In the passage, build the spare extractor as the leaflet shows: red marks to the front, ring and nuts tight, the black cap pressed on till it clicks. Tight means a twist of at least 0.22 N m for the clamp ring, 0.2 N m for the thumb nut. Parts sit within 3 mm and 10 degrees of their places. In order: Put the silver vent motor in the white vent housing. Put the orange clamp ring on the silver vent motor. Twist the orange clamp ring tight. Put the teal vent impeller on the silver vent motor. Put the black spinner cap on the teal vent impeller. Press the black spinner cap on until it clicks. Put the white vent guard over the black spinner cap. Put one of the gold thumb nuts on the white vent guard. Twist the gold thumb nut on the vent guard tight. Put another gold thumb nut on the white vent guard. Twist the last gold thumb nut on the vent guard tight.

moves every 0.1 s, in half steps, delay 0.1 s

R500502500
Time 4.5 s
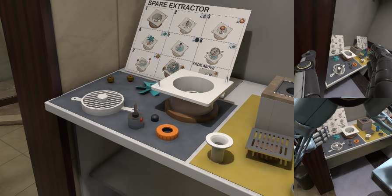C527 R399512435595507530531482407152t500408676i530590678m500590678r470590678e358419343

R503502499
R505504498499500502500
R510508496498502504500
R517512496498504506500
R524516495495506507500
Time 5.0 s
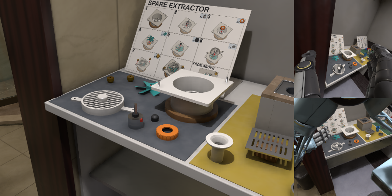C527 R400513435595508530531482407152t500408676i530590678m500590678r470590678e358418343

R530520491494506508500
R533524488493506512500
R538528486492508514500
R544532484491510516500
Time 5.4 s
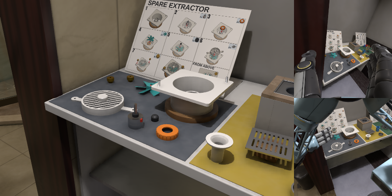C527 R405517433596515525528480406152t500408676i530590678m500590678r470590678e362417345

R546536478492512518500
R548538474491512522500
R549540471492512525500
R552542470492514525500
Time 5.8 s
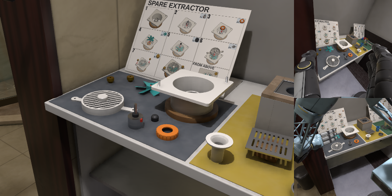C527 R414524429595528517523477405152t500408676i530590678m500590678r470590678e369414347

R549544466491516527500e543480505
R548546464492516529500
R544544462494516530500
R543544459495516533500
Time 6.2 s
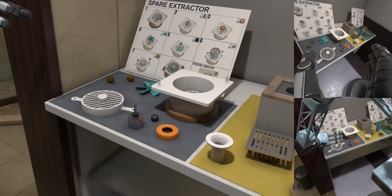C527 R424533422589545505518476405152t500408676i530590678m500590678r470590678e378410348

R539544460497518533500
R533542457499518534500
R530540459499518532500
R525536461501518533500
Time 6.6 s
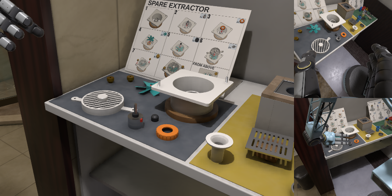C527 R432543413577564494512477403152t500408676i530590678m500590678r470590678e389405349

R523536462503520534500
R519532465505520535500
R516528468508520534500
R512522470510518532500
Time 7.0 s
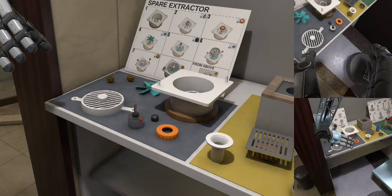C527 R436550405559579486503481402152t500408676i530590678m500590678r470590678e401401347

R511520474511520531500
R511516479514520530500
R510514482514520528500
R511508485516520524500e540480471
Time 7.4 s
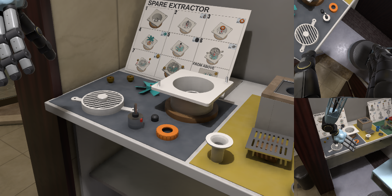C527 R438554400539591487493489401152t500408676i530590678m500590678r470590678e412396343

R512506488517520522500e536482472
R512502492517518522500
R513500495516518520500
R515498495516518518500
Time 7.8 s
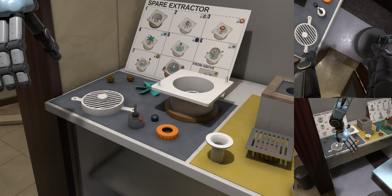C527 R440556397523597493480498402152t500408676i530590678m500590678r470590678e420392337

R514498497517518516500
R516494498516516513500
R518494499515516511500
R518494499516516509500
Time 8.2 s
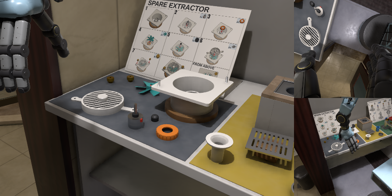C527 R442555397512599503467507406152t500408676i530590678m500590678r470590678e427389331

R517494501514514508500
R518492499513512505500
R518494499511512505500
R515494500511510505500
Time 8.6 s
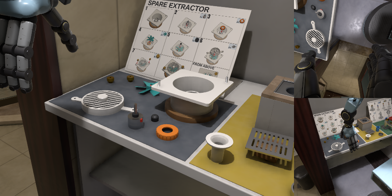C527 R446553397507599512457514411152t500408676i530590678m500590678r470590678e431387327

R515494500509510504500
R513494499507508503500
R509496499506506502500
R506498500504504502500
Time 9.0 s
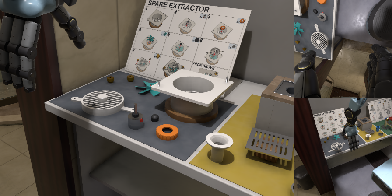C527 R449551398506598518450518415152t500408676i530590678m500590678r470590678e433386323

R506500500504502502500
hold
hold
hold
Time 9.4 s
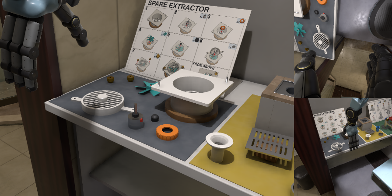C527 R450551398505598520448520417152t500408676i530590678m500590678r470590678e434386322

hold
hold
hold
R500504500
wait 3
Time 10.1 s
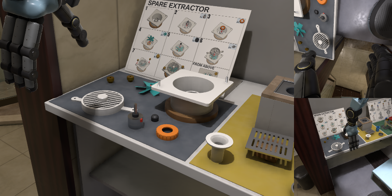C527 R450551398505598520448520417152t500408676i530590678m500590678r470590678e434386322

B501500498
B509500489
B523499472
R506504502 B537499455
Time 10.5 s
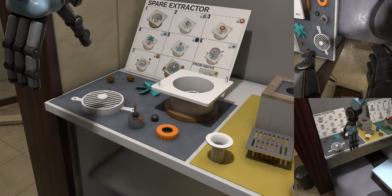C527 R453551399506598520447520418152t500408676i530590678m500590678r470590678e436386323

B545498447
B545498446
R501500498 B539498452
B527499467
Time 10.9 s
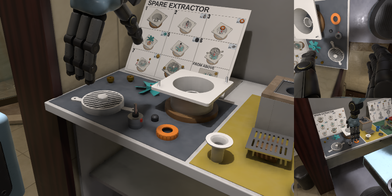C527 R483551407508598519435520427152t500408676i530590678m500590678r470590678e452386334

R498500499 B513500486
R492500499
hold
R500502500
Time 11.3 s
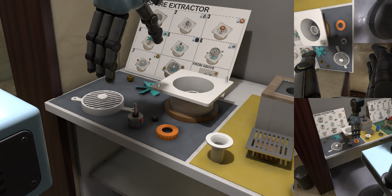C527 R490551409509598519432520429152t500408676i530590678m500590678r470590678e460386338

hold
hold
hold
Ri500503499r500503499
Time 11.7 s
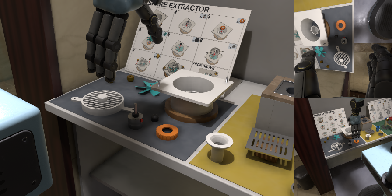C527 R491551409509598519432520429152t500408676i530590678m500590678r470590678e460386338

Ri500512494r500512494
Ri500520490r500520490
Ri500528483r500528483
Ri500522485r500522485
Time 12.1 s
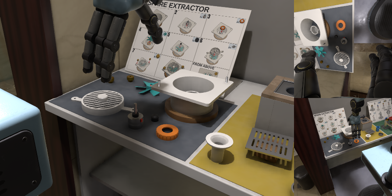C527 R491551409509598519432520429152t500408676i530605671m500590678r470605671e460386338

Ri500513490r500513490
Ri500507494r500506495
hold
hold
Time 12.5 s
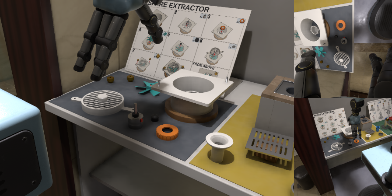C527 R491551409509598519432520429152t500407676i530624658m500590678r470622660e460386338

R502504501t500504500m500496500r500502498
R503506503497500501500t500507500m500493500
R505508509495500502500t500510500m500490500e518508510
R507512514494498504500t500510500m500490500
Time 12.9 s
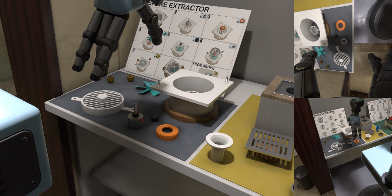C527 R491552409509598518432519429148t500413676i530625657m500584679r470624657e460386339

R510516517492498503500t500510499m500490499
R511518520491498505500t500508499m500490499
R509520519491498505500t500507500m500490500
R512522518491500505500t500506500m500489500
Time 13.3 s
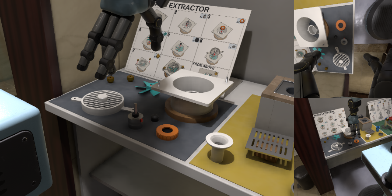C527 R493554413505599512433513427124t500424676i530625657m500571678r470625657e465389343

R512522518491500505500t500507500m500489500
R510522517491498505500t500508500m500488500
R509524515491498505500t500508499m500489500
R508524512491498505500t500508499m500488500
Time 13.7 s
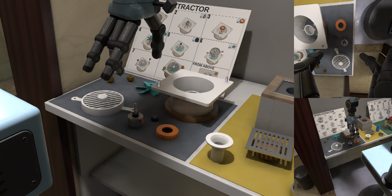C527 R495559416502600506433505426103t500431676i530625657m500558678r470625657e470394350

R506526511491498505500t500508500m500488500
R506528511492498503500t500509500m500488500
R505528509492498503500t500510500m500488500e529524523
R502528505492500503500t500510500m500489500e533524518
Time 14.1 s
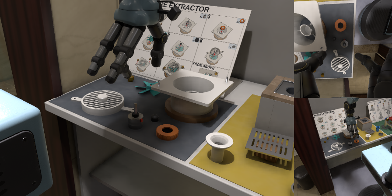C527 R496564419499600499434499425080t500440676i530625657m500544678r470625657e475399356

R502528501t500509500m500488500
R500530500499500502500t500510500m500488500
R498528499t500511500m500490500
R499528497t500512500m500495500
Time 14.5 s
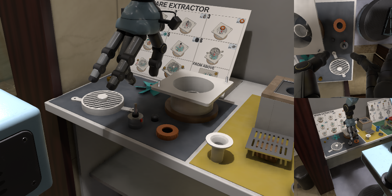C527 R496570419497600497434495425055t500451676i530625657m500530678r470625657e480403360

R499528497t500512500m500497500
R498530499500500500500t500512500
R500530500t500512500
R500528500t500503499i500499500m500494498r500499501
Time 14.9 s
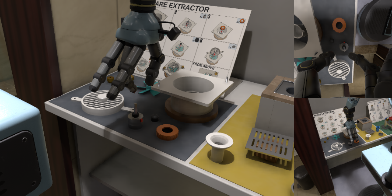C527 R496575419497600496434495425038t500464676i530625657m500526678r470625657e482406363

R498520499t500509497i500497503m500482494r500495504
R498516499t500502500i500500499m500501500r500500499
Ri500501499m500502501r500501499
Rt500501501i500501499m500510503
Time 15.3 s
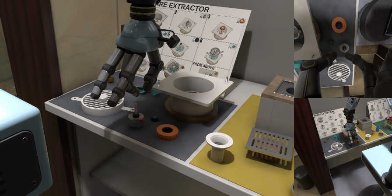C527 R496579419497600496434495425024t500471675i530623659m500518676r470622659e483409366

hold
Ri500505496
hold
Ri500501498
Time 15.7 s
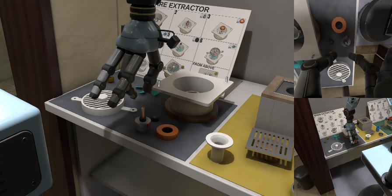C527 R496579419497600496434495425030t500472675i530624658m500525678r470625657e483409366

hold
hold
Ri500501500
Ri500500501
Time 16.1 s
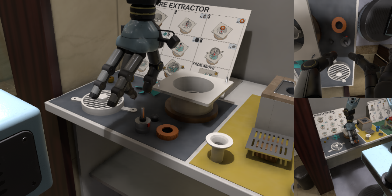C527 R496579419497600496434495425030t500472675i530624657m500525678r470625657e483409366

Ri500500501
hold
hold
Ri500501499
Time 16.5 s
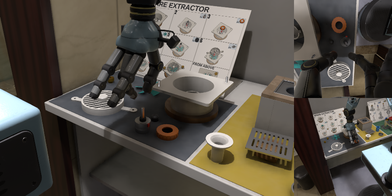C527 R496579419497600496434495425030t500472675i530623658m500525678r470625657e483409366

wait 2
R504500491500506500500
R506498481500514500500
R509504473500522500500
R509510473500522500500
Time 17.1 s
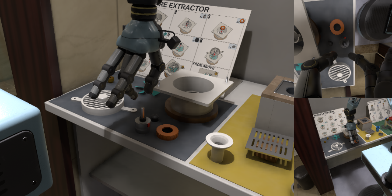C527 R496579417497600497431495428030t500472675i530623658m500525678r470624657e483408365

R506516481500516500500
R503516488500508500500
R500512496
hold
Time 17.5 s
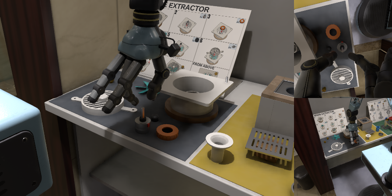C527 R498581413496600497423495437030t500472675i530623658m500525678r470624657e484408365

R500502500
hold
hold
R500506500
R500512500m500499500
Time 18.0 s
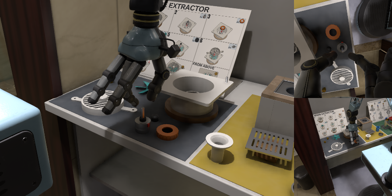C527 R498582413496600497423495437030t500472675i530623658m500525678r470624657e484409366

R500522500t500504500m500496500
R500528500
R498532499m500496500
R498530499t500504500m500497500e501518522
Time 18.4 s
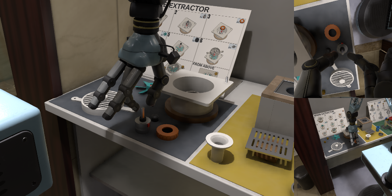C527 R498586413496600497423495437024t500475675i530623658m500522678r470624657e485411368

R500522500t500500501i500501499m500499500
R500514500t500504499i500499500m500494498r500497502
R500508500t500502500i500501498m500499500r500501500
Ri500502498m500497499r500501500
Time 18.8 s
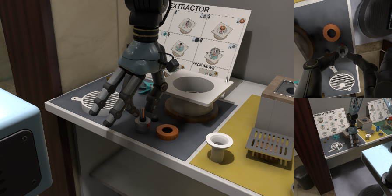C527 R498590413496600497423495437017t500477675i530621660m500518677r470623658e485414371

Rt500506498i500501499m500492497r500496503
Rt500501500i500505495m500500501r500501500
Rt500503501m500499502
Rt500502501m500501502r500505495
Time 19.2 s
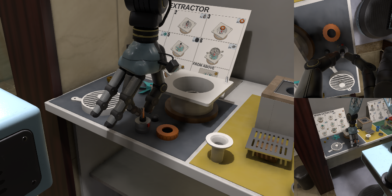C527 R497590413496600497423495437011t500481675i530619662m500515676r470620661e485414372

Rt500503501m500497501r500503497
Rt500504500m500496500
Rt500505500m500496500
Rt500502500m500495500
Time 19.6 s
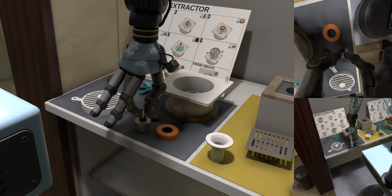C527 R497590413496600497423495437006t500483676i530619662m500513678r470621660e485414371

Rm500499500
Rt500505498i500504496m500492497r500502498
Rt500509496i500500499m500486493r500498501
Rt500512495i500496503m500483492r500494505
Rt500511495i500495504r500493505
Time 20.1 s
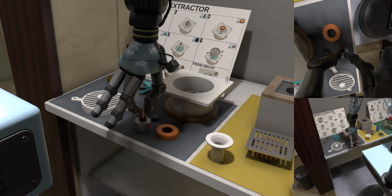C527 R497590413496600497423495437003t500485676i530616664m500511678r470617663e485414371

Rt500512495i500496503m500483492r500495504
Ri500497502r500496503
Rr500499501
Ri500499500r500499500
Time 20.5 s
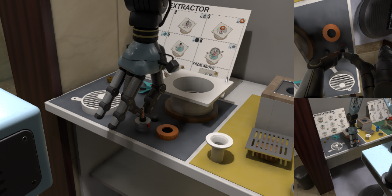C527 R497590413496600497423495437002t500485675i530608670m500511678r470609670e485414372

R500500500
R500498500r500499501
R500488500i500504497r500495503
R500476500
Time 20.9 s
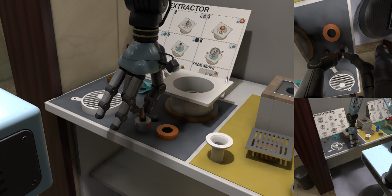C527 R497590413496600497423495437002t500485675i530603674m500511678r470608670e485414371

R502466501r500497501
R503458499r500498501
R502458501r500497501
R502468501r500495502
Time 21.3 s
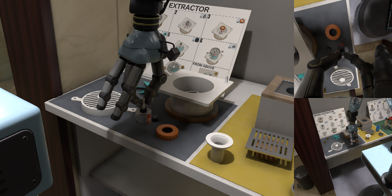C527 R498582413496600497423496437002t500485675i530602674m500511678r470603673e484410367

R502482501
Rr500496502
R500500500i500506496r500496502
hold
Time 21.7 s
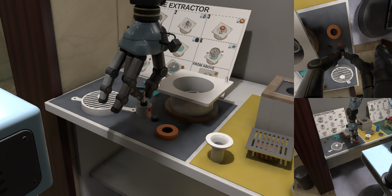C527 R498579413496600497423495437002t500485675i530602674m500511678r470597675e483407364

hold
R505488504499512502500
R514474508501524503500
R531454519505544504500e498482473
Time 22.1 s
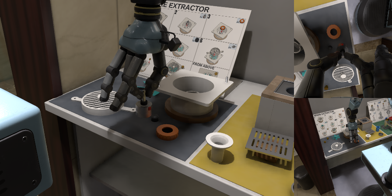C527 R499577414496600497419495441002t500485675i530603673m500511678r470595676e483407364

R548444531506560507500e502482470
R566442545504572510500e512490477
R578450552504576512500e521502487
R585462555503578514500e528514501
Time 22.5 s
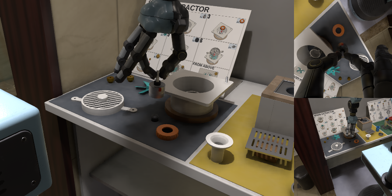C527 R509566421490599503402491481002t500485675i530603673m500511678r470595676e483403358

R586474558503576514500e530524511
R583486556503570514500e535530519
R576500551501564513500e536536524
R563512542501556513500e535538525
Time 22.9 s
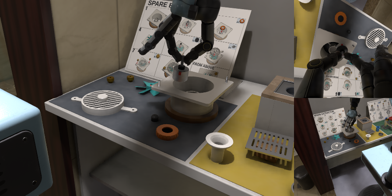C527 R526561433484598511407481533002t500485675i530603673m500511678r470595676e489408360

R549526534502548512500
R532536522501536509500
R520544510500524506500
R509546504501512503500
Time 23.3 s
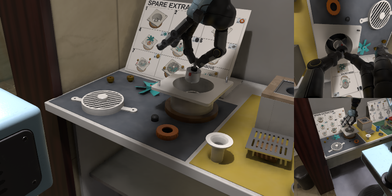C527 R535566440480597516424475560002t500485675i530603673m500511678r470595676e496416366

R502542501
R498532499
R498522499
R500510500500500500500
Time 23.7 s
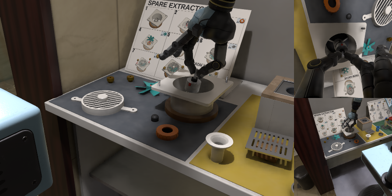C527 R536574440480597517426474563002t500485675i530603673m500511678r470595676e500421368

hold
hold
hold
R499506502500496500500
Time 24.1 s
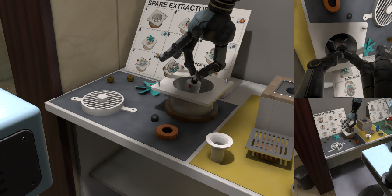C527 R536575440480597517427474563002t500485675i530603673m500511678r470595676e500422369

R498510504500494500500
R499512502500494500500
R500508500
R501504498
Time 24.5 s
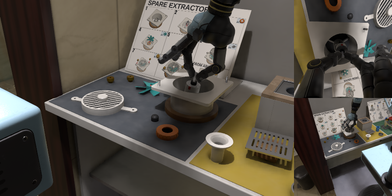C527 R536577441480597516425474560002t500485675i530603673m500511678r470595676e501423370

R501502498
R503504499
R503504497
hold
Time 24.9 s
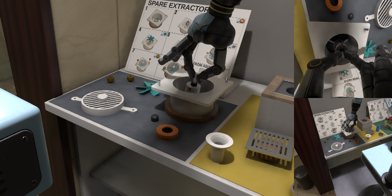C527 R536577440480597516424474560002t500485675i530603673m500511678r470595676e502423370

R501502498499500497500
R499502502496500494500
R496504505493500491500
R493506506491500490500
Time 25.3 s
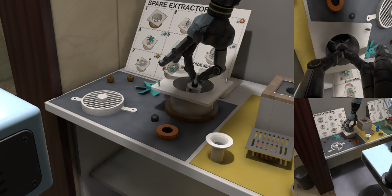C527 R536578440482597514424477560002t500485675i530603673m500511678r470595676e501423371

R491506505491500490500
R495504502494500493500
R497500501
hold
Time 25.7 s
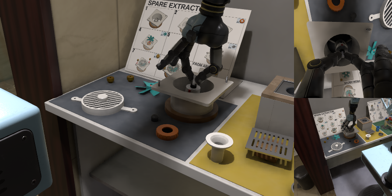C527 R535579441488599510423484561002t500485675i530603673m500511678r470595676e494424375

hold
R499504502
R499506502
R498512504
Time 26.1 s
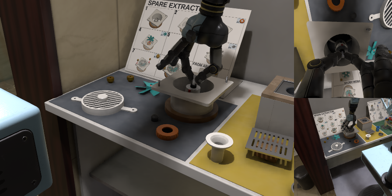C527 R535579441488599510423484561002t500485675i530603673m500511678r470595676e494424375

R497516503497500501500
R497522501
R500522500
R501518498
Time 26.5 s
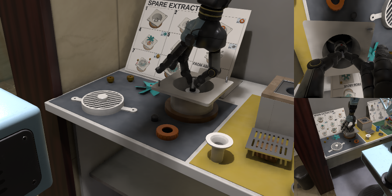C527 R535583442487599508423485562002t500485675i530603673m500511678r470595676e495426377

R500510500502500501500
R500506500
hold
Re493502506
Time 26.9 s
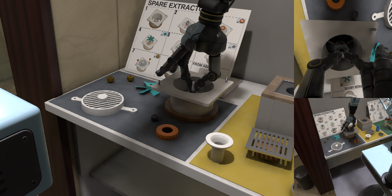C527 R535584442487599509423484561002t500485675i530603673m500511678r470595676e496428378

hold
hold
R500502500t500508497i500504498m500487495
Rt500503499i500501499m500496498
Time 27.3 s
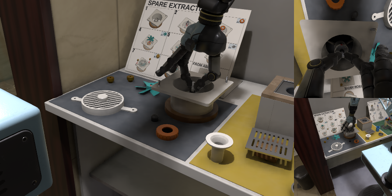C527 R535584442487599509423484561002t500485675i530603673m500511678r470595676e495428378

Rt500499500i500500499m500501500
Ri500499501
Rt500499500i500496503
Rt500499500i500498502m500500499
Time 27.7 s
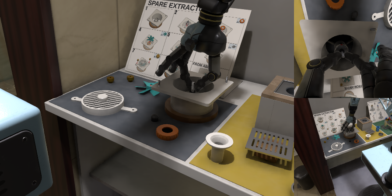C527 R535585442487599509423484561006t500484676i530604673m500513678r470595676e495428379

Rt500497500i500502499m500503500r500504498
Rt500493500i500510493m500507500r500512494
Ri500513491r500519490
Rt500497500i500516488m500504500r500521486
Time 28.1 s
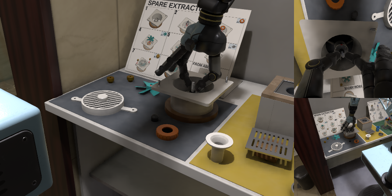C527 R535585442487599509423484561014t500480676i530606672m500517678r470602673e495428378

Rr500513491
Ri500509493r500506495
R501500498i500505496r500506495
R499490497i500505496
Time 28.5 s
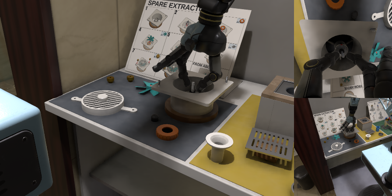C527 R535585442487599509423484561018t500478676i530617664m500519678r470617664e495428378

R497476497t500499500m500502500r500505496
R491458485499496497500t500495500i500505496m500505500r500505496
R481450468497492497500t500492500i500505496m500509500r500505496
R462462441498488495500t500489500m500511500r500505496
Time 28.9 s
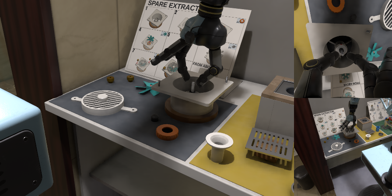C527 R534578440488599508421485560023t500476676i530621660m500522678r470621661e493424376

R448484417497486492500t500488500m500512500
R440510405495484491500t500487500m500512500
R440528405495482491500t500487500m500512500r500502498e470470483
R445546414494482493500t500489500m500510500
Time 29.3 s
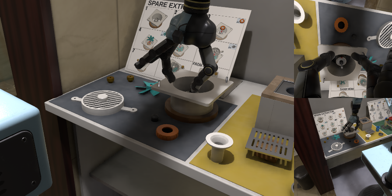C527 R523576423493600506415491552050t500462676i530624657m500536678r470623659e487413369

R455554427494484493500
R465562449495488496500
R477562467495490496500
R489550485
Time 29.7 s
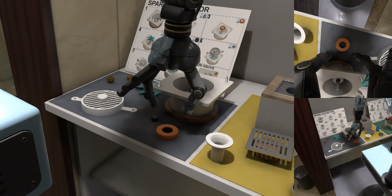C527 R515587409496600502410496543066t500454676i530625657m500544678r470623659e485412369

R496534494
R498516499
hold
R499502502500498500500
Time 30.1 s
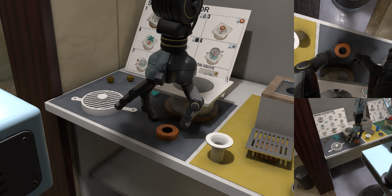C527 R514593408497600501409497541067t500454676i530625657m500544678r470623659e487417373

R500502500
hold
hold
R500506500
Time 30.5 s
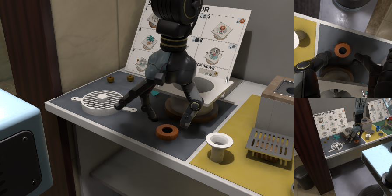C527 R514593408497600501409497540067t500454676i530625657m500544678r470623659e487417373

R502512501t500501500m500499500r500502498
R502522501t500503499i500499501m500495499r500501499
R500530500t500501500i500500499m500499500r500502498
R500534500t500501500i500500499r500503497
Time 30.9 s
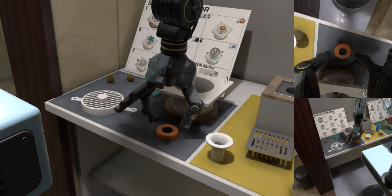C527 R514596408497600501409497540063t500455676i530624657m500542678r470622659e488418374

R500530500i500501499
R500522500
R498516499r500504496
hold
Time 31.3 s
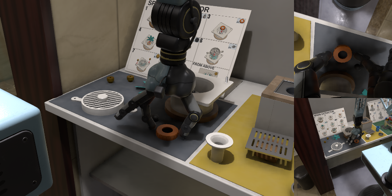C527 R514601408497600501409497540064t500455676i530625656m500543678r470622659e491423377

R500504500
hold
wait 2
R500502500t500501500m500498500r500503498
Rt500505500m500495500
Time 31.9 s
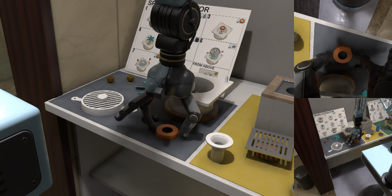C527 R514601408498600501409498541064t500456676i530625657m500543678r470622659e490423377

hold
Rm500495500
R500502500t500505500m500496500
Rt500503500i500498502m500495499r500498502
Rt500504500i500493506m500494499r500493506
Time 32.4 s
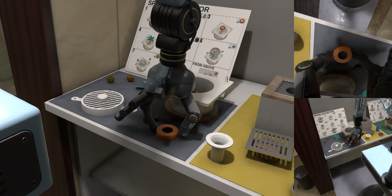C527 R514601408498600501409498540055t500459676i530625657m500537678r470624657e491423377

Rt500504499i500493506m500493498
Rt500505499i500492506m500494499r500492506
Ri500492506r500492506
Ri500492506r500492506
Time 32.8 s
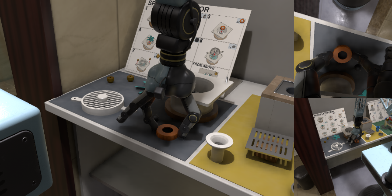C527 R514601408498600501409497540053t500459676i530618662m500536678r470618663e491423377

R500500500i500492505r500492505
R500496500
R500484500i500496503r500496502
R501472498i500497502r500497502
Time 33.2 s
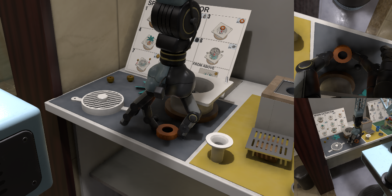C527 R514601408498600501409497540053t500460676i530608669m500536678r470608669e491423377

R501462498e478470484
R501458498e475468483
R499464502
R502476501
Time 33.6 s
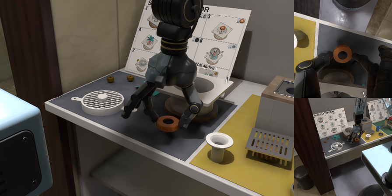C527 R514595408497600501409497541053t500460676i530605671m500536678r470605671e487417373

hold
hold
R500502500
hold
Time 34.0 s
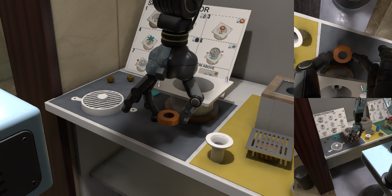C527 R514590408497600501409497540053t500460676i530605671m500536678r470605671e486415372

R500498500
R503484503500488500500
R507466509500474500500
R517442527501450498500
R527426544501432498500
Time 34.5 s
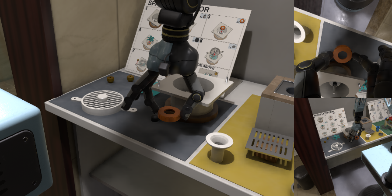C527 R514588408497600501406497535053t500460676i530605671m500536678r470605671e485413370

R540424565500420500500e509480469
R550436577498416499500
R554456588498416499500
R553476590500420500500
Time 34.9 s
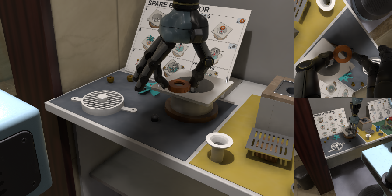C527 R522572421498600500402498479053t500460676i530605671m500536678r470605671e487409364

R551500580500428500500
R541520567502436501500
R527536548502448501500e558552511
R518542529503462499500e558546502
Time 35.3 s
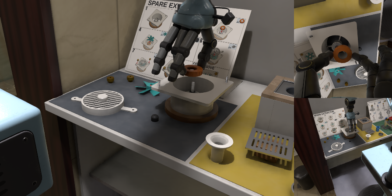C527 R532570437498600498427497432053t500460676i530605671m500536678r470605671e497417367

R510536513501478498500e542534498
R502526505503490499500e528520496
hold
R498506499500500500500
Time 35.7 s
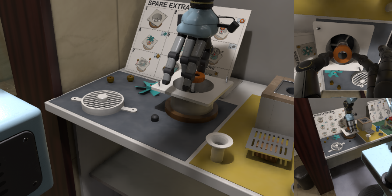C527 R534577442499600498442497419053t500460676i530605671m500536678r470605671e506425367

R498502499500500500500
hold
hold
R501506498
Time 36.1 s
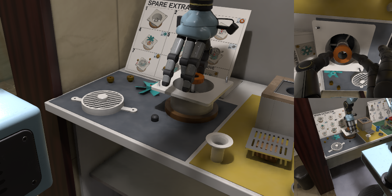C527 R534577442499600498442498418053t500460676i530605671m500536678r470605671e507425367

R500510500e513508495
R500516500e519514495
R501522498499500502500e522520499
R500528500497500503500e519524506
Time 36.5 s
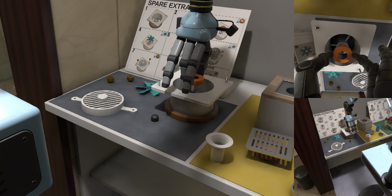C527 R534579442499600498442498418053t500460676i530605671m500536678r470605671e509427366

R502532501494500504500
R501528503
R499524502
R498516499499500502500
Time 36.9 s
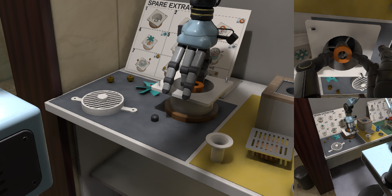C527 R534584442496600495442494419053t500460676i530605671m500536678r470605671e512432368

R500508500t500503499m500496499
R502504501t500501500m500499500
Rt500499500m500501500
hold
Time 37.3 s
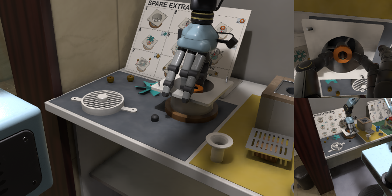C527 R534586442495600495442493419054t500459676i530605671m500537678r470605671e513434369

Rt500499500m500501500
Rt500498500m500501500
Rt500497500m500502500
hold
Rt500499500i500506496m500502500r500506496
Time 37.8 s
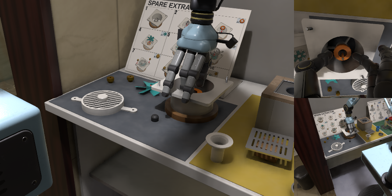C527 R534586442495600495442493419058t500457676i530605671m500539678r470605671e513434369

Rt500499500m500502500
Rt500501500i500519486m500498500r500519486
R498498499t500505500i500516488m500496500
R498492499498500499500t500506500m500494500
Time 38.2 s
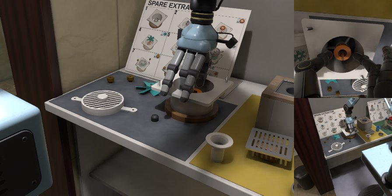C527 R534586442495600495442493419059t500457676i530617663m500539678r470617663e513434369

R498490499t500509500m500492500
R500492500t500511500m500490500
R501496498t500512500m500489500
Rt500504500m500498500
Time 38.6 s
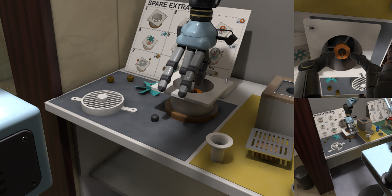C527 R534584442496600494442493419040t500467676i530624657m500530678r470624657e512432369

Rt500503499i500497503m500494498r500497503
Rt500501500i500501500m500499500r500501500
Rt500504500m500496500
Ri500501499r500501499
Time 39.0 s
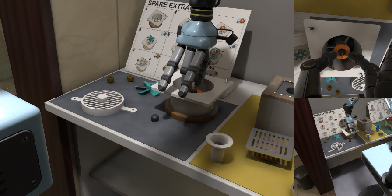C527 R534584441496600494442493419030t500471675i530624657m500525677r470624657e512432368

Rt500501500m500501500
Rt500502499i500499501m500496499r500499500
R500504500500504500500t500501500i500501499m500499500r500501499
R499518502500518500500t500502500m500497500
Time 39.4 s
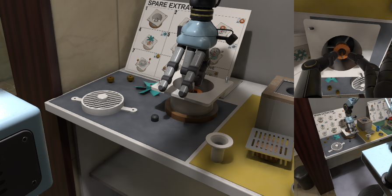C527 R534584441496600494442493419027t500474675i530623658m500524678r470622659e512432368

R499530502500538500500t500508498i500499501m500489496r500501499
R500526500500570500500t500514495i500495504m500479492r500497502
R500516496500598500500t500497501i500502498m500502501r500503497
R498514495499614502500t500496503m500510504r500505496e464490524
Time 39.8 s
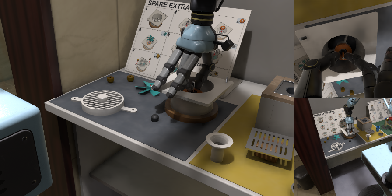C527 R534587442495600497417494445006t500482673i530620661m500511674r470617664e511433371

R500512500500618500500t500492504m500514505r500504497
R498512499500618500500t500491505m500506502r500505495
R497512497499618502500t500489505m500501500r500503497
R500514496499616502500t500489505
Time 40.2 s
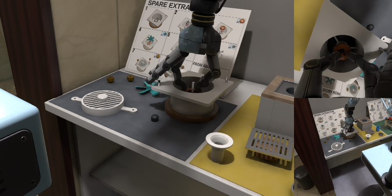C527 R534587442494600503403494524019t500481674i530624657m500523678r470622660e502430375

R500516496499612502500t500489505r500505496e452498532
R498516495499612502500t500488505e449500533
R498516495501612503500t500487504r500503497e449502535
R498518495501610503500t500487504
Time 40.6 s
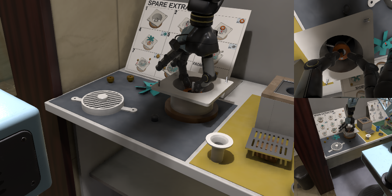C527 R534586443497600506451493587020t500479675i530624657m500522678r470625657e492428381

R496518494499608502500t500486504r500499500
R496518494500608500500t500486504
R495518496500606500500t500485504
R495518496500602500500r500501500
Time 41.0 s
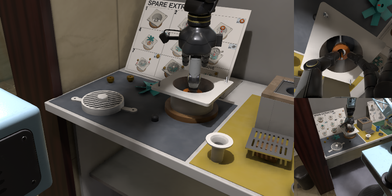C527 R535586443502600507527493596020t500479675i530624657m500522678r470624657e480428387

R495518496500600500500t500484504r500500501e435526540
R493518495500600500500r500500501e435530542
R493518497500598500500t500483504e435534540
R493518497500596500500e440538540
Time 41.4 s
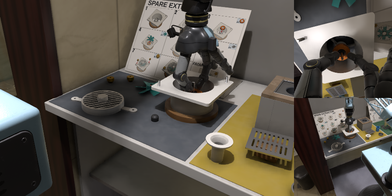C527 R535587442505600504579493562021t500478675i530624657m500522678r470625657e467432395

R494518498500594500500e441542538
R492518499501594498500t500483504
R494518500499594497500
R493518501498594499500
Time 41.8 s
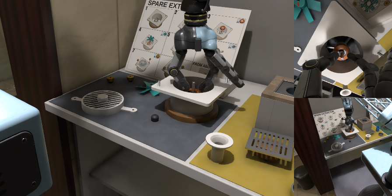C527 R535586442506600500600494498023t500476675i530624657m500522678r470623658e455439402

R493518501498592499500t500485504
R495518502499592497500e460550529
R493516501499586497500e463548526
R496508500498568499500t500487504e473536519
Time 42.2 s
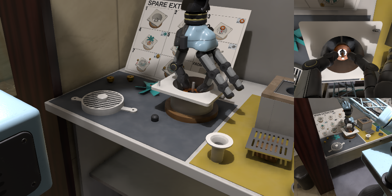C527 R535586442505600496572494431024t500475676i530624657m500522678r470623658e447447407

R497502501498546499500
R499502502498524499500
Rt500506498
Rt500511497
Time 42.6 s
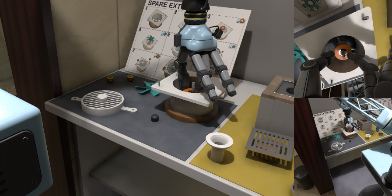C527 R534586442503600494549493413036t500463679i530624657m500522678r470623658e444451409

Rt500511497
Rt500507498
R498502499500498500500
R501502498500488500500
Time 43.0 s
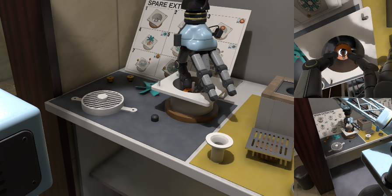C527 R534586442503600494549493413025t500474676i530624657m500522678r470623658e443452409

R503502497500470500500
R503502497500446500500
R503502499500426500500t500501500e520470484
R501502498500414500500
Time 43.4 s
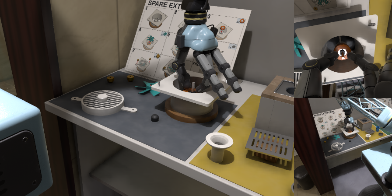C527 R535586441505600495571493430024t500475676i530624657m500522678r470623658e445449408

R501502498500408500500
R501502498500408500500e537460474
R500502500500408500500
R497502501500406500500
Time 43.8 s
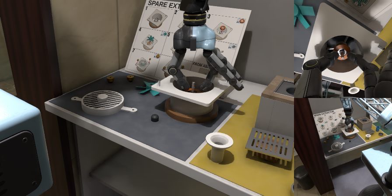C527 R535586441507600499599493488023t500476676i530624657m500522678r470623658e452441403

R498502499502406501500e551462467
R501500498502406501500
R500500500500404500500
R501502498500402500500
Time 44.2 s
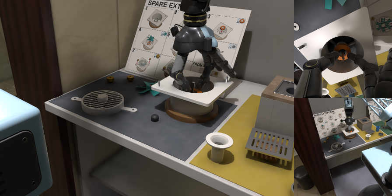C527 R534586442506600504584493554023t500476676i530624657m500522678r470623658e462433397

R501502498500402500500
R503500499500400500500
R500500500500398500500e563486464
R500502500500396500500
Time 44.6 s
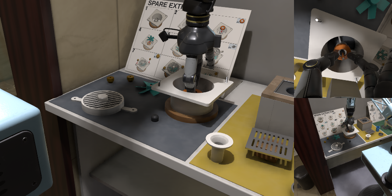C527 R534586442503600506527493596023t500476676i530624657m500522678r470623658e476428389

R501502498499394502500
R502500501499392502500
R502500501500392500500e557502468
R500502500500392500500
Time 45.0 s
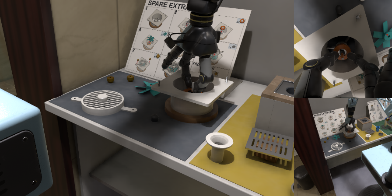C527 R534586442497600506452494588023t500476676i530624657m500522678r470623658e489427382

R500502500499390502500e550510473
R503502499499388502500
R500502500500386500500
R498502499500386500500
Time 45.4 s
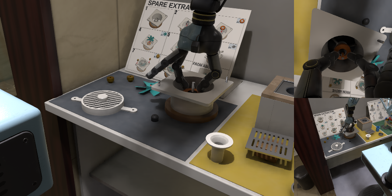C527 R534586442494600501404493526023t500476676i530624657m500522678r470623658e499429376

R500502500500384500500e538514481
R502502501499384502500
R499502502499388502500
R500504500500412500500
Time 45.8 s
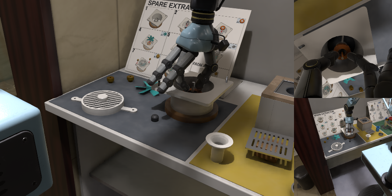C527 R534586442494600496417493445023t500476676i530624657m500522678r470623658e508431372

R500508500500444500500
R498512499500486500500e520512493
R500518500500526500500e512510498
R501518498500568500500
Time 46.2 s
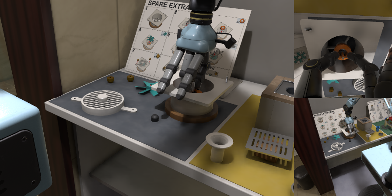C527 R534587442496600495437493422022t500477675i530624657m500522678r470623658e513434369

R497518497500600500500t500498501
R497516497499616502500t500497502
R497516497498618504500t500496502
R497516497498618504500t500496502
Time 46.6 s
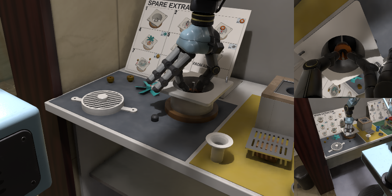C527 R534587442495600500402495480021t500478675i530624657m500522678r470623658e509432371

R495516496500620504500t500495502e458492528
R495516496501620503500e455494529
R497516497501618503500t500495503e455496531
R497516497500618504500e454498533
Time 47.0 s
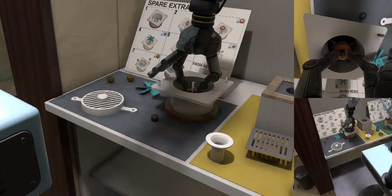C527 R534587442496600504420494559022t500477675i530624657m500522678r470623658e499429376

R496516498501616503500t500495503
R496518498501614503500
R496518498502610501500t500495503
R498518499502608501500
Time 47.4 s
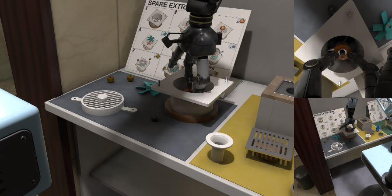C527 R535587442500600506488494599022t500477675i530624657m500522678r470623658e488427383

R497518501502608501500t500494503
R497518501502606501500e437522541
R497518501503604499500e435524542
R497518501503602499500e437528541
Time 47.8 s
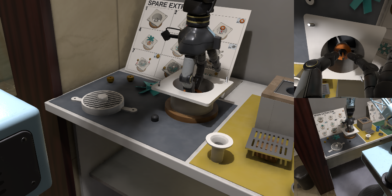C527 R535587441503600504559495581022t500477676i530624657m500522678r470623658e475429390

R499518502503600497500t500493502
R499518502502598496500
R499518502501596498500
R500518500501596498500
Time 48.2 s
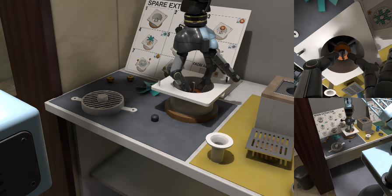C527 R535587441506600501597494524022t500477676i530624657m500522678r470623658e462434397

R500518500502596496500t500492503
R500518500500596496500e445552538
R499518502499596497500e448556537
R499518502499596497500
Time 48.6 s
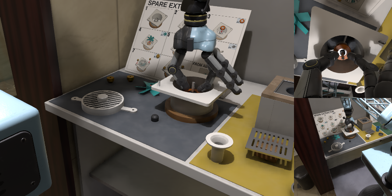C527 R535587441505600498591495458023t500476676i530624657m500522678r470623658e453441403

R500516500497588497500
R500508500497570497500
R500502500497548497500
R501502503499524497500
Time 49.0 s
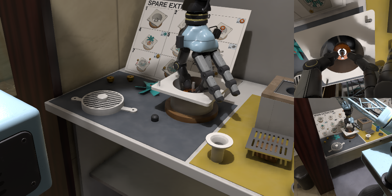C527 R535587441503600495555494417024t500475676i530624657m500522678r470623658e447449408

hold
hold
Rt500496501
R502504501498496499500t500497500
R501504503500480500500
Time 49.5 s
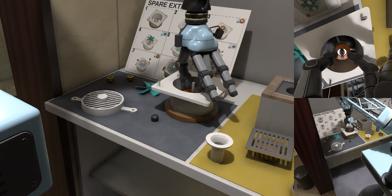C527 R534586441503600494550493414026t500473677i530624657m500522678r470623658e446450408

R501504503500458500500t500498500e506490496
R499504502501432498500t500499500
R499504502501416498500t500501500
R500504500500408500500
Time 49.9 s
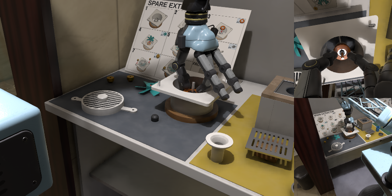C527 R535586442505600495573493432026t500472677i530624657m500522678r470623658e447447407

R503500499500408500500t500503499
R500500500500408500500t500504499e538462472
R500500500501408498500t500504499
R501502498501408498500t500504499
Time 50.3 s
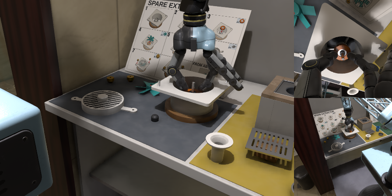C527 R534587442507600499599493491026t500473677i530624657m500522678r470623658e455439402

R503500497500408500500t500505498
R503500497500406500500
R503500499500404500500t500505498e560474465
R502500501500402500500
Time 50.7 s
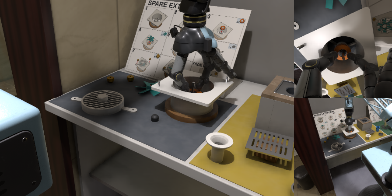C527 R534587442506600503583493555025t500474676i530624657m500522678r470623658e466432395

R504500502500402500500t500506498
R504500502502400501500
R504500502502398501500t500507498
R502500501500396500500e563494464
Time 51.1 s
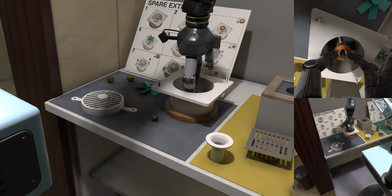C527 R534587442502600506526493596025t500474676i530624657m500522678r470623658e479428387

R501500503500394500500
R501500503499390502500t500507498e560504466
R501500503501388503500t500508498
R498500504501386503500
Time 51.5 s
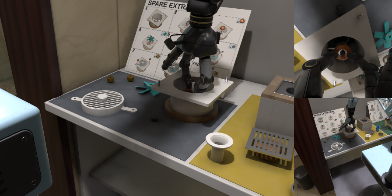C527 R534587441497600506452494587025t500474676i530624657m500522678r470623658e492427380

R498500504500386500500t500508498e550510473
R500502500500386500500t500501500
R500504500499386502500t500496501
R501502498499388502500t500495501e541516480
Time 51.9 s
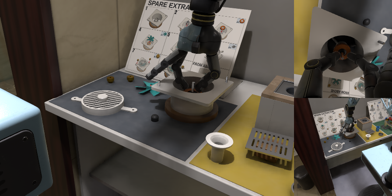C527 R534586442494600502403494523018t500481674i530624657m500522678r470623658e503429374

R500502500500388500500t500496501
R498502499500388500500
R500504500500406500500
R503506499500436500500
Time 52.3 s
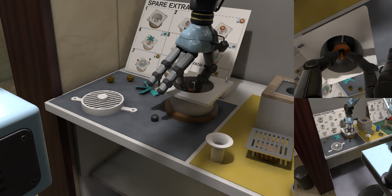C527 R534586442494600496417493445022t500477676i530624657m500522678r470623658e511432370

R499510502500478500500
R497516501500516500500
R498520499500558500500
R497518497499594502500
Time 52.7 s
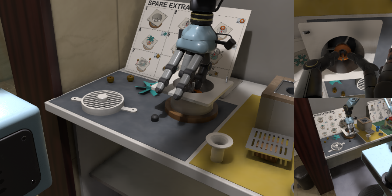C527 R534587442496600495432494427021t500478675i530624657m500522678r470623658e513434369

R498518495499614502500t500496502e466494525
R497518497498618504500e460494529
R497518497498618504500t500495503
R497518497498618504500
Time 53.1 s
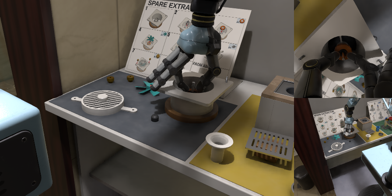C527 R534587442494600500401495490021t500478674i530624657m500522678r470623658e506431373

R496518498500618504500t500495503
R496518498501618503500t500494503
R496520498501618503500t500494503
R496526498501616503500e450506537
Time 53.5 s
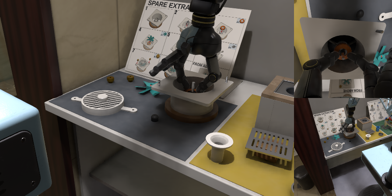C527 R535587442496600505426494567022t500477675i530624657m500522678r470623658e497428378

R496530500503614503500t500494503e448512541
R496534500503612503500
R496536500504612502500t500493503
R497538501502608501500t500493504
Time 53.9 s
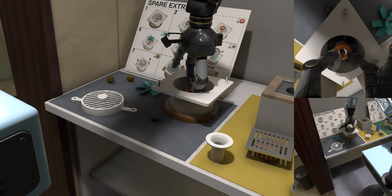C527 R535587442500600506497494600022t500477675i530624657m500522678r470623658e484428385

R497538503503604499500
R498536504504602500500
R498536504505602498500t500492504e444534541
R498536504504600495500t500491505
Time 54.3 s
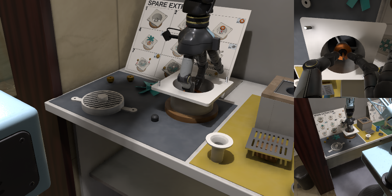C527 R535587441503600503565496576021t500478675i530624657m500522678r470623658e472432393

R498536504502598494500
R500536504502596494500t500490505
R503536503502586494500
R501538503502568494500t500489505
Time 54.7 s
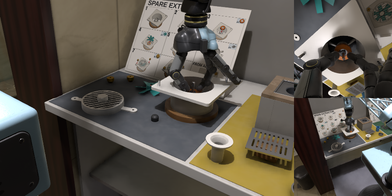C527 R534587441504600500599496517021t500478675i530624657m500522678r470623658e460437400

R501538503500544494500t500489505e468536525
R502536501499522493500t500488505
Rt500488505
Rt500487505
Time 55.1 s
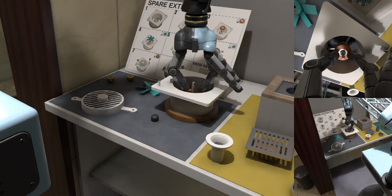C527 R534587441504600499598496483021t500478675i530624657m500522678r470623658e456441403

hold
R501538503499512493500t500487505
R501538503499532493500t500487505
R501538503499538493500
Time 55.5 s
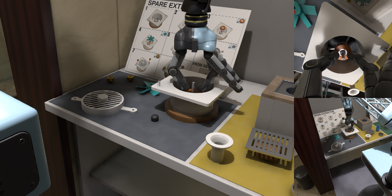C527 R534587441504600499598496481022t500477675i530624657m500522678r470623658e455441403

R501538503499524493500t500487505
hold
hold
R502538501496524494500
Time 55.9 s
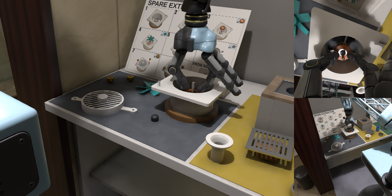C527 R534587442504600499594496465022t500477675i530624657m500522678r470623658e453443404

R502538501496542494500
R499538502496534494500t500487504
hold
hold
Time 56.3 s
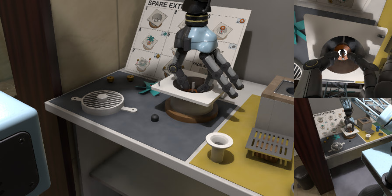C527 R535587442503600498586496448022t500477675i530624657m500522678r470623658e452445405

hold
R502536501496524494500
R502536501496542494500e470544524
R500536500496534494500e473542523
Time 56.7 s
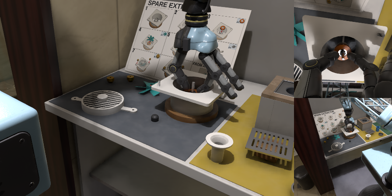C527 R535587441503600498582496443022t500477675i530624657m500522678r470623658e451445406

Rt500488505e480532517
hold
hold
R502536501495524496500
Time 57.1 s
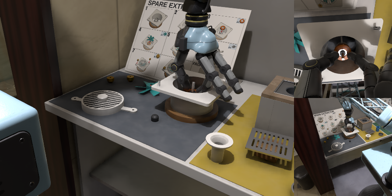C527 R535587442503600497574496432022t500477675i530624657m500522678r470623658e449447407

R502536501495542496500
R502536501495534496500
R500536500493516495500
hold
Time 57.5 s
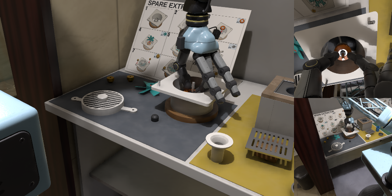C527 R534587442502600497560496420021t500477675i530624657m500522678r470623658e448449408

hold
R503536499495522496500
R503536499494540498500
R503536499493534497500e480548522
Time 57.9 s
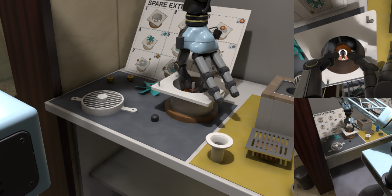C527 R534587442502600497558496419021t500477675i530624657m500522678r470623658e447449408

hold
hold
R501536498
R501534498r500502498
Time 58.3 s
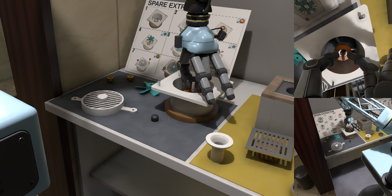C527 R535587442502600496543496410022t500477675i530624657m500522678r470623658e446452409

R501520498
R501504498494500498500r500502497
R500502500494486498500r500502498
R498502504497466497500t500490503r500503497
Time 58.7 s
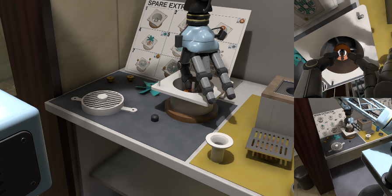C527 R535587441502600495543495410024t500475677i530624657m500522678r470623659e446451409

R498504504499442497500r500503498
R499506502499422497500t500494501r500504496e514476488
R500502500498412499500t500505498r500502498
R497502501500410500500t500508497
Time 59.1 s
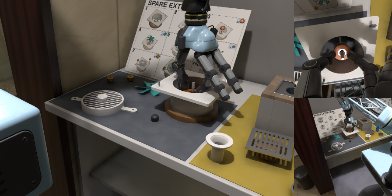C527 R535587442505600496574493433032t500466679i530624657m500522678r470624658e447447407

R500502500500410500500t500509497
R500502500501408498500e537462474
R500500500501406498500
R501500498500406500500
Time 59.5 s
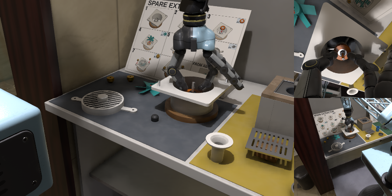C527 R534587442507600499599493493026t500473677i530624657m500522678r470625657e454439402

R503500499500406500500t500503499
R503502499500406500500e558472466
R500502500500404500500t500501499
R498502499499404502500
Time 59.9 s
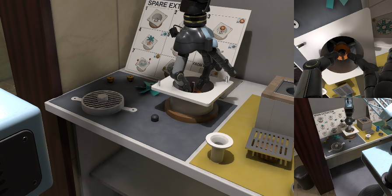C527 R535587442506600504582493557023t500476676i530624657m500522678r470625657e466432395

R501502498501414503500t500499500
R501506498502434501500
R500510500500466500500
R500516500500504500500e498512510
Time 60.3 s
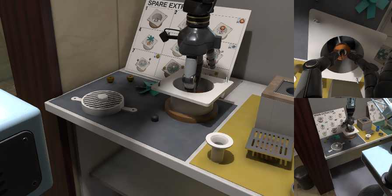C527 R535587442503600507534493594023t500476675i530624657m500522678r470625657e478428388

R500522500500540500500e477520525
R500530500502574501500e460528538
R499534502502596501500
R498534504501602498500t500498502
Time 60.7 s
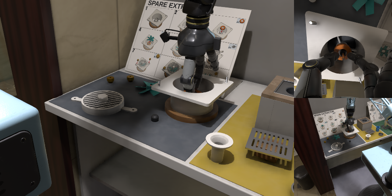C527 R535588441503600505553494584021t500478674i530624657m500522678r470625657e473430392

R500532504501600498500t500496503
R502532505502598496500t500494504m500499500
R502532505502596496500t500500501i500497503m500491497r500497503
R501532507502584494500t500505500i500493506m500484495r500493506e450548536
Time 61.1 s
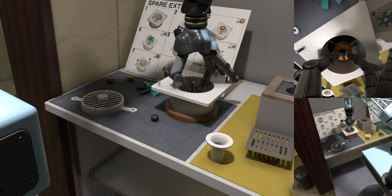C527 R534588441505600501595495530020t500478673i530624657m500522678r470625657e462436399

R502532510502564494500t500508498m500481493r500493506e457542530
R503530508500542494500i500492506m500489496r500492506e471534523
Rt500492505i500501499m500512504r500505495e487524516
Rt500490506i500503497m500515505r500507494
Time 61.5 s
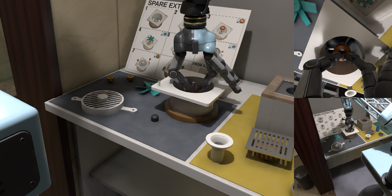C527 R535588441506600499599493486005t500483671i530622659m500511674r470618663e454442403

Rt500488507m500517506
Rt500485508m500514504
R502528501500514500500t500483508m500513504
R499530502500534500500t500482508i500500501m500512504
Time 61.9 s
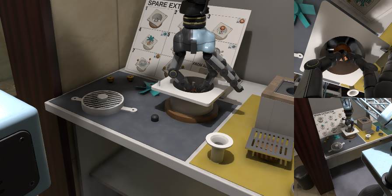C527 R535588441506600499598493483011t500484672i530625657m500519677r470625657e454442404

R499530502499538497500t500480508
R498532504499524497500t500479508
Rt500478507
Rt500477507m500505501
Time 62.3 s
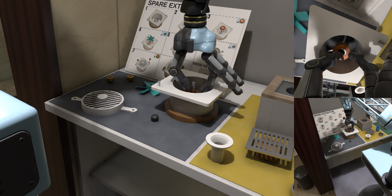C527 R535588441506600498594494466020t500483674i530624657m500526679r470625657e452443405

Rt500475507m500504501
R498524506t500474507m500497499
R498506506t500473507m500496499
R496498505499484497500t500473507m500495499
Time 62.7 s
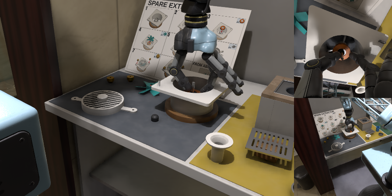C527 R535588441506600498593494465023t500481674i530624658m500528680r470625657e452443405

R494500504499450497500m500496499
R497506501501428498500t500491501m500497499e525474482
R502504501501424498500t500511497
R498510499501444498500t500515496
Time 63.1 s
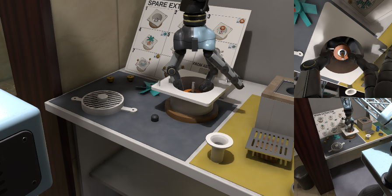C527 R535587442507600500600493494041t500459681i530623658m500523679r470625657e455439402

R497514501500478500500t500516496
R503520499500504500500t500514496
R505526498500516500500t500513496
R505530498500516500500t500514495m500499500
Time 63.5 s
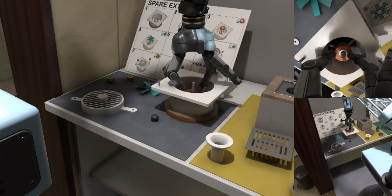C527 R534588442507600501598493518032t500468678i530623658m500523678r470625657e458437400

R507530499500512500500t500515496m500498501
Rt500516495
Rt500517495
Rt500518495m500497502
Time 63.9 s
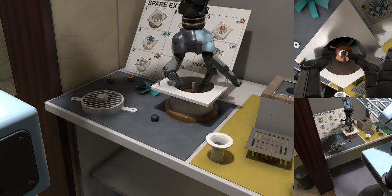C527 R534588442506600501599493512031t500469677i530623658m500524677r470625657e458438401

R507528499498516499500t500519495
R507528499498536499500t500520495m500497503
R507530499498540499500t500519495m500497502
R507530499500526500500t500514497
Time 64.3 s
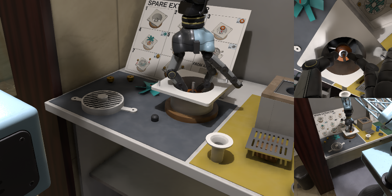C527 R534588442507600500600493502023t500475675i530623658m500522677r470625657e456439402

Rm500498502
Ri500502498m500498502
Rt500512497
R508524497t500512497m500499502
R508514497i500504496
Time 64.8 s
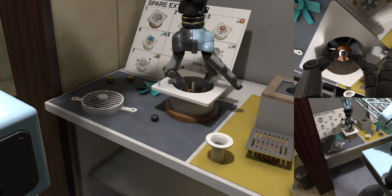C527 R534588442507600500600493493021t500477675i530624658m500521678r470625657e455440402

R508492497t500512497
R508462497
R504434500501494498500t500509497i500501498m500502500e480462481
R494424504503476499500t500492501i500501499m500507499
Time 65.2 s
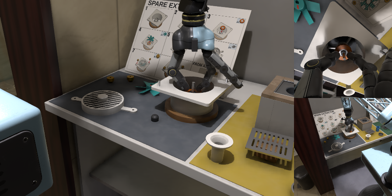C527 R534585442507600499599493492014t500483674i530625657m500521680r470625657e454438401

R479438513503450497500t500483502m500510499
R468454524505424493500t500481502i500504497m500510499
R453472530504406491500t500486501i500503497m500507499
R443488537503398488500i500501499
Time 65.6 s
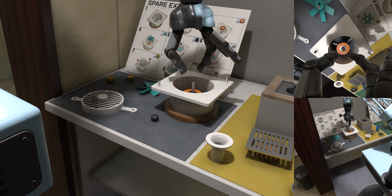C527 R531572444509600505596491525033t500473675i530624658m500529679r470625657e452426393

R441504542504396486500e512468470
R440514544503396484500e519476475
R443520543502396479500e526482479
R445526542503396477500e533490483
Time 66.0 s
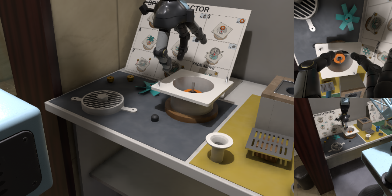C527 R519571453511598514552482583044t500465676i530625656m500533678r470625657e455418387

R449532544502396475500
R452538543501398472500
R458546543502400470500
R467552543501400468500
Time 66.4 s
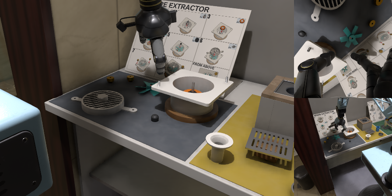C527 R508577462514596525477479595045t500465676i530625657m500533678r470625657e461418385

R477558538501408468500
R485560535500420470500
R495554526501444477500
R502540516502470486500
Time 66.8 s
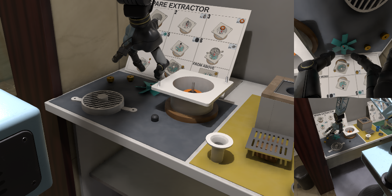C527 R502587471516593534420492560045t500465676i530625657m500533678r470625657e467425390

R503524508500488494500
R502512501
hold
hold
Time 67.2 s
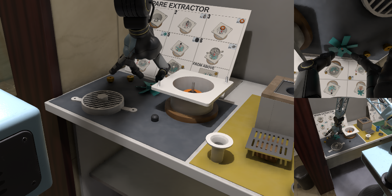C527 R503593473517591537412497547045t500465676i530625657m500533678r470625657e468430393

hold
R501506503
R500512504t500502500m500499500
R501520507i500498501m500497500r500499501
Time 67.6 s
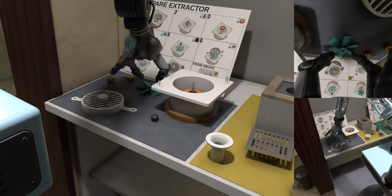C527 R503593473517591537412497547045t500465676i530625657m500533678r470625657e468430393

R502526510t500503499i500495504m500495499r500494505
R504530510t500501500i500500499m500499500r500499500
R504528510i500502498r500501499
R503520508
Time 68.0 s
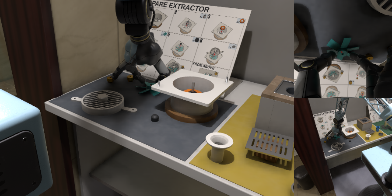C527 R503598475517591537412497548040t500467675i530622659m500530678r470621659e469434396

R502514505
hold
hold
Rm500499500
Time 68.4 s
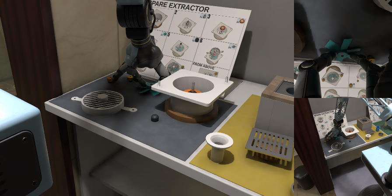C527 R504600476517591537412497548041t500467676i530624657m500531678r470625657e469437397

Rm500496500
hold
Rm500496500
Rm500496500
Rt500502499i500499502m500497499r500498502
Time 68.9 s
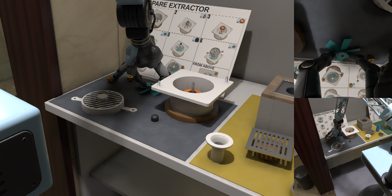C527 R504600476517591537412497547037t500467676i530624657m500527678r470625657e469437397

Rt500504499i500497503m500497499r500493506
Ri500494505m500497499r500493506
Rt500503500i500493506r500493506
R501500498i500492506r500494504
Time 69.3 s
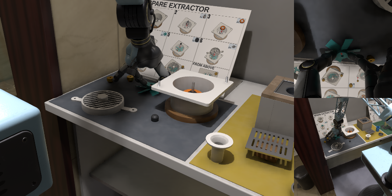C527 R504600476517591537412497547031t500469675i530620660m500524677r470619662e469437397

R499496497i500493505
R499486493t500502500i500494504m500498500
R496474490i500496503r500497502
R494464484m500497500
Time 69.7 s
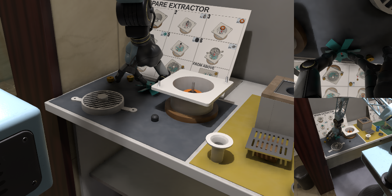C527 R503598475517591537412497547031t500470675i530613666m500524677r470613666e469435396

R492462484t500502500
R493468486
R496480490t500503500m500496499
R498492495
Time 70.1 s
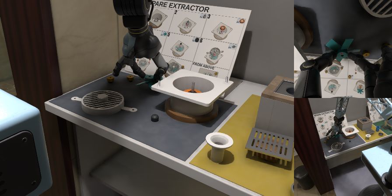C527 R502591472517591537412497547030t500470676i530611668m500524678r470611667e467429392

hold
hold
Rt500503499
R501498498
R500488494500502500500
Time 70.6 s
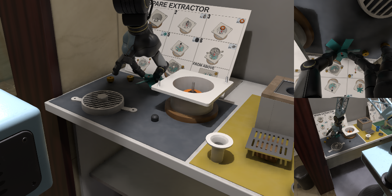C527 R502590472517591537412497547029t500471676i530611668m500524678r470611667e467428391

R499472487500506500500
R502446475500510500500
R507426462498512499500
R518414451498514499500
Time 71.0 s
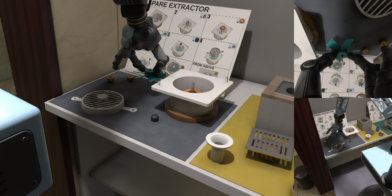C527 R502582468519591536415497552029t500471676i530611668m500524678r470611667e464422388

R532416444497516501500
R549424440497518501500
R563434438498518499500
R573452440498518499500e506466459
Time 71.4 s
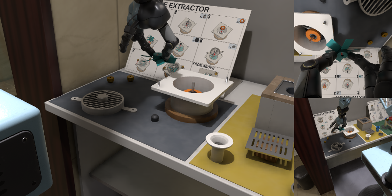C527 R510565457523592533421497561029t500471676i530611668m500524678r470611667e461409376

R579474442498518499500
R579502446498516499500
R571526456498514499500
R553544468499514497500
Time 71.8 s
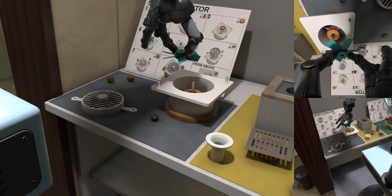C527 R524561447526592530428498569029t500471676i530611668m500524678r470611667e465404369

R537554479499512497500
R518554488501508498500
R511548494500506500500
R503536497500504500500
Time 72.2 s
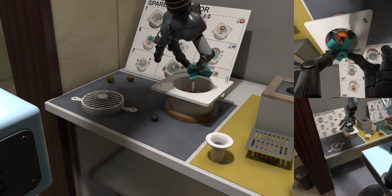C527 R533571441529592528434499575029t500471676i530611668m500524678r470611667e470410374

R499524502
hold
hold
hold
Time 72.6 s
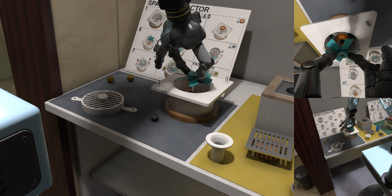C527 R533575441530592527435499576029t500471676i530611668m500524678r470611667e471413378

hold
R501504498
hold
R503508499
R502510501
R502514501
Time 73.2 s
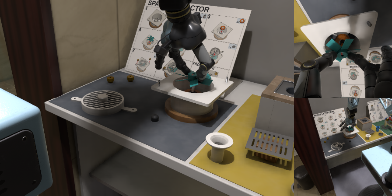C527 R533576441530592527435499576029t500471676i530611668m500524678r470611667e471414378

R502516501
R500522500
R500526500
R498530499
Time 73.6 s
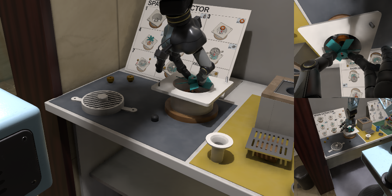C527 R533579441530592527435499576029t500471676i530611668m500524678r470611667e472416380

R500528500
R500522500
R500514500500498500500
R500508500
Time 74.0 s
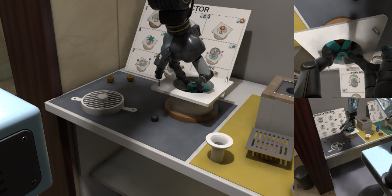C527 R533584441530592527435499576029t500471676i530611668m500524678r470611667e474419382

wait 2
Rt500501500m500498500
Rt500501500m500500501
Rt500499500m500501500
Rt500499500
Rt500498500m500502500
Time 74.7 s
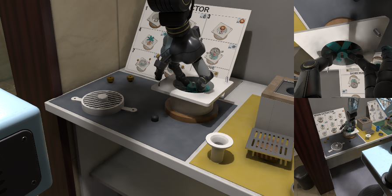C527 R533585441530592527434499575030t500470676i530611668m500524678r470611667e474420382

Rt500498500m500502500
Rt500494500i500501499m500507500r500501499
Ri500507495m500510500r500507495
Rt500496500i500510492m500510500r500510493
Rt500499500i500510492m500504500r500510492
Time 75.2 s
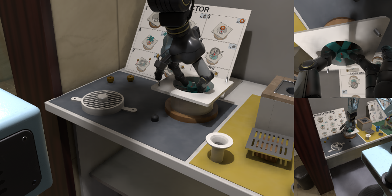C527 R533585441529592527434499575041t500466676i530612667m500530678r470612666e474420383

Rt500501500i500508494m500499500r500507494
Ri500505496m500498500
R499498497r500503498
R497492497
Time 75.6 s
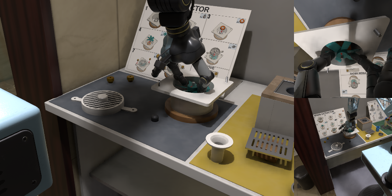C527 R533585441529592527434499575045t500465676i530623658m500533678r470622659e474420383

R494482493r500501499
R490472492
R490470492
R493474495
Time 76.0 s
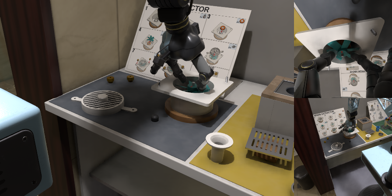C527 R532582440530592527434499575044t500465676i530624657m500533678r470622659e473417380

R497486497r500503497
Rr500503497
hold
Rr500503497
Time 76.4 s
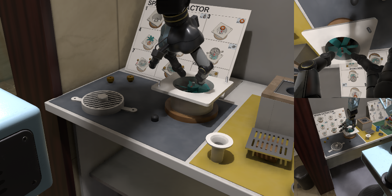C527 R531577439530592527434499575044t500465676i530624657m500533678r470620661e471414378

Rr500503497
Rt500497501m500503501r500503497
Rt500484505m500517505r500503497
Rt500462505m500533504r500503497
Rt500449500m500547500r500503497
Rt500456496m500542496
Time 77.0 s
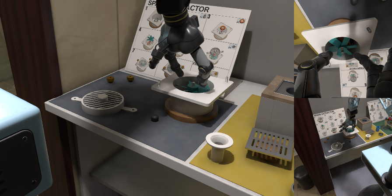C527 R531578439530592527434499575074t500451680i530624657m500548682r470617664e471414378

Rt500473494r500505496
Rt500487496r500506495
hold
Rr500505496
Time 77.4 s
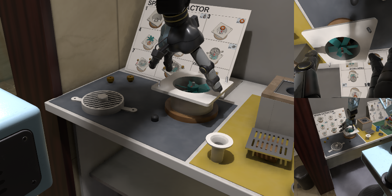C527 R531578439530592527434499575152t500410677i530624657m500589679r470617663e471414378

R498498499501508503500t500503499m500497499r500507494
R494494498506520507500t500507500m500494500
R492490494512542514500t500510499m500491499
R488486488517566522500t500510499m500490500
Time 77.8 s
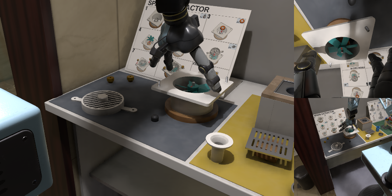C527 R531577439529592527439496579152t500411677i530624657m500586678r470623659e470413378

R479484487519584527500t500509499m500490499
R474484485520594530500t500508500m500490500
R468488484522598531500t500507500m500490500e449492507
R468494482521600528500t500507500m500489500e445496512
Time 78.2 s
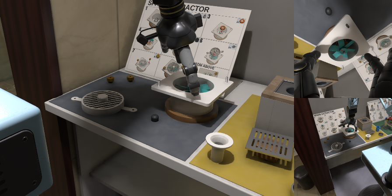C527 R527574436527594523493478597128t500423676i530624657m500573678r470625657e465410377

R467500482519602527500t500507500m500488500e440502518
R466504483519602527500t500507500m500488500e437508521
R468508484518600525500t500507500m500489500e433514526
R468512484516600524500t500508499m500489500
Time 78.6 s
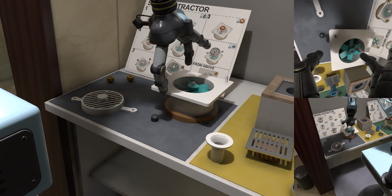C527 R520573433523596519564471571106t500430676i530624657m500560678r470625657e454410379

R468514484514600523500t500509500m500488498
R470518483513598521500t500509500m500488493
R473520487512596518500t500509500m500488488
R475520487510594517500t500510500m500489485e436538534
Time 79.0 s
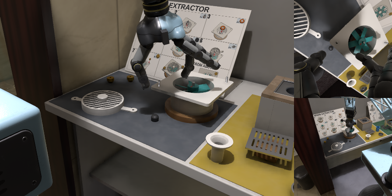C527 R514575430519597515597479515087t500438676i530624657m500548677r470625657e441415385

R476522490510592517500t500509500m500490489e439542533
R477528488509586515500t500509497m500491494
R480532490506574511500t500510492m500497498
R482534490504550506500t500511487m500497499
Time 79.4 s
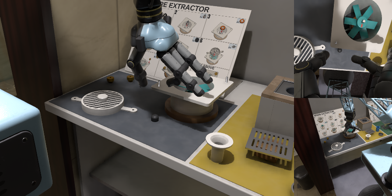C527 R508579427515598511582493443059t500449676i530624657m500532661r470625657e429423391

R485536494503528503500t500511484m500498499
R488538493t500510489m500498500
R493540495t500509494
R496540498500500500500t500502502m500496499r500499500e512522518
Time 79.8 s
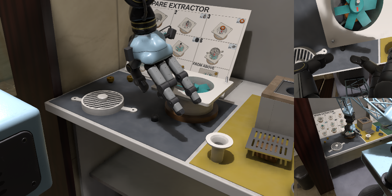C527 R505586425515599509565497424041t500464660i530624657m500529660r470625657e427428395

R497540501t500494505m500499500r500500499e511526520
R502540501t500497500r500500499
R504536502t500501498
R504526502t500504497r500501500
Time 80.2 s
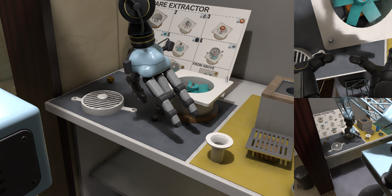C527 R505595425515599509564497424040t500464661i530624657m500527660r470624657e429433399

R502516501
Rt500503499
Rt500503499m500501500
Rt500503500
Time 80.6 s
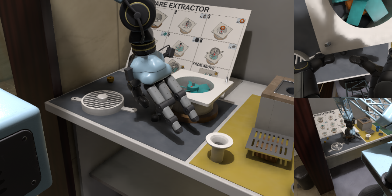C527 R505598425515599509565497424037t500467658i530624657m500527660r470625656e432435400

hold
R500504500
R502508501
R504514502t500502500m500498500
R506522500t500501499i500499501m500498499r500499501
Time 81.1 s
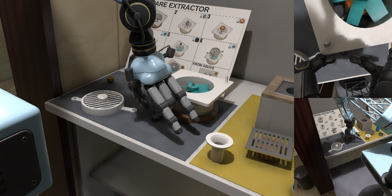C527 R505599425515599509565497424035t500470658i530624657m500528660r470625657e432435400

R506528500t500500499i500501500m500499500r500499500
R506532502
R506528502t500501500i500496503m500497500r500498501
R504520502i500499500m500499500r500503497e507516509
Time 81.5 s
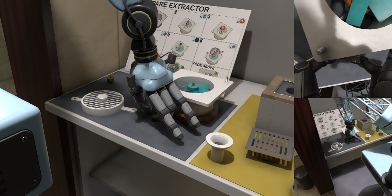C527 R507604425515599509565497424033t500471657i530625657m500527660r470621660e435438403

R502512501i500500499m500498499r500504496
R502508501i500503497m500501500r500505495
Ri500503497r500506495
Ri500503497m500501501r500506494
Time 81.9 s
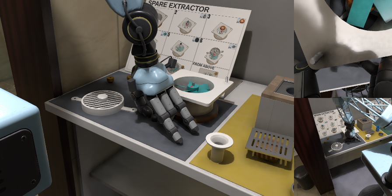C527 R507606426515599508564496424030t500472657i530618663m500525659r470619662e435441404

Rt500502501i500507494m500498501
Rt500504501i500508493m500496501r500503497
Rm500495500
Rt500504500m500495500
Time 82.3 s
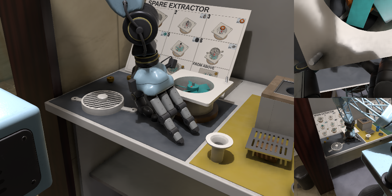C527 R507606426515599509564497424028t500473658i530620661m500524660r470621660e436441404

Rt500503500m500495500
Rt500503500
Rt500503500
Rt500499500m500498499
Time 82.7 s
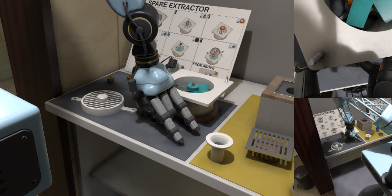C527 R507606426515599509564497424020t500476658i530621660m500519660r470622660e436441404

Rt500500499i500500499m500497498r500500499
R498502499i500498501r500498502
R498496499t500501500i500498502m500496499r500497502
R496484498i500499500r500497502
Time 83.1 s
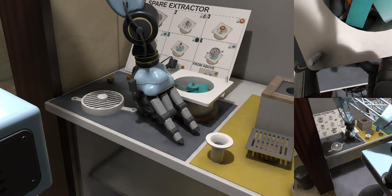C527 R507606426515599508564497424019t500476657i530618663m500518659r470621661e436441404

R495470496m500498500r500497502
R493460495t500503499i500501499m500497499
R493458497
R495468496
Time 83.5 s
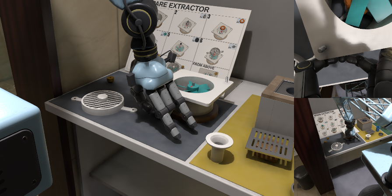C527 R506601425515598509565497424018t500476658i530613667m500517660r470612667e434436401

R497480497
hold
hold
hold
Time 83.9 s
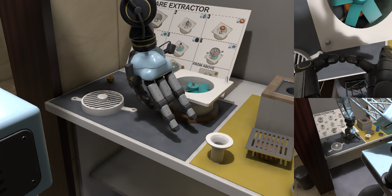C527 R505595425515598509565497424018t500476658i530613667m500517660r470612668e432432399

hold
R500486500500498500500e489494495
R502468501500496500500e482484486
R507440503500494500500e480468474
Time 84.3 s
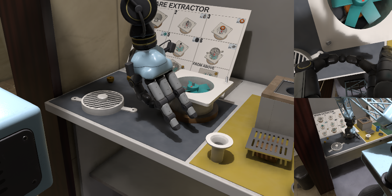C527 R506593425515599509565497424018t500476658i530613667m500517660r470612668e431432399

R516420509500492500500e481458468
R533410518499490502500e488462471
R551416528499488502500e500476480
R571432538500488500500
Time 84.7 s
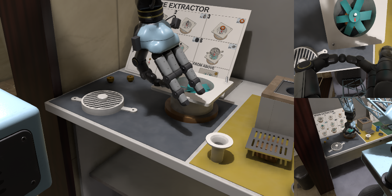C527 R510577427514599510570498429018t500476658i530613667m500517660r470612668e427424393

R581452545500490500500
R583480546500490500500
R579506544500490500500
R563530535500490500500e554542531
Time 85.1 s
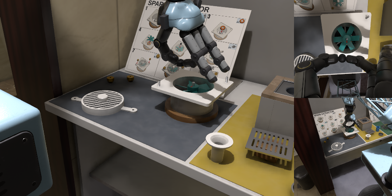C527 R526569437513599511575498434018t500476658i530613667m500517660r470612668e434425393

R547546526502492501500e546542530
R526552515503494499500
R514548508503496499500
R506536502
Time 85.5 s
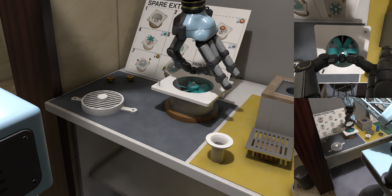C527 R535577442512599511579498438018t500476658i530613667m500517660r470612668e444434400

R502524501
R500512500
hold
R498502499
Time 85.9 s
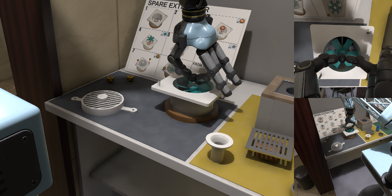C527 R535581442512599512579498439018t500476658i530613667m500517660r470612668e446436401

hold
hold
R500504500
hold
R501508498
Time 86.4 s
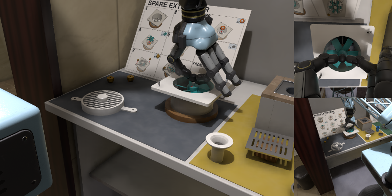C527 R535582442512599512579498439018t500476658i530613667m500517660r470612668e446436401

R501512498502498501500
R501516498
R502516501
R500514500
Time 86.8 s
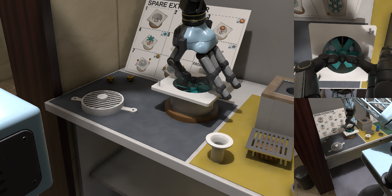C527 R535584442511599513580499439018t500476658i530613667m500517660r470612668e448437401

R500512500
hold
R500504500
hold
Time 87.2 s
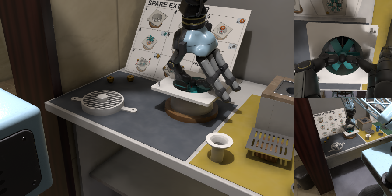C527 R535586442511598513580499439018t500476658i530613667m500517660r470612668e449438402

hold
Rt500502499i500503498m500498500r500504497
Rt500501500i500501499m500499500r500502499
Rt500499500i500501500m500501500r500501500
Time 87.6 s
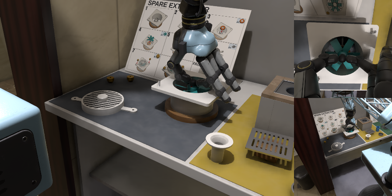C527 R535586442511598513580499439018t500476657i530614666m500518660r470612668e449438402

Ri500499501
Rt500498500m500501499
hold
Rt500496500m500503500
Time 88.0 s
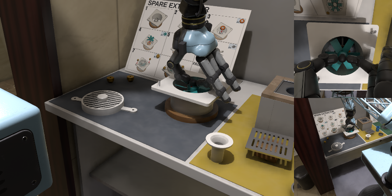C527 R535586442511598513580499439021t500475658i530613667m500519660r470611668e449438402

Rt500495500i500504497m500506500r500505496
Rt500497500i500507494m500506500r500508494
Rt500499500i500508494r500506495
Rr500505496
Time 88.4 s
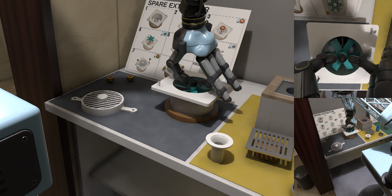C527 R535586442511598513580499439030t500471658i530617664m500524660r470615666e449438402

Ri500505496r500505496
Ri500505495r500506495
R500498500r500505496
R500492500r500505496
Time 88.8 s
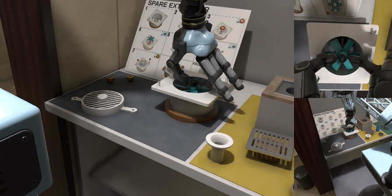C527 R535586442511598513580499439031t500472657i530622659m500525660r470618663e449438402

R503482497r500505496
R507476494r500505496
R514478488
R520486484r500502498
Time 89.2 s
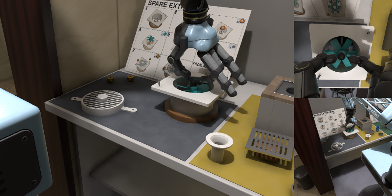C527 R536581441511598513580499439031t500472658i530624657m500525660r470623658e448436401

R523496481r500502498
R521502485e513504501
R513510490r500503497
R503516497
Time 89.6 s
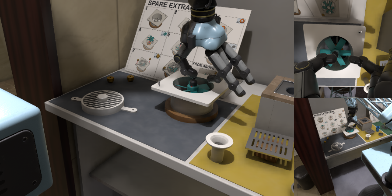C527 R540580438511598513580499439031t500472658i530624657m500525660r470622659e451434400

R500518500
R500516500
R501520498
R501524498t500500502
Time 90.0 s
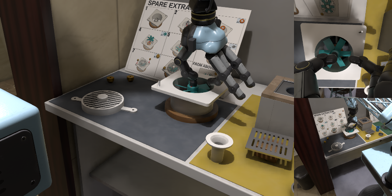C527 R540582438511598514580499439029t500473656i530624657m500525660r470622659e452436400

Rt500499503
Rt500499504
Rt500499505
Rt500498506
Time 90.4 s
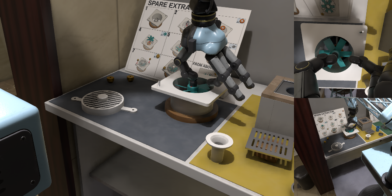C527 R540583438510598514580500439029t500473655i530624657m500525660r470622659e453436400

R503518497
R503508497t500498507
R501500498t500497507
R497494501
R493490506
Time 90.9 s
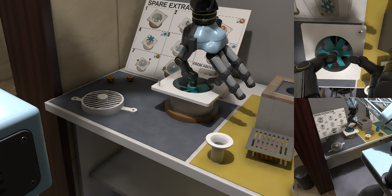C527 R540582438510599514580500439030t500472659i530624657m500525660r470622659e453435400

R483494515t500498502
R477500519t500500499
R478512517t500501496
R484520513
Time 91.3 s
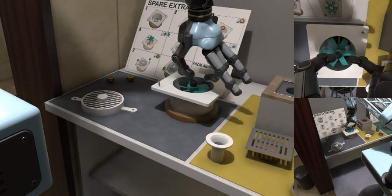C527 R537580440511599513579499439031t500471662i530624657m500525660r470622659e449435400

R493528506t500501497e495518511
R497530501
R500522500
hold
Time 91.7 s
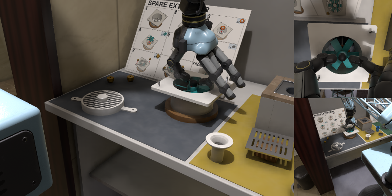C527 R535585442511599513579499439030t500472658i530624657m500525660r470622659e448438402

hold
Rt500501500m500498500r500503497
Rt500505500m500495500
hold
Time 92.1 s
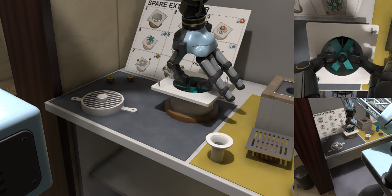C527 R535586442511598513580499439029t500473658i530624657m500525660r470622660e449438402

Rm500495500r500503497
Rt500503500m500496500
Rt500499499i500499501m500499499r500502498
Rt500499499i500496504m500499499r500499500
Rt500501499i500495505m500497499r500498501
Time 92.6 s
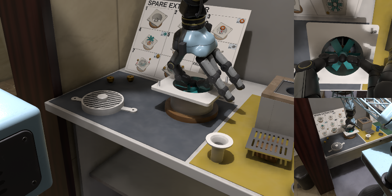C527 R535586442511598513580499439019t500477658i530624657m500519660r470621660e449438402

Ri500493506r500499501
Ri500493505r500501499
Rt500502499i500496503r500502498
R500498500i500495503
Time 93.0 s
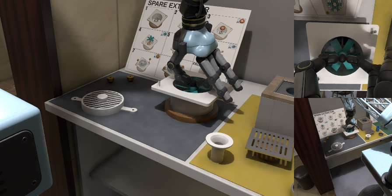C527 R535586442511598513580499439019t500476658i530617663m500518660r470616664e449438402

R500494500i500495503r500497502
R500488500r500495504
R500486500t500502500m500497499r500495504
R500482500i500499501
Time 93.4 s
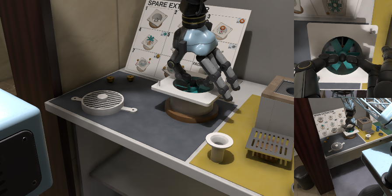C527 R535585442511598513580499439017t500477657i530611667m500517659r470615665e448437402

R501482498t500502500r500499500
R501488498t500501501i500514490m500502501r500513490
Rt500502501m500502501r500512491
Rr500511491
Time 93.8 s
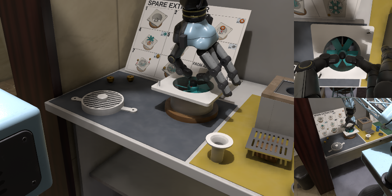C527 R535581442511598513580499439013t500479657i530613666m500516659r470614666e447435400

Rt500501500
R500500500r500502498
R500492500
R500480500
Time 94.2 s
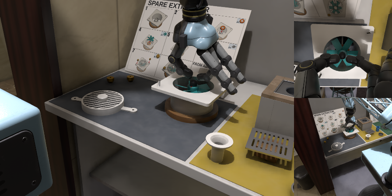C527 R535581442511598513580499439014t500480658i530624658m500517660r470625657e447435400

R498474499
R498476499
R500486500
hold
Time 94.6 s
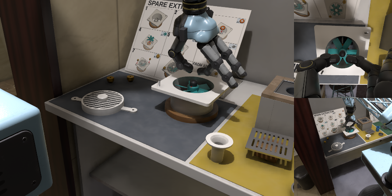C527 R535576442511598513580499439014t500480658i530624657m500517660r470625657e446432399

hold
hold
Rt500497503m500503503
Rt500483514m500518514
Rt500459522m500545521
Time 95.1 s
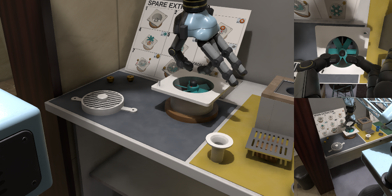C527 R535575442511598513580499439015t500480658i530624657m500518660r470625657e446432399

Rt500441517m500560516
Rt500443505m500553504
Rt500461497m500531497
Rm500514497
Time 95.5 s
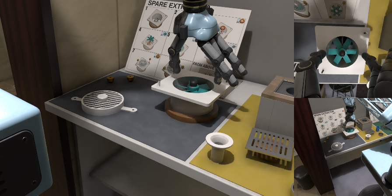C527 R535575442511598513580499439126t500427681i530624657m500576682r470625657e446432399

hold
Rt500499499
R491502501500502500500t500502500m500496500
R478502501500504500500t500503500
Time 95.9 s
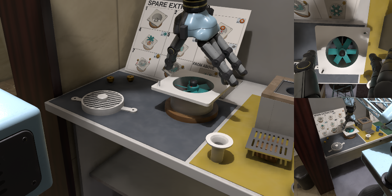C527 R535575442511598513580499439152t500409676i530624657m500590678r470625657e446432399

R452502501501508498500t500504499e455494499
R425504503501512498500m500497499e430490497
R401504504502516496500t500502501m500495502r500499501e412490491
R390506504502516496500t500511503i500497502m500481504r500495505e403490488
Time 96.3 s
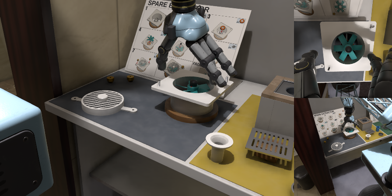C527 R526576442513598513576499435148t500414676i530624657m500585679r470625657e438431398

R386508504502516496500t500501500i500500499m500499500r500500499
R385510506501518498500t500507502i500499501m500489502r500498502
R385514506501518498500t500495498i500503498m500509497r500503497
R387516507502518496500t500497498e396512480
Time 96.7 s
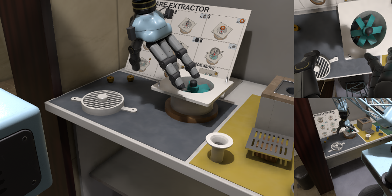C527 R503577443517598513567498426135t500418678i530623658m500576681r470623659e418429395

R389520506502516496500t500496498e394520479
R391522506502516496500e396526478
R399528508503516499500r500503497e406530480
R413536507503514499500r500503497e419536486
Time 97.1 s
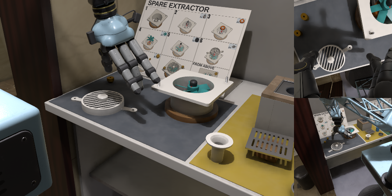C527 R480580444521597512557498418144t500415676i530624658m500582678r470620661e396432390

R434544507501512498500e439538496
R456550507501510498500r500503497e463538506
R477546508503506499500r500503497e484532513
R494536504r500503497e499522513
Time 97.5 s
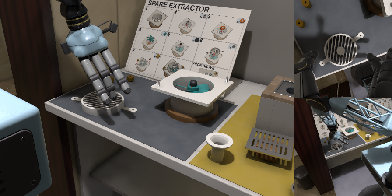C527 R466587445523597511550498413145t500414676i530624658m500582678r470619662e383440389

R502520501r500506494e505510509
R502508501500500500500e505502504
R500502500
hold
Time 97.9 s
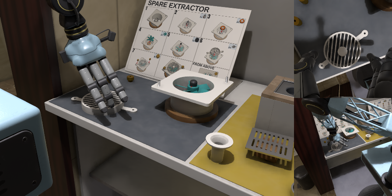C527 R465593446524596511548499412145t500414676i530624658m500582678r470618663e382444390

hold
R502506501
R504512502t500502500m500499500
R506520502t500503501i500500499m500497501r500505495
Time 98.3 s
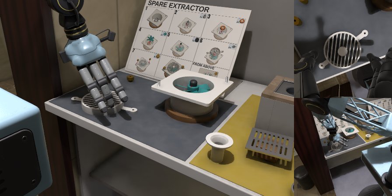C527 R465593446524596511548499412145t500414676i530624658m500582678r470619662e383443391

R506526502t500506502i500497503m500492502r500502498
R508530501t500501500i500501498m500500499r500506495
R508530501t500502501i500502498m500497501r500505496
R506522502t500498499i500504496m500504499r500507494
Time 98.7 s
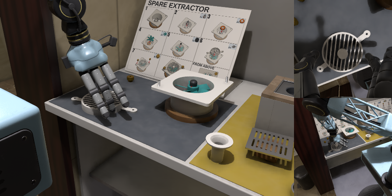C527 R466598447524596511548498412136t500418677i530621661m500578679r470618663e385446393

R504512502t500499499m500502499
R502506501
hold
hold
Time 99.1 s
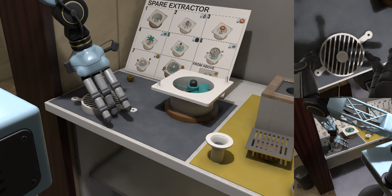C527 R467601447524596511548498412140t500417676i530624657m500580678r470624657e387448395

Rt500502500m500498500
Rt500506500m500495500
Rm500495500
Rm500495500
Rt500502500m500495500
hold
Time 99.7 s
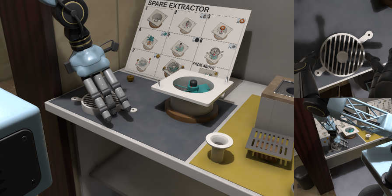C527 R467601447524596511548499412129t500423676i530625657m500575678r470625657e387448395

Rt500502500
Rt500500501i500500501m500497500
Rt500503501i500495504m500492501r500497503
Rt500504501i500493506r500493506
Rt500506500i500493506m500491501r500491508
Rt500506501i500492506r500492506
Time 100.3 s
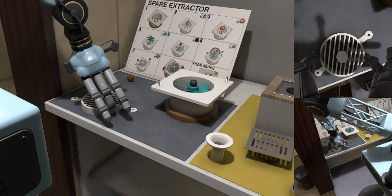C527 R467601447524596511548499412124t500423676i530620661m500571678r470620661e387448395

Ri500492506m500491501r500493505
R500500500i500492506r500496503
R499496497i500492505
R497484497i500492505m500492501r500503498
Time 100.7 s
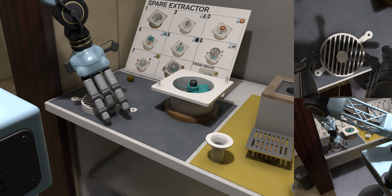C527 R467601447524596511548499412124t500423676i530611668m500571678r470609670e387448395

R493472495t500505501m500493501
R491462496i500496502r500503498e480478476
R489460495t500504501i500499500r500503498e476480475
R491466496i500501499e481484479
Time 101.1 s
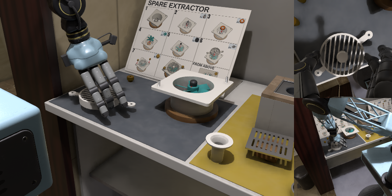C527 R465595446524596512548499412124t500423676i530604672m500571678r470612668e385444392

R495476496r500502498
hold
R500498500t500505501m500492501r500501499
Rt500506501i500499501r500502498
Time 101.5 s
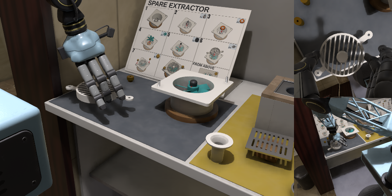C527 R464590445524596512548499412124t500423676i530605671m500571678r470610669e382441389

Ri500497502r500503498
R501500498m500492501r500502498
R503488497500498500500i500497502m500491501
R510470496500494500500i500497501r500502499
R527446492499490502500
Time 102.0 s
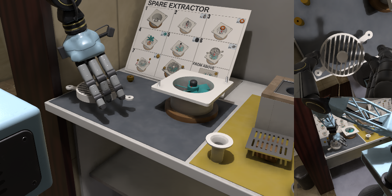C527 R465589445524596511549498413124t500424676i530602673m500571678r470608670e382441388

R548430490499484502500
R572428489499482502500e560438486
R591434490499480502500e572446493
R602446491500480500500
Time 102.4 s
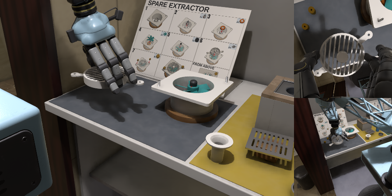C527 R473576444522597514557499418124t500423676i530600673m500571678r470609670e391429385

R610456492500480500500
R612464491500482500500
R613472493500482500500
R613480493500480500500e597486512
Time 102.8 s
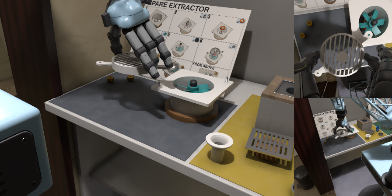C527 R495566442519597516569499427124t500423676i530600673m500571678r470609670e410421386

R615488494500480500500
R609498494500482500500
R600508494502484501500
R585520494503486499500
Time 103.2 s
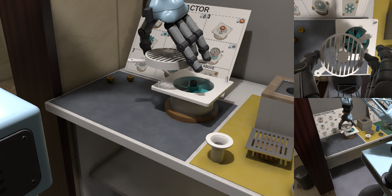C527 R518563442516597518578498438124t500423676i530600673m500571678r470609670e430419389

R567530496503488499500
R544538499501490498500e550522515
R527538498501492498500e538522514
R513532499e524516510
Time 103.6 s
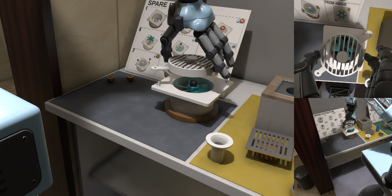C527 R532568441515597520583499445124t500424676i530600673m500571678r470609670e445422392

R506522500e516508504
Re508504501
hold
hold
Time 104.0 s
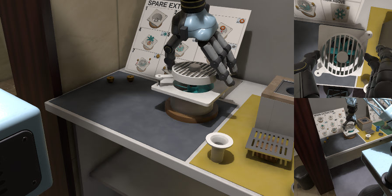C527 R535574441515597521585498447124t500424676i530600673m500571678r470609670e449425393

R498502499
R498502499500498500500
hold
hold
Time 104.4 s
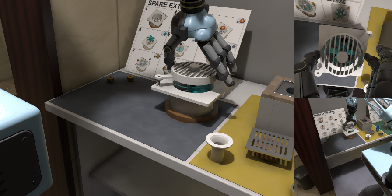C527 R535574441515597521585498448124t500424676i530600673m500571678r470609670e449425393

R500504500
R500506500
R500508500
R500512500
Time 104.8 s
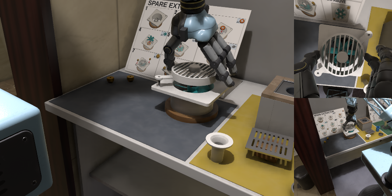C527 R535574441515597521585498448124t500424676i530600673m500571678r470609670e449425393

R500516500
R500520500
R503522499e504516510
R501520498e504516510
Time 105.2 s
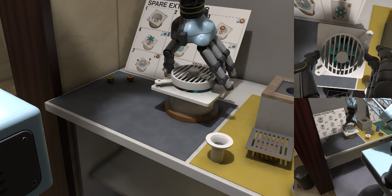C527 R535577441515597521585498448124t500424676i530600673m500571678r470609670e451426394

R500516500e506510507
R500510500500500500500
hold
hold
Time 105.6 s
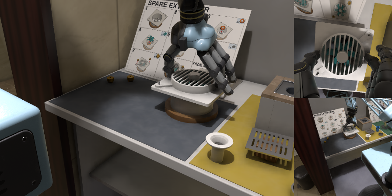C527 R535580441515597521585498448124t500424676i530600673m500571678r470609670e451429396

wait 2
Rt500503501m500496501r500501499
Rt500501500m500500501r500501500
Rt500499500m500501500
Rr500501499
Rt500498500m500501500
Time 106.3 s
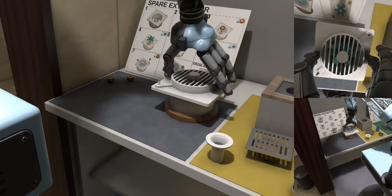C527 R535580441515597521585498448126t500423676i530600673m500572678r470608670e451429396

Rr500498502
Rt500496501m500504500
Rt500496500i500508496m500505500r500506496
Rt500496500i500516491m500506500r500511492
Ri500518488r500513490
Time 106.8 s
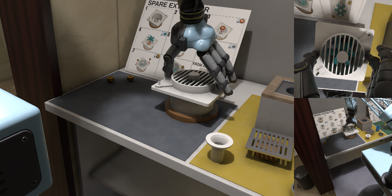C527 R535580441515597521585498448134t500419676i530601673m500576678r470609670e451429396

Rt500499500i500514490r500510491
Rt500501500i500510492r500506495
R500496500i500507495r500505496
R500486500
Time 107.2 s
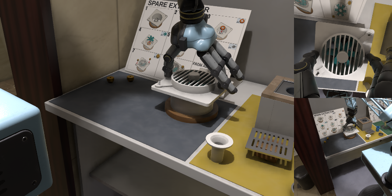C527 R535580441515597521585498448139t500417676i530621660m500580678r470620661e451429396

R494470504500498500500t500502500i500502498m500497500r500504496
R487456510502496501500t500505500m500493500r500503497
R472452521502494501500t500509500m500490500
R458458532503492499500t500510500m500489500
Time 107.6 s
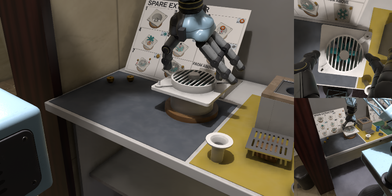C527 R533573442514597522586499449131t500421676i530624657m500575678r470622660e449425393

R445472544503492499500t500508499m500489500
R438486550504492500500t500506499m500489500e458492496
R436498554504492500500t500505500m500489500e461498499
R436504554505490498500t500507500m500489500e467502501
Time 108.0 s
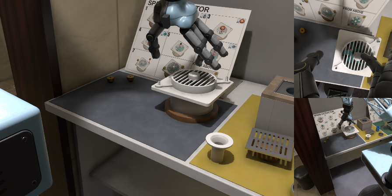C527 R521567451513596525589500454108t500430676i530625657m500562678r470622660e441421391

R436510555505490498500t500508500m500488500e471504503
R436514554507492499500t500509500m500488500e474508506
R438520554506492500500t500509500m500488500
R438524554504490500500t500509500m500488500
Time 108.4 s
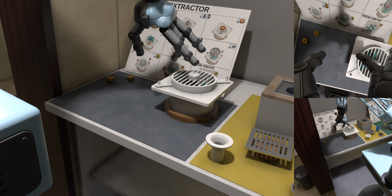C527 R508569463513595530592500460086t500438676i530625657m500548678r470622660e434422391

R442526556505490498500t500509500m500488500
R443530554505492498500t500509500m500488500
R447534554507492499500t500509500m500489500
R449542554507492499500t500510500m500495500e491530520
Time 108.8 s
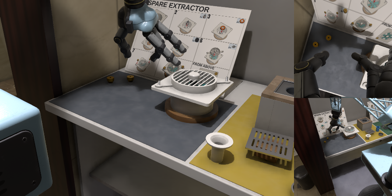C527 R497574473512594533594500465065t500447676i530625657m500536678r470622660e430426394

R458546554507492499500t500511500m500496500
R462552549505492498500t500512500
R475554544505492498500t500512500
R486556538505494498500t500501500m500498500
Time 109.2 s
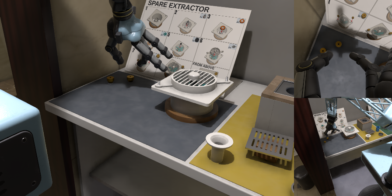C527 R487585485511592537596500472045t500460676i530625657m500529678r470622660e429434399

R495548528504496500500t500506498i500497503m500489497r500501499
R501536518t500502500i500500501m500501500r500503497
R503520508t500506500
Ri500501499m500506501
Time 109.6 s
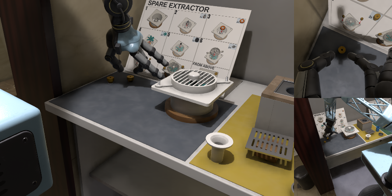C527 R486593490510592539597500474036t500465676i530624657m500524677r470621661e432441404

Rt500504499i500499500m500494499r500503497
Rt500502500i500502498m500501500r500505496
Ri500504496r500503497
R501504503i500505496r500505496
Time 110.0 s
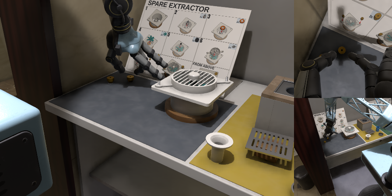C527 R486594490510591539597500474033t500469676i530621660m500526677r470621660e433441404

R500508504r500505496
R500516506t500501500i500502498m500499500r500504496e496514509
R500524511t500503499i500498501m500495499r500500499e499522513
R501528513t500501500i500500499m500499500r500501499e504524512
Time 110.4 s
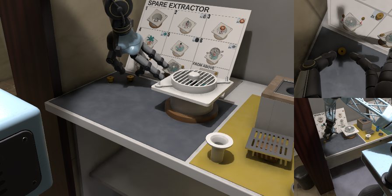C527 R486596491510591539597500474035t500469676i530624657m500528678r470624657e433443405

R504530512t500502500i500500501m500498500r500501500e506526511
R502524510t500500501i500502499m500501501e507520509
R501518507e506514507
R502510505e505508504
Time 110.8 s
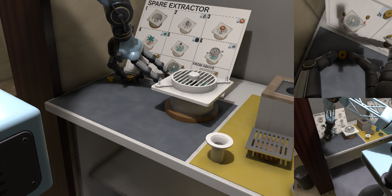C527 R486601494510592539597500474032t500471676i530625657m500526678r470624657e434448408

Rr500501498e502502501
hold
Rt500504500m500496500r500502498
Rt500506500m500495500
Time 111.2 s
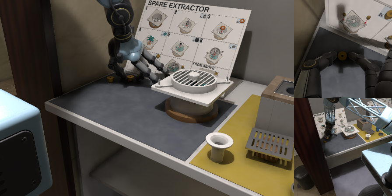C527 R486601494510591539597500474033t500471676i530625657m500527678r470621661e434449408

Rm500495500
Rt500504499m500496499r500503497
Rt500505498i500496503m500495498r500500499
Ri500495505r500498501
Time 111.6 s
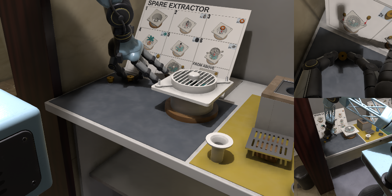C527 R486601494510591539597501474024t500474676i530625657m500522678r470621661e434449408

Rt500504499i500495505m500496499r500498501
Ri500493506
Ri500495504r500502498
R499500497i500498501
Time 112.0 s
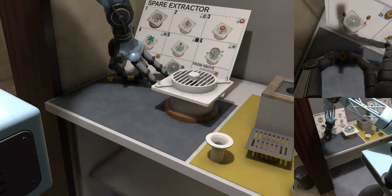C527 R486601494510591539597500474022t500476676i530617663m500521678r470613667e434449408

R498492495i500501499
R498480490
R497468486
R495462481
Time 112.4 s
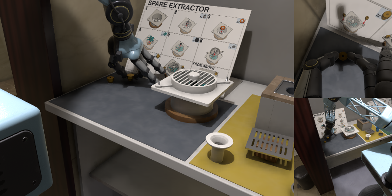C527 R486599493510591539597500474022t500476676i530613667m500521678r470611668e434447407

R496462483
R496472488
R499486493
R499496497
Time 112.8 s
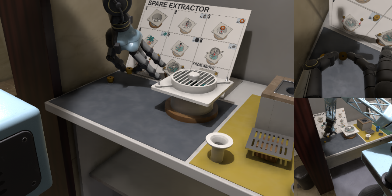C527 R485592490510591539597500474022t500476676i530613666m500521678r470611668e433440403

hold
hold
hold
R502490490500502500500e487490495
R504474476500508500500e480476485
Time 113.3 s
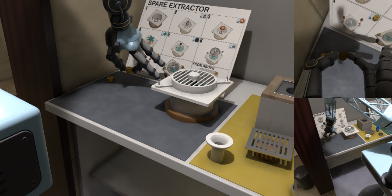C527 R485591490510591539597500474022t500476676i530613666m500521678r470611668e432439403

R512454451498516499500
R522442431497524501500
R532440414497526501500
R538444403497528501500
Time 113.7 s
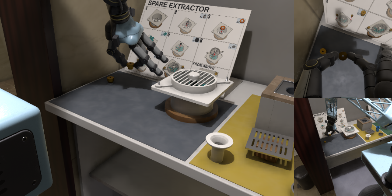C527 R487585483513592538594500467022t500476676i530613666m500521678r470611668e428431398

R545452397498528499500e484446456
R547460398498528499500
R548470401498522499500
R549478404498516499500
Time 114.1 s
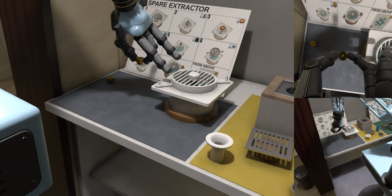C527 R496572461521592534585500447022t500476676i530613666m500521678r470611668e427419388

R546490411498510499500e545462465
R541502424e553472472
R530518443e549486486
R521526459
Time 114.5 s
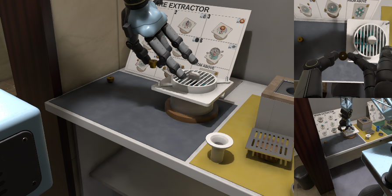C527 R506569443524592532580500440022t500476676i530613666m500521678r470611668e437410380

R513526475
R505522489
R502512496
hold
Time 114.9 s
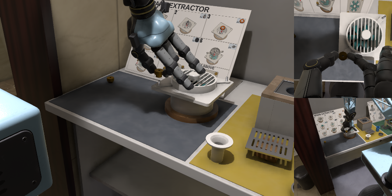C527 R509573437524592531580499440022t500476676i530613666m500521678r470611668e441411382

hold
hold
R500504500
R501506498
R501508498499500502500m500495498
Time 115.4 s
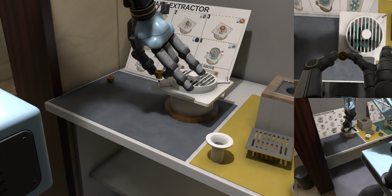C527 R509574437524592531580499440022t500476676i530613666m500521678r470611668e441412382

R501512498
R503514499
R500518500
R500514500
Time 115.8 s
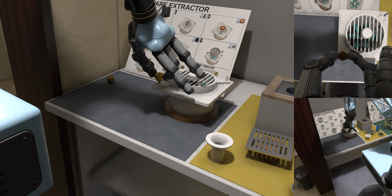C527 R509576437523592531580500440022t500476676i530613666m500521678r470611668e441413383

R500512500
hold
hold
hold
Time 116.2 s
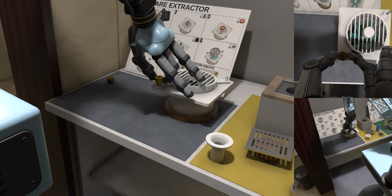C527 R509578437523592531580500440022t500476676i530613666m500521677r470611668e440415385

Rt500501500i500502499m500498500r500503498
Rt500501500i500501500m500499500r500501500
Rt500499500m500501500
hold
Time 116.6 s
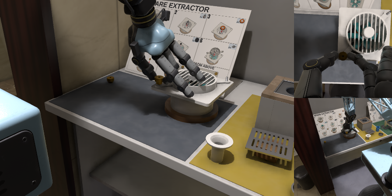C527 R509578437523592531580500440023t500476676i530614666m500522678r470612668e440415385

Rt500498500m500501500r500498501
Rt500498500m500501500r500497502
Rt500496500m500504500r500497502
Rm500503500
Ri500504497r500505497
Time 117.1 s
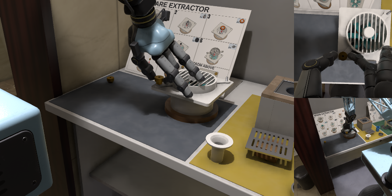C527 R509578437523592531580500440029t500472676i530613667m500525678r470609670e440415385

Ri500507494m500501500r500512492
R499500502497500501500i500509492m500501500r500512491e503498497
R498494504496500505500i500508493r500509493e499496497
R499490502493500506500i500509492r500507494e492496499
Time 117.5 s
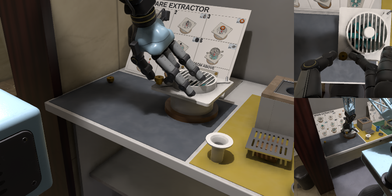C527 R509578437523593530580500440032t500471676i530616664m500526678r470619662e440415385

R501488498490500504500i500507494e487498499
R503488499490500504500i500506495e479506504
R504488502490500504500r500503497e467512512
R502488501490502504500i500504496e459518515
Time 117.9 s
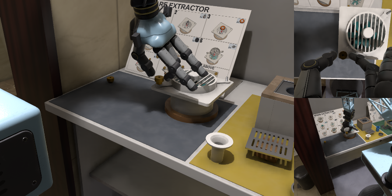C527 R509575437519595524580499440032t500471676i530622660m500527678r470622659e438415385

R502488501484496506500t500504500i500502498m500498500r500502498
R502490501475480509500t500507500m500494500
R506494502466454508500t500510500m500491500
R505500504465420507500t500506500m500490500
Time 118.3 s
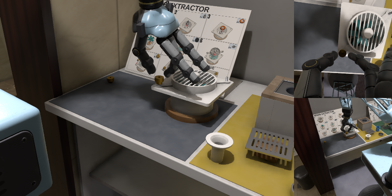C527 R509572437513598512585495448025t500475676i530622659m500523678r470622660e430420389

R504502502470398505500t500506500m500495500e535510510
R504500500481396503500t500502500m500499500
R500500500493402501500t500506498i500501499m500493497r500502498
R500500500500404500500t500501500i500503498m500499500r500503497
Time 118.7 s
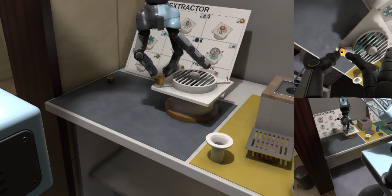C527 R510572437507600501598493516013t500481676i530622659m500517678r470622660e435422391

R501502498502402501500t500503499m500497499e563466468
R500500500502402501500t500508497i500499500m500490496r500500499
R500502500500402500500t500500501i500502498m500501501r500504497
R501500498500402500500t500502500i500501500m500498500r500504497
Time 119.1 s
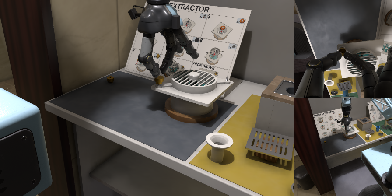C527 R509572438505600505564493576000t500486674i530622659m500509675r470619662e448415385

R501500498500400500500t500497502i500502498m500506503r500503497
R500500500499398502500r500503497
R502502501499396502500i500501499r500502498e564494472
R502502501500396500500t500499500i500505496
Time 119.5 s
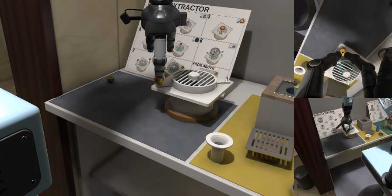C527 R509572438500600507496493600006t500484676i530621661m500514678r470623658e463411379

R501502498500394500500i500505496
R501500498500394500500i500502498
R503502499499392502500
R502502501499390502500i500501499e555508482
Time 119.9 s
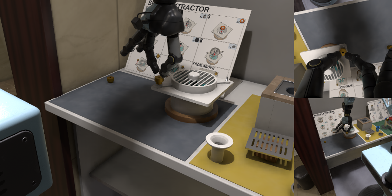C527 R509572437496600505428494569008t500484676i530624658m500515678r470624657e475411373

R500502500499388502500
R500502500500388500500
R501504498500388500500
R500502500500386500500e540514487
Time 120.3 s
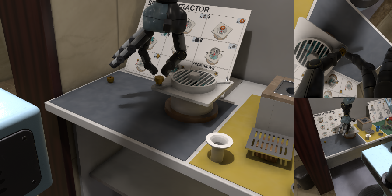C527 R509572437494600500400494495008t500484676i530623658m500515678r470624657e486413370

R500502500500392500500
R499502502500416500500
R502502501500448500500
R500502500500476500500
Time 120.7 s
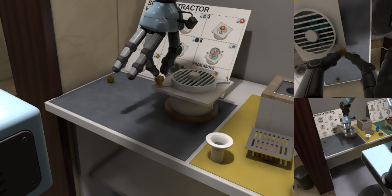C527 R509572437495600496426494433008t500484676i530624658m500515678r470624657e493415367

hold
hold
hold
R499516502500518500500
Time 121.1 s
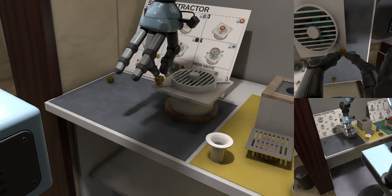C527 R509572437496600495431494428008t500484676i530624658m500515678r470624657e495416366

R497526503500540500500
R495522502500574500500
R496512498499602502500e464494519
R496512498499616502500t500498501m500499500
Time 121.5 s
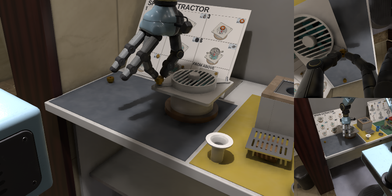C527 R509574438494600497409494459007t500484675i530624658m500515678r470624657e492416369

R498512499499618502500
R498512499502618501500
R498512499502616501500t500498502
R498512499499614502500e445498527
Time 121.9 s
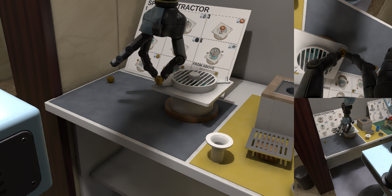C527 R509574438494600503409493540007t500484675i530624658m500515678r470624657e483414372

R497512501499614502500
R497512501500612500500t500497502
R496512500500610500500
R496514500502608501500t500497502
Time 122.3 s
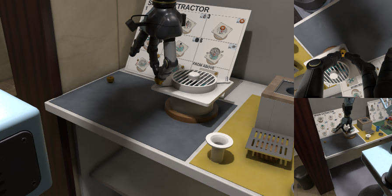C527 R510574438498600506457493590007t500484675i530624658m500514678r470624657e471413377

R497514501502606501500e436512534
R497514501502606501500t500496502e431518536
R497514503500604500500
R497514503500602500500
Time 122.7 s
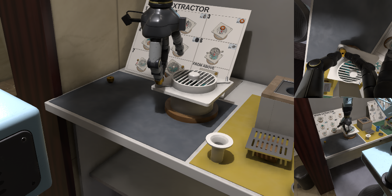C527 R509574437503600506541493591007t500484675i530624658m500514678r470624657e458414382

R499514502500600500500
R499514502501598498500
R499514502501596498500t500495503e433538537
R499514502501596498500e434542538
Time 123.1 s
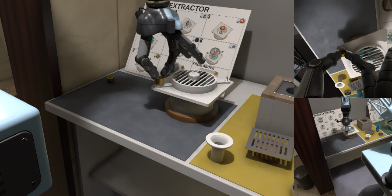C527 R509574437506600503590493543007t500484675i530624658m500514678r470624657e444419388

R501514503500596500500e439546537
R502514501500596500500
R502514501499596497500t500494502
R502514501499596497500
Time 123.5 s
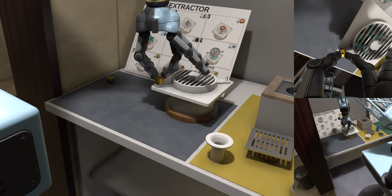C527 R509574438506600499599494484007t500484676i530624658m500514678r470624657e432426395

R502516501499596497500e456554532
R502514501500596500500e462554529
R502514501498596499500
R502514501498596499500
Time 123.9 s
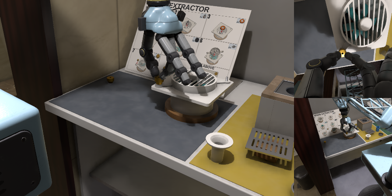C527 R509574438504600495559494420008t500483676i530624658m500514678r470624657e423435400

R503514499498596499500
R503512499498590499500e483544521
R503504499498572499500m500501500e485534515
R501498498498548499500
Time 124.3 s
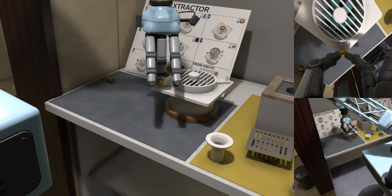C527 R509574438500600494505494400008t500483676i530624658m500514678r470624657e419443404

R501498498500524500500t500496502
hold
Rt500501500
Rt500504498
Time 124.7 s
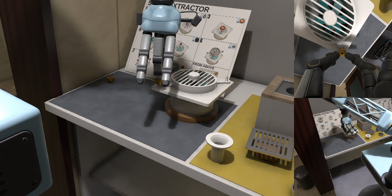C527 R510574437499600494482494402013t500479678i530624658m500515678r470624657e417445404

R500500500500494500500
R500498500500480500500
R500498500500458500500e502488494
R500500500500432500500
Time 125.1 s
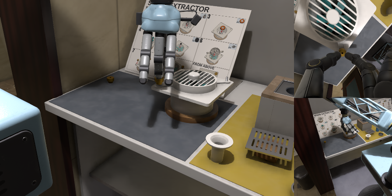C527 R509573438500600493492493401009t500482676i530624658m500515678r470624657e418444404

R498502499500414500500
R498502499500406500500
R501500498500406500500e521462481
R499500502500406500500
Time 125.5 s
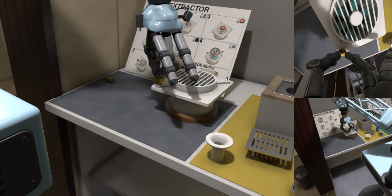C527 R509573438503600494551493414009t500483676i530624658m500515678r470624657e421438401

R499502502500406500500
R501502498501404498500m500499500
R501500498501404498500e538458472
R500500500500406500500
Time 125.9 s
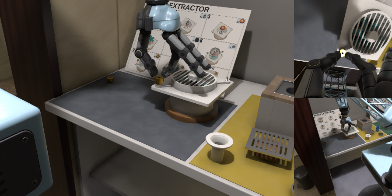C527 R509573438507600498594493467009t500483676i530624658m500515678r470624657e428429396

R500502500500406500500
R501502498500406500500
R501500498500406500500e555464471
R500500500500404500500
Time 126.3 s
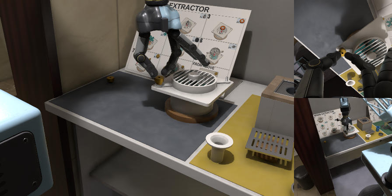C527 R509573438507600502594493534008t500483676i530624658m500514678r470624657e438421390

R500502500500402500500
R501500498500402500500
R501500498500402500500
R500502500500400500500e567484470
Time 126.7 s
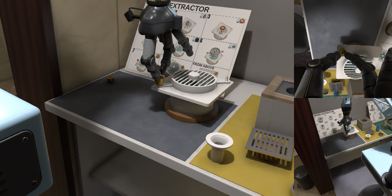C527 R509573438505600505557493582008t500483676i530624658m500514678r470624657e451415384

R500502500499398502500
R501502498499394502500
R501502498499394502500e565494473
R502502501502394501500
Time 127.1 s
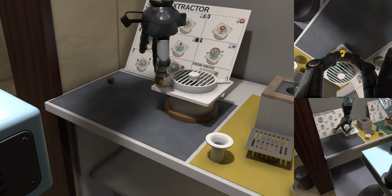C527 R509573438499600506476494597008t500483676i530624658m500514678r470624657e465412378

R499500502500394500500
R503500499500392500500e554504479
R501502498499390502500
R500504500499386502500
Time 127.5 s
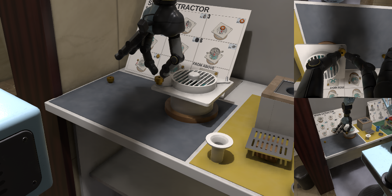C527 R509573438495600504421494561008t500483676i530624658m500514678r470624657e477412374

R502502501500384500500
R500502500500384500500e543512485
R500502500500384500500
R500504500500394500500
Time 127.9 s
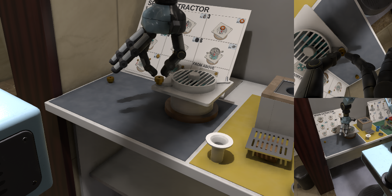C527 R509573438494600498404493471008t500483676i530624658m500514678r470624657e487414370

R500504500500422500500
R498508499500460500500
R497516501500502500500
R500518500500542500500
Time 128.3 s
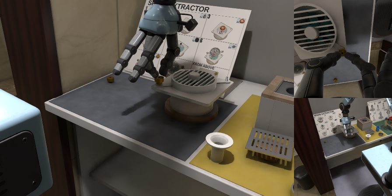C527 R509574438495600496428493431008t500483676i530624658m500514678r470624657e493416368

R501512498500582500500e471496518
R499512497499608502500e461494521
R499512497499620502500
R499510497499620502500t500499501
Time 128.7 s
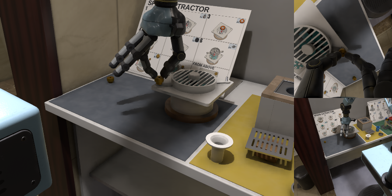C527 R509575438493600499402493484007t500484675i530624658m500514678r470624657e488415371

R497510497500618500500
R497510497500616500500i500501499m500499500
R496510498499616502500t500502499i500499500m500494498r500498502e443498526
R496510498499614502500t500505498i500495504m500490496r500493506e440502529
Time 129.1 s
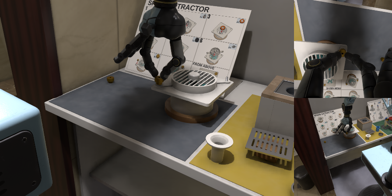C527 R509575438495600505422493562007t500484675i530623658m500514678r470624657e479413374

R496510498499612502500i500492506e437504530
R496510498500612500500i500493506r500492506
R496510498500610500500t500506499i500495504m500489496r500492506
R497510501500608500500i500498502m500488495r500492506
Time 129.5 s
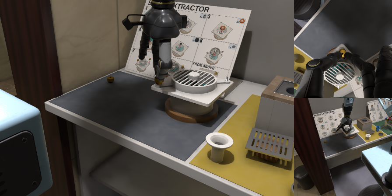C527 R509575438500600507490493599004t500486674i530611668m500513677r470616664e466413379

R497510501502606501500t500504499i500497502r500492505
R497512501502604501500t500503499m500490496r500492505e431522536
R497512501500602500500t500502500i500498501m500492497r500492505
R497512501500600500500t500501500m500493497r500492505
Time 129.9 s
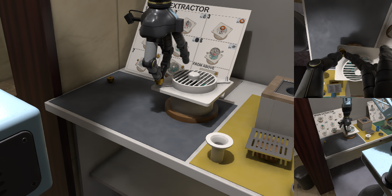C527 R509575438504600506560493579004t500487674i530609670m500513678r470606670e453416385

R497512501500598500500
R499512502500598500500t500500501i500498501m500494498r500498501
R499512502500598500500r500501499e433544537
R499512502501596498500
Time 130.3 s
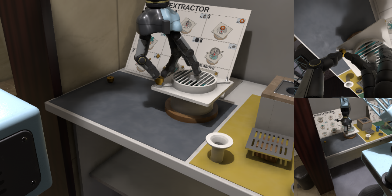C527 R509575438506600501597494522004t500487674i530606671m500514678r470600674e439421391

R499512502499596497500i500498501r500500499
R500512500498598499500t500499500i500499500m500495498r500500499
R500512500500598500500t500498501i500501499m500497499r500503498e453552530
R500512500500596500500t500497501i500504497m500498499r500508496
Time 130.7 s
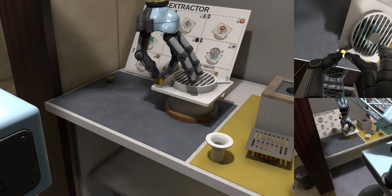C527 R509574438506600497589493455004t500487674i530604672m500514678r470601673e428430397

R500512500498594499500t500498501i500506496m500497499r500509495
R500512500498594499500t500500501i500503498m500495498r500505497
R500510500500596500500t500501500i500498501m500493497r500499501e471548523
R500510500500596500500i500493504m500492497r500493504
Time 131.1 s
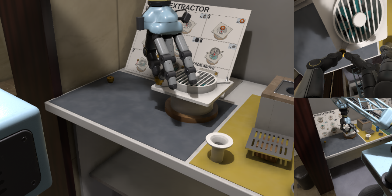C527 R509574438503600494542493409004t500486674i530609669m500514678r470609669e421439402

R500508500498588499500i500492505r500492505
R500498500498568499500i500492504r500493504
R500494500498544499500i500494503r500494503
R500494500500522500500m500493498
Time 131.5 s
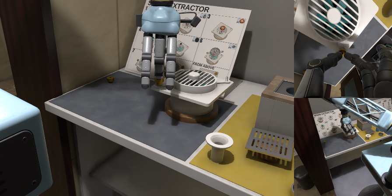C527 R509574438499600493488493401004t500486674i530600674m500513677r470601674e418446405

Rt500501500m500496499
Rt500497502i500522486m500507503r500521487
Rm500507502
R500502500500492500500i500521486r500519488
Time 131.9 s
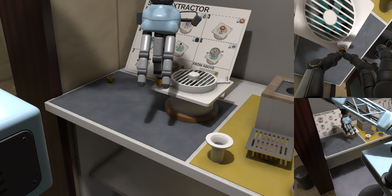C527 R509573438499600493482493402002t500485675i530608669m500511677r470609669e417446405

R500502500500476500500i500511492r500511491e499496497
R500502500500452500500i500506495
R500502500500428500500r500504496
R501500498500412500500e513466484
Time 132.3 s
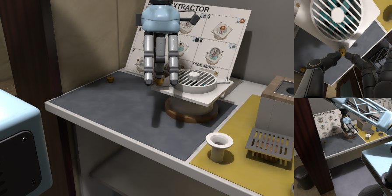C527 R509573438500600493506493400007t500484676i530624658m500515678r470622659e418445404

R501500498501406498500r500503497
R500502500501404498500
R500500500500404500500e526458479
R500500500500404500500
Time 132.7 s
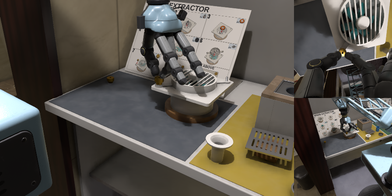C527 R509573438505600495568493427008t500484676i530624657m500515678r470622659e422437400

R500500500500406500500r500504496
R500500500500406500500e539456473
R501502498500406500500
R498502499500406500500
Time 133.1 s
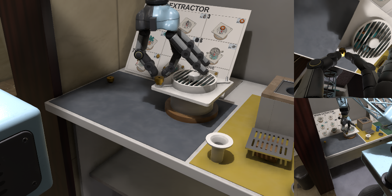C527 R509573438507600499599493486008t500484676i530624657m500515678r470622659e429428395

R501500498500406500500r500503498
R503500499500404500500e558464470
R500502500502404501500
R500502500502404501500
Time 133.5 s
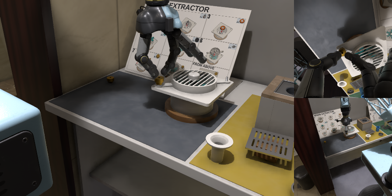C527 R509573438506600503585493553008t500484676i530625657m500515678r470624658e441420389

R501500498500402500500e565474469
R501500498500402500500
R498502499500402500500
R502500501500402500500
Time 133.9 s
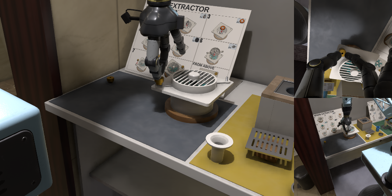C527 R509573438503600507530493595008t500484676i530625657m500515678r470625657e454414383

R503500499500398500500e561492474
R500502500499398502500
R500502500499396502500
R503500499500394500500
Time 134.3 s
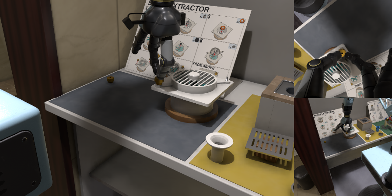C527 R509573438498600506458493591008t500484676i530625657m500515678r470625657e467412378

R501500498500392500500e554502479
R500502500500390500500
R500502500499388502500
R502502501499386502500e548512483
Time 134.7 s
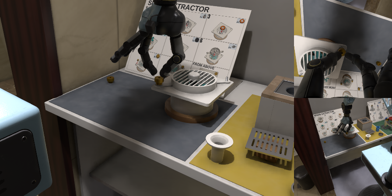C527 R509573438494600502406494534008t500484676i530625657m500515678r470625657e479412373

R500502500500384500500
R497504501500382500500
R500502500500394500500
R503504499500422500500
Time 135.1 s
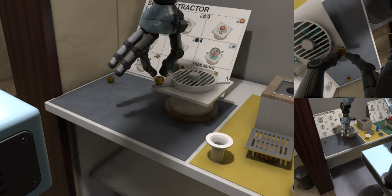C527 R509573438494600497412493452008t500484676i530625657m500515678r470625657e488415370

R500510500500460500500
R498516499500502500500
R500518500500542500500
R499512497500582500500t500499500e470496520
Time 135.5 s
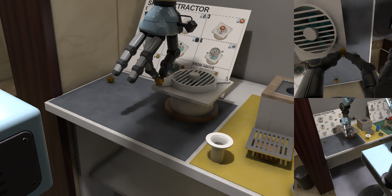C527 R509574438495600496424494436007t500484676i530625657m500515678r470625657e492417369

R499512497499608502500e458494522
R497510497499620502500t500498501
R498510495499622502500t500497501
R497510497499618502500
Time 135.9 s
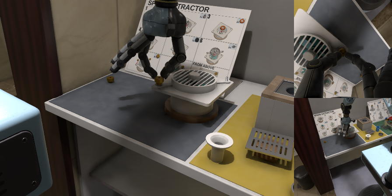C527 R509575438494600501400494505007t500484675i530625657m500515678r470625657e485415372

R497510497499616502500
R496510498499616502500t500497502e446498525
R496510498499616502500e440500529
R496510498500614500500e437502530
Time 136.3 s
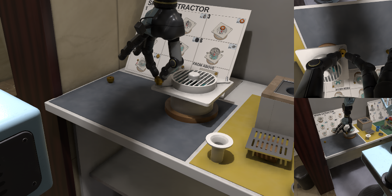C527 R509575438496600505436493577008t500484675i530625657m500515678r470625657e475413375

R496510498500610500500e437506530
R496510498502608501500t500497502e436510529
R497510501502608501500
R497510501500606500500
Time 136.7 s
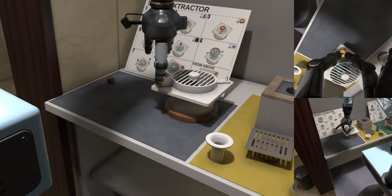C527 R509575438501600507509493599007t500484675i530625657m500515678r470625657e462414381

R497510501500604500500t500496503
R497512501500602500500
R499512502500600500500e428534537
R498512504500598500500e428538537
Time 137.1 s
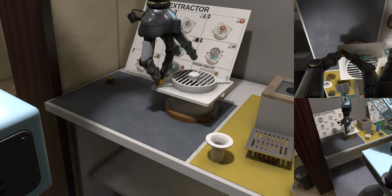C527 R509575437505600504573494568006t500485676i530625657m500515678r470625657e448417387

R498512504501598498500t500495502e431540536
R499512502501596498500t500494502e438542535
R501512503501594498500e441544532
R501512503501594498500e446548531
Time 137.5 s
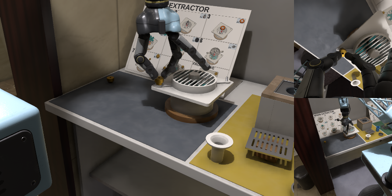C527 R509575437506600500600494506007t500485676i530625657m500515678r470625657e435424393

R499512502501594498500
R499512502498594499500t500494502
R501510503498594499500t500494503
R502510501500594500500e465552527
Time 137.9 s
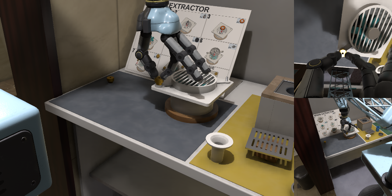C527 R509575437505600496582493443008t500484676i530625657m500515678r470625657e425433399

R502512501501594498500t500494503
R502510501499594497500
R502512501498596499500
R502508501500592500500t500495502e485542520
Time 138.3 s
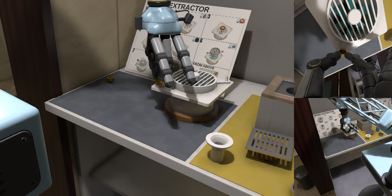C527 R509575438502600494529493405009t500483676i530625657m500515678r470625657e419442403

R502500501500572500500e486530514
R500496500498548499500
R502496501498526499500t500496501
Rt500501499
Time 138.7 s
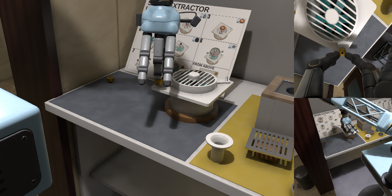C527 R509574438499600493484493402012t500479678i530625657m500515678r470625657e416447405

Rt500504498
hold
R500500500502494501500
R500500500502478501500
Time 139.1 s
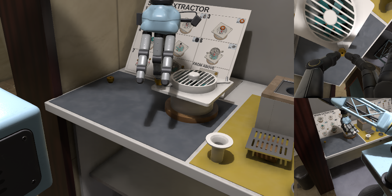C527 R509574438499600493483493402010t500482676i530625657m500515678r470625657e416448405

R501500498500458500500
R501502498500434500500e506478490
R500500500500414500500
R498500499500406500500
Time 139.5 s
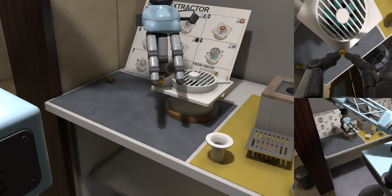C527 R510573438501600493519493402009t500482676i530625657m500515678r470625657e417444404

R498500499500408500500e517460479
R500502500500408500500
R500502500501408498500
R500500500501408498500e531458478
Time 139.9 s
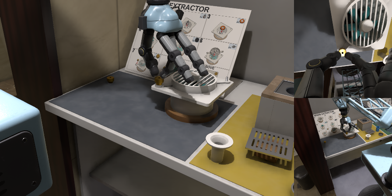C527 R509573438505600496576493436009t500482676i530625657m500515678r470625657e422436400

R499500497500410500500
R500502500500410500500
R502502501500410500500
R501500498500408500500e549462471
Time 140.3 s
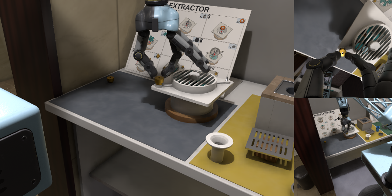C527 R509574438507600500600493496009t500482676i530625657m500515678r470625657e430427395

R498500499500406500500
R500502500500406500500
R502500501502406501500
R501502498500406500500e564472471
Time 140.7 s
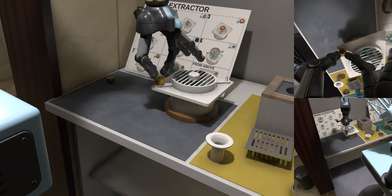C527 R509574438506600504580493560009t500482676i530625657m500515678r470625657e441419389

R501500498500404500500
R498502499500404500500
R503502499500402500500e564484471
R501502498499400502500
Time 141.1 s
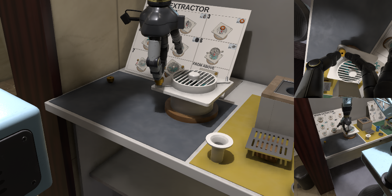C527 R509574438502600507523493597009t500482676i530625657m500515678r470625657e455414383

R500500500499398502500
R500502500500398500500e560494475
R503502499500396500500
R500502500499394502500
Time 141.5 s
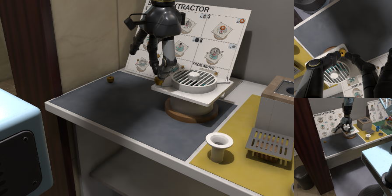C527 R509573438498600506451494587009t500482676i530625657m500515678r470625657e468412378

R502502501499392502500e554504479
R500502500500388500500
R498502499500386500500
R500502500500384500500
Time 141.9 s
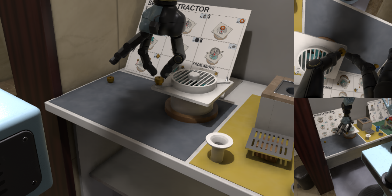C527 R509573438494600502403494525009t500482676i530625657m500515678r470625657e479413373

R503502499499384502500e545512486
R500502500499384502500
R499502502500404500500
R500506500500434500500
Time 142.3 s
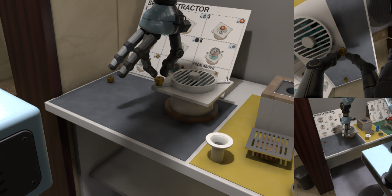C527 R509573438494600496416493446009t500482676i530625657m500515678r470625657e488415370

R500512500500478500500
R498518499500518500500
R500516500500560500500
R499510497500594500500e466496518
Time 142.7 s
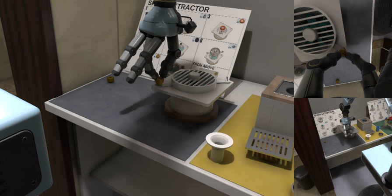C527 R509575438495600496421494439008t500484675i530625657m500515678r470625657e491416370

R500510496499616502500e457494521
R497510497499622502500
R497510497499620502500
R497510497499616502500
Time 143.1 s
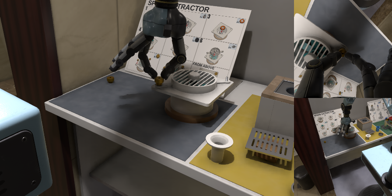C527 R509575438493600501401493514008t500484675i530625657m500515678r470625657e483415373

R497510497499616502500
R496510498500616500500t500499501e442500525
R496510498500614500500e436502529
R496510500500612500500e437506530
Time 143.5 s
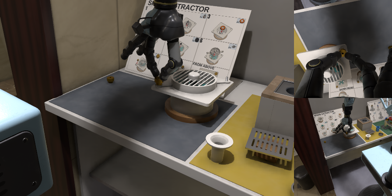C527 R509575438497600506443493582008t500484675i530625657m500515678r470625657e473413377

R496510500501610503500t500499502e437508530
R497510501502608501500
R497510501500606500500
R497510503500604500500
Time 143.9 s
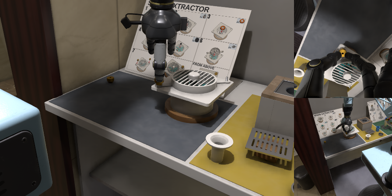C527 R510575438501600507517493598008t500484676i530625657m500515678r470625657e460414382

R497512503502602501500
R499512502502598501500t500498501e431530534
R499512502500596500500e430536538
R498512504501598498500t500497501
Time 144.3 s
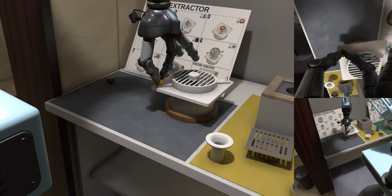C527 R509575437505600504577494564007t500484676i530625657m500515678r470625657e446418388

R500510504501598498500
R501510503501596498500
R501510503500594500500e443548532
R501510503500594500500m500500501
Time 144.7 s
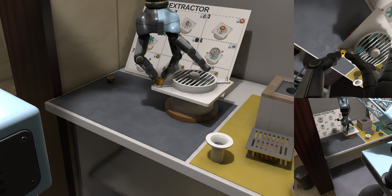C527 R509575438507600500600493500007t500484676i530625657m500515678r470625657e433425394

R502510501498594499500
R502510501499594497500t500497502
R500510500501592498500t500497501e461552527
R500510500500592500500
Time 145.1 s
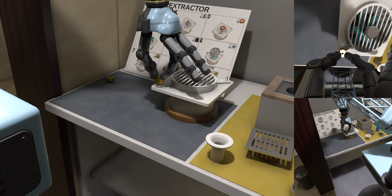C527 R509575438506600496579493439008t500483676i530625657m500514678r470625657e424434399

R502510501500594500500
R502510501500594500500
R502510501500594500500e481546520
R502506501500584500500e484540517
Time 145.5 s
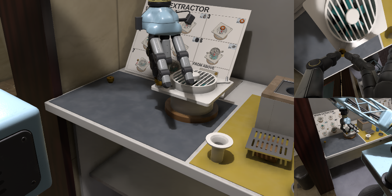C527 R509575438502600494525494403008t500482676i530625657m500514678r470625657e418443403

R501498498498566499500t500499501m500502500
R503494499500544500500
R503496499500522500500m500501500
R502498501t500501500
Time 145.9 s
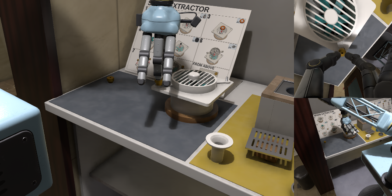C527 R509574438499600493483493402011t500481677i530625657m500515678r470625657e416448405

Rt500502499m500499500
hold
hold
R500502500500482500500
R498502499500462500500
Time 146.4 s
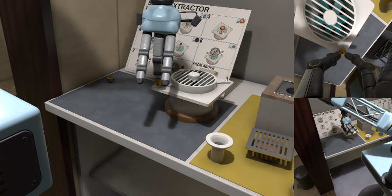C527 R509574438499600493482493402008t500483676i530625657m500515678r470625657e416448405

R499500497500438500500e506480492
R499502497500420500500
R500502500500410500500
R500502500500408500500e519462482
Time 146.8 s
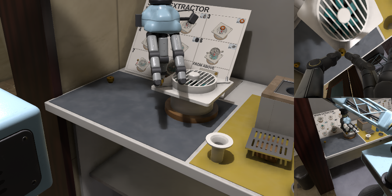C527 R509574437502600493523493403008t500483676i530625657m500514678r470625657e417444404

R500500500500408500500
R500500500500408500500
R500500500500410500500e529458477
R501500498500410500500
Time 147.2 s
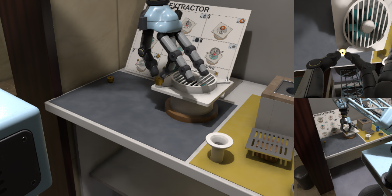C527 R509574438505600495578493438008t500483676i530625657m500514678r470625657e423435399

R498502499500408500500
R500502500502408501500e544458473
R500502500502408501500
R500500500500408500500
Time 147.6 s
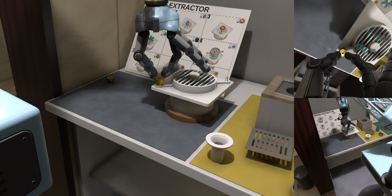C527 R509574438507600500600493500008t500483676i530625657m500514678r470625657e431426394

R500500500501406498500
R501500498500406500500
R501500498500406500500e564470471
R500500500500406500500
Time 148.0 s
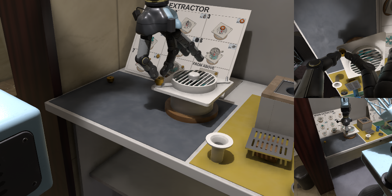C527 R509574438506600504583493556008t500483676i530625657m500514678r470625657e443419388

R500502500500404500500
R501502498499402502500e566482471
R503502499499400502500
R500500500500400500500
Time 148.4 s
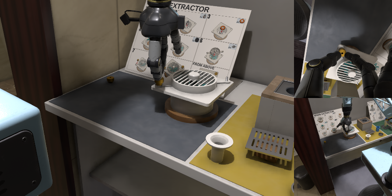C527 R509574438502600506519493598008t500483676i530625657m500514678r470625657e456414383

R500500500502398501500
R501502498499396502500e560498475
R503502499499394502500
R499502502500392500500
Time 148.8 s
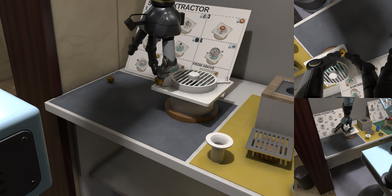C527 R509574438497600506448493585008t500483676i530625657m500514678r470625657e469412377

R500502500500390500500e551504482
R501502498500388500500
R502502501500384500500
R500502500500382500500e545510486
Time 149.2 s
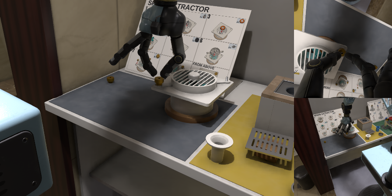C527 R509574438494600502403494522008t500483676i530625657m500514678r470625657e480413373

R500502500499384502500
R499504502498398499500
R502506501500424500500
R498510499500462500500
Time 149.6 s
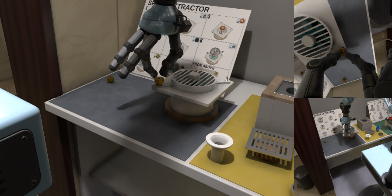C527 R509574438495600496417493444008t500483676i530625657m500514678r470625657e489415370

R498514499500506500500
R500516500500548500500e483504515
R499512497500586500500e471498518
R499512497499610502500e462496519
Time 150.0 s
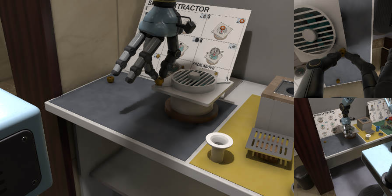C527 R509575438495600496419494441007t500484675i530625657m500514678r470625657e489416371

R500512496499620502500
R497510497499620502500
R497510497499618502500t500498501
R497512497499616502500e449498522
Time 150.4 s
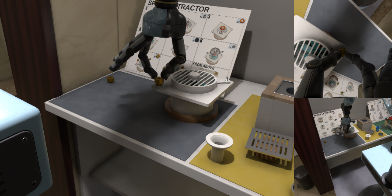C527 R509575438494600502402494517007t500484675i530625657m500514678r470625657e481414374

R496512498499616502500t500498502e443500526
R496510498500616500500e441502527
R496510498500614500500e441504527
R496512498502612501500e438508528
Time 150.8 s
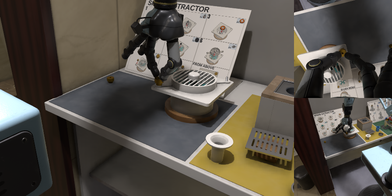C527 R510575438497600506446493584007t500484675i530625657m500514678r470625657e470414378

R496512500502608501500e437512532
R495512502502604501500t500497502e437516532
R497512503500602500500e434520533
R497512501500600500500t500496502e434526533
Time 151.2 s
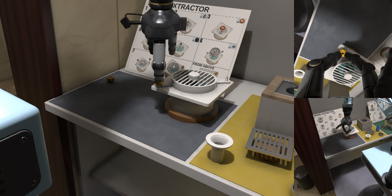C527 R509575438502600507519493598007t500484676i530625657m500514678r470625657e456415383

R497512503502598501500e434530533
R499512502502598501500
R499512502500598500500
R499512502500596500500t500495502
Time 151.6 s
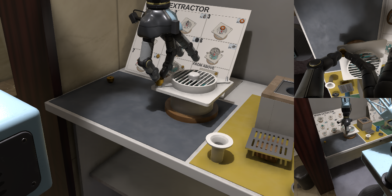C527 R509575437505600504578493562007t500485676i530625657m500515678r470625657e443420389

R499512502501596498500e436544534
R499512502501596498500e438548535
R498512504501594498500t500495502e443550532
R501512503500594500500e451550529
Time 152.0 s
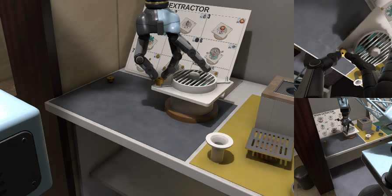C527 R509575437507600500600493499007t500484676i530625657m500514678r470625657e431428395

R501510503500594500500t500494502
R501510503498594499500
R501510503498594499500
R500510500500594500500e470550524
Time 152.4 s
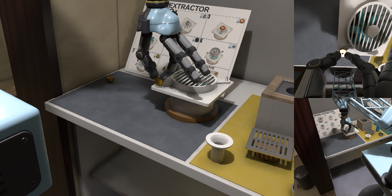C527 R509575438505600496578493438008t500482676i530625657m500514678r470625657e422437400

R500510500501594498500t500497502m500501501
R502510501500592500500
R504508502500590500500t500498501m500502501
R504502500500574500500t500499501e488532512
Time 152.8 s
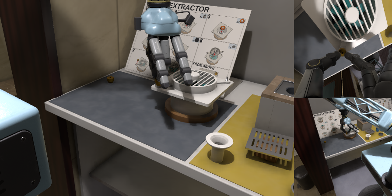C527 R509575437502600494523493403010t500481677i530625657m500514678r470625657e417445404

R503494499498554499500
R500494500498530499500
R503496499500512500500t500502500m500499500
Rt500503499
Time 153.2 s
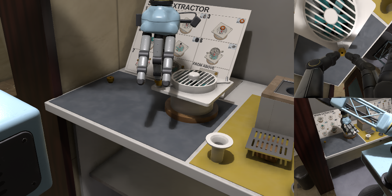C527 R509574438499600493483493402012t500480678i530625657m500515679r470625657e415449406

Rt500503498
R499502502500498500500t500501499m500500499
R501498503498484499500t500497499m500504500
R501494503498466499500t500493500m500508500
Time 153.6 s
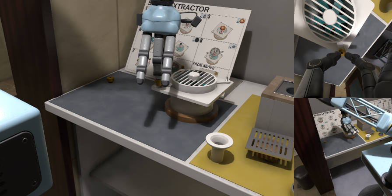C527 R509574437499600493483493402008t500483676i530625657m500514678r470625657e415449406

R500494500497438501500t500490500m500511500
R500498500498416499500t500489500m500511500e505474489
R500502500496420498500
R497502501496440498500
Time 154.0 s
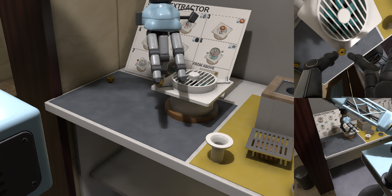C527 R510573438502600492523492403027t500474676i530625657m500524678r470625657e416445404

R500510500498466499500
R500524500500486500500
R500530500
R500526500
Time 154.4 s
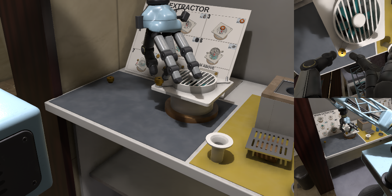C527 R509575438505599491551490414036t500469676i530625657m500529678r470625657e417443403

R501518498
R501514498
R500510500
hold
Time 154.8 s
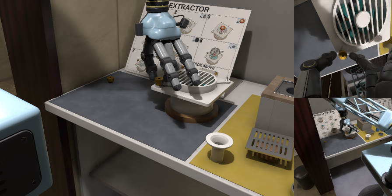C527 R509579438505599491551490414036t500469676i530625657m500529678r470625657e418445404

hold
hold
R501502498
R502502496t500502500m500498500
Rt500506500m500494500
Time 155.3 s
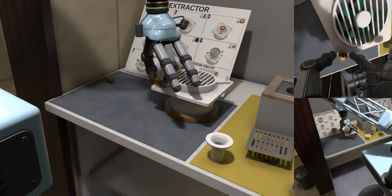C527 R509579438505599491551490414036t500469676i530625657m500529678r470625657e418445404

hold
Rt500506500m500494500
Rt500506500m500494500
Rt500500499m500494500
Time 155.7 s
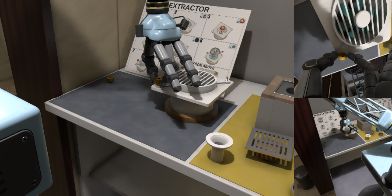C527 R509579438505599491551490414024t500474676i530625657m500522678r470625657e418445404

Rm500494500
Rt500507498i500499501m500492497r500499501
Rt500518494i500494505m500479490r500494505
Rt500527489i500493506m500467482r500493506
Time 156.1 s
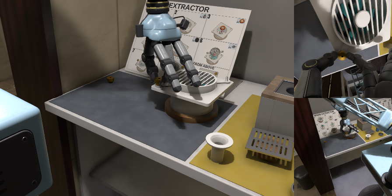C527 R510579437505599491551490414021t500475676i530624657m500519678r470624657e418445404

Rt500528488i500492506m500464480r500492506
Ri500492506r500492506
R501500498500502500500t500526489i500492506r500492506
R501500498500510500500i500492505r500492505
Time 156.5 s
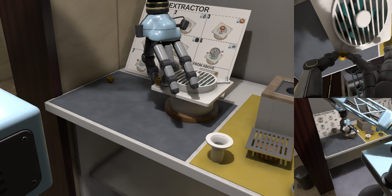C527 R509579438505599491551490414018t500477675i530615665m500518678r470615665e418445404

R501500498500520500500i500492505r500492505e491516507
R503500499498532499500i500492505r500492505
R503500499498544499500i500492505r500492505
R503500499500550500500i500492505r500492505
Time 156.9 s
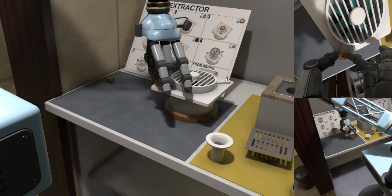C527 R509579438504599490535489407018t500477675i530605671m500518678r470605671e417448406

R501500498500554500500i500493504r500492504
R501500498500554500500
R501500498500554500500e496524509
R503500499500552500500r500497501
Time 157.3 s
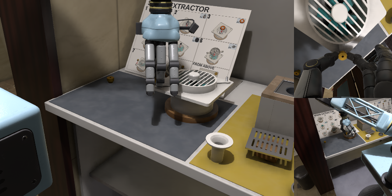C527 R509579438500599490499490401018t500477676i530598675m500518678r470597676e417451407

R503500499500550500500
R501500498500544500500
R501500498500534500500
R501500498498520499500
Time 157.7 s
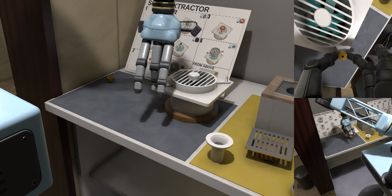C527 R509579438497599491468490406018t500477676i530597676m500518678r470594676e416454408

hold
R501500498500504500500
hold
Rt500520492m500471486
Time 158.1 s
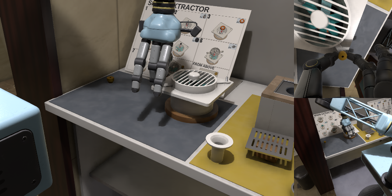C527 R509579438496599491463490408018t500477676i530597676m500519678r470594676e416455409

Rt500507498m500490497
Rt500499500m500500501
Rm500501500
R501502498
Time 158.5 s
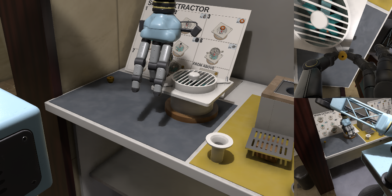C527 R509579438496599491463490408022t500475676i530597676m500520679r470594676e417455409

Rt500500499m500501499
Rt500498499m500502499
Rt500493499i500509495m500508499r500510495
Rt500492500i500516490m500508500r500517491
Rt500494500i500520487m500506500r500517491
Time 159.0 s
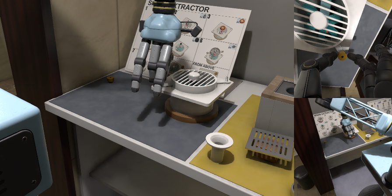C527 R509579437496599490462490408031t500471675i530601674m500525678r470599674e417455409

R500502500500498500500t500499501i500516489r500516489
R500502500500486500500t500502500i500512491r500514489
R500500500500470500500i500508494r500512491e497494497
R500500500500444500500t500502500
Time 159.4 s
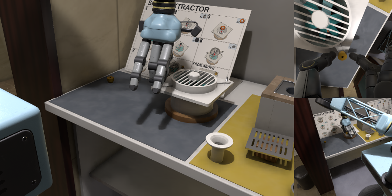C527 R509579437497599490468490406037t500468676i530621660m500529678r470619661e417455409

R500502500500420500500i500502498e498478490
R500502500500408500500
R498502499500410500500i500502498
R500500500501430498500i500504496r500501499e503474488
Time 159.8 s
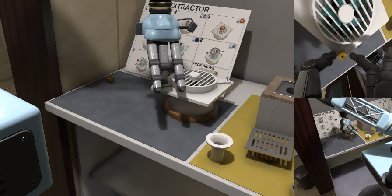C527 R510579438502599490524490403036t500469676i530621660m500529678r470624658e417450407

R500500500501454498500
R500502500500478500500
hold
Ri500505496r500502498
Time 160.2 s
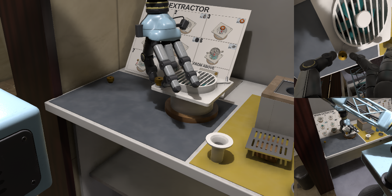C527 R510579438505599491551490415036t500470676i530622660m500529678r470623658e418446405

hold
Ri500503497
R498502499
Rt500501500m500499500r500502498
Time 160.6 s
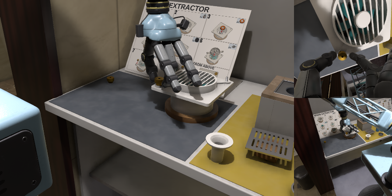C527 R510579437505599491551490414036t500470676i530625656m500529678r470623659e418446405

Rt500504500m500496500
hold
Rt500504500m500496500
Rt500504500m500496500
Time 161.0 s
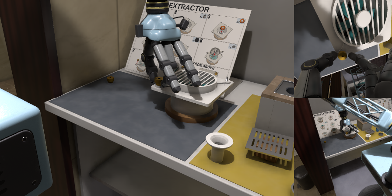C527 R509579437505599491551490414030t500473676i530625656m500525678r470622659e418446405

Rt500504500m500496500
Rt500499500m500496500
Rm500496500
Rm500496500
Rt500506498i500499501m500494498r500502498
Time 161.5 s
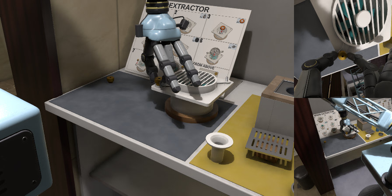C527 R509579437505599491551490414024t500473676i530625656m500520678r470622659e417446405

Rt500516495i500493506m500480492r500499501
Rt500524491m500468484r500495504
Rt500525490i500493506m500465482r500492506
Rt500525490i500492506m500464481r500491507
R502500501500502500500i500492506r500492506
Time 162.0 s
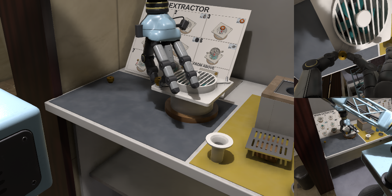C527 R509579437505599491551490414019t500476675i530619662m500519677r470617664e417446405

R502500501500510500500i500492506r500492505
R502500501500520500500i500492505r500495503
R502500501500532500500i500492505r500496502
R502500501500544500500i500492505r500494503
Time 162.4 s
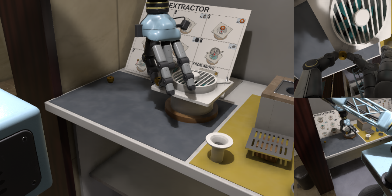C527 R509579438504599491545490411019t500477675i530610669m500519677r470607670e417447405

R503500499500550500500i500492504
R501500498500550500500r500494503e492524510
R501500498500532500500r500494503
R498502499498514499500i500496502r500494503
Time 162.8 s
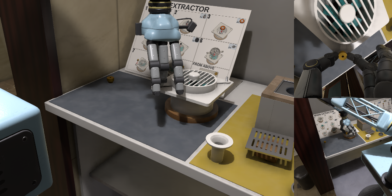C527 R509579438501600490514490401018t500477675i530599674m500519677r470601673e417450407

R501502498
hold
hold
R501500498500502500500
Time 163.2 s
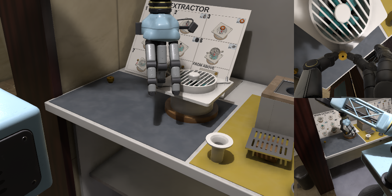C527 R509579438501599490509489401019t500477675i530596676m500519677r470596676e416452407

R501500498500514500500
R501502498500534500500
R501502498500538500500
R503500499500524500500
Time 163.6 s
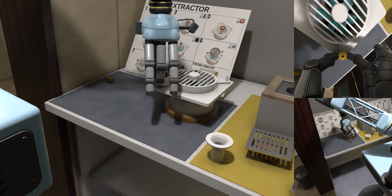C527 R509579438500599490499490401019t500477675i530596676m500519677r470596676e416452407

hold
hold
Rt500518493i500499500m500472487r500499500
Rt500506498m500490497
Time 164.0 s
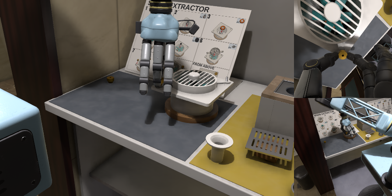C527 R509579438499599490489490401018t500477675i530595676m500519677r470595676e416453408

Rt500499500i500501500m500500501r500501500
Ri500501500m500501500r500501500
hold
Rt500500499m500500499
Rt500498499m500502499
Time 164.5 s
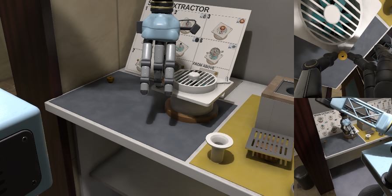C527 R509579438499599490489490401024t500474675i530596676m500521678r470596676e416453408

Rt500494500i500509495m500507500r500509495
Rt500493500i500517490m500508500r500517490
Rt500495501i500517490r500517490
R498502499500498500500t500499500i500516489m500502500r500516489
R498502499500490500500i500513490r500513490
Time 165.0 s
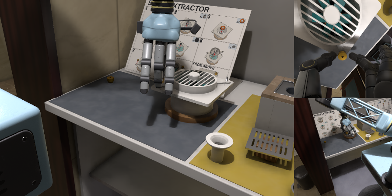C527 R510579438499599490489490401036t500468675i530610668m500528678r470610668e416453408

R500502500500480500500t500501500i500510492r500510492
R500502500500460500500i500507494r500507495e498490495
R500502500500444500500
R500502500500436500500r500501499
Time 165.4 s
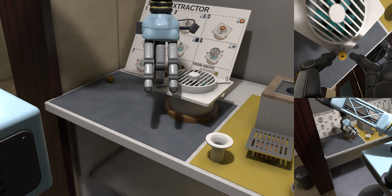C527 R509579438500599490499490401036t500469675i530622659m500528678r470622659e416451407

R501500498501438498500
R500500500501452498500r500502498e499480491
R500502500500468500500
R500502500500484500500
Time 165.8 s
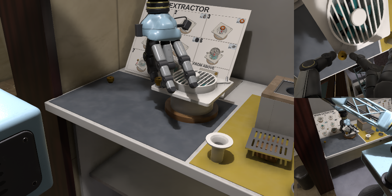C527 R509579437505599491545490411036t500469675i530624657m500528678r470622659e417446405

hold
hold
R500502500
hold
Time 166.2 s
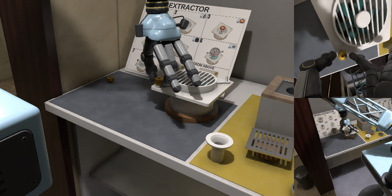C527 R509579437506599491551490415036t500469675i530624657m500528678r470623659e417446405

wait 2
Rt500501500m500499500r500502498
Rt500504500m500496500
hold
Rt500504500m500496500
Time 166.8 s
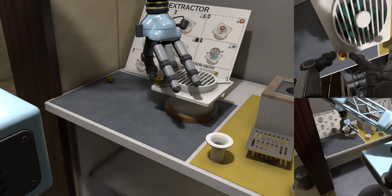C527 R509579438506599491551490414032t500471675i530624657m500526678r470622659e417446405

Rt500504500m500496500
Rt500504500m500496500
Rt500504500m500496500
Rt500499500m500496500
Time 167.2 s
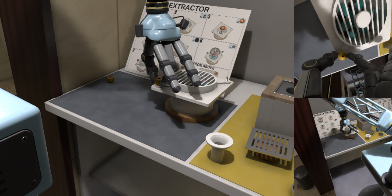C527 R509579438506599491551490414024t500474676i530624657m500522678r470622659e417446405

Rt500499500m500501500
Rt500509497i500497503m500487495r500501499
Rt500519493i500494505m500474488r500497502
Rt500526489i500493506m500464481r500493505
Rt500524490i500492506m500465482r500492506
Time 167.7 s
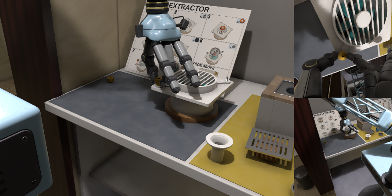C527 R509579438506599491551490414020t500476675i530621660m500519677r470618663e417446405

Rt500524490i500492506r500495504
R500500500500502500500i500492506r500498501
R500500500500510500500i500492505
R500500500500522500500i500492505r500499500
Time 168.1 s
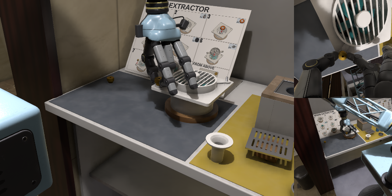C527 R509579438505599491550490414019t500477675i530612667m500519677r470609670e418446405

R503500499500534500500i500492505r500495503
R503500499500544500500i500492505r500493504e494524510
R503500499500550500500i500492504r500493504
R503500499500550500500
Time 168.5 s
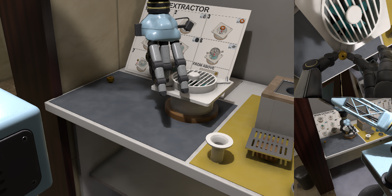C527 R509579438503599490527490404019t500477675i530602673m500519677r470604672e417448406

R500502500500532500500i500495502r500496502
Ri500496502
hold
R501502498r500497501
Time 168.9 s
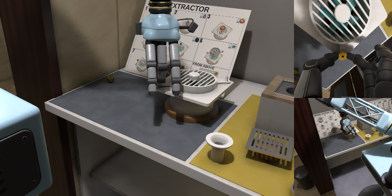C527 R509579438501600490509490401018t500477675i530596676m500519677r470599675e416451407

R501502498500506500500
R501502498500524500500
R501502498497540501500r500497501
R501502498497532501500e497518507
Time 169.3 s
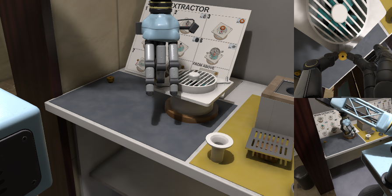C527 R509579438500600490499490400019t500477675i530594676m500519677r470596676e416451407

hold
hold
R505502498500502500500
Rt500518493m500473488
Rt500506498m500490497
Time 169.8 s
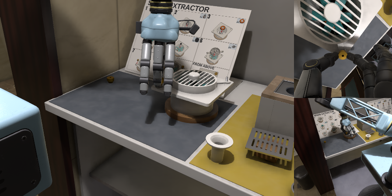C527 R509579438499599490489490401018t500477675i530594676m500519677r470594676e416453408

Rt500499500m500500501
Rm500501500
Rt500499500
R503502499m500500499
Rt500498499m500502499
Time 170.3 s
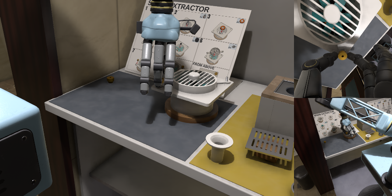C527 R509579438499599490489490401023t500475675i530594676m500521678r470594676e416453408

Rt500497499m500503499
hold
Rt500498500
Rt500499501i500515492m500503501r500514493
Ri500519489m500503501r500520489
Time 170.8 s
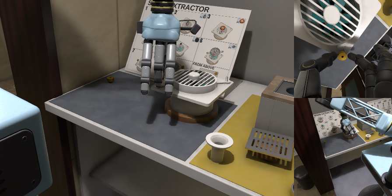C527 R510579438499599489489489401029t500471675i530595676m500524677r470595676e416453408

R500500500i500523485m500503501r500522486
R500490500i500516489r500516489
R497478501t500499501i500511492m500502501r500512491
R488464512i500507495r500507494
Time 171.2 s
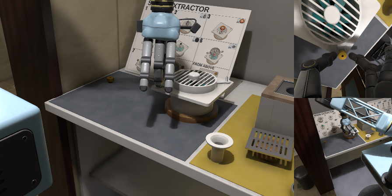C527 R509578438499599489489489401033t500471675i530620661m500527678r470619662e416453408

R475458529t500499500r500503497
R456468553500496500500m500501500r500501499e465494490
R438486570502490501500i500501499e462504493
R431504577508472501500i500502498r500503497e469498491
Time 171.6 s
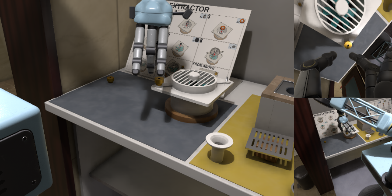C527 R503570445499599490491490401035t500470676i530623659m500528678r470621661e412449405

R434514574516452504500r500504496e481484488
R444518566522434505500e495472485
R449520559524424504500i500503497e507464483
R454522552526422500500e511462483
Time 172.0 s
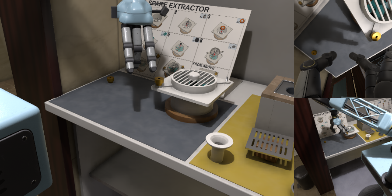C527 R490573460498600500527500404036t500470676i530622659m500529678r470621660e407448403

R458522549526424496500
R461522547525428493500
R461524547524430490500e519474491
R464526544524432489500e522480494
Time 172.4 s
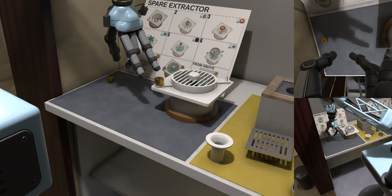C527 R481577471497599515573513433036t500470676i530622659m500529678r470621660e410441400

R468528541522436488500e535478495
R475530535521442485500e561470493
R477530534521446485500e577468493
R478530532521448485500
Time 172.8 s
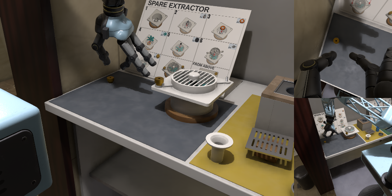C527 R474583480496596528596511474036t500470676i530622659m500529678r470621660e417437400

R480536533520450484500
R485544531518454484500e567508511
R492540525512468488500e561510510
R498530514507484494500e542510509
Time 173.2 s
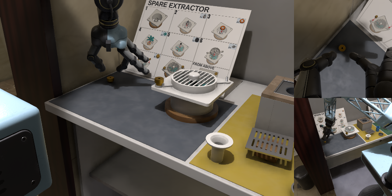C527 R469591487495592538600502509036t500470676i530622659m500529678r470621660e430436401

R500516506505494498500e522508505
Re510504502
hold
hold
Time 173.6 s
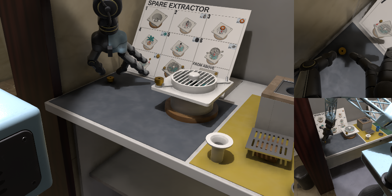C527 R469594488495591541599500513036t500470676i530622659m500529678r470621660e435437402

R499508502
R498514504t500501500i500502498m500498500r500504497
R498522506t500502500i500501499m500495499r500503498
R499526508t500501500i500503497m500499500r500503497
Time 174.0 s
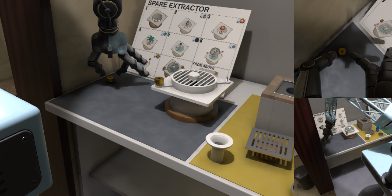C527 R469595489495591541599500513035t500470676i530622660m500528678r470623659e436438402

R497528512i500504496
R497526512
R499522508i500505496r500504497
R500514504
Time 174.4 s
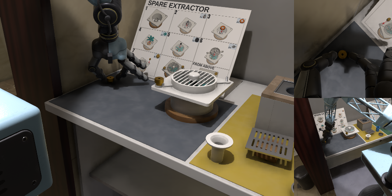C527 R469601491495591540599500513033t500471676i530621660m500527678r470622660e436442405

R501506503500500500500i500503497r500503497
Rr500501499
hold
Rt500501500m500498500
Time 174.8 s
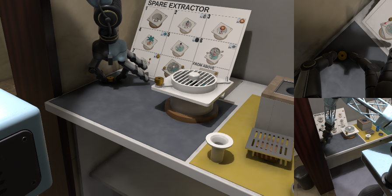C527 R469602491495591540599500513033t500471676i530625657m500527678r470625656e437444406

Rt500504500m500495500
hold
Rt500504500m500495500
Rt500504500
Rt500502500i500498502m500496499r500498502
Rt500503499i500493506m500496498r500493506
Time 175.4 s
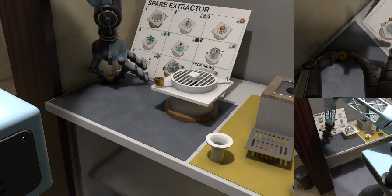C527 R468601491495591540599500513024t500474676i530625657m500521678r470625657e437444406

Rt500503499m500495498r500493506
Ri500492506m500496499r500493506
Ri500493505r500494505
Ri500493505
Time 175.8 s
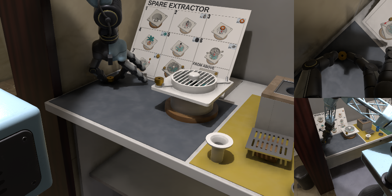C527 R468601491495591540599500513022t500474676i530618662m500520677r470618662e437444406

R500500500m500497499r500498501
R501496498r500500499
R500486494i500498501r500500499
R501474487r500496502
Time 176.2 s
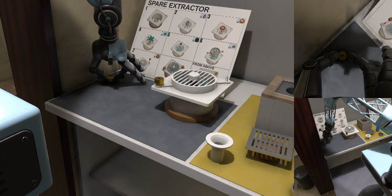C527 R469601491495591540599500513022t500474676i530612667m500520678r470614666e437444406

R501464483
R501460481
R502468486
R503480488
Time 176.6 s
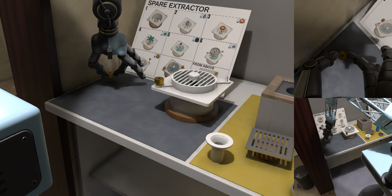C527 R469594488495591541599500513022t500474676i530610668m500520678r470611667e437437402

R500492494
hold
hold
hold
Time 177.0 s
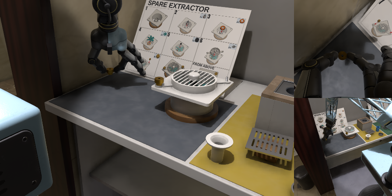C527 R469591487495591541599500513022t500474676i530610668m500520678r470610667e436434400

R507492494499488493500e488498497
R515482489497472486500e485490494
R529468477494448474500
R545460469491430464500
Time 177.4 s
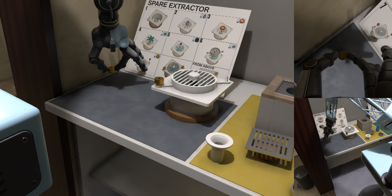C527 R470590486496592539597495522022t500474676i530610668m500520678r470610667e435434400

R559458464487416458500
R566460461485410457500e498478484
R572466463483406458500
R575468462481406462500
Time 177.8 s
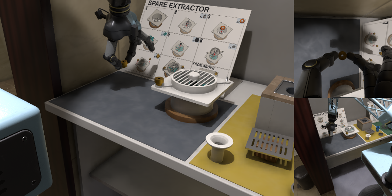C527 R483580478503595531558474577022t500474676i530610668m500520678r470610667e435428396

R576472463479406463500
R578474463478406465500e521490491
R577478465475406468500
R577478465473404471500
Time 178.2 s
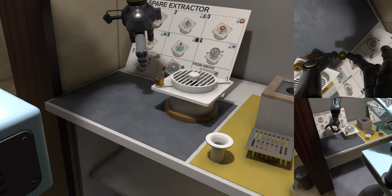C527 R499574470510597521488480597022t500474676i530610668m500520678r470610667e440424393

R579480466472404473500
R580480464471404475500
R579482466469406476500e537498494
R581484467467406480500e539500495
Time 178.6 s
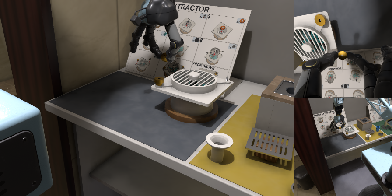C527 R516570463517598511426506567022t500474676i530610668m500520678r470610667e449422391

R579488466464406483500e544504494
R582490465462404486500e549504492
R581492467462404488500
R581494467461406490500
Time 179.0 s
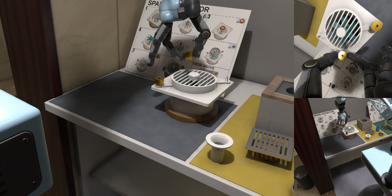C527 R533567456525597500403525500022t500474676i530610668m500520678r470610667e459422389

R579498468460408492500
R577504467458412496500e552514496
R571512471460418498500e548520500
R560520475461426499500e545524501
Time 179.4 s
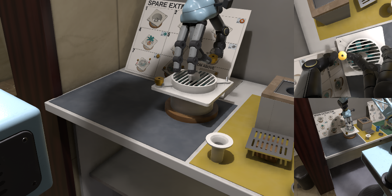C527 R549566449532594491426518435022t500474676i530610668m500520678r470610667e471424387

R545528482468440499500e549524497
R531532487476454501500e553522492
R518526493487472501500e542516494
R509520495494486500500e526510496
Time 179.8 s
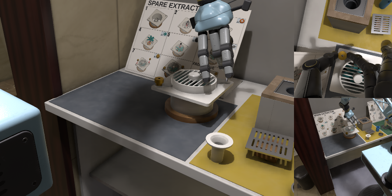C527 R558572445536592485459501409022t500474676i530610668m500520678r470610667e482429387

R502510501
hold
hold
hold
R498502499500500500500
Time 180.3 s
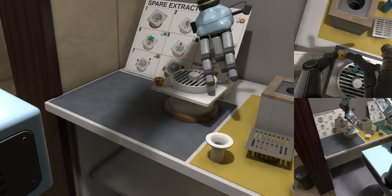C527 R559574445537592485462500407022t500474676i530610668m500520678r470610667e485430386

R498504499e513500495
R498508499e518502493
R500512500499500502500e518506494
R497516501e511510500
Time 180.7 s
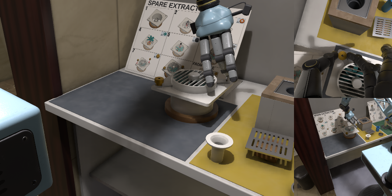C527 R559574445537592485462500407022t500474676i530610668m500520678r470610667e487430385

R497518501
R500518500
R500514500
R500510500
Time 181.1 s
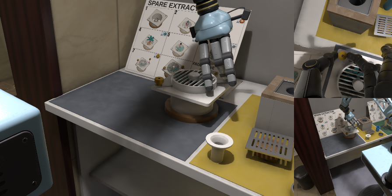C527 R558578445536592484462499407022t500475676i530610668m500520678r470610667e489432386

hold
Rt500504499m500499500
hold
Rt500503499
Rt500501500m500499500
Rt500499500m500500499
Rm500501500
Rt500499500
Rt500499500m500502500
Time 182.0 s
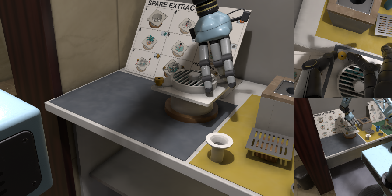C527 R558578445536592484462499407024t500472676i530610668m500520677r470610667e489433386

Rt500497500m500504500
Rt500496500m500503500
Rt500497500
Rt500499500i500507495m500503501r500507495
R500498500501500503500t500501500i500510493r500509494
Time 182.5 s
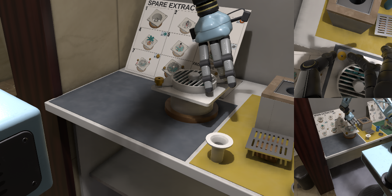C527 R558578445536592484462499407031t500469676i530610667m500523677r470610667e489433386

R503482499503500514500t500502500i500510493m500503501r500509493
R507464499505502528500i500509493m500499500r500509493
R510466496507512535500t500505500m500495500e591496434
R508484497509522536500t500508500m500491500e598514437
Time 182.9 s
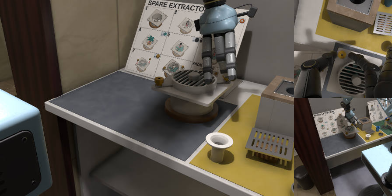C527 R559573445524596486461497408031t500471676i530622659m500525678r470622659e495431381

R507498499511544535500t500510500m500495500e589528448
R507502499513572536500t500506500m500495500
R505500498512578529500t500506500m500495500
R503502499508560516500t500503499m500495499
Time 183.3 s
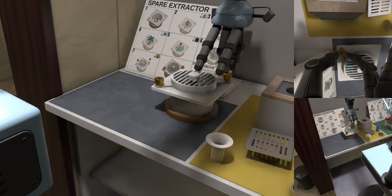C527 R559572445500599489437492423016t500479676i530624657m500519678r470624657e512435371

R498502499504536506500t500510496i500496504m500484494r500496504
R498502499t500502500i500501500m500499500r500501500
Rt500505498i500498502m500493497r500498502
Rt500498502i500502498m500507503r500502498
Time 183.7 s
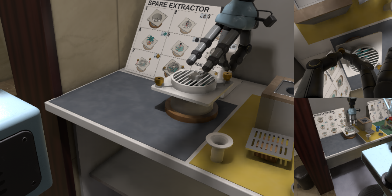C527 R559572445491599494417489445001t500485674i530624658m500509676r470624658e515436369

hold
R497508501500510500500
R498522504500526500500
R498526506500552500500i500503497
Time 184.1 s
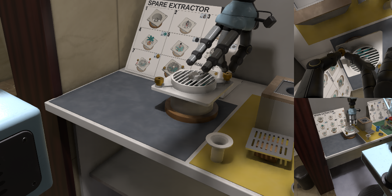C527 R559573445491599495415489449007t500483676i530623659m500514678r470622659e515436369

R499516502500582500500e483496515
R496514498499600502500e477490514
R497512497499608502500t500497501e472486514
R497514497501608503500e470486514
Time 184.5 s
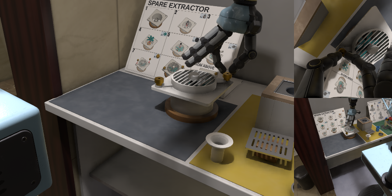C527 R559574446490599501401490505006t500485675i530623659m500514678r470622659e512436372

R495512496501608503500t500497502
R494512498499608502500t500496502
R496512498499608502500
R494514500501606503500t500496502
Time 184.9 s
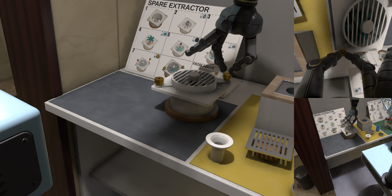C527 R560574446493599508433489573007t500484675i530622659m500514678r470622659e505432375

R494514500502604501500e449492533
R494514500500600500500t500496503e444498540
R495514502499598502500e444504540
R495514502501596503500t500495503e444510540
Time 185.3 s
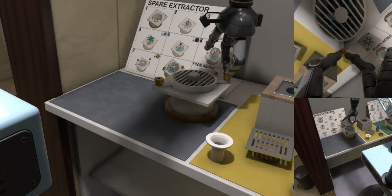C527 R560574446501599511500489599007t500484675i530622659m500514678r470622659e494429380

R497514501502594501500
R495514502500592500500
R497514503500590500500
R497514503500590500500t500494503
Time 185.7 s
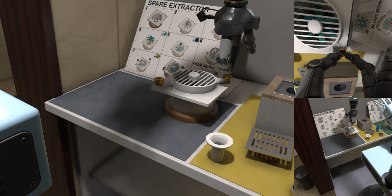C527 R559574446507599509562489578007t500485676i530622659m500514678r470622659e482431388

R497514503500590500500e443536548
R497516503500588500500e443540548
R497516503501588498500t500493502
R499516502501588498500
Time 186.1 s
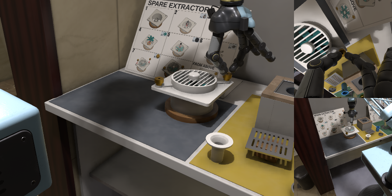C527 R559574446510599503596489526006t500485676i530622659m500514678r470623659e471437397

R498514504498590499500
R499514502498590499500t500492503
R499514502498588499500t500492503e468556534
R499514502500588500500e476556531
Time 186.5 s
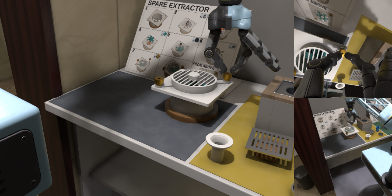C527 R559574446510599496592489463006t500485675i530622659m500514678r470623659e463445404

R501514503500590500500t500491503
R501512503498590499500
R503510499498588499500t500495502
R501510498500588500500t500499501
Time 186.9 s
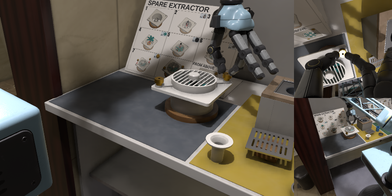C527 R559575446506599490552489415014t500477678i530622659m500515678r470623659e460455409

R500508500500590500500t500501500e503540514
R500508500500592500500t500503499e505540513
R500506500500586500500t500504499e507532509
R499498497501570503500t500505498
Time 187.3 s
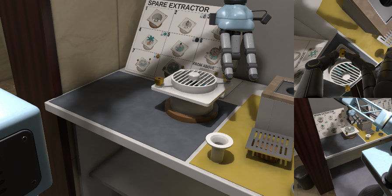C527 R560575446500599489490489401014t500477678i530622659m500514678r470623659e460463412

R499492497501548503500t500506498
R501492498500524500500t500507498
hold
Rt500502499
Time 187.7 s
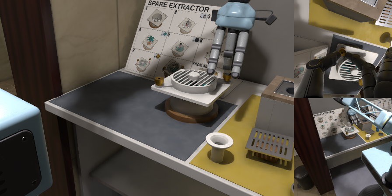C527 R559573446496599490462489408009t500483676i530622659m500515678r470623659e461464412

R500502500
R500502500500494500500
R501500498500480500500
R501500498500460500500e494492498
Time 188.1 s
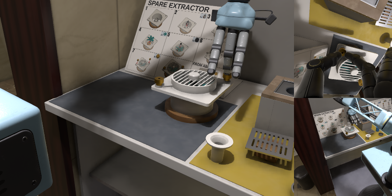C527 R559573446496599489465489407008t500484676i530622659m500515678r470623659e461464412

R499500497500434500500
R498502499500416500500
R498502499500410500500e490470492
R500500500500410500500
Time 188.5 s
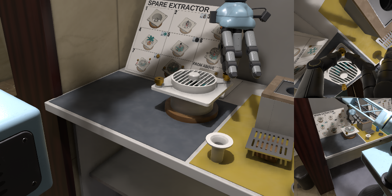C527 R560573446502599489513489402008t500484676i530622659m500515678r470623659e460461411

R497502501500412500500
R498502499500412500500
R501502498501412498500e501460483
R501500498501412498500
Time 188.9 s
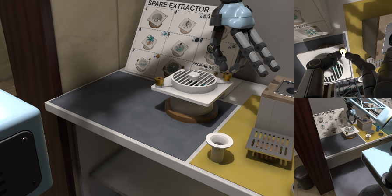C527 R559573446508599492570489429008t500484676i530622659m500515678r470623659e460453408

R498500499500412500500
R499500497500412500500
R501500498500412500500e525458471
R500500500501412498500
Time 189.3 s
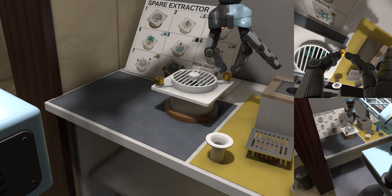C527 R559573445511599498598489485008t500484676i530622659m500515678r470623659e464444403

R498502499500412500500
R501500498500412500500
R501500498500412500500
R500502500500412500500
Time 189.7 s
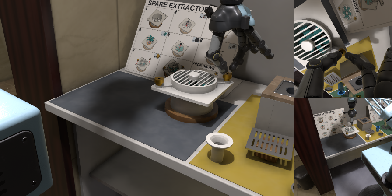C527 R559573446510599505588488547008t500484676i530622659m500515678r470623659e471435396

R501502498500412500500e554476460
R503500499500410500500
R501500498502410501500
R500500500501408503500
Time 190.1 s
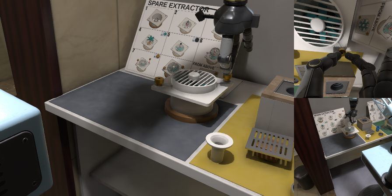C527 R559573446506599510541489590008t500484676i530622659m500515678r470623659e482430387

R503502499499406502500e556496465
R503502499500404500500
R500504500500402500500
R503502499500400500500
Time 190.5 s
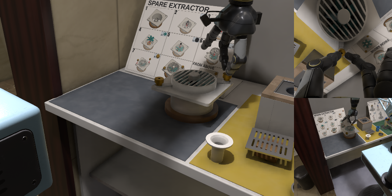C527 R559573446499599511483489598008t500484676i530622659m500515678r470623659e494429380

R500502500499398502500
R499502502499398502500e543518479
R500502500500396500500
R502502501500394500500
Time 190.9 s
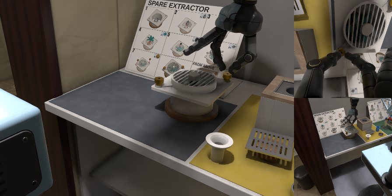C527 R559573446491599506416489554008t500484676i530622659m500515678r470623659e505431374

R502502501500394500500
R500502500500394500500e526520494
R499502502500396500500
R497504501498414499500
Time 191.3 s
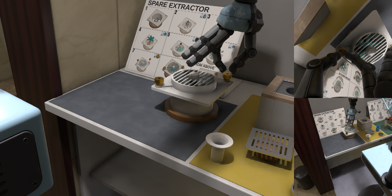C527 R559573446489599498403489480008t500484676i530622659m500515678r470623659e512435371

R500506500498440499500
R500512500500482500500
R500518500500522500500
R500516500500562500500
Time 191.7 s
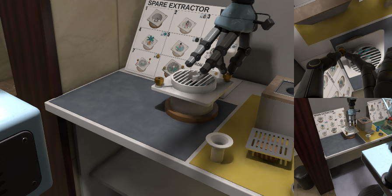C527 R559574446491599495414489450007t500484675i530622659m500515678r470623659e514437371

R499514497499590502500t500498501
R497512497501606503500e476486511
R498512495501610503500t500497502
R495512496499610502500
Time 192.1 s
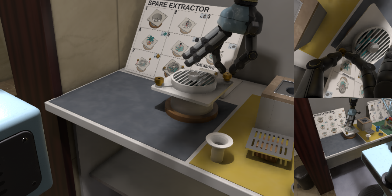C527 R560574446489599502401489511006t500485674i530622659m500515678r470623659e511436372

R495512496499610502500t500496503
R494512498499610502500
R494512498501608503500e453488528
R494514498501606503500t500496503e449492533
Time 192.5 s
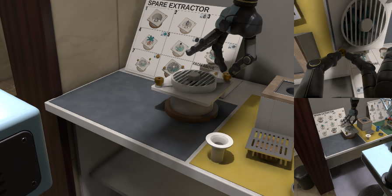C527 R560574446493599508430489571007t500485675i530622659m500515678r470623659e504431375

R496514500499604502500t500495502
R496514500499602502500
R496516500500598500500
R496514500502596501500t500494502
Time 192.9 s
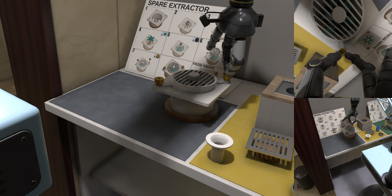C527 R560574446501599511505489599007t500485675i530622659m500515678r470623659e493430382

R495514502502594501500t500494503
R495514502500594500500t500494503e438522545
R495514502500592500500t500494503e436528549
R497514503500590500500e439532548
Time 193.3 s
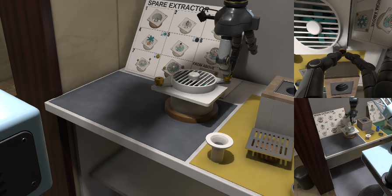C527 R560574445507599508565489575007t500485675i530622659m500515678r470623659e481431389

R499514502500590500500t500493503
R499514502501592498500t500493503
R498514504501592498500
R498514504501590498500t500492503
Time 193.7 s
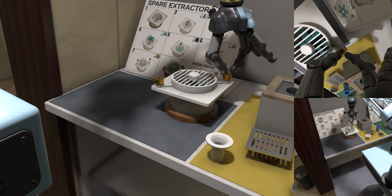C527 R560574445511599502597489521007t500485676i530622659m500515678r470623659e470438398

R499514502500590500500e460554539
R499514502500590500500t500492503
R499514502498590499500
R501514503498590499500t500492503
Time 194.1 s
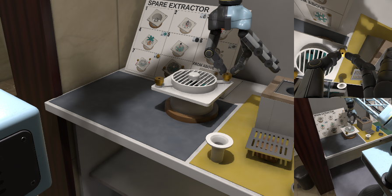C527 R559575446510599496591490459009t500483676i530622659m500515678r470623659e462447405

R502510501499590497500
R502510501501590498500t500497501e488550523
R502508501500590500500
R503508499500592500500t500502499
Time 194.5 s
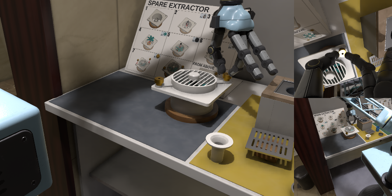C527 R559575446506599490549489413015t500477678i530622659m500514678r470623659e459456409

R503508499500592500500t500503499
R501508498500594500500t500505498e509536510
R501504498500584500500t500506498e508528508
R501494498500564500500t500507498
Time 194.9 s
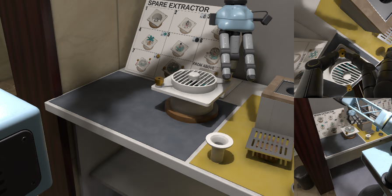C527 R559575446499599489486489402014t500477678i530623659m500514678r470623659e460463412

R501490498502540501500t500508498
R502492496500520500500t500508497
Rt500504498
Rt500500499
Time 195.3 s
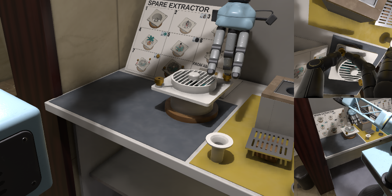C527 R560573445496599489462489408007t500484676i530623659m500515678r470623659e461465412

Rt500499501
R500502500502490501500t500498501
R501502503500474500500
R499502502500450500500e494494500
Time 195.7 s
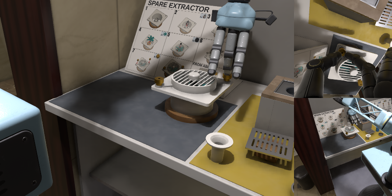C527 R559574446496599490467489406008t500484676i530623659m500515678r470623659e461465412

R500500500500428500500
R498500499500414500500
R498500499500410500500e490468492
R498502499500410500500
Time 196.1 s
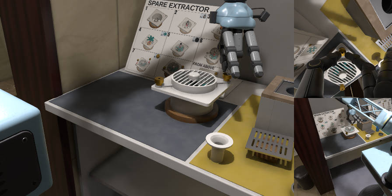C527 R560573446502599489518489402008t500483676i530623659m500515678r470623659e460461411

R499502502501412498500
R500502500501412498500
R499500497500412500500e503460482
R499500497500412500500
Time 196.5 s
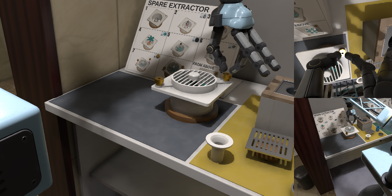C527 R559573446508599493573489433008t500483676i530623659m500515678r470623659e460453408

R501500498501412498500
R500500500501412498500
R498502499500412500500
R500502500500412500500e533460468
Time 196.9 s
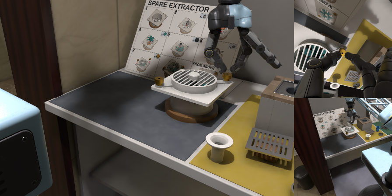C527 R559573446512599499599488490008t500483676i530623659m500515678r470623659e463444403

R501500498500412500500
R501500498500412500500
R501500498500412500500
R502502496500412500500
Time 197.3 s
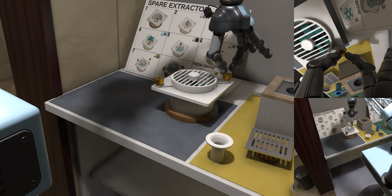C527 R559573446510599506585489551008t500483676i530623659m500515678r470623659e471435396

R501500498500412500500
R501500498500410500500e556482460
R502500501500410500500
R500502500499408502500
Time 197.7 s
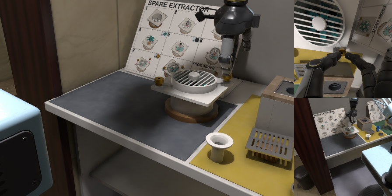C527 R559573446505599510537489592008t500483676i530623659m500515678r470623659e483430387

R502500501501406503500
R503502499501404503500e558500466
R503502499500400500500
R500504500500398500500
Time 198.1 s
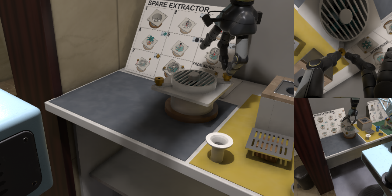C527 R559573446497599511470489595008t500483676i530623659m500515678r470623659e495429380

R500502500500398500500
R503500499500398500500
R500502500499396502500e537520485
R500504500499394502500
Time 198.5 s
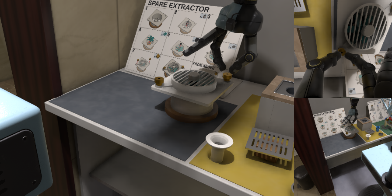C527 R559573446491599506413489549008t500483676i530623659m500515678r470623659e505431374

R500504500500394500500
R500500500500394500500
R499502502500400500500
R499506502498422499500
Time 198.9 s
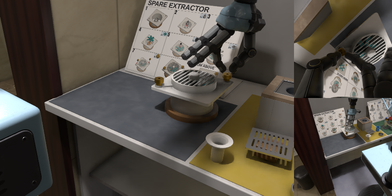C527 R559573446489599497404489475008t500483676i530623659m500515678r470623659e511435372

R500508500498452499500
R498512499500494500500
R500518500500532500500e494504510
R500514500500570500500e484496513
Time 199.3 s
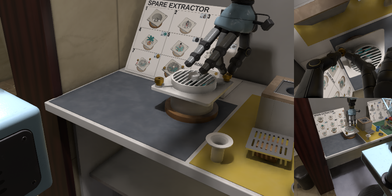C527 R559574446490599495413489452008t500484675i530623659m500515678r470623659e514438371

R499512497500596500500e478490510
R498512495501608503500e476488510
R498512495501610503500t500497502
R497512497499610502500
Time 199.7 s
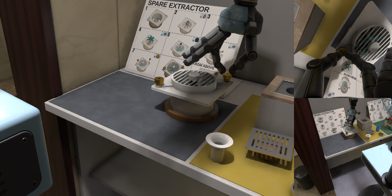C527 R560575446489599503402489516007t500485675i530623659m500515678r470623659e510435373

R494512498499610502500
R494512498501610503500t500496502
R494512498501608503500e453490528
R494514500499606502500t500496502
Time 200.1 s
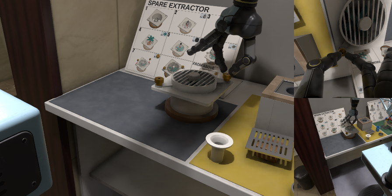C527 R560574446494599510442489580007t500485675i530623659m500515678r470623659e503431376

R494512500499604502500
R495512502502600501500
R496514500502598501500t500496503
R495514502500596500500t500495503e440512544
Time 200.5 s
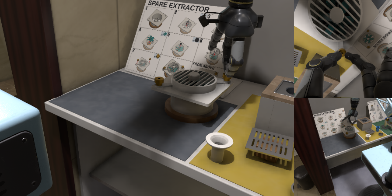C527 R560574446501599511509488599007t500484675i530623659m500515678r470623659e492430382

R495514502500594500500e437520547
R497514503500592500500e439524546
R497514503502592501500e442530545
R498514504500590500500t500494503e445534544
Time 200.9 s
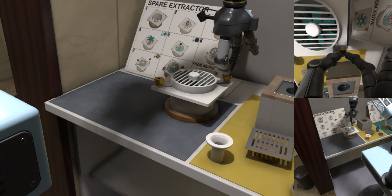C527 R560574445508599508568489572007t500485676i530623659m500515678r470623659e479432391

R497514503500590500500e447540545
R498514504501590498500t500493503
R499514502501590498500t500493502
R498514504501590498500
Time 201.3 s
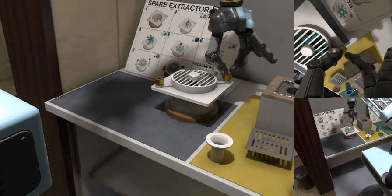C527 R559574446511599502598489517007t500485676i530623659m500515678r470623659e469439399

R500514504500592500500t500492503
R499514502500592500500t500492503e467558536
R501514503498590499500
R499514502498590499500t500492503
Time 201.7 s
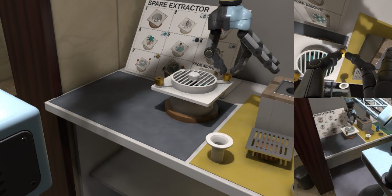C527 R559574446509599495588489455007t500484675i530623659m500515678r470623659e462448405

R501514503499590497500t500491503
R502512501501590498500
R502510501500590500500e499546517
R503510499500592500500t500497501e504546517
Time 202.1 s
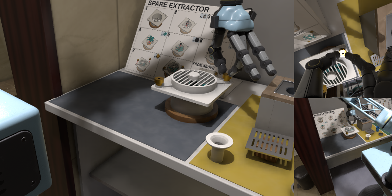C527 R559575446505599490544489411013t500478678i530623659m500515678r470623659e459457410

R502508501500592500500t500501500e505540513
R500508500500592500500t500503499e510532508
R500502500500578500500t500504499e507522505
R500492500500558500500t500505499
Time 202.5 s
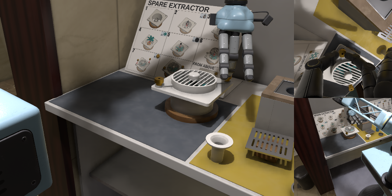C527 R560575446499599489482489402014t500477678i530623659m500514678r470623659e460465412

R500492500500534500500t500506498
R501494498t500506498
hold
Rt500502499
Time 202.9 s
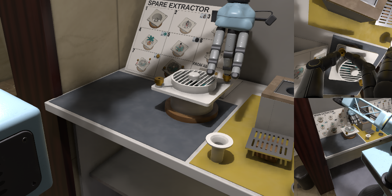C527 R559574446496599489462489408010t500481677i530623659m500515678r470623659e461466412

hold
R500502500502486501500
R500502500502468501500
R498500499500442500500e494486498
R500500500498422499500
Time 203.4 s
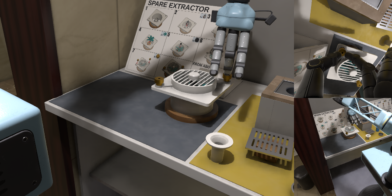C527 R559574446497599490468489406008t500483676i530623659m500515678r470623659e461465412

R497500501500412500500
R498502499500410500500e490470492
R501502498500410500500
R498502499501412498500
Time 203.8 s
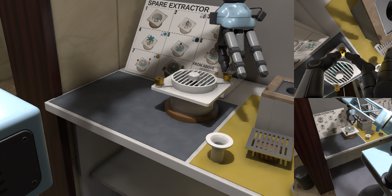C527 R560573446503599490531489406008t500483676i530623659m500515678r470623659e459459410

R500500500501412498500e498460484
R499500497500412500500
R500502500500412500500
R501502498500412500500
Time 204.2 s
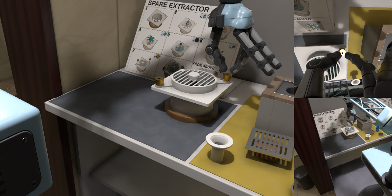C527 R559573446509599494581489443008t500483676i530623659m500515678r470623659e460451407

R501498498501412498500
R498500499501412498500e525456471
R498500499500412500500
R499502497500412500500
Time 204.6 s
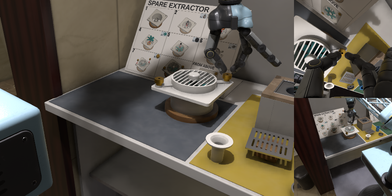C527 R559573446512599501599488503008t500483676i530623659m500515678r470623659e465441401

R503500499500414500500
R501500498500414500500
R500502500500412500500e553474462
R503502499500410500500
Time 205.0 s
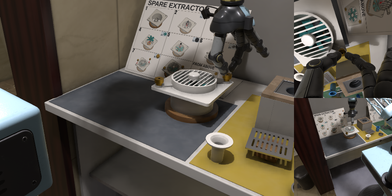C527 R559574446509599507578489561008t500483676i530623659m500515678r470623659e474434394

R501502498500408500500
R503500499502408501500
R501500498499408502500e557492461
R503500499499406502500
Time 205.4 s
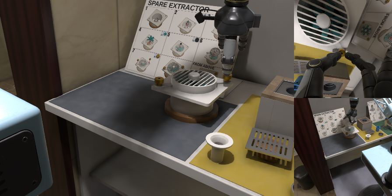C527 R559574446503599511524489596008t500483676i530623659m500515678r470623659e486429385

R500502500500402500500
R503502499502400501500e552506470
R501502498500398500500
R499502502499398502500
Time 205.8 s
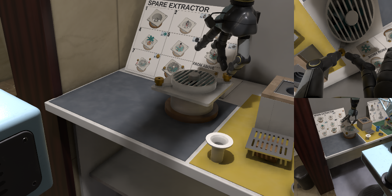C527 R559573446497599510464489593008t500483676i530623659m500515678r470623659e497430378

R501502503499398502500
R503502499500396500500
R500504500500394500500e533518488
R499502502500394500500
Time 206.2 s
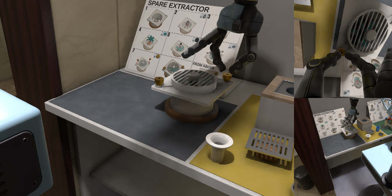C527 R559573446490599504407489535008t500483676i530623659m500515678r470623659e507433374

R499502502500394500500
R500504500498404499500
R500506500498428499500
R497510501500464500500
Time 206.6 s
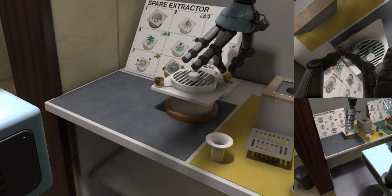C527 R559573446489599497405489469008t500483676i530623659m500515678r470623659e512436372

R500516500500506500500
R501516498500546500500e491502511
R499514497500580500500e484496513
R498512495499602502500e478490512
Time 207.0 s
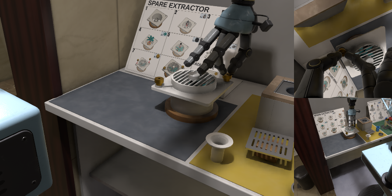C527 R559575446490599496409489459007t500485675i530623659m500515678r470623659e513437373

R498512495501610503500t500497502e475488513
R497512497501612503500
R494512498499610502500
R494512498499610502500t500496503
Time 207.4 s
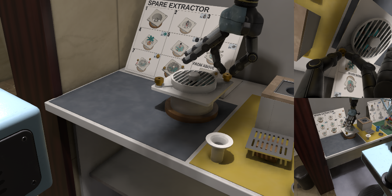C527 R560575446490599504406489531007t500485675i530623659m500515678r470623659e507434375

R494512500501610503500
R494514500501608503500e451492529
R496514498501604503500
R496514500499602502500t500496502
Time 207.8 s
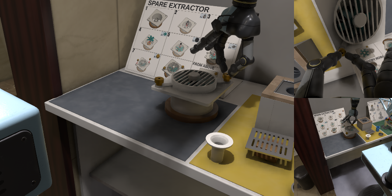C527 R560574446494599510447489584007t500484676i530623659m500515678r470623659e498431379

R495514502500600500500
R495514502500596500500t500495502
R495514502502594501500e441516542
R495514502502594501500t500495502
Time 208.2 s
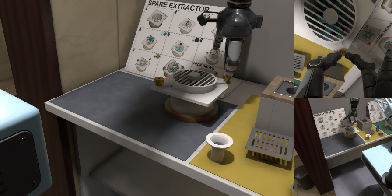C527 R560574446503599511523489597007t500484676i530623659m500515678r470623659e487430385

R495514502500594500500
R497514503500592500500
R498514504500590500500t500494503
R499514502501590498500
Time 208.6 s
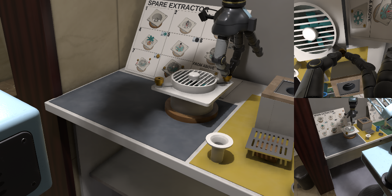C527 R559575446508599507577489563007t500485675i530623659m500515678r470623659e475435394

R497514503501592498500e447546545
R498514504501592498500t500493503e449550544
R498514504500590500500e457554541
R501514503500590500500
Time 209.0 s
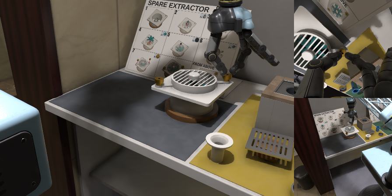C527 R559575446511599500599489504007t500485676i530623659m500515678r470623659e465442402

R499514502501590498500t500492503
R501514503499590497500
R501514503498590499500t500492503
R501514503500590500500t500491503e490554524
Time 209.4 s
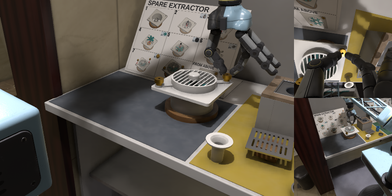C527 R559575445509599494582489444007t500485676i530623659m500515678r470623659e460452407

R502514501500592500500e493552521
R500514500498592499500e497550518
R501514503498592499500e503544514
R501514503500592500500e508540512
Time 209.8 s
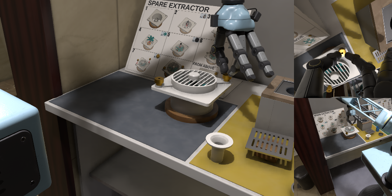C527 R559575446504599490532489406008t500483676i530623658m500515678r470623659e459461411

R502512501500588500500
R502504501499572502500t500491502
R502498501497552501500
R502498501500528500500t500493502
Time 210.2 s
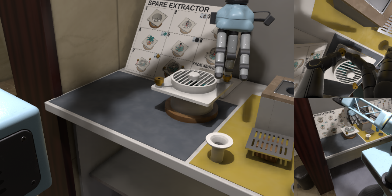C527 R559574446497599490474489404010t500482676i530623658m500515678r470623659e460466412

R500498500500510500500t500501500
Rt500506499
Rt500507498
hold
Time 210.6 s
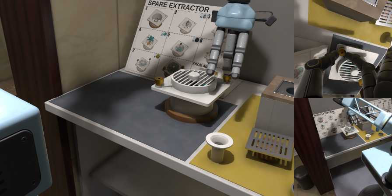C527 R559574446496599490462489408014t500478678i530623658m500515678r470623659e461466412

hold
R500500500500490500500
R500498500500472500500
R498498499500448500500t500501500e490488498
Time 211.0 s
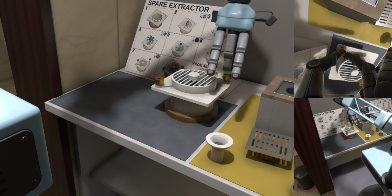C527 R560574446496599489464489407009t500482676i530623658m500515678r470623659e461466412

R498500499500426500500
R498502499501412498500
R500502500501410498500e488470493
R498502499500410500500
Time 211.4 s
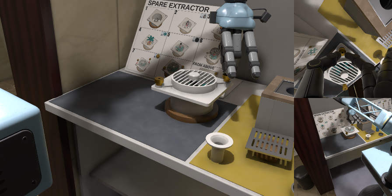C527 R560574446501599489512489401009t500483676i530623658m500515678r470623659e459462411

R498502499500412500500
R500500500500412500500e498460484
R499500497501412498500
R498502499501412498500
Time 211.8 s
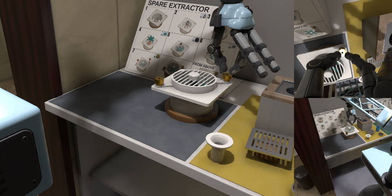C527 R560573446508599492569489428009t500483676i530623658m500515678r470623659e459454409

R498502499500412500500
R501500498500412500500e522458474
R501502498500412500500
R500502500500412500500
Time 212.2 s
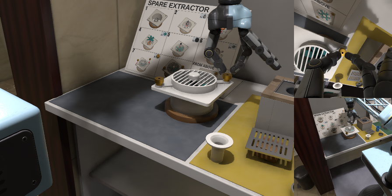C527 R559574446511599497596489476008t500483676i530623658m500515678r470623659e462445404

R501500498500412500500
R501500498500412500500
R498500499500412500500
R501502498500412500500e550472463
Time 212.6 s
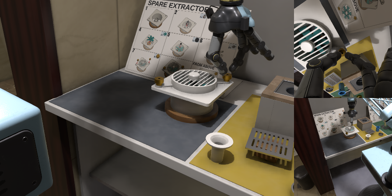C527 R559574446510599505588489546008t500483676i530623658m500515678r470623659e471436396

R503502499502412501500
R501502498500410500500
R503500499500410500500
R500500500500408500500e557490463
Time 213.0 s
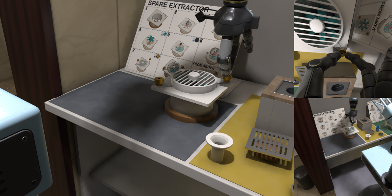C527 R559574446505599510543489590008t500483676i530623658m500515678r470623659e482431388

R502502501499406502500
R501502498499402502500
R503502499502400501500e553504468
R503500499502398501500
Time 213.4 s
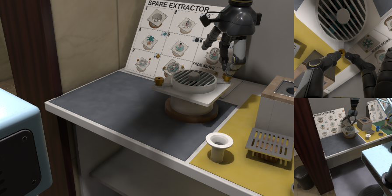C527 R559574446498599510476490597008t500483676i530623658m500515678r470623659e494430381

R500500500499396502500
R502502501500394500500
R502504501500394500500
R500504500500394500500e533520488
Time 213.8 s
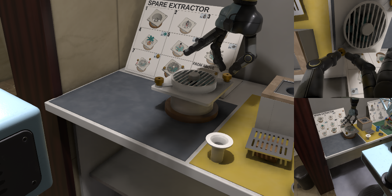C527 R559573446491599506417489554008t500483676i530623658m500515678r470623659e504432376

R499502502500392500500
R499502502498392499500
R500502500498404499500
R500506500500428500500
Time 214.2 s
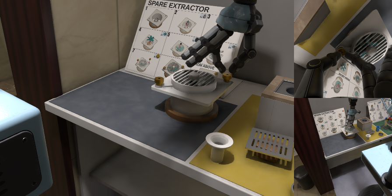C527 R559574446489599499401489489008t500483676i530623658m500515678r470623659e510435373

R499508502499460502500
R500514500500502500500
R500516500500540500500
R499514497500576500500e482494512
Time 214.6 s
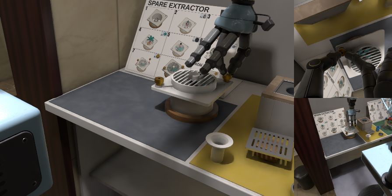C527 R559575446490599495414489450008t500484676i530623658m500515678r470623659e513438373

R498512495499600502500e476490516
R497512497499610502500t500498501
R495512496499612502500
R495512496499610502500
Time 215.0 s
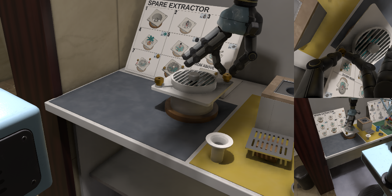C527 R559575446489599500401489501007t500484675i530623658m500515678r470623659e508435375

R494512498501610503500t500498501e461486521
R494512498502610501500
R494510500500608500500t500497502
R494510500499604502500
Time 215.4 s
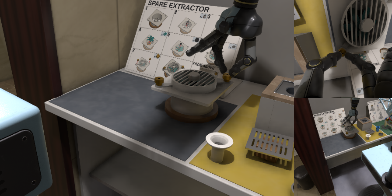C527 R560575446494599509437489577007t500484675i530623658m500515678r470623659e500431378

R496512500501602503500
R496512500502600501500t500497502e446504536
R495512502502598501500e439510542
R495512502500594500500
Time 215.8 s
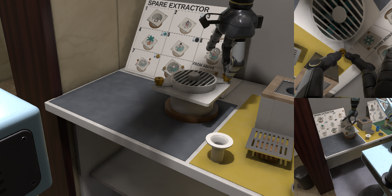C527 R560575445501599511505489599007t500485675i530623658m500515678r470623659e490430384

R497512503500594500500
R497512503500592500500t500496502
R497512503502592501500
R498512504502590501500e443536543
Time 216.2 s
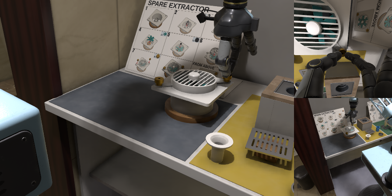C527 R559575445507599508565489575007t500484676i530623658m500515678r470623659e478433392

R499512502500590500500t500495502
R498512504499590497500
R498512504501592498500
R499512502501590498500
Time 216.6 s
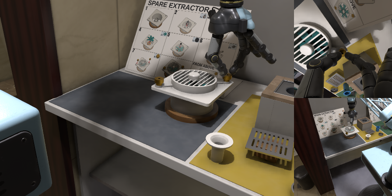C527 R559575445511599502597489522007t500484676i530623658m500515678r470623659e467441400

R501512503500590500500t500494502
R501512503500590500500e470558535
R501510503500592500500
R499510502498590499500
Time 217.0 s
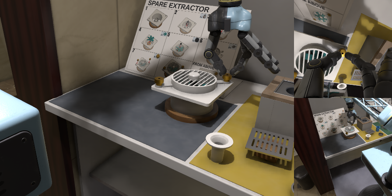C527 R559575445510599496591489459008t500484676i530623658m500515678r470623659e461450406

R502510501498590499500
R502508501499590497500t500496502
R504508502501590498500e499546517
R504508502500592500500t500497502e503544514
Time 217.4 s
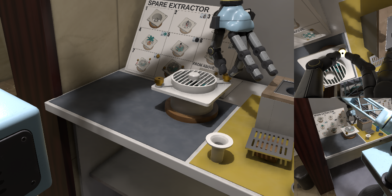C527 R559575446505599490548489413010t500482676i530623658m500515678r470623659e458459410

R504508500500594500500e509538510
R503508497500590500500t500498501e512530507
R503498497500574500500t500500501e509520504
R503492497500554500500t500501500
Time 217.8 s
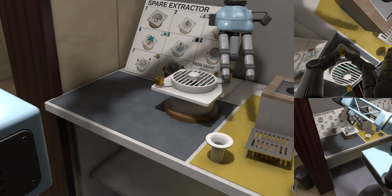C527 R559575446499599489487489401012t500480677i530623658m500515678r470623659e459466413

R503492497500530500500t500503499
hold
Rt500503499
Rt500502499
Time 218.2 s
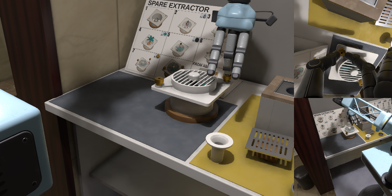C527 R560574445496599490462489408011t500481677i530623658m500515678r470623659e460467413

R500502500500498500500t500500499m500501500
R499498502500484500500t500496499m500505500
R499496502500464500500t500492500m500508500
R499496502500438500500t500490500m500510500e493484497
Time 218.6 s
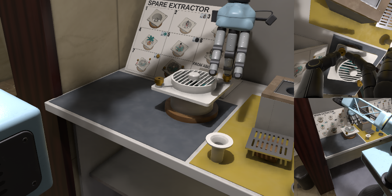C527 R560573446497599490470489405013t500481676i530623658m500517678r470623659e460466413

R498500499500420500500t500490500m500510500
R498502499500412500500
R500502500500412500500e491468490
R500502500500412500500
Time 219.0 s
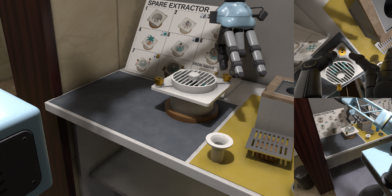C527 R559573446503599490526489404034t500471676i530623658m500528678r470623659e459461411

R500502500501422498500
R500500500501438498500e498472490
R498508499500462500500
R498524499500484500500
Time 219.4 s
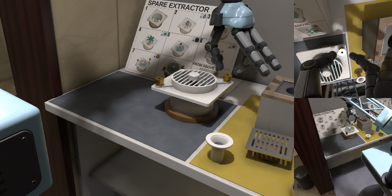C527 R560573446508599492570489429036t500470676i530623658m500529678r470623659e458455409

R500532500
R502526501
R500518500
R500514500
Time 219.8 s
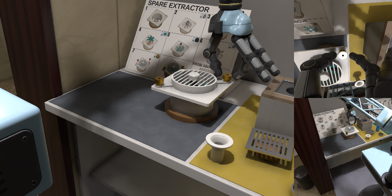C527 R560578446508599493572489431036t500470676i530623658m500529678r470623659e459456409

R500510500
hold
hold
R502502496
Rt500502500i500501499m500498500
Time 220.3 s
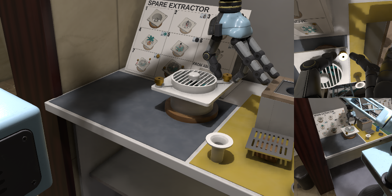C527 R559579446508599493572489431036t500470676i530623658m500529678r470623659e460457410

R502502496t500505500m500495500
Rm500495500
Rt500505500i500502498m500495500
Rt500505500m500495500
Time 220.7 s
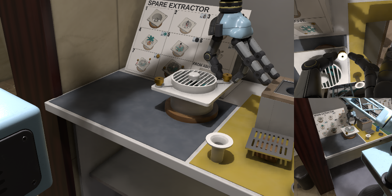C527 R560580445508599493572489431028t500473676i530622659m500524678r470623659e460457410

Rt500500499m500495500
Rt500499500m500495500
Rt500505499m500494498r500501499
Rt500516495i500499500m500480492r500498501
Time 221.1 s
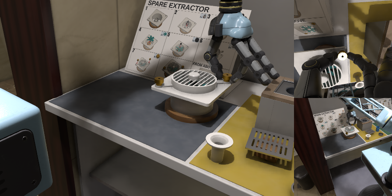C527 R560579445508599493572489431024t500473676i530622659m500520679r470623659e460457410

Rt500525490i500496504m500468484r500495504
Rt500527488i500493506m500464481r500492506
Rt500527489i500493505m500463481r500494505
Rt500526489i500493505r500496503
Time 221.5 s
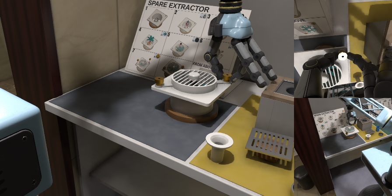C527 R560580445508599493572489431019t500476675i530616664m500519678r470612667e460457410

R501500498500510500500i500493505r500498501
R503500499500520500500i500493505r500498501
R502500501500534500500r500498501e494520508
R503500499500544500500i500498501r500495503
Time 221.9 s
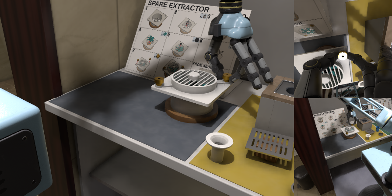C527 R559580445507599492565489425019t500477675i530608670m500519678r470609670e460458410

R503500499500550500500
R503500499500552500500i500502499r500495503
R503500499500554500500i500498501r500496502
R503500499500554500500e501524507
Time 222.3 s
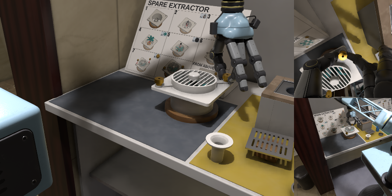C527 R559580446504599490535490407019t500477675i530607671m500519678r470604673e459462411

R501500498500552500500i500498501r500497501
R501500498500548500500i500498501r500497501
R501500498500542500500i500498501r500496502
R501500498500532500500i500497501r500496502
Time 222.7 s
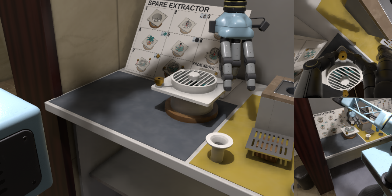C527 R560580446500599490500490401018t500477675i530604673m500518678r470599674e460466413

R501500498500520500500
Ri500497501r500497501
Ri500496502
Ri500495502
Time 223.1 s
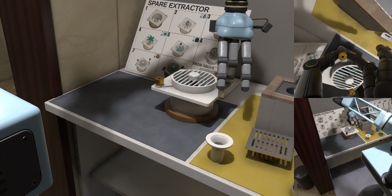C527 R560580446499599490489490401018t500477675i530600674m500518678r470595676e460467413

Rt500519493i500497501m500472487
Rt500507498i500501500m500490497
Rt500499500i500504498m500500501
Rm500501500
Rt500500499
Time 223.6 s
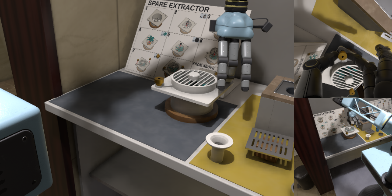C527 R560579445499599490489490401022t500475676i530599674m500520679r470595676e460467413

Rt500500499m500501499
Rt500498499m500503499
Rt500494500i500508496m500509500r500510495
Rt500493500i500515491m500508500r500519489
Ri500516490m500505500r500520488
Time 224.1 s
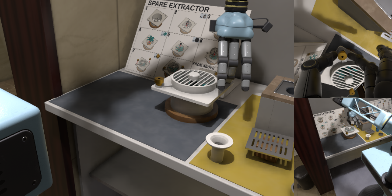C527 R560579445499599490488490401031t500471675i530604672m500525678r470599674e460467413

R500502500500498500500t500499500i500515489r500518488
R500502500500486500500i500511491r500512491
R500502500500470500500r500509493e494496500
R500502500500446500500i500504496e504472491
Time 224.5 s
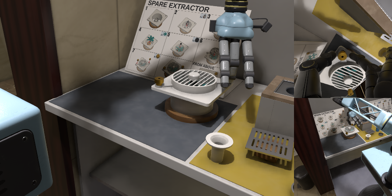C527 R560579445500599490495490401037t500468675i530621660m500528678r470620661e460467413

R500502500500424500500e511454483
R501500498500412500500r500501499e521434472
R498502495498410499500t500502500i500501499e523436471
R498500499501428498500i500501500
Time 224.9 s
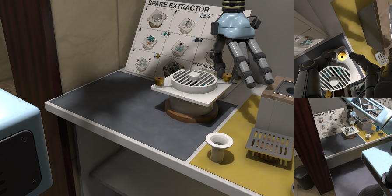C527 R560580445505599491547490413036t500469675i530624657m500528678r470624657e463458410

R500500500500452500500
R500502500500476500500
R500502500500490500500
hold
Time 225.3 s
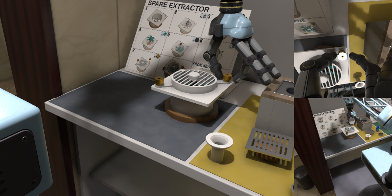C527 R560580445507599493572490432035t500470676i530625657m500528678r470625657e465451406

hold
R499502502
Rt500501500m500499500
Rt500504500m500496500
hold
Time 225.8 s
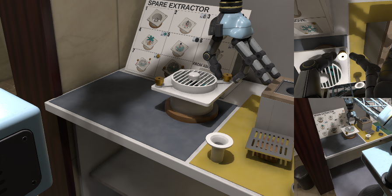C527 R560580445507599493572490432035t500470676i530625657m500528678r470625657e465451406

Rt500504500m500496500
Rt500504500m500496500
Rt500504500m500496500
Rt500501500m500496500
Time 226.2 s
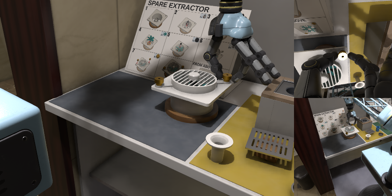C527 R560580446507599493572490432026t500474676i530625657m500524678r470625657e465451406

Rt500499500m500496500
Rt500501500m500499500
Rt500510497i500498502m500486495r500497503
R500502500500502500500t500520493i500494505m500473488r500493506
R500502500500510500500t500526489i500491508m500464481
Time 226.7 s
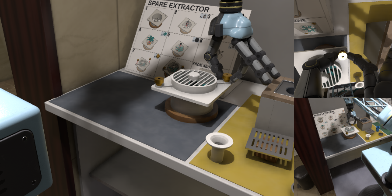C527 R560580445507599493572490432021t500476676i530624658m500520678r470624658e465451406

R502500501500520500500i500492507r500492506
R502500501500534500500t500525489i500492506m500464481r500492506
R503500499500544500500i500492506r500492506
R501500498500550500500i500494504r500492505
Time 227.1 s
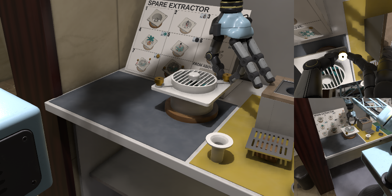C527 R560580446506599492559490420019t500477675i530612667m500519677r470614666e465453407

R503500499500550500500i500498501r500492505
R502500501500534500500r500492505
Rr500492505
hold
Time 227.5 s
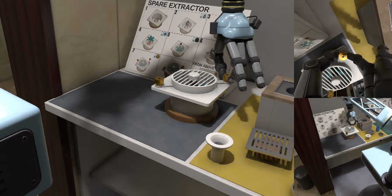C527 R559580446503599491535490407019t500477675i530604673m500519677r470604672e465456408

hold
R503500499498522499500e493514506
R503500499498540499500
R503500499501534498500
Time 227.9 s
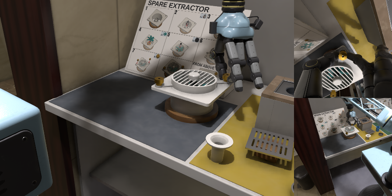C527 R559580446502599490527489404019t500477675i530603673m500519677r470600675e464457409

hold
R505500498500504500500
hold
hold
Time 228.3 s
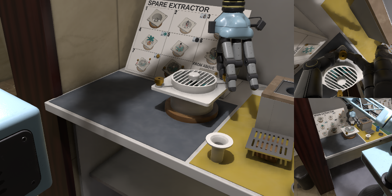C527 R559580446501599490517490402018t500477675i530603673m500519677r470600675e464459409

Rt500519493i500504498m500472487
Rt500506498i500501499m500490497
Rt500499500i500499500m500500501
Ri500499501m500501500
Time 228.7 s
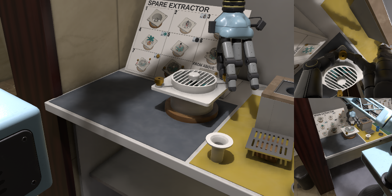C527 R559580446501599490517490402020t500477675i530604673m500520678r470600675e464459409

Ri500496502
Rt500500499m500501499
Rt500498500i500501500m500503500r500503498
Rt500494500i500509495m500508500r500510494
Rt500493500i500516489m500507500r500515491
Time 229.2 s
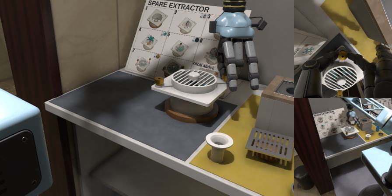C527 R560579446502599490516490402025t500474675i530601674m500522678r470600674e464459409

Ri500515489r500515490
R500502500500498500500t500498500i500509493r500512491
R500502500500490500500t500501500i500508494r500509492
R500502500500480500500r500510492
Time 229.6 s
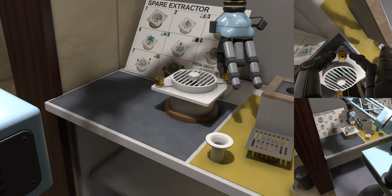C527 R560580445502599490517489402037t500468676i530614666m500529678r470615665e464459409

R500502500500460500500i500505496r500509492
R498502499500444500500i500505496r500505496e497480492
R498500499500436500500i500505495r500502498
R498500499500438500500i500505495
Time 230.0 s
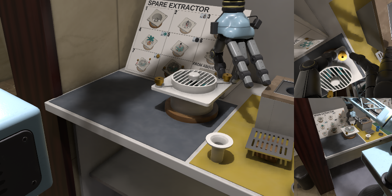C527 R560580445504599490542490410036t500469675i530619662m500529678r470624657e464456408

R500502500500452500500i500505496r500501499
R500502500501468498500i500503497r500503497
R500502500501484498500i500505496
hold
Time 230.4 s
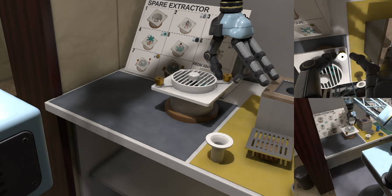C527 R560580446508599493571489430036t500470675i530622659m500529678r470623659e465451406

hold
hold
hold
R497502501t500501500m500499500r500502498
Rt500504500m500496500
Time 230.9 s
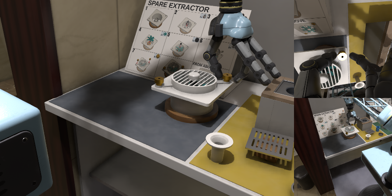C527 R560580445508599493572489432036t500470675i530625657m500529678r470622659e465451406

hold
Rt500504500m500496500
Rt500504500m500496500
Rt500504500m500496500
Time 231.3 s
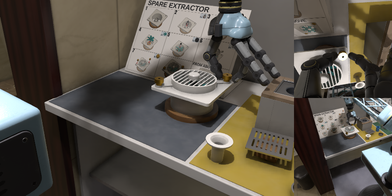C527 R560580446508599493572489431029t500473675i530625657m500525678r470621660e465451406

Rt500504500m500496500
Rt500499500m500496500
Rt500503499m500494498
Rt500513495i500496504m500480492r500500499
R500502500500502500500t500523491i500493506m500468485r500496503
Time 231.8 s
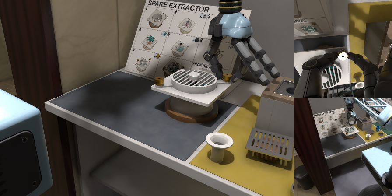C527 R560580446508599493572489431023t500475676i530625657m500521678r470621660e465451406

R500500500500510500500t500525489i500493506m500465482r500493505
R500500500500520500500t500525490i500492506m500465482r500494505
R502500501500532500500i500492506r500496503
R502500501500542500500i500492506m500465482e493522512
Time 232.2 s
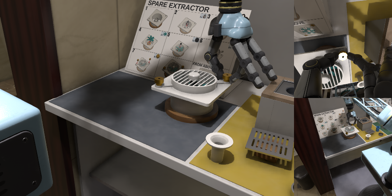C527 R559580446508599492567489426019t500477675i530617663m500519677r470611669e465452406

R501500498500550500500i500492505r500498501
R501500498500550500500i500492505
R501500498500532500500t500523490i500493504m500464482
Ri500492504r500496502
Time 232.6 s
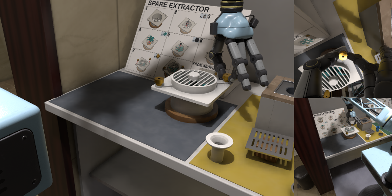C527 R559580446505599491540490409018t500478675i530607670m500520677r470608670e464456408

Rr500495503
R501500498500502500500i500494503r500495503
R501500498500506500500i500494503r500495503
R501500498500524500500
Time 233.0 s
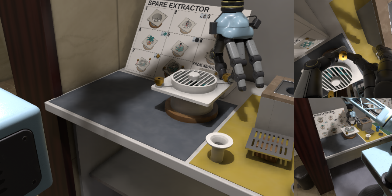C527 R560580446504599490536490407018t500478675i530599674m500519677r470604672e464457409

R501500498500540500500
R501500498500532500500
hold
hold
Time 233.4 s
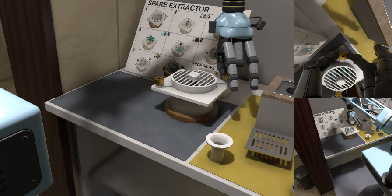C527 R559580446502599490518490402019t500478675i530595676m500520677r470601674e464458409

R501500498500524500500
R501500498500542500500e499522508
R503502499500534500500
hold
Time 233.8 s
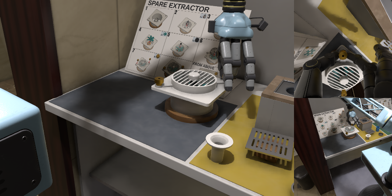C527 R559580446500599490504490401018t500478675i530595676m500519677r470601674e464460410

hold
Rt500518493m500473488
R507500499498502499500t500506498m500490497
Rt500499500m500500501
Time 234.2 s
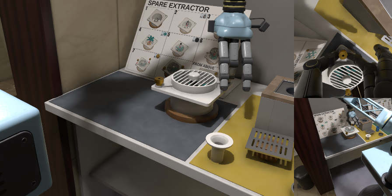C527 R559580446500599490498490401018t500478675i530595676m500519677r470601674e463461410

Rm500501500
hold
Rt500500499m500500499
Rt500498499m500502499
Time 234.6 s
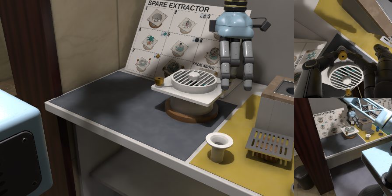C527 R560579446500599489497489401023t500475675i530595676m500521678r470601674e464461410

Rt500494500i500510495m500507500r500508495
Rt500493500i500517491m500507500r500514491
Rt500495501i500519489r500514491
R497502501500498500500t500499500i500516489r500514490
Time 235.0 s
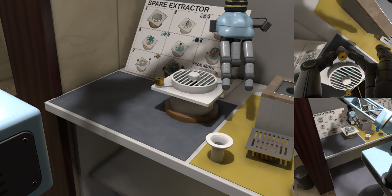C527 R560579445500599489497489401032t500471675i530603672m500526678r470607671e464461410

R498502499500488500500i500511491r500511491
R500502500500474500500t500501500i500510492r500508493
R500502500500448500500i500507494r500505496
R500502500500426500500
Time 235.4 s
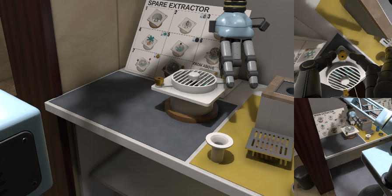C527 R560580445501599489506489401036t500469675i530620661m500529678r470620661e464461410

R498500499500416500500r500504496
R501500498500418500500i500503497e502466486
R500502500500438500500
R500502500500460500500
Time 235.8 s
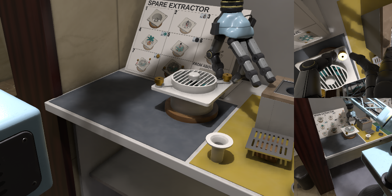C527 R560579445506599491558489419036t500469675i530621660m500529678r470624657e465454407

R498502499500480500500
hold
hold
hold
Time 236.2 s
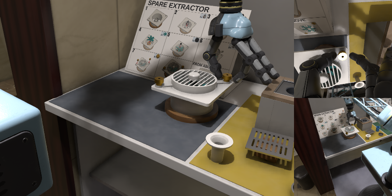C527 R560580446508599492572489432036t500469675i530622659m500529678r470625657e465452406

hold
Ri500503497m500499500
Rt500504500m500496500
hold
R503502499i500503497m500496500
Rt500504500m500496500
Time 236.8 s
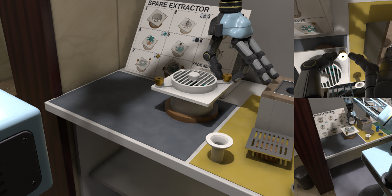C527 R560580446508599492572489432030t500472675i530622660m500525678r470625657e465452406

Rm500496500
Rt500499500m500496500
Rm500496500
Rt500498500m500496500
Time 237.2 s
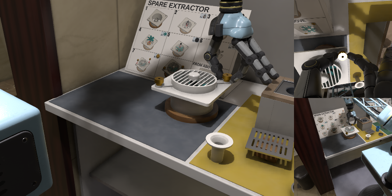C527 R560580446508599492572489432024t500473675i530621660m500520678r470625657e465452406

Rm500496500
Rt500504499i500503497m500494498r500499501
Rt500514496i500500499m500480492r500495505
Rt500523492i500497503m500468484r500493506
Rt500524490i500494505m500465481r500493506
Rt500524490i500494505m500464481r500492506
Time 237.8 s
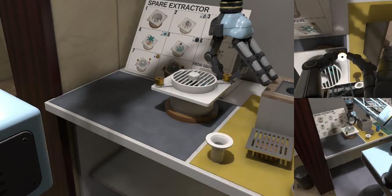C527 R560580445507599492572489432019t500475675i530617664m500518677r470620661e465452406

Ri500493505r500492506
Ri500494504r500492506
Ri500496503r500492505
R500500500500502500500i500495503r500492505
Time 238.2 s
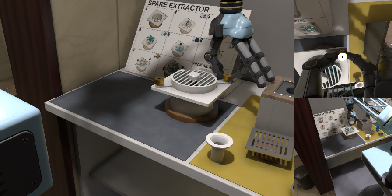C527 R560580446507599492572489432018t500476675i530609669m500518677r470611668e465452406

R500500500500510500500
R500500500500520500500i500498501r500493504
R500500500501530498500i500497501
R500500500501536498500
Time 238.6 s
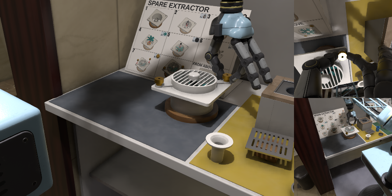C527 R560580446507599492566489425019t500476675i530606672m500518677r470602673e465452406

R500500500500540500500i500496502r500497501
R498500499499542502500i500494503r500497501
R496502498500528500500
R494502498r500496501
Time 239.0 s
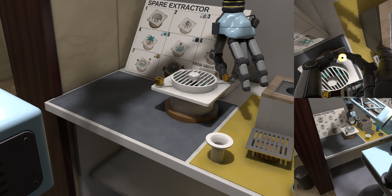C527 R561580446505599491543489410018t500476675i530600674m500518677r470598675e465456408

Ri500496501m500463480r500497501
R494502498499502502500
hold
hold
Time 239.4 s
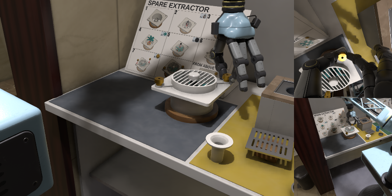C527 R560580446505599491541490409018t500476675i530595676m500518677r470595676e464456408

Rt500518493m500471486
Rt500506498m500490496
Rt500499500m500500501
Rm500501500
R496502498t500499500
Rt500499500
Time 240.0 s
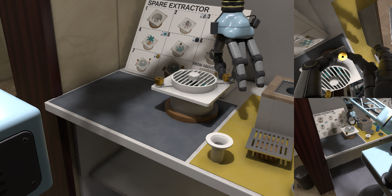C527 R560579446504599490541489409023t500475675i530595676m500521679r470595676e464456408

Rt500497500m500501499
Rt500494500i500510495m500505499r500510495
Rt500494500i500516492m500508499r500517491
Rt500496501i500521487m500506500r500517491
Rt500499501i500518488r500516489
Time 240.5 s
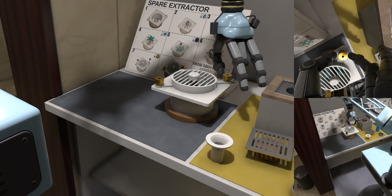C527 R560580446504599490541489409034t500469675i530607670m500526677r470606670e464456408

Rt500501501i500513491m500500501r500514489
R500500500i500508494r500511491
R501492498t500502500i500504496e493498501
R501478498t500499500i500502498m500502500
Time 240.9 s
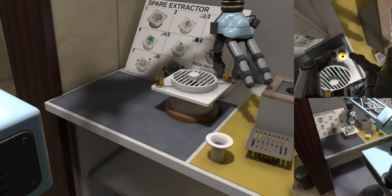C527 R560579446504599490541489409035t500469676i530622659m500528678r470621660e464456408

R500456500t500495500i500502498m500506500r500502499
R499434497503500499500t500491500m500509500
R491420485508500497500t500489500m500511500
R479418467515498495500t500491500e455412464
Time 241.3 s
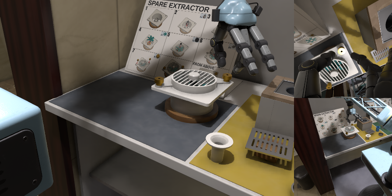C527 R560569445505600492541490409046t500464676i530624657m500534678r470625657e462451407

R466428451524498490500e433406459
R458440439529498488500e418410457
R453446430531500487500e414416453
R451446425534500486500e416418447
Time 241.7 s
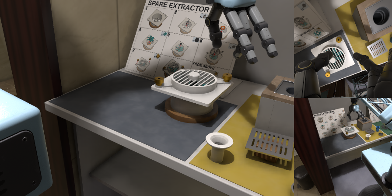C527 R553554435512599510542504409059t500458676i530624657m500540678r470625657e450432398

R456452429532500485500e437420439
R469464446524500489500e473424435
R483480469516500494500e496446448
R495494487e502476475
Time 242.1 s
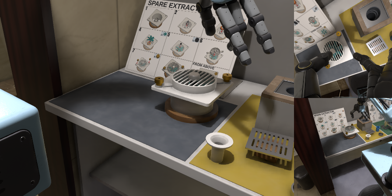C527 R545545423520593530543519412059t500458676i530624657m500540678r470625657e438415385

hold
hold
R500502500
hold
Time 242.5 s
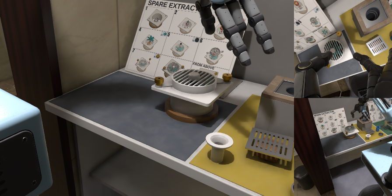C527 R545544422521593532543520412059t500458676i530624657m500540678r470625657e438412382

hold
hold
hold
hold
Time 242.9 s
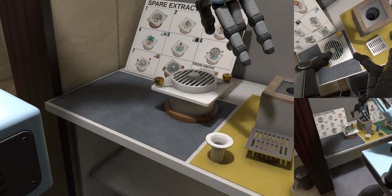C527 R545544422521593532543520412059t500458676i530624657m500540678r470625657e438412382

hold
hold
hold
hold
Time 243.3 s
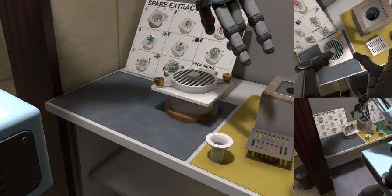C527 R545544422521593532543520412059t500458676i530624657m500540678r470625657e438412382

done
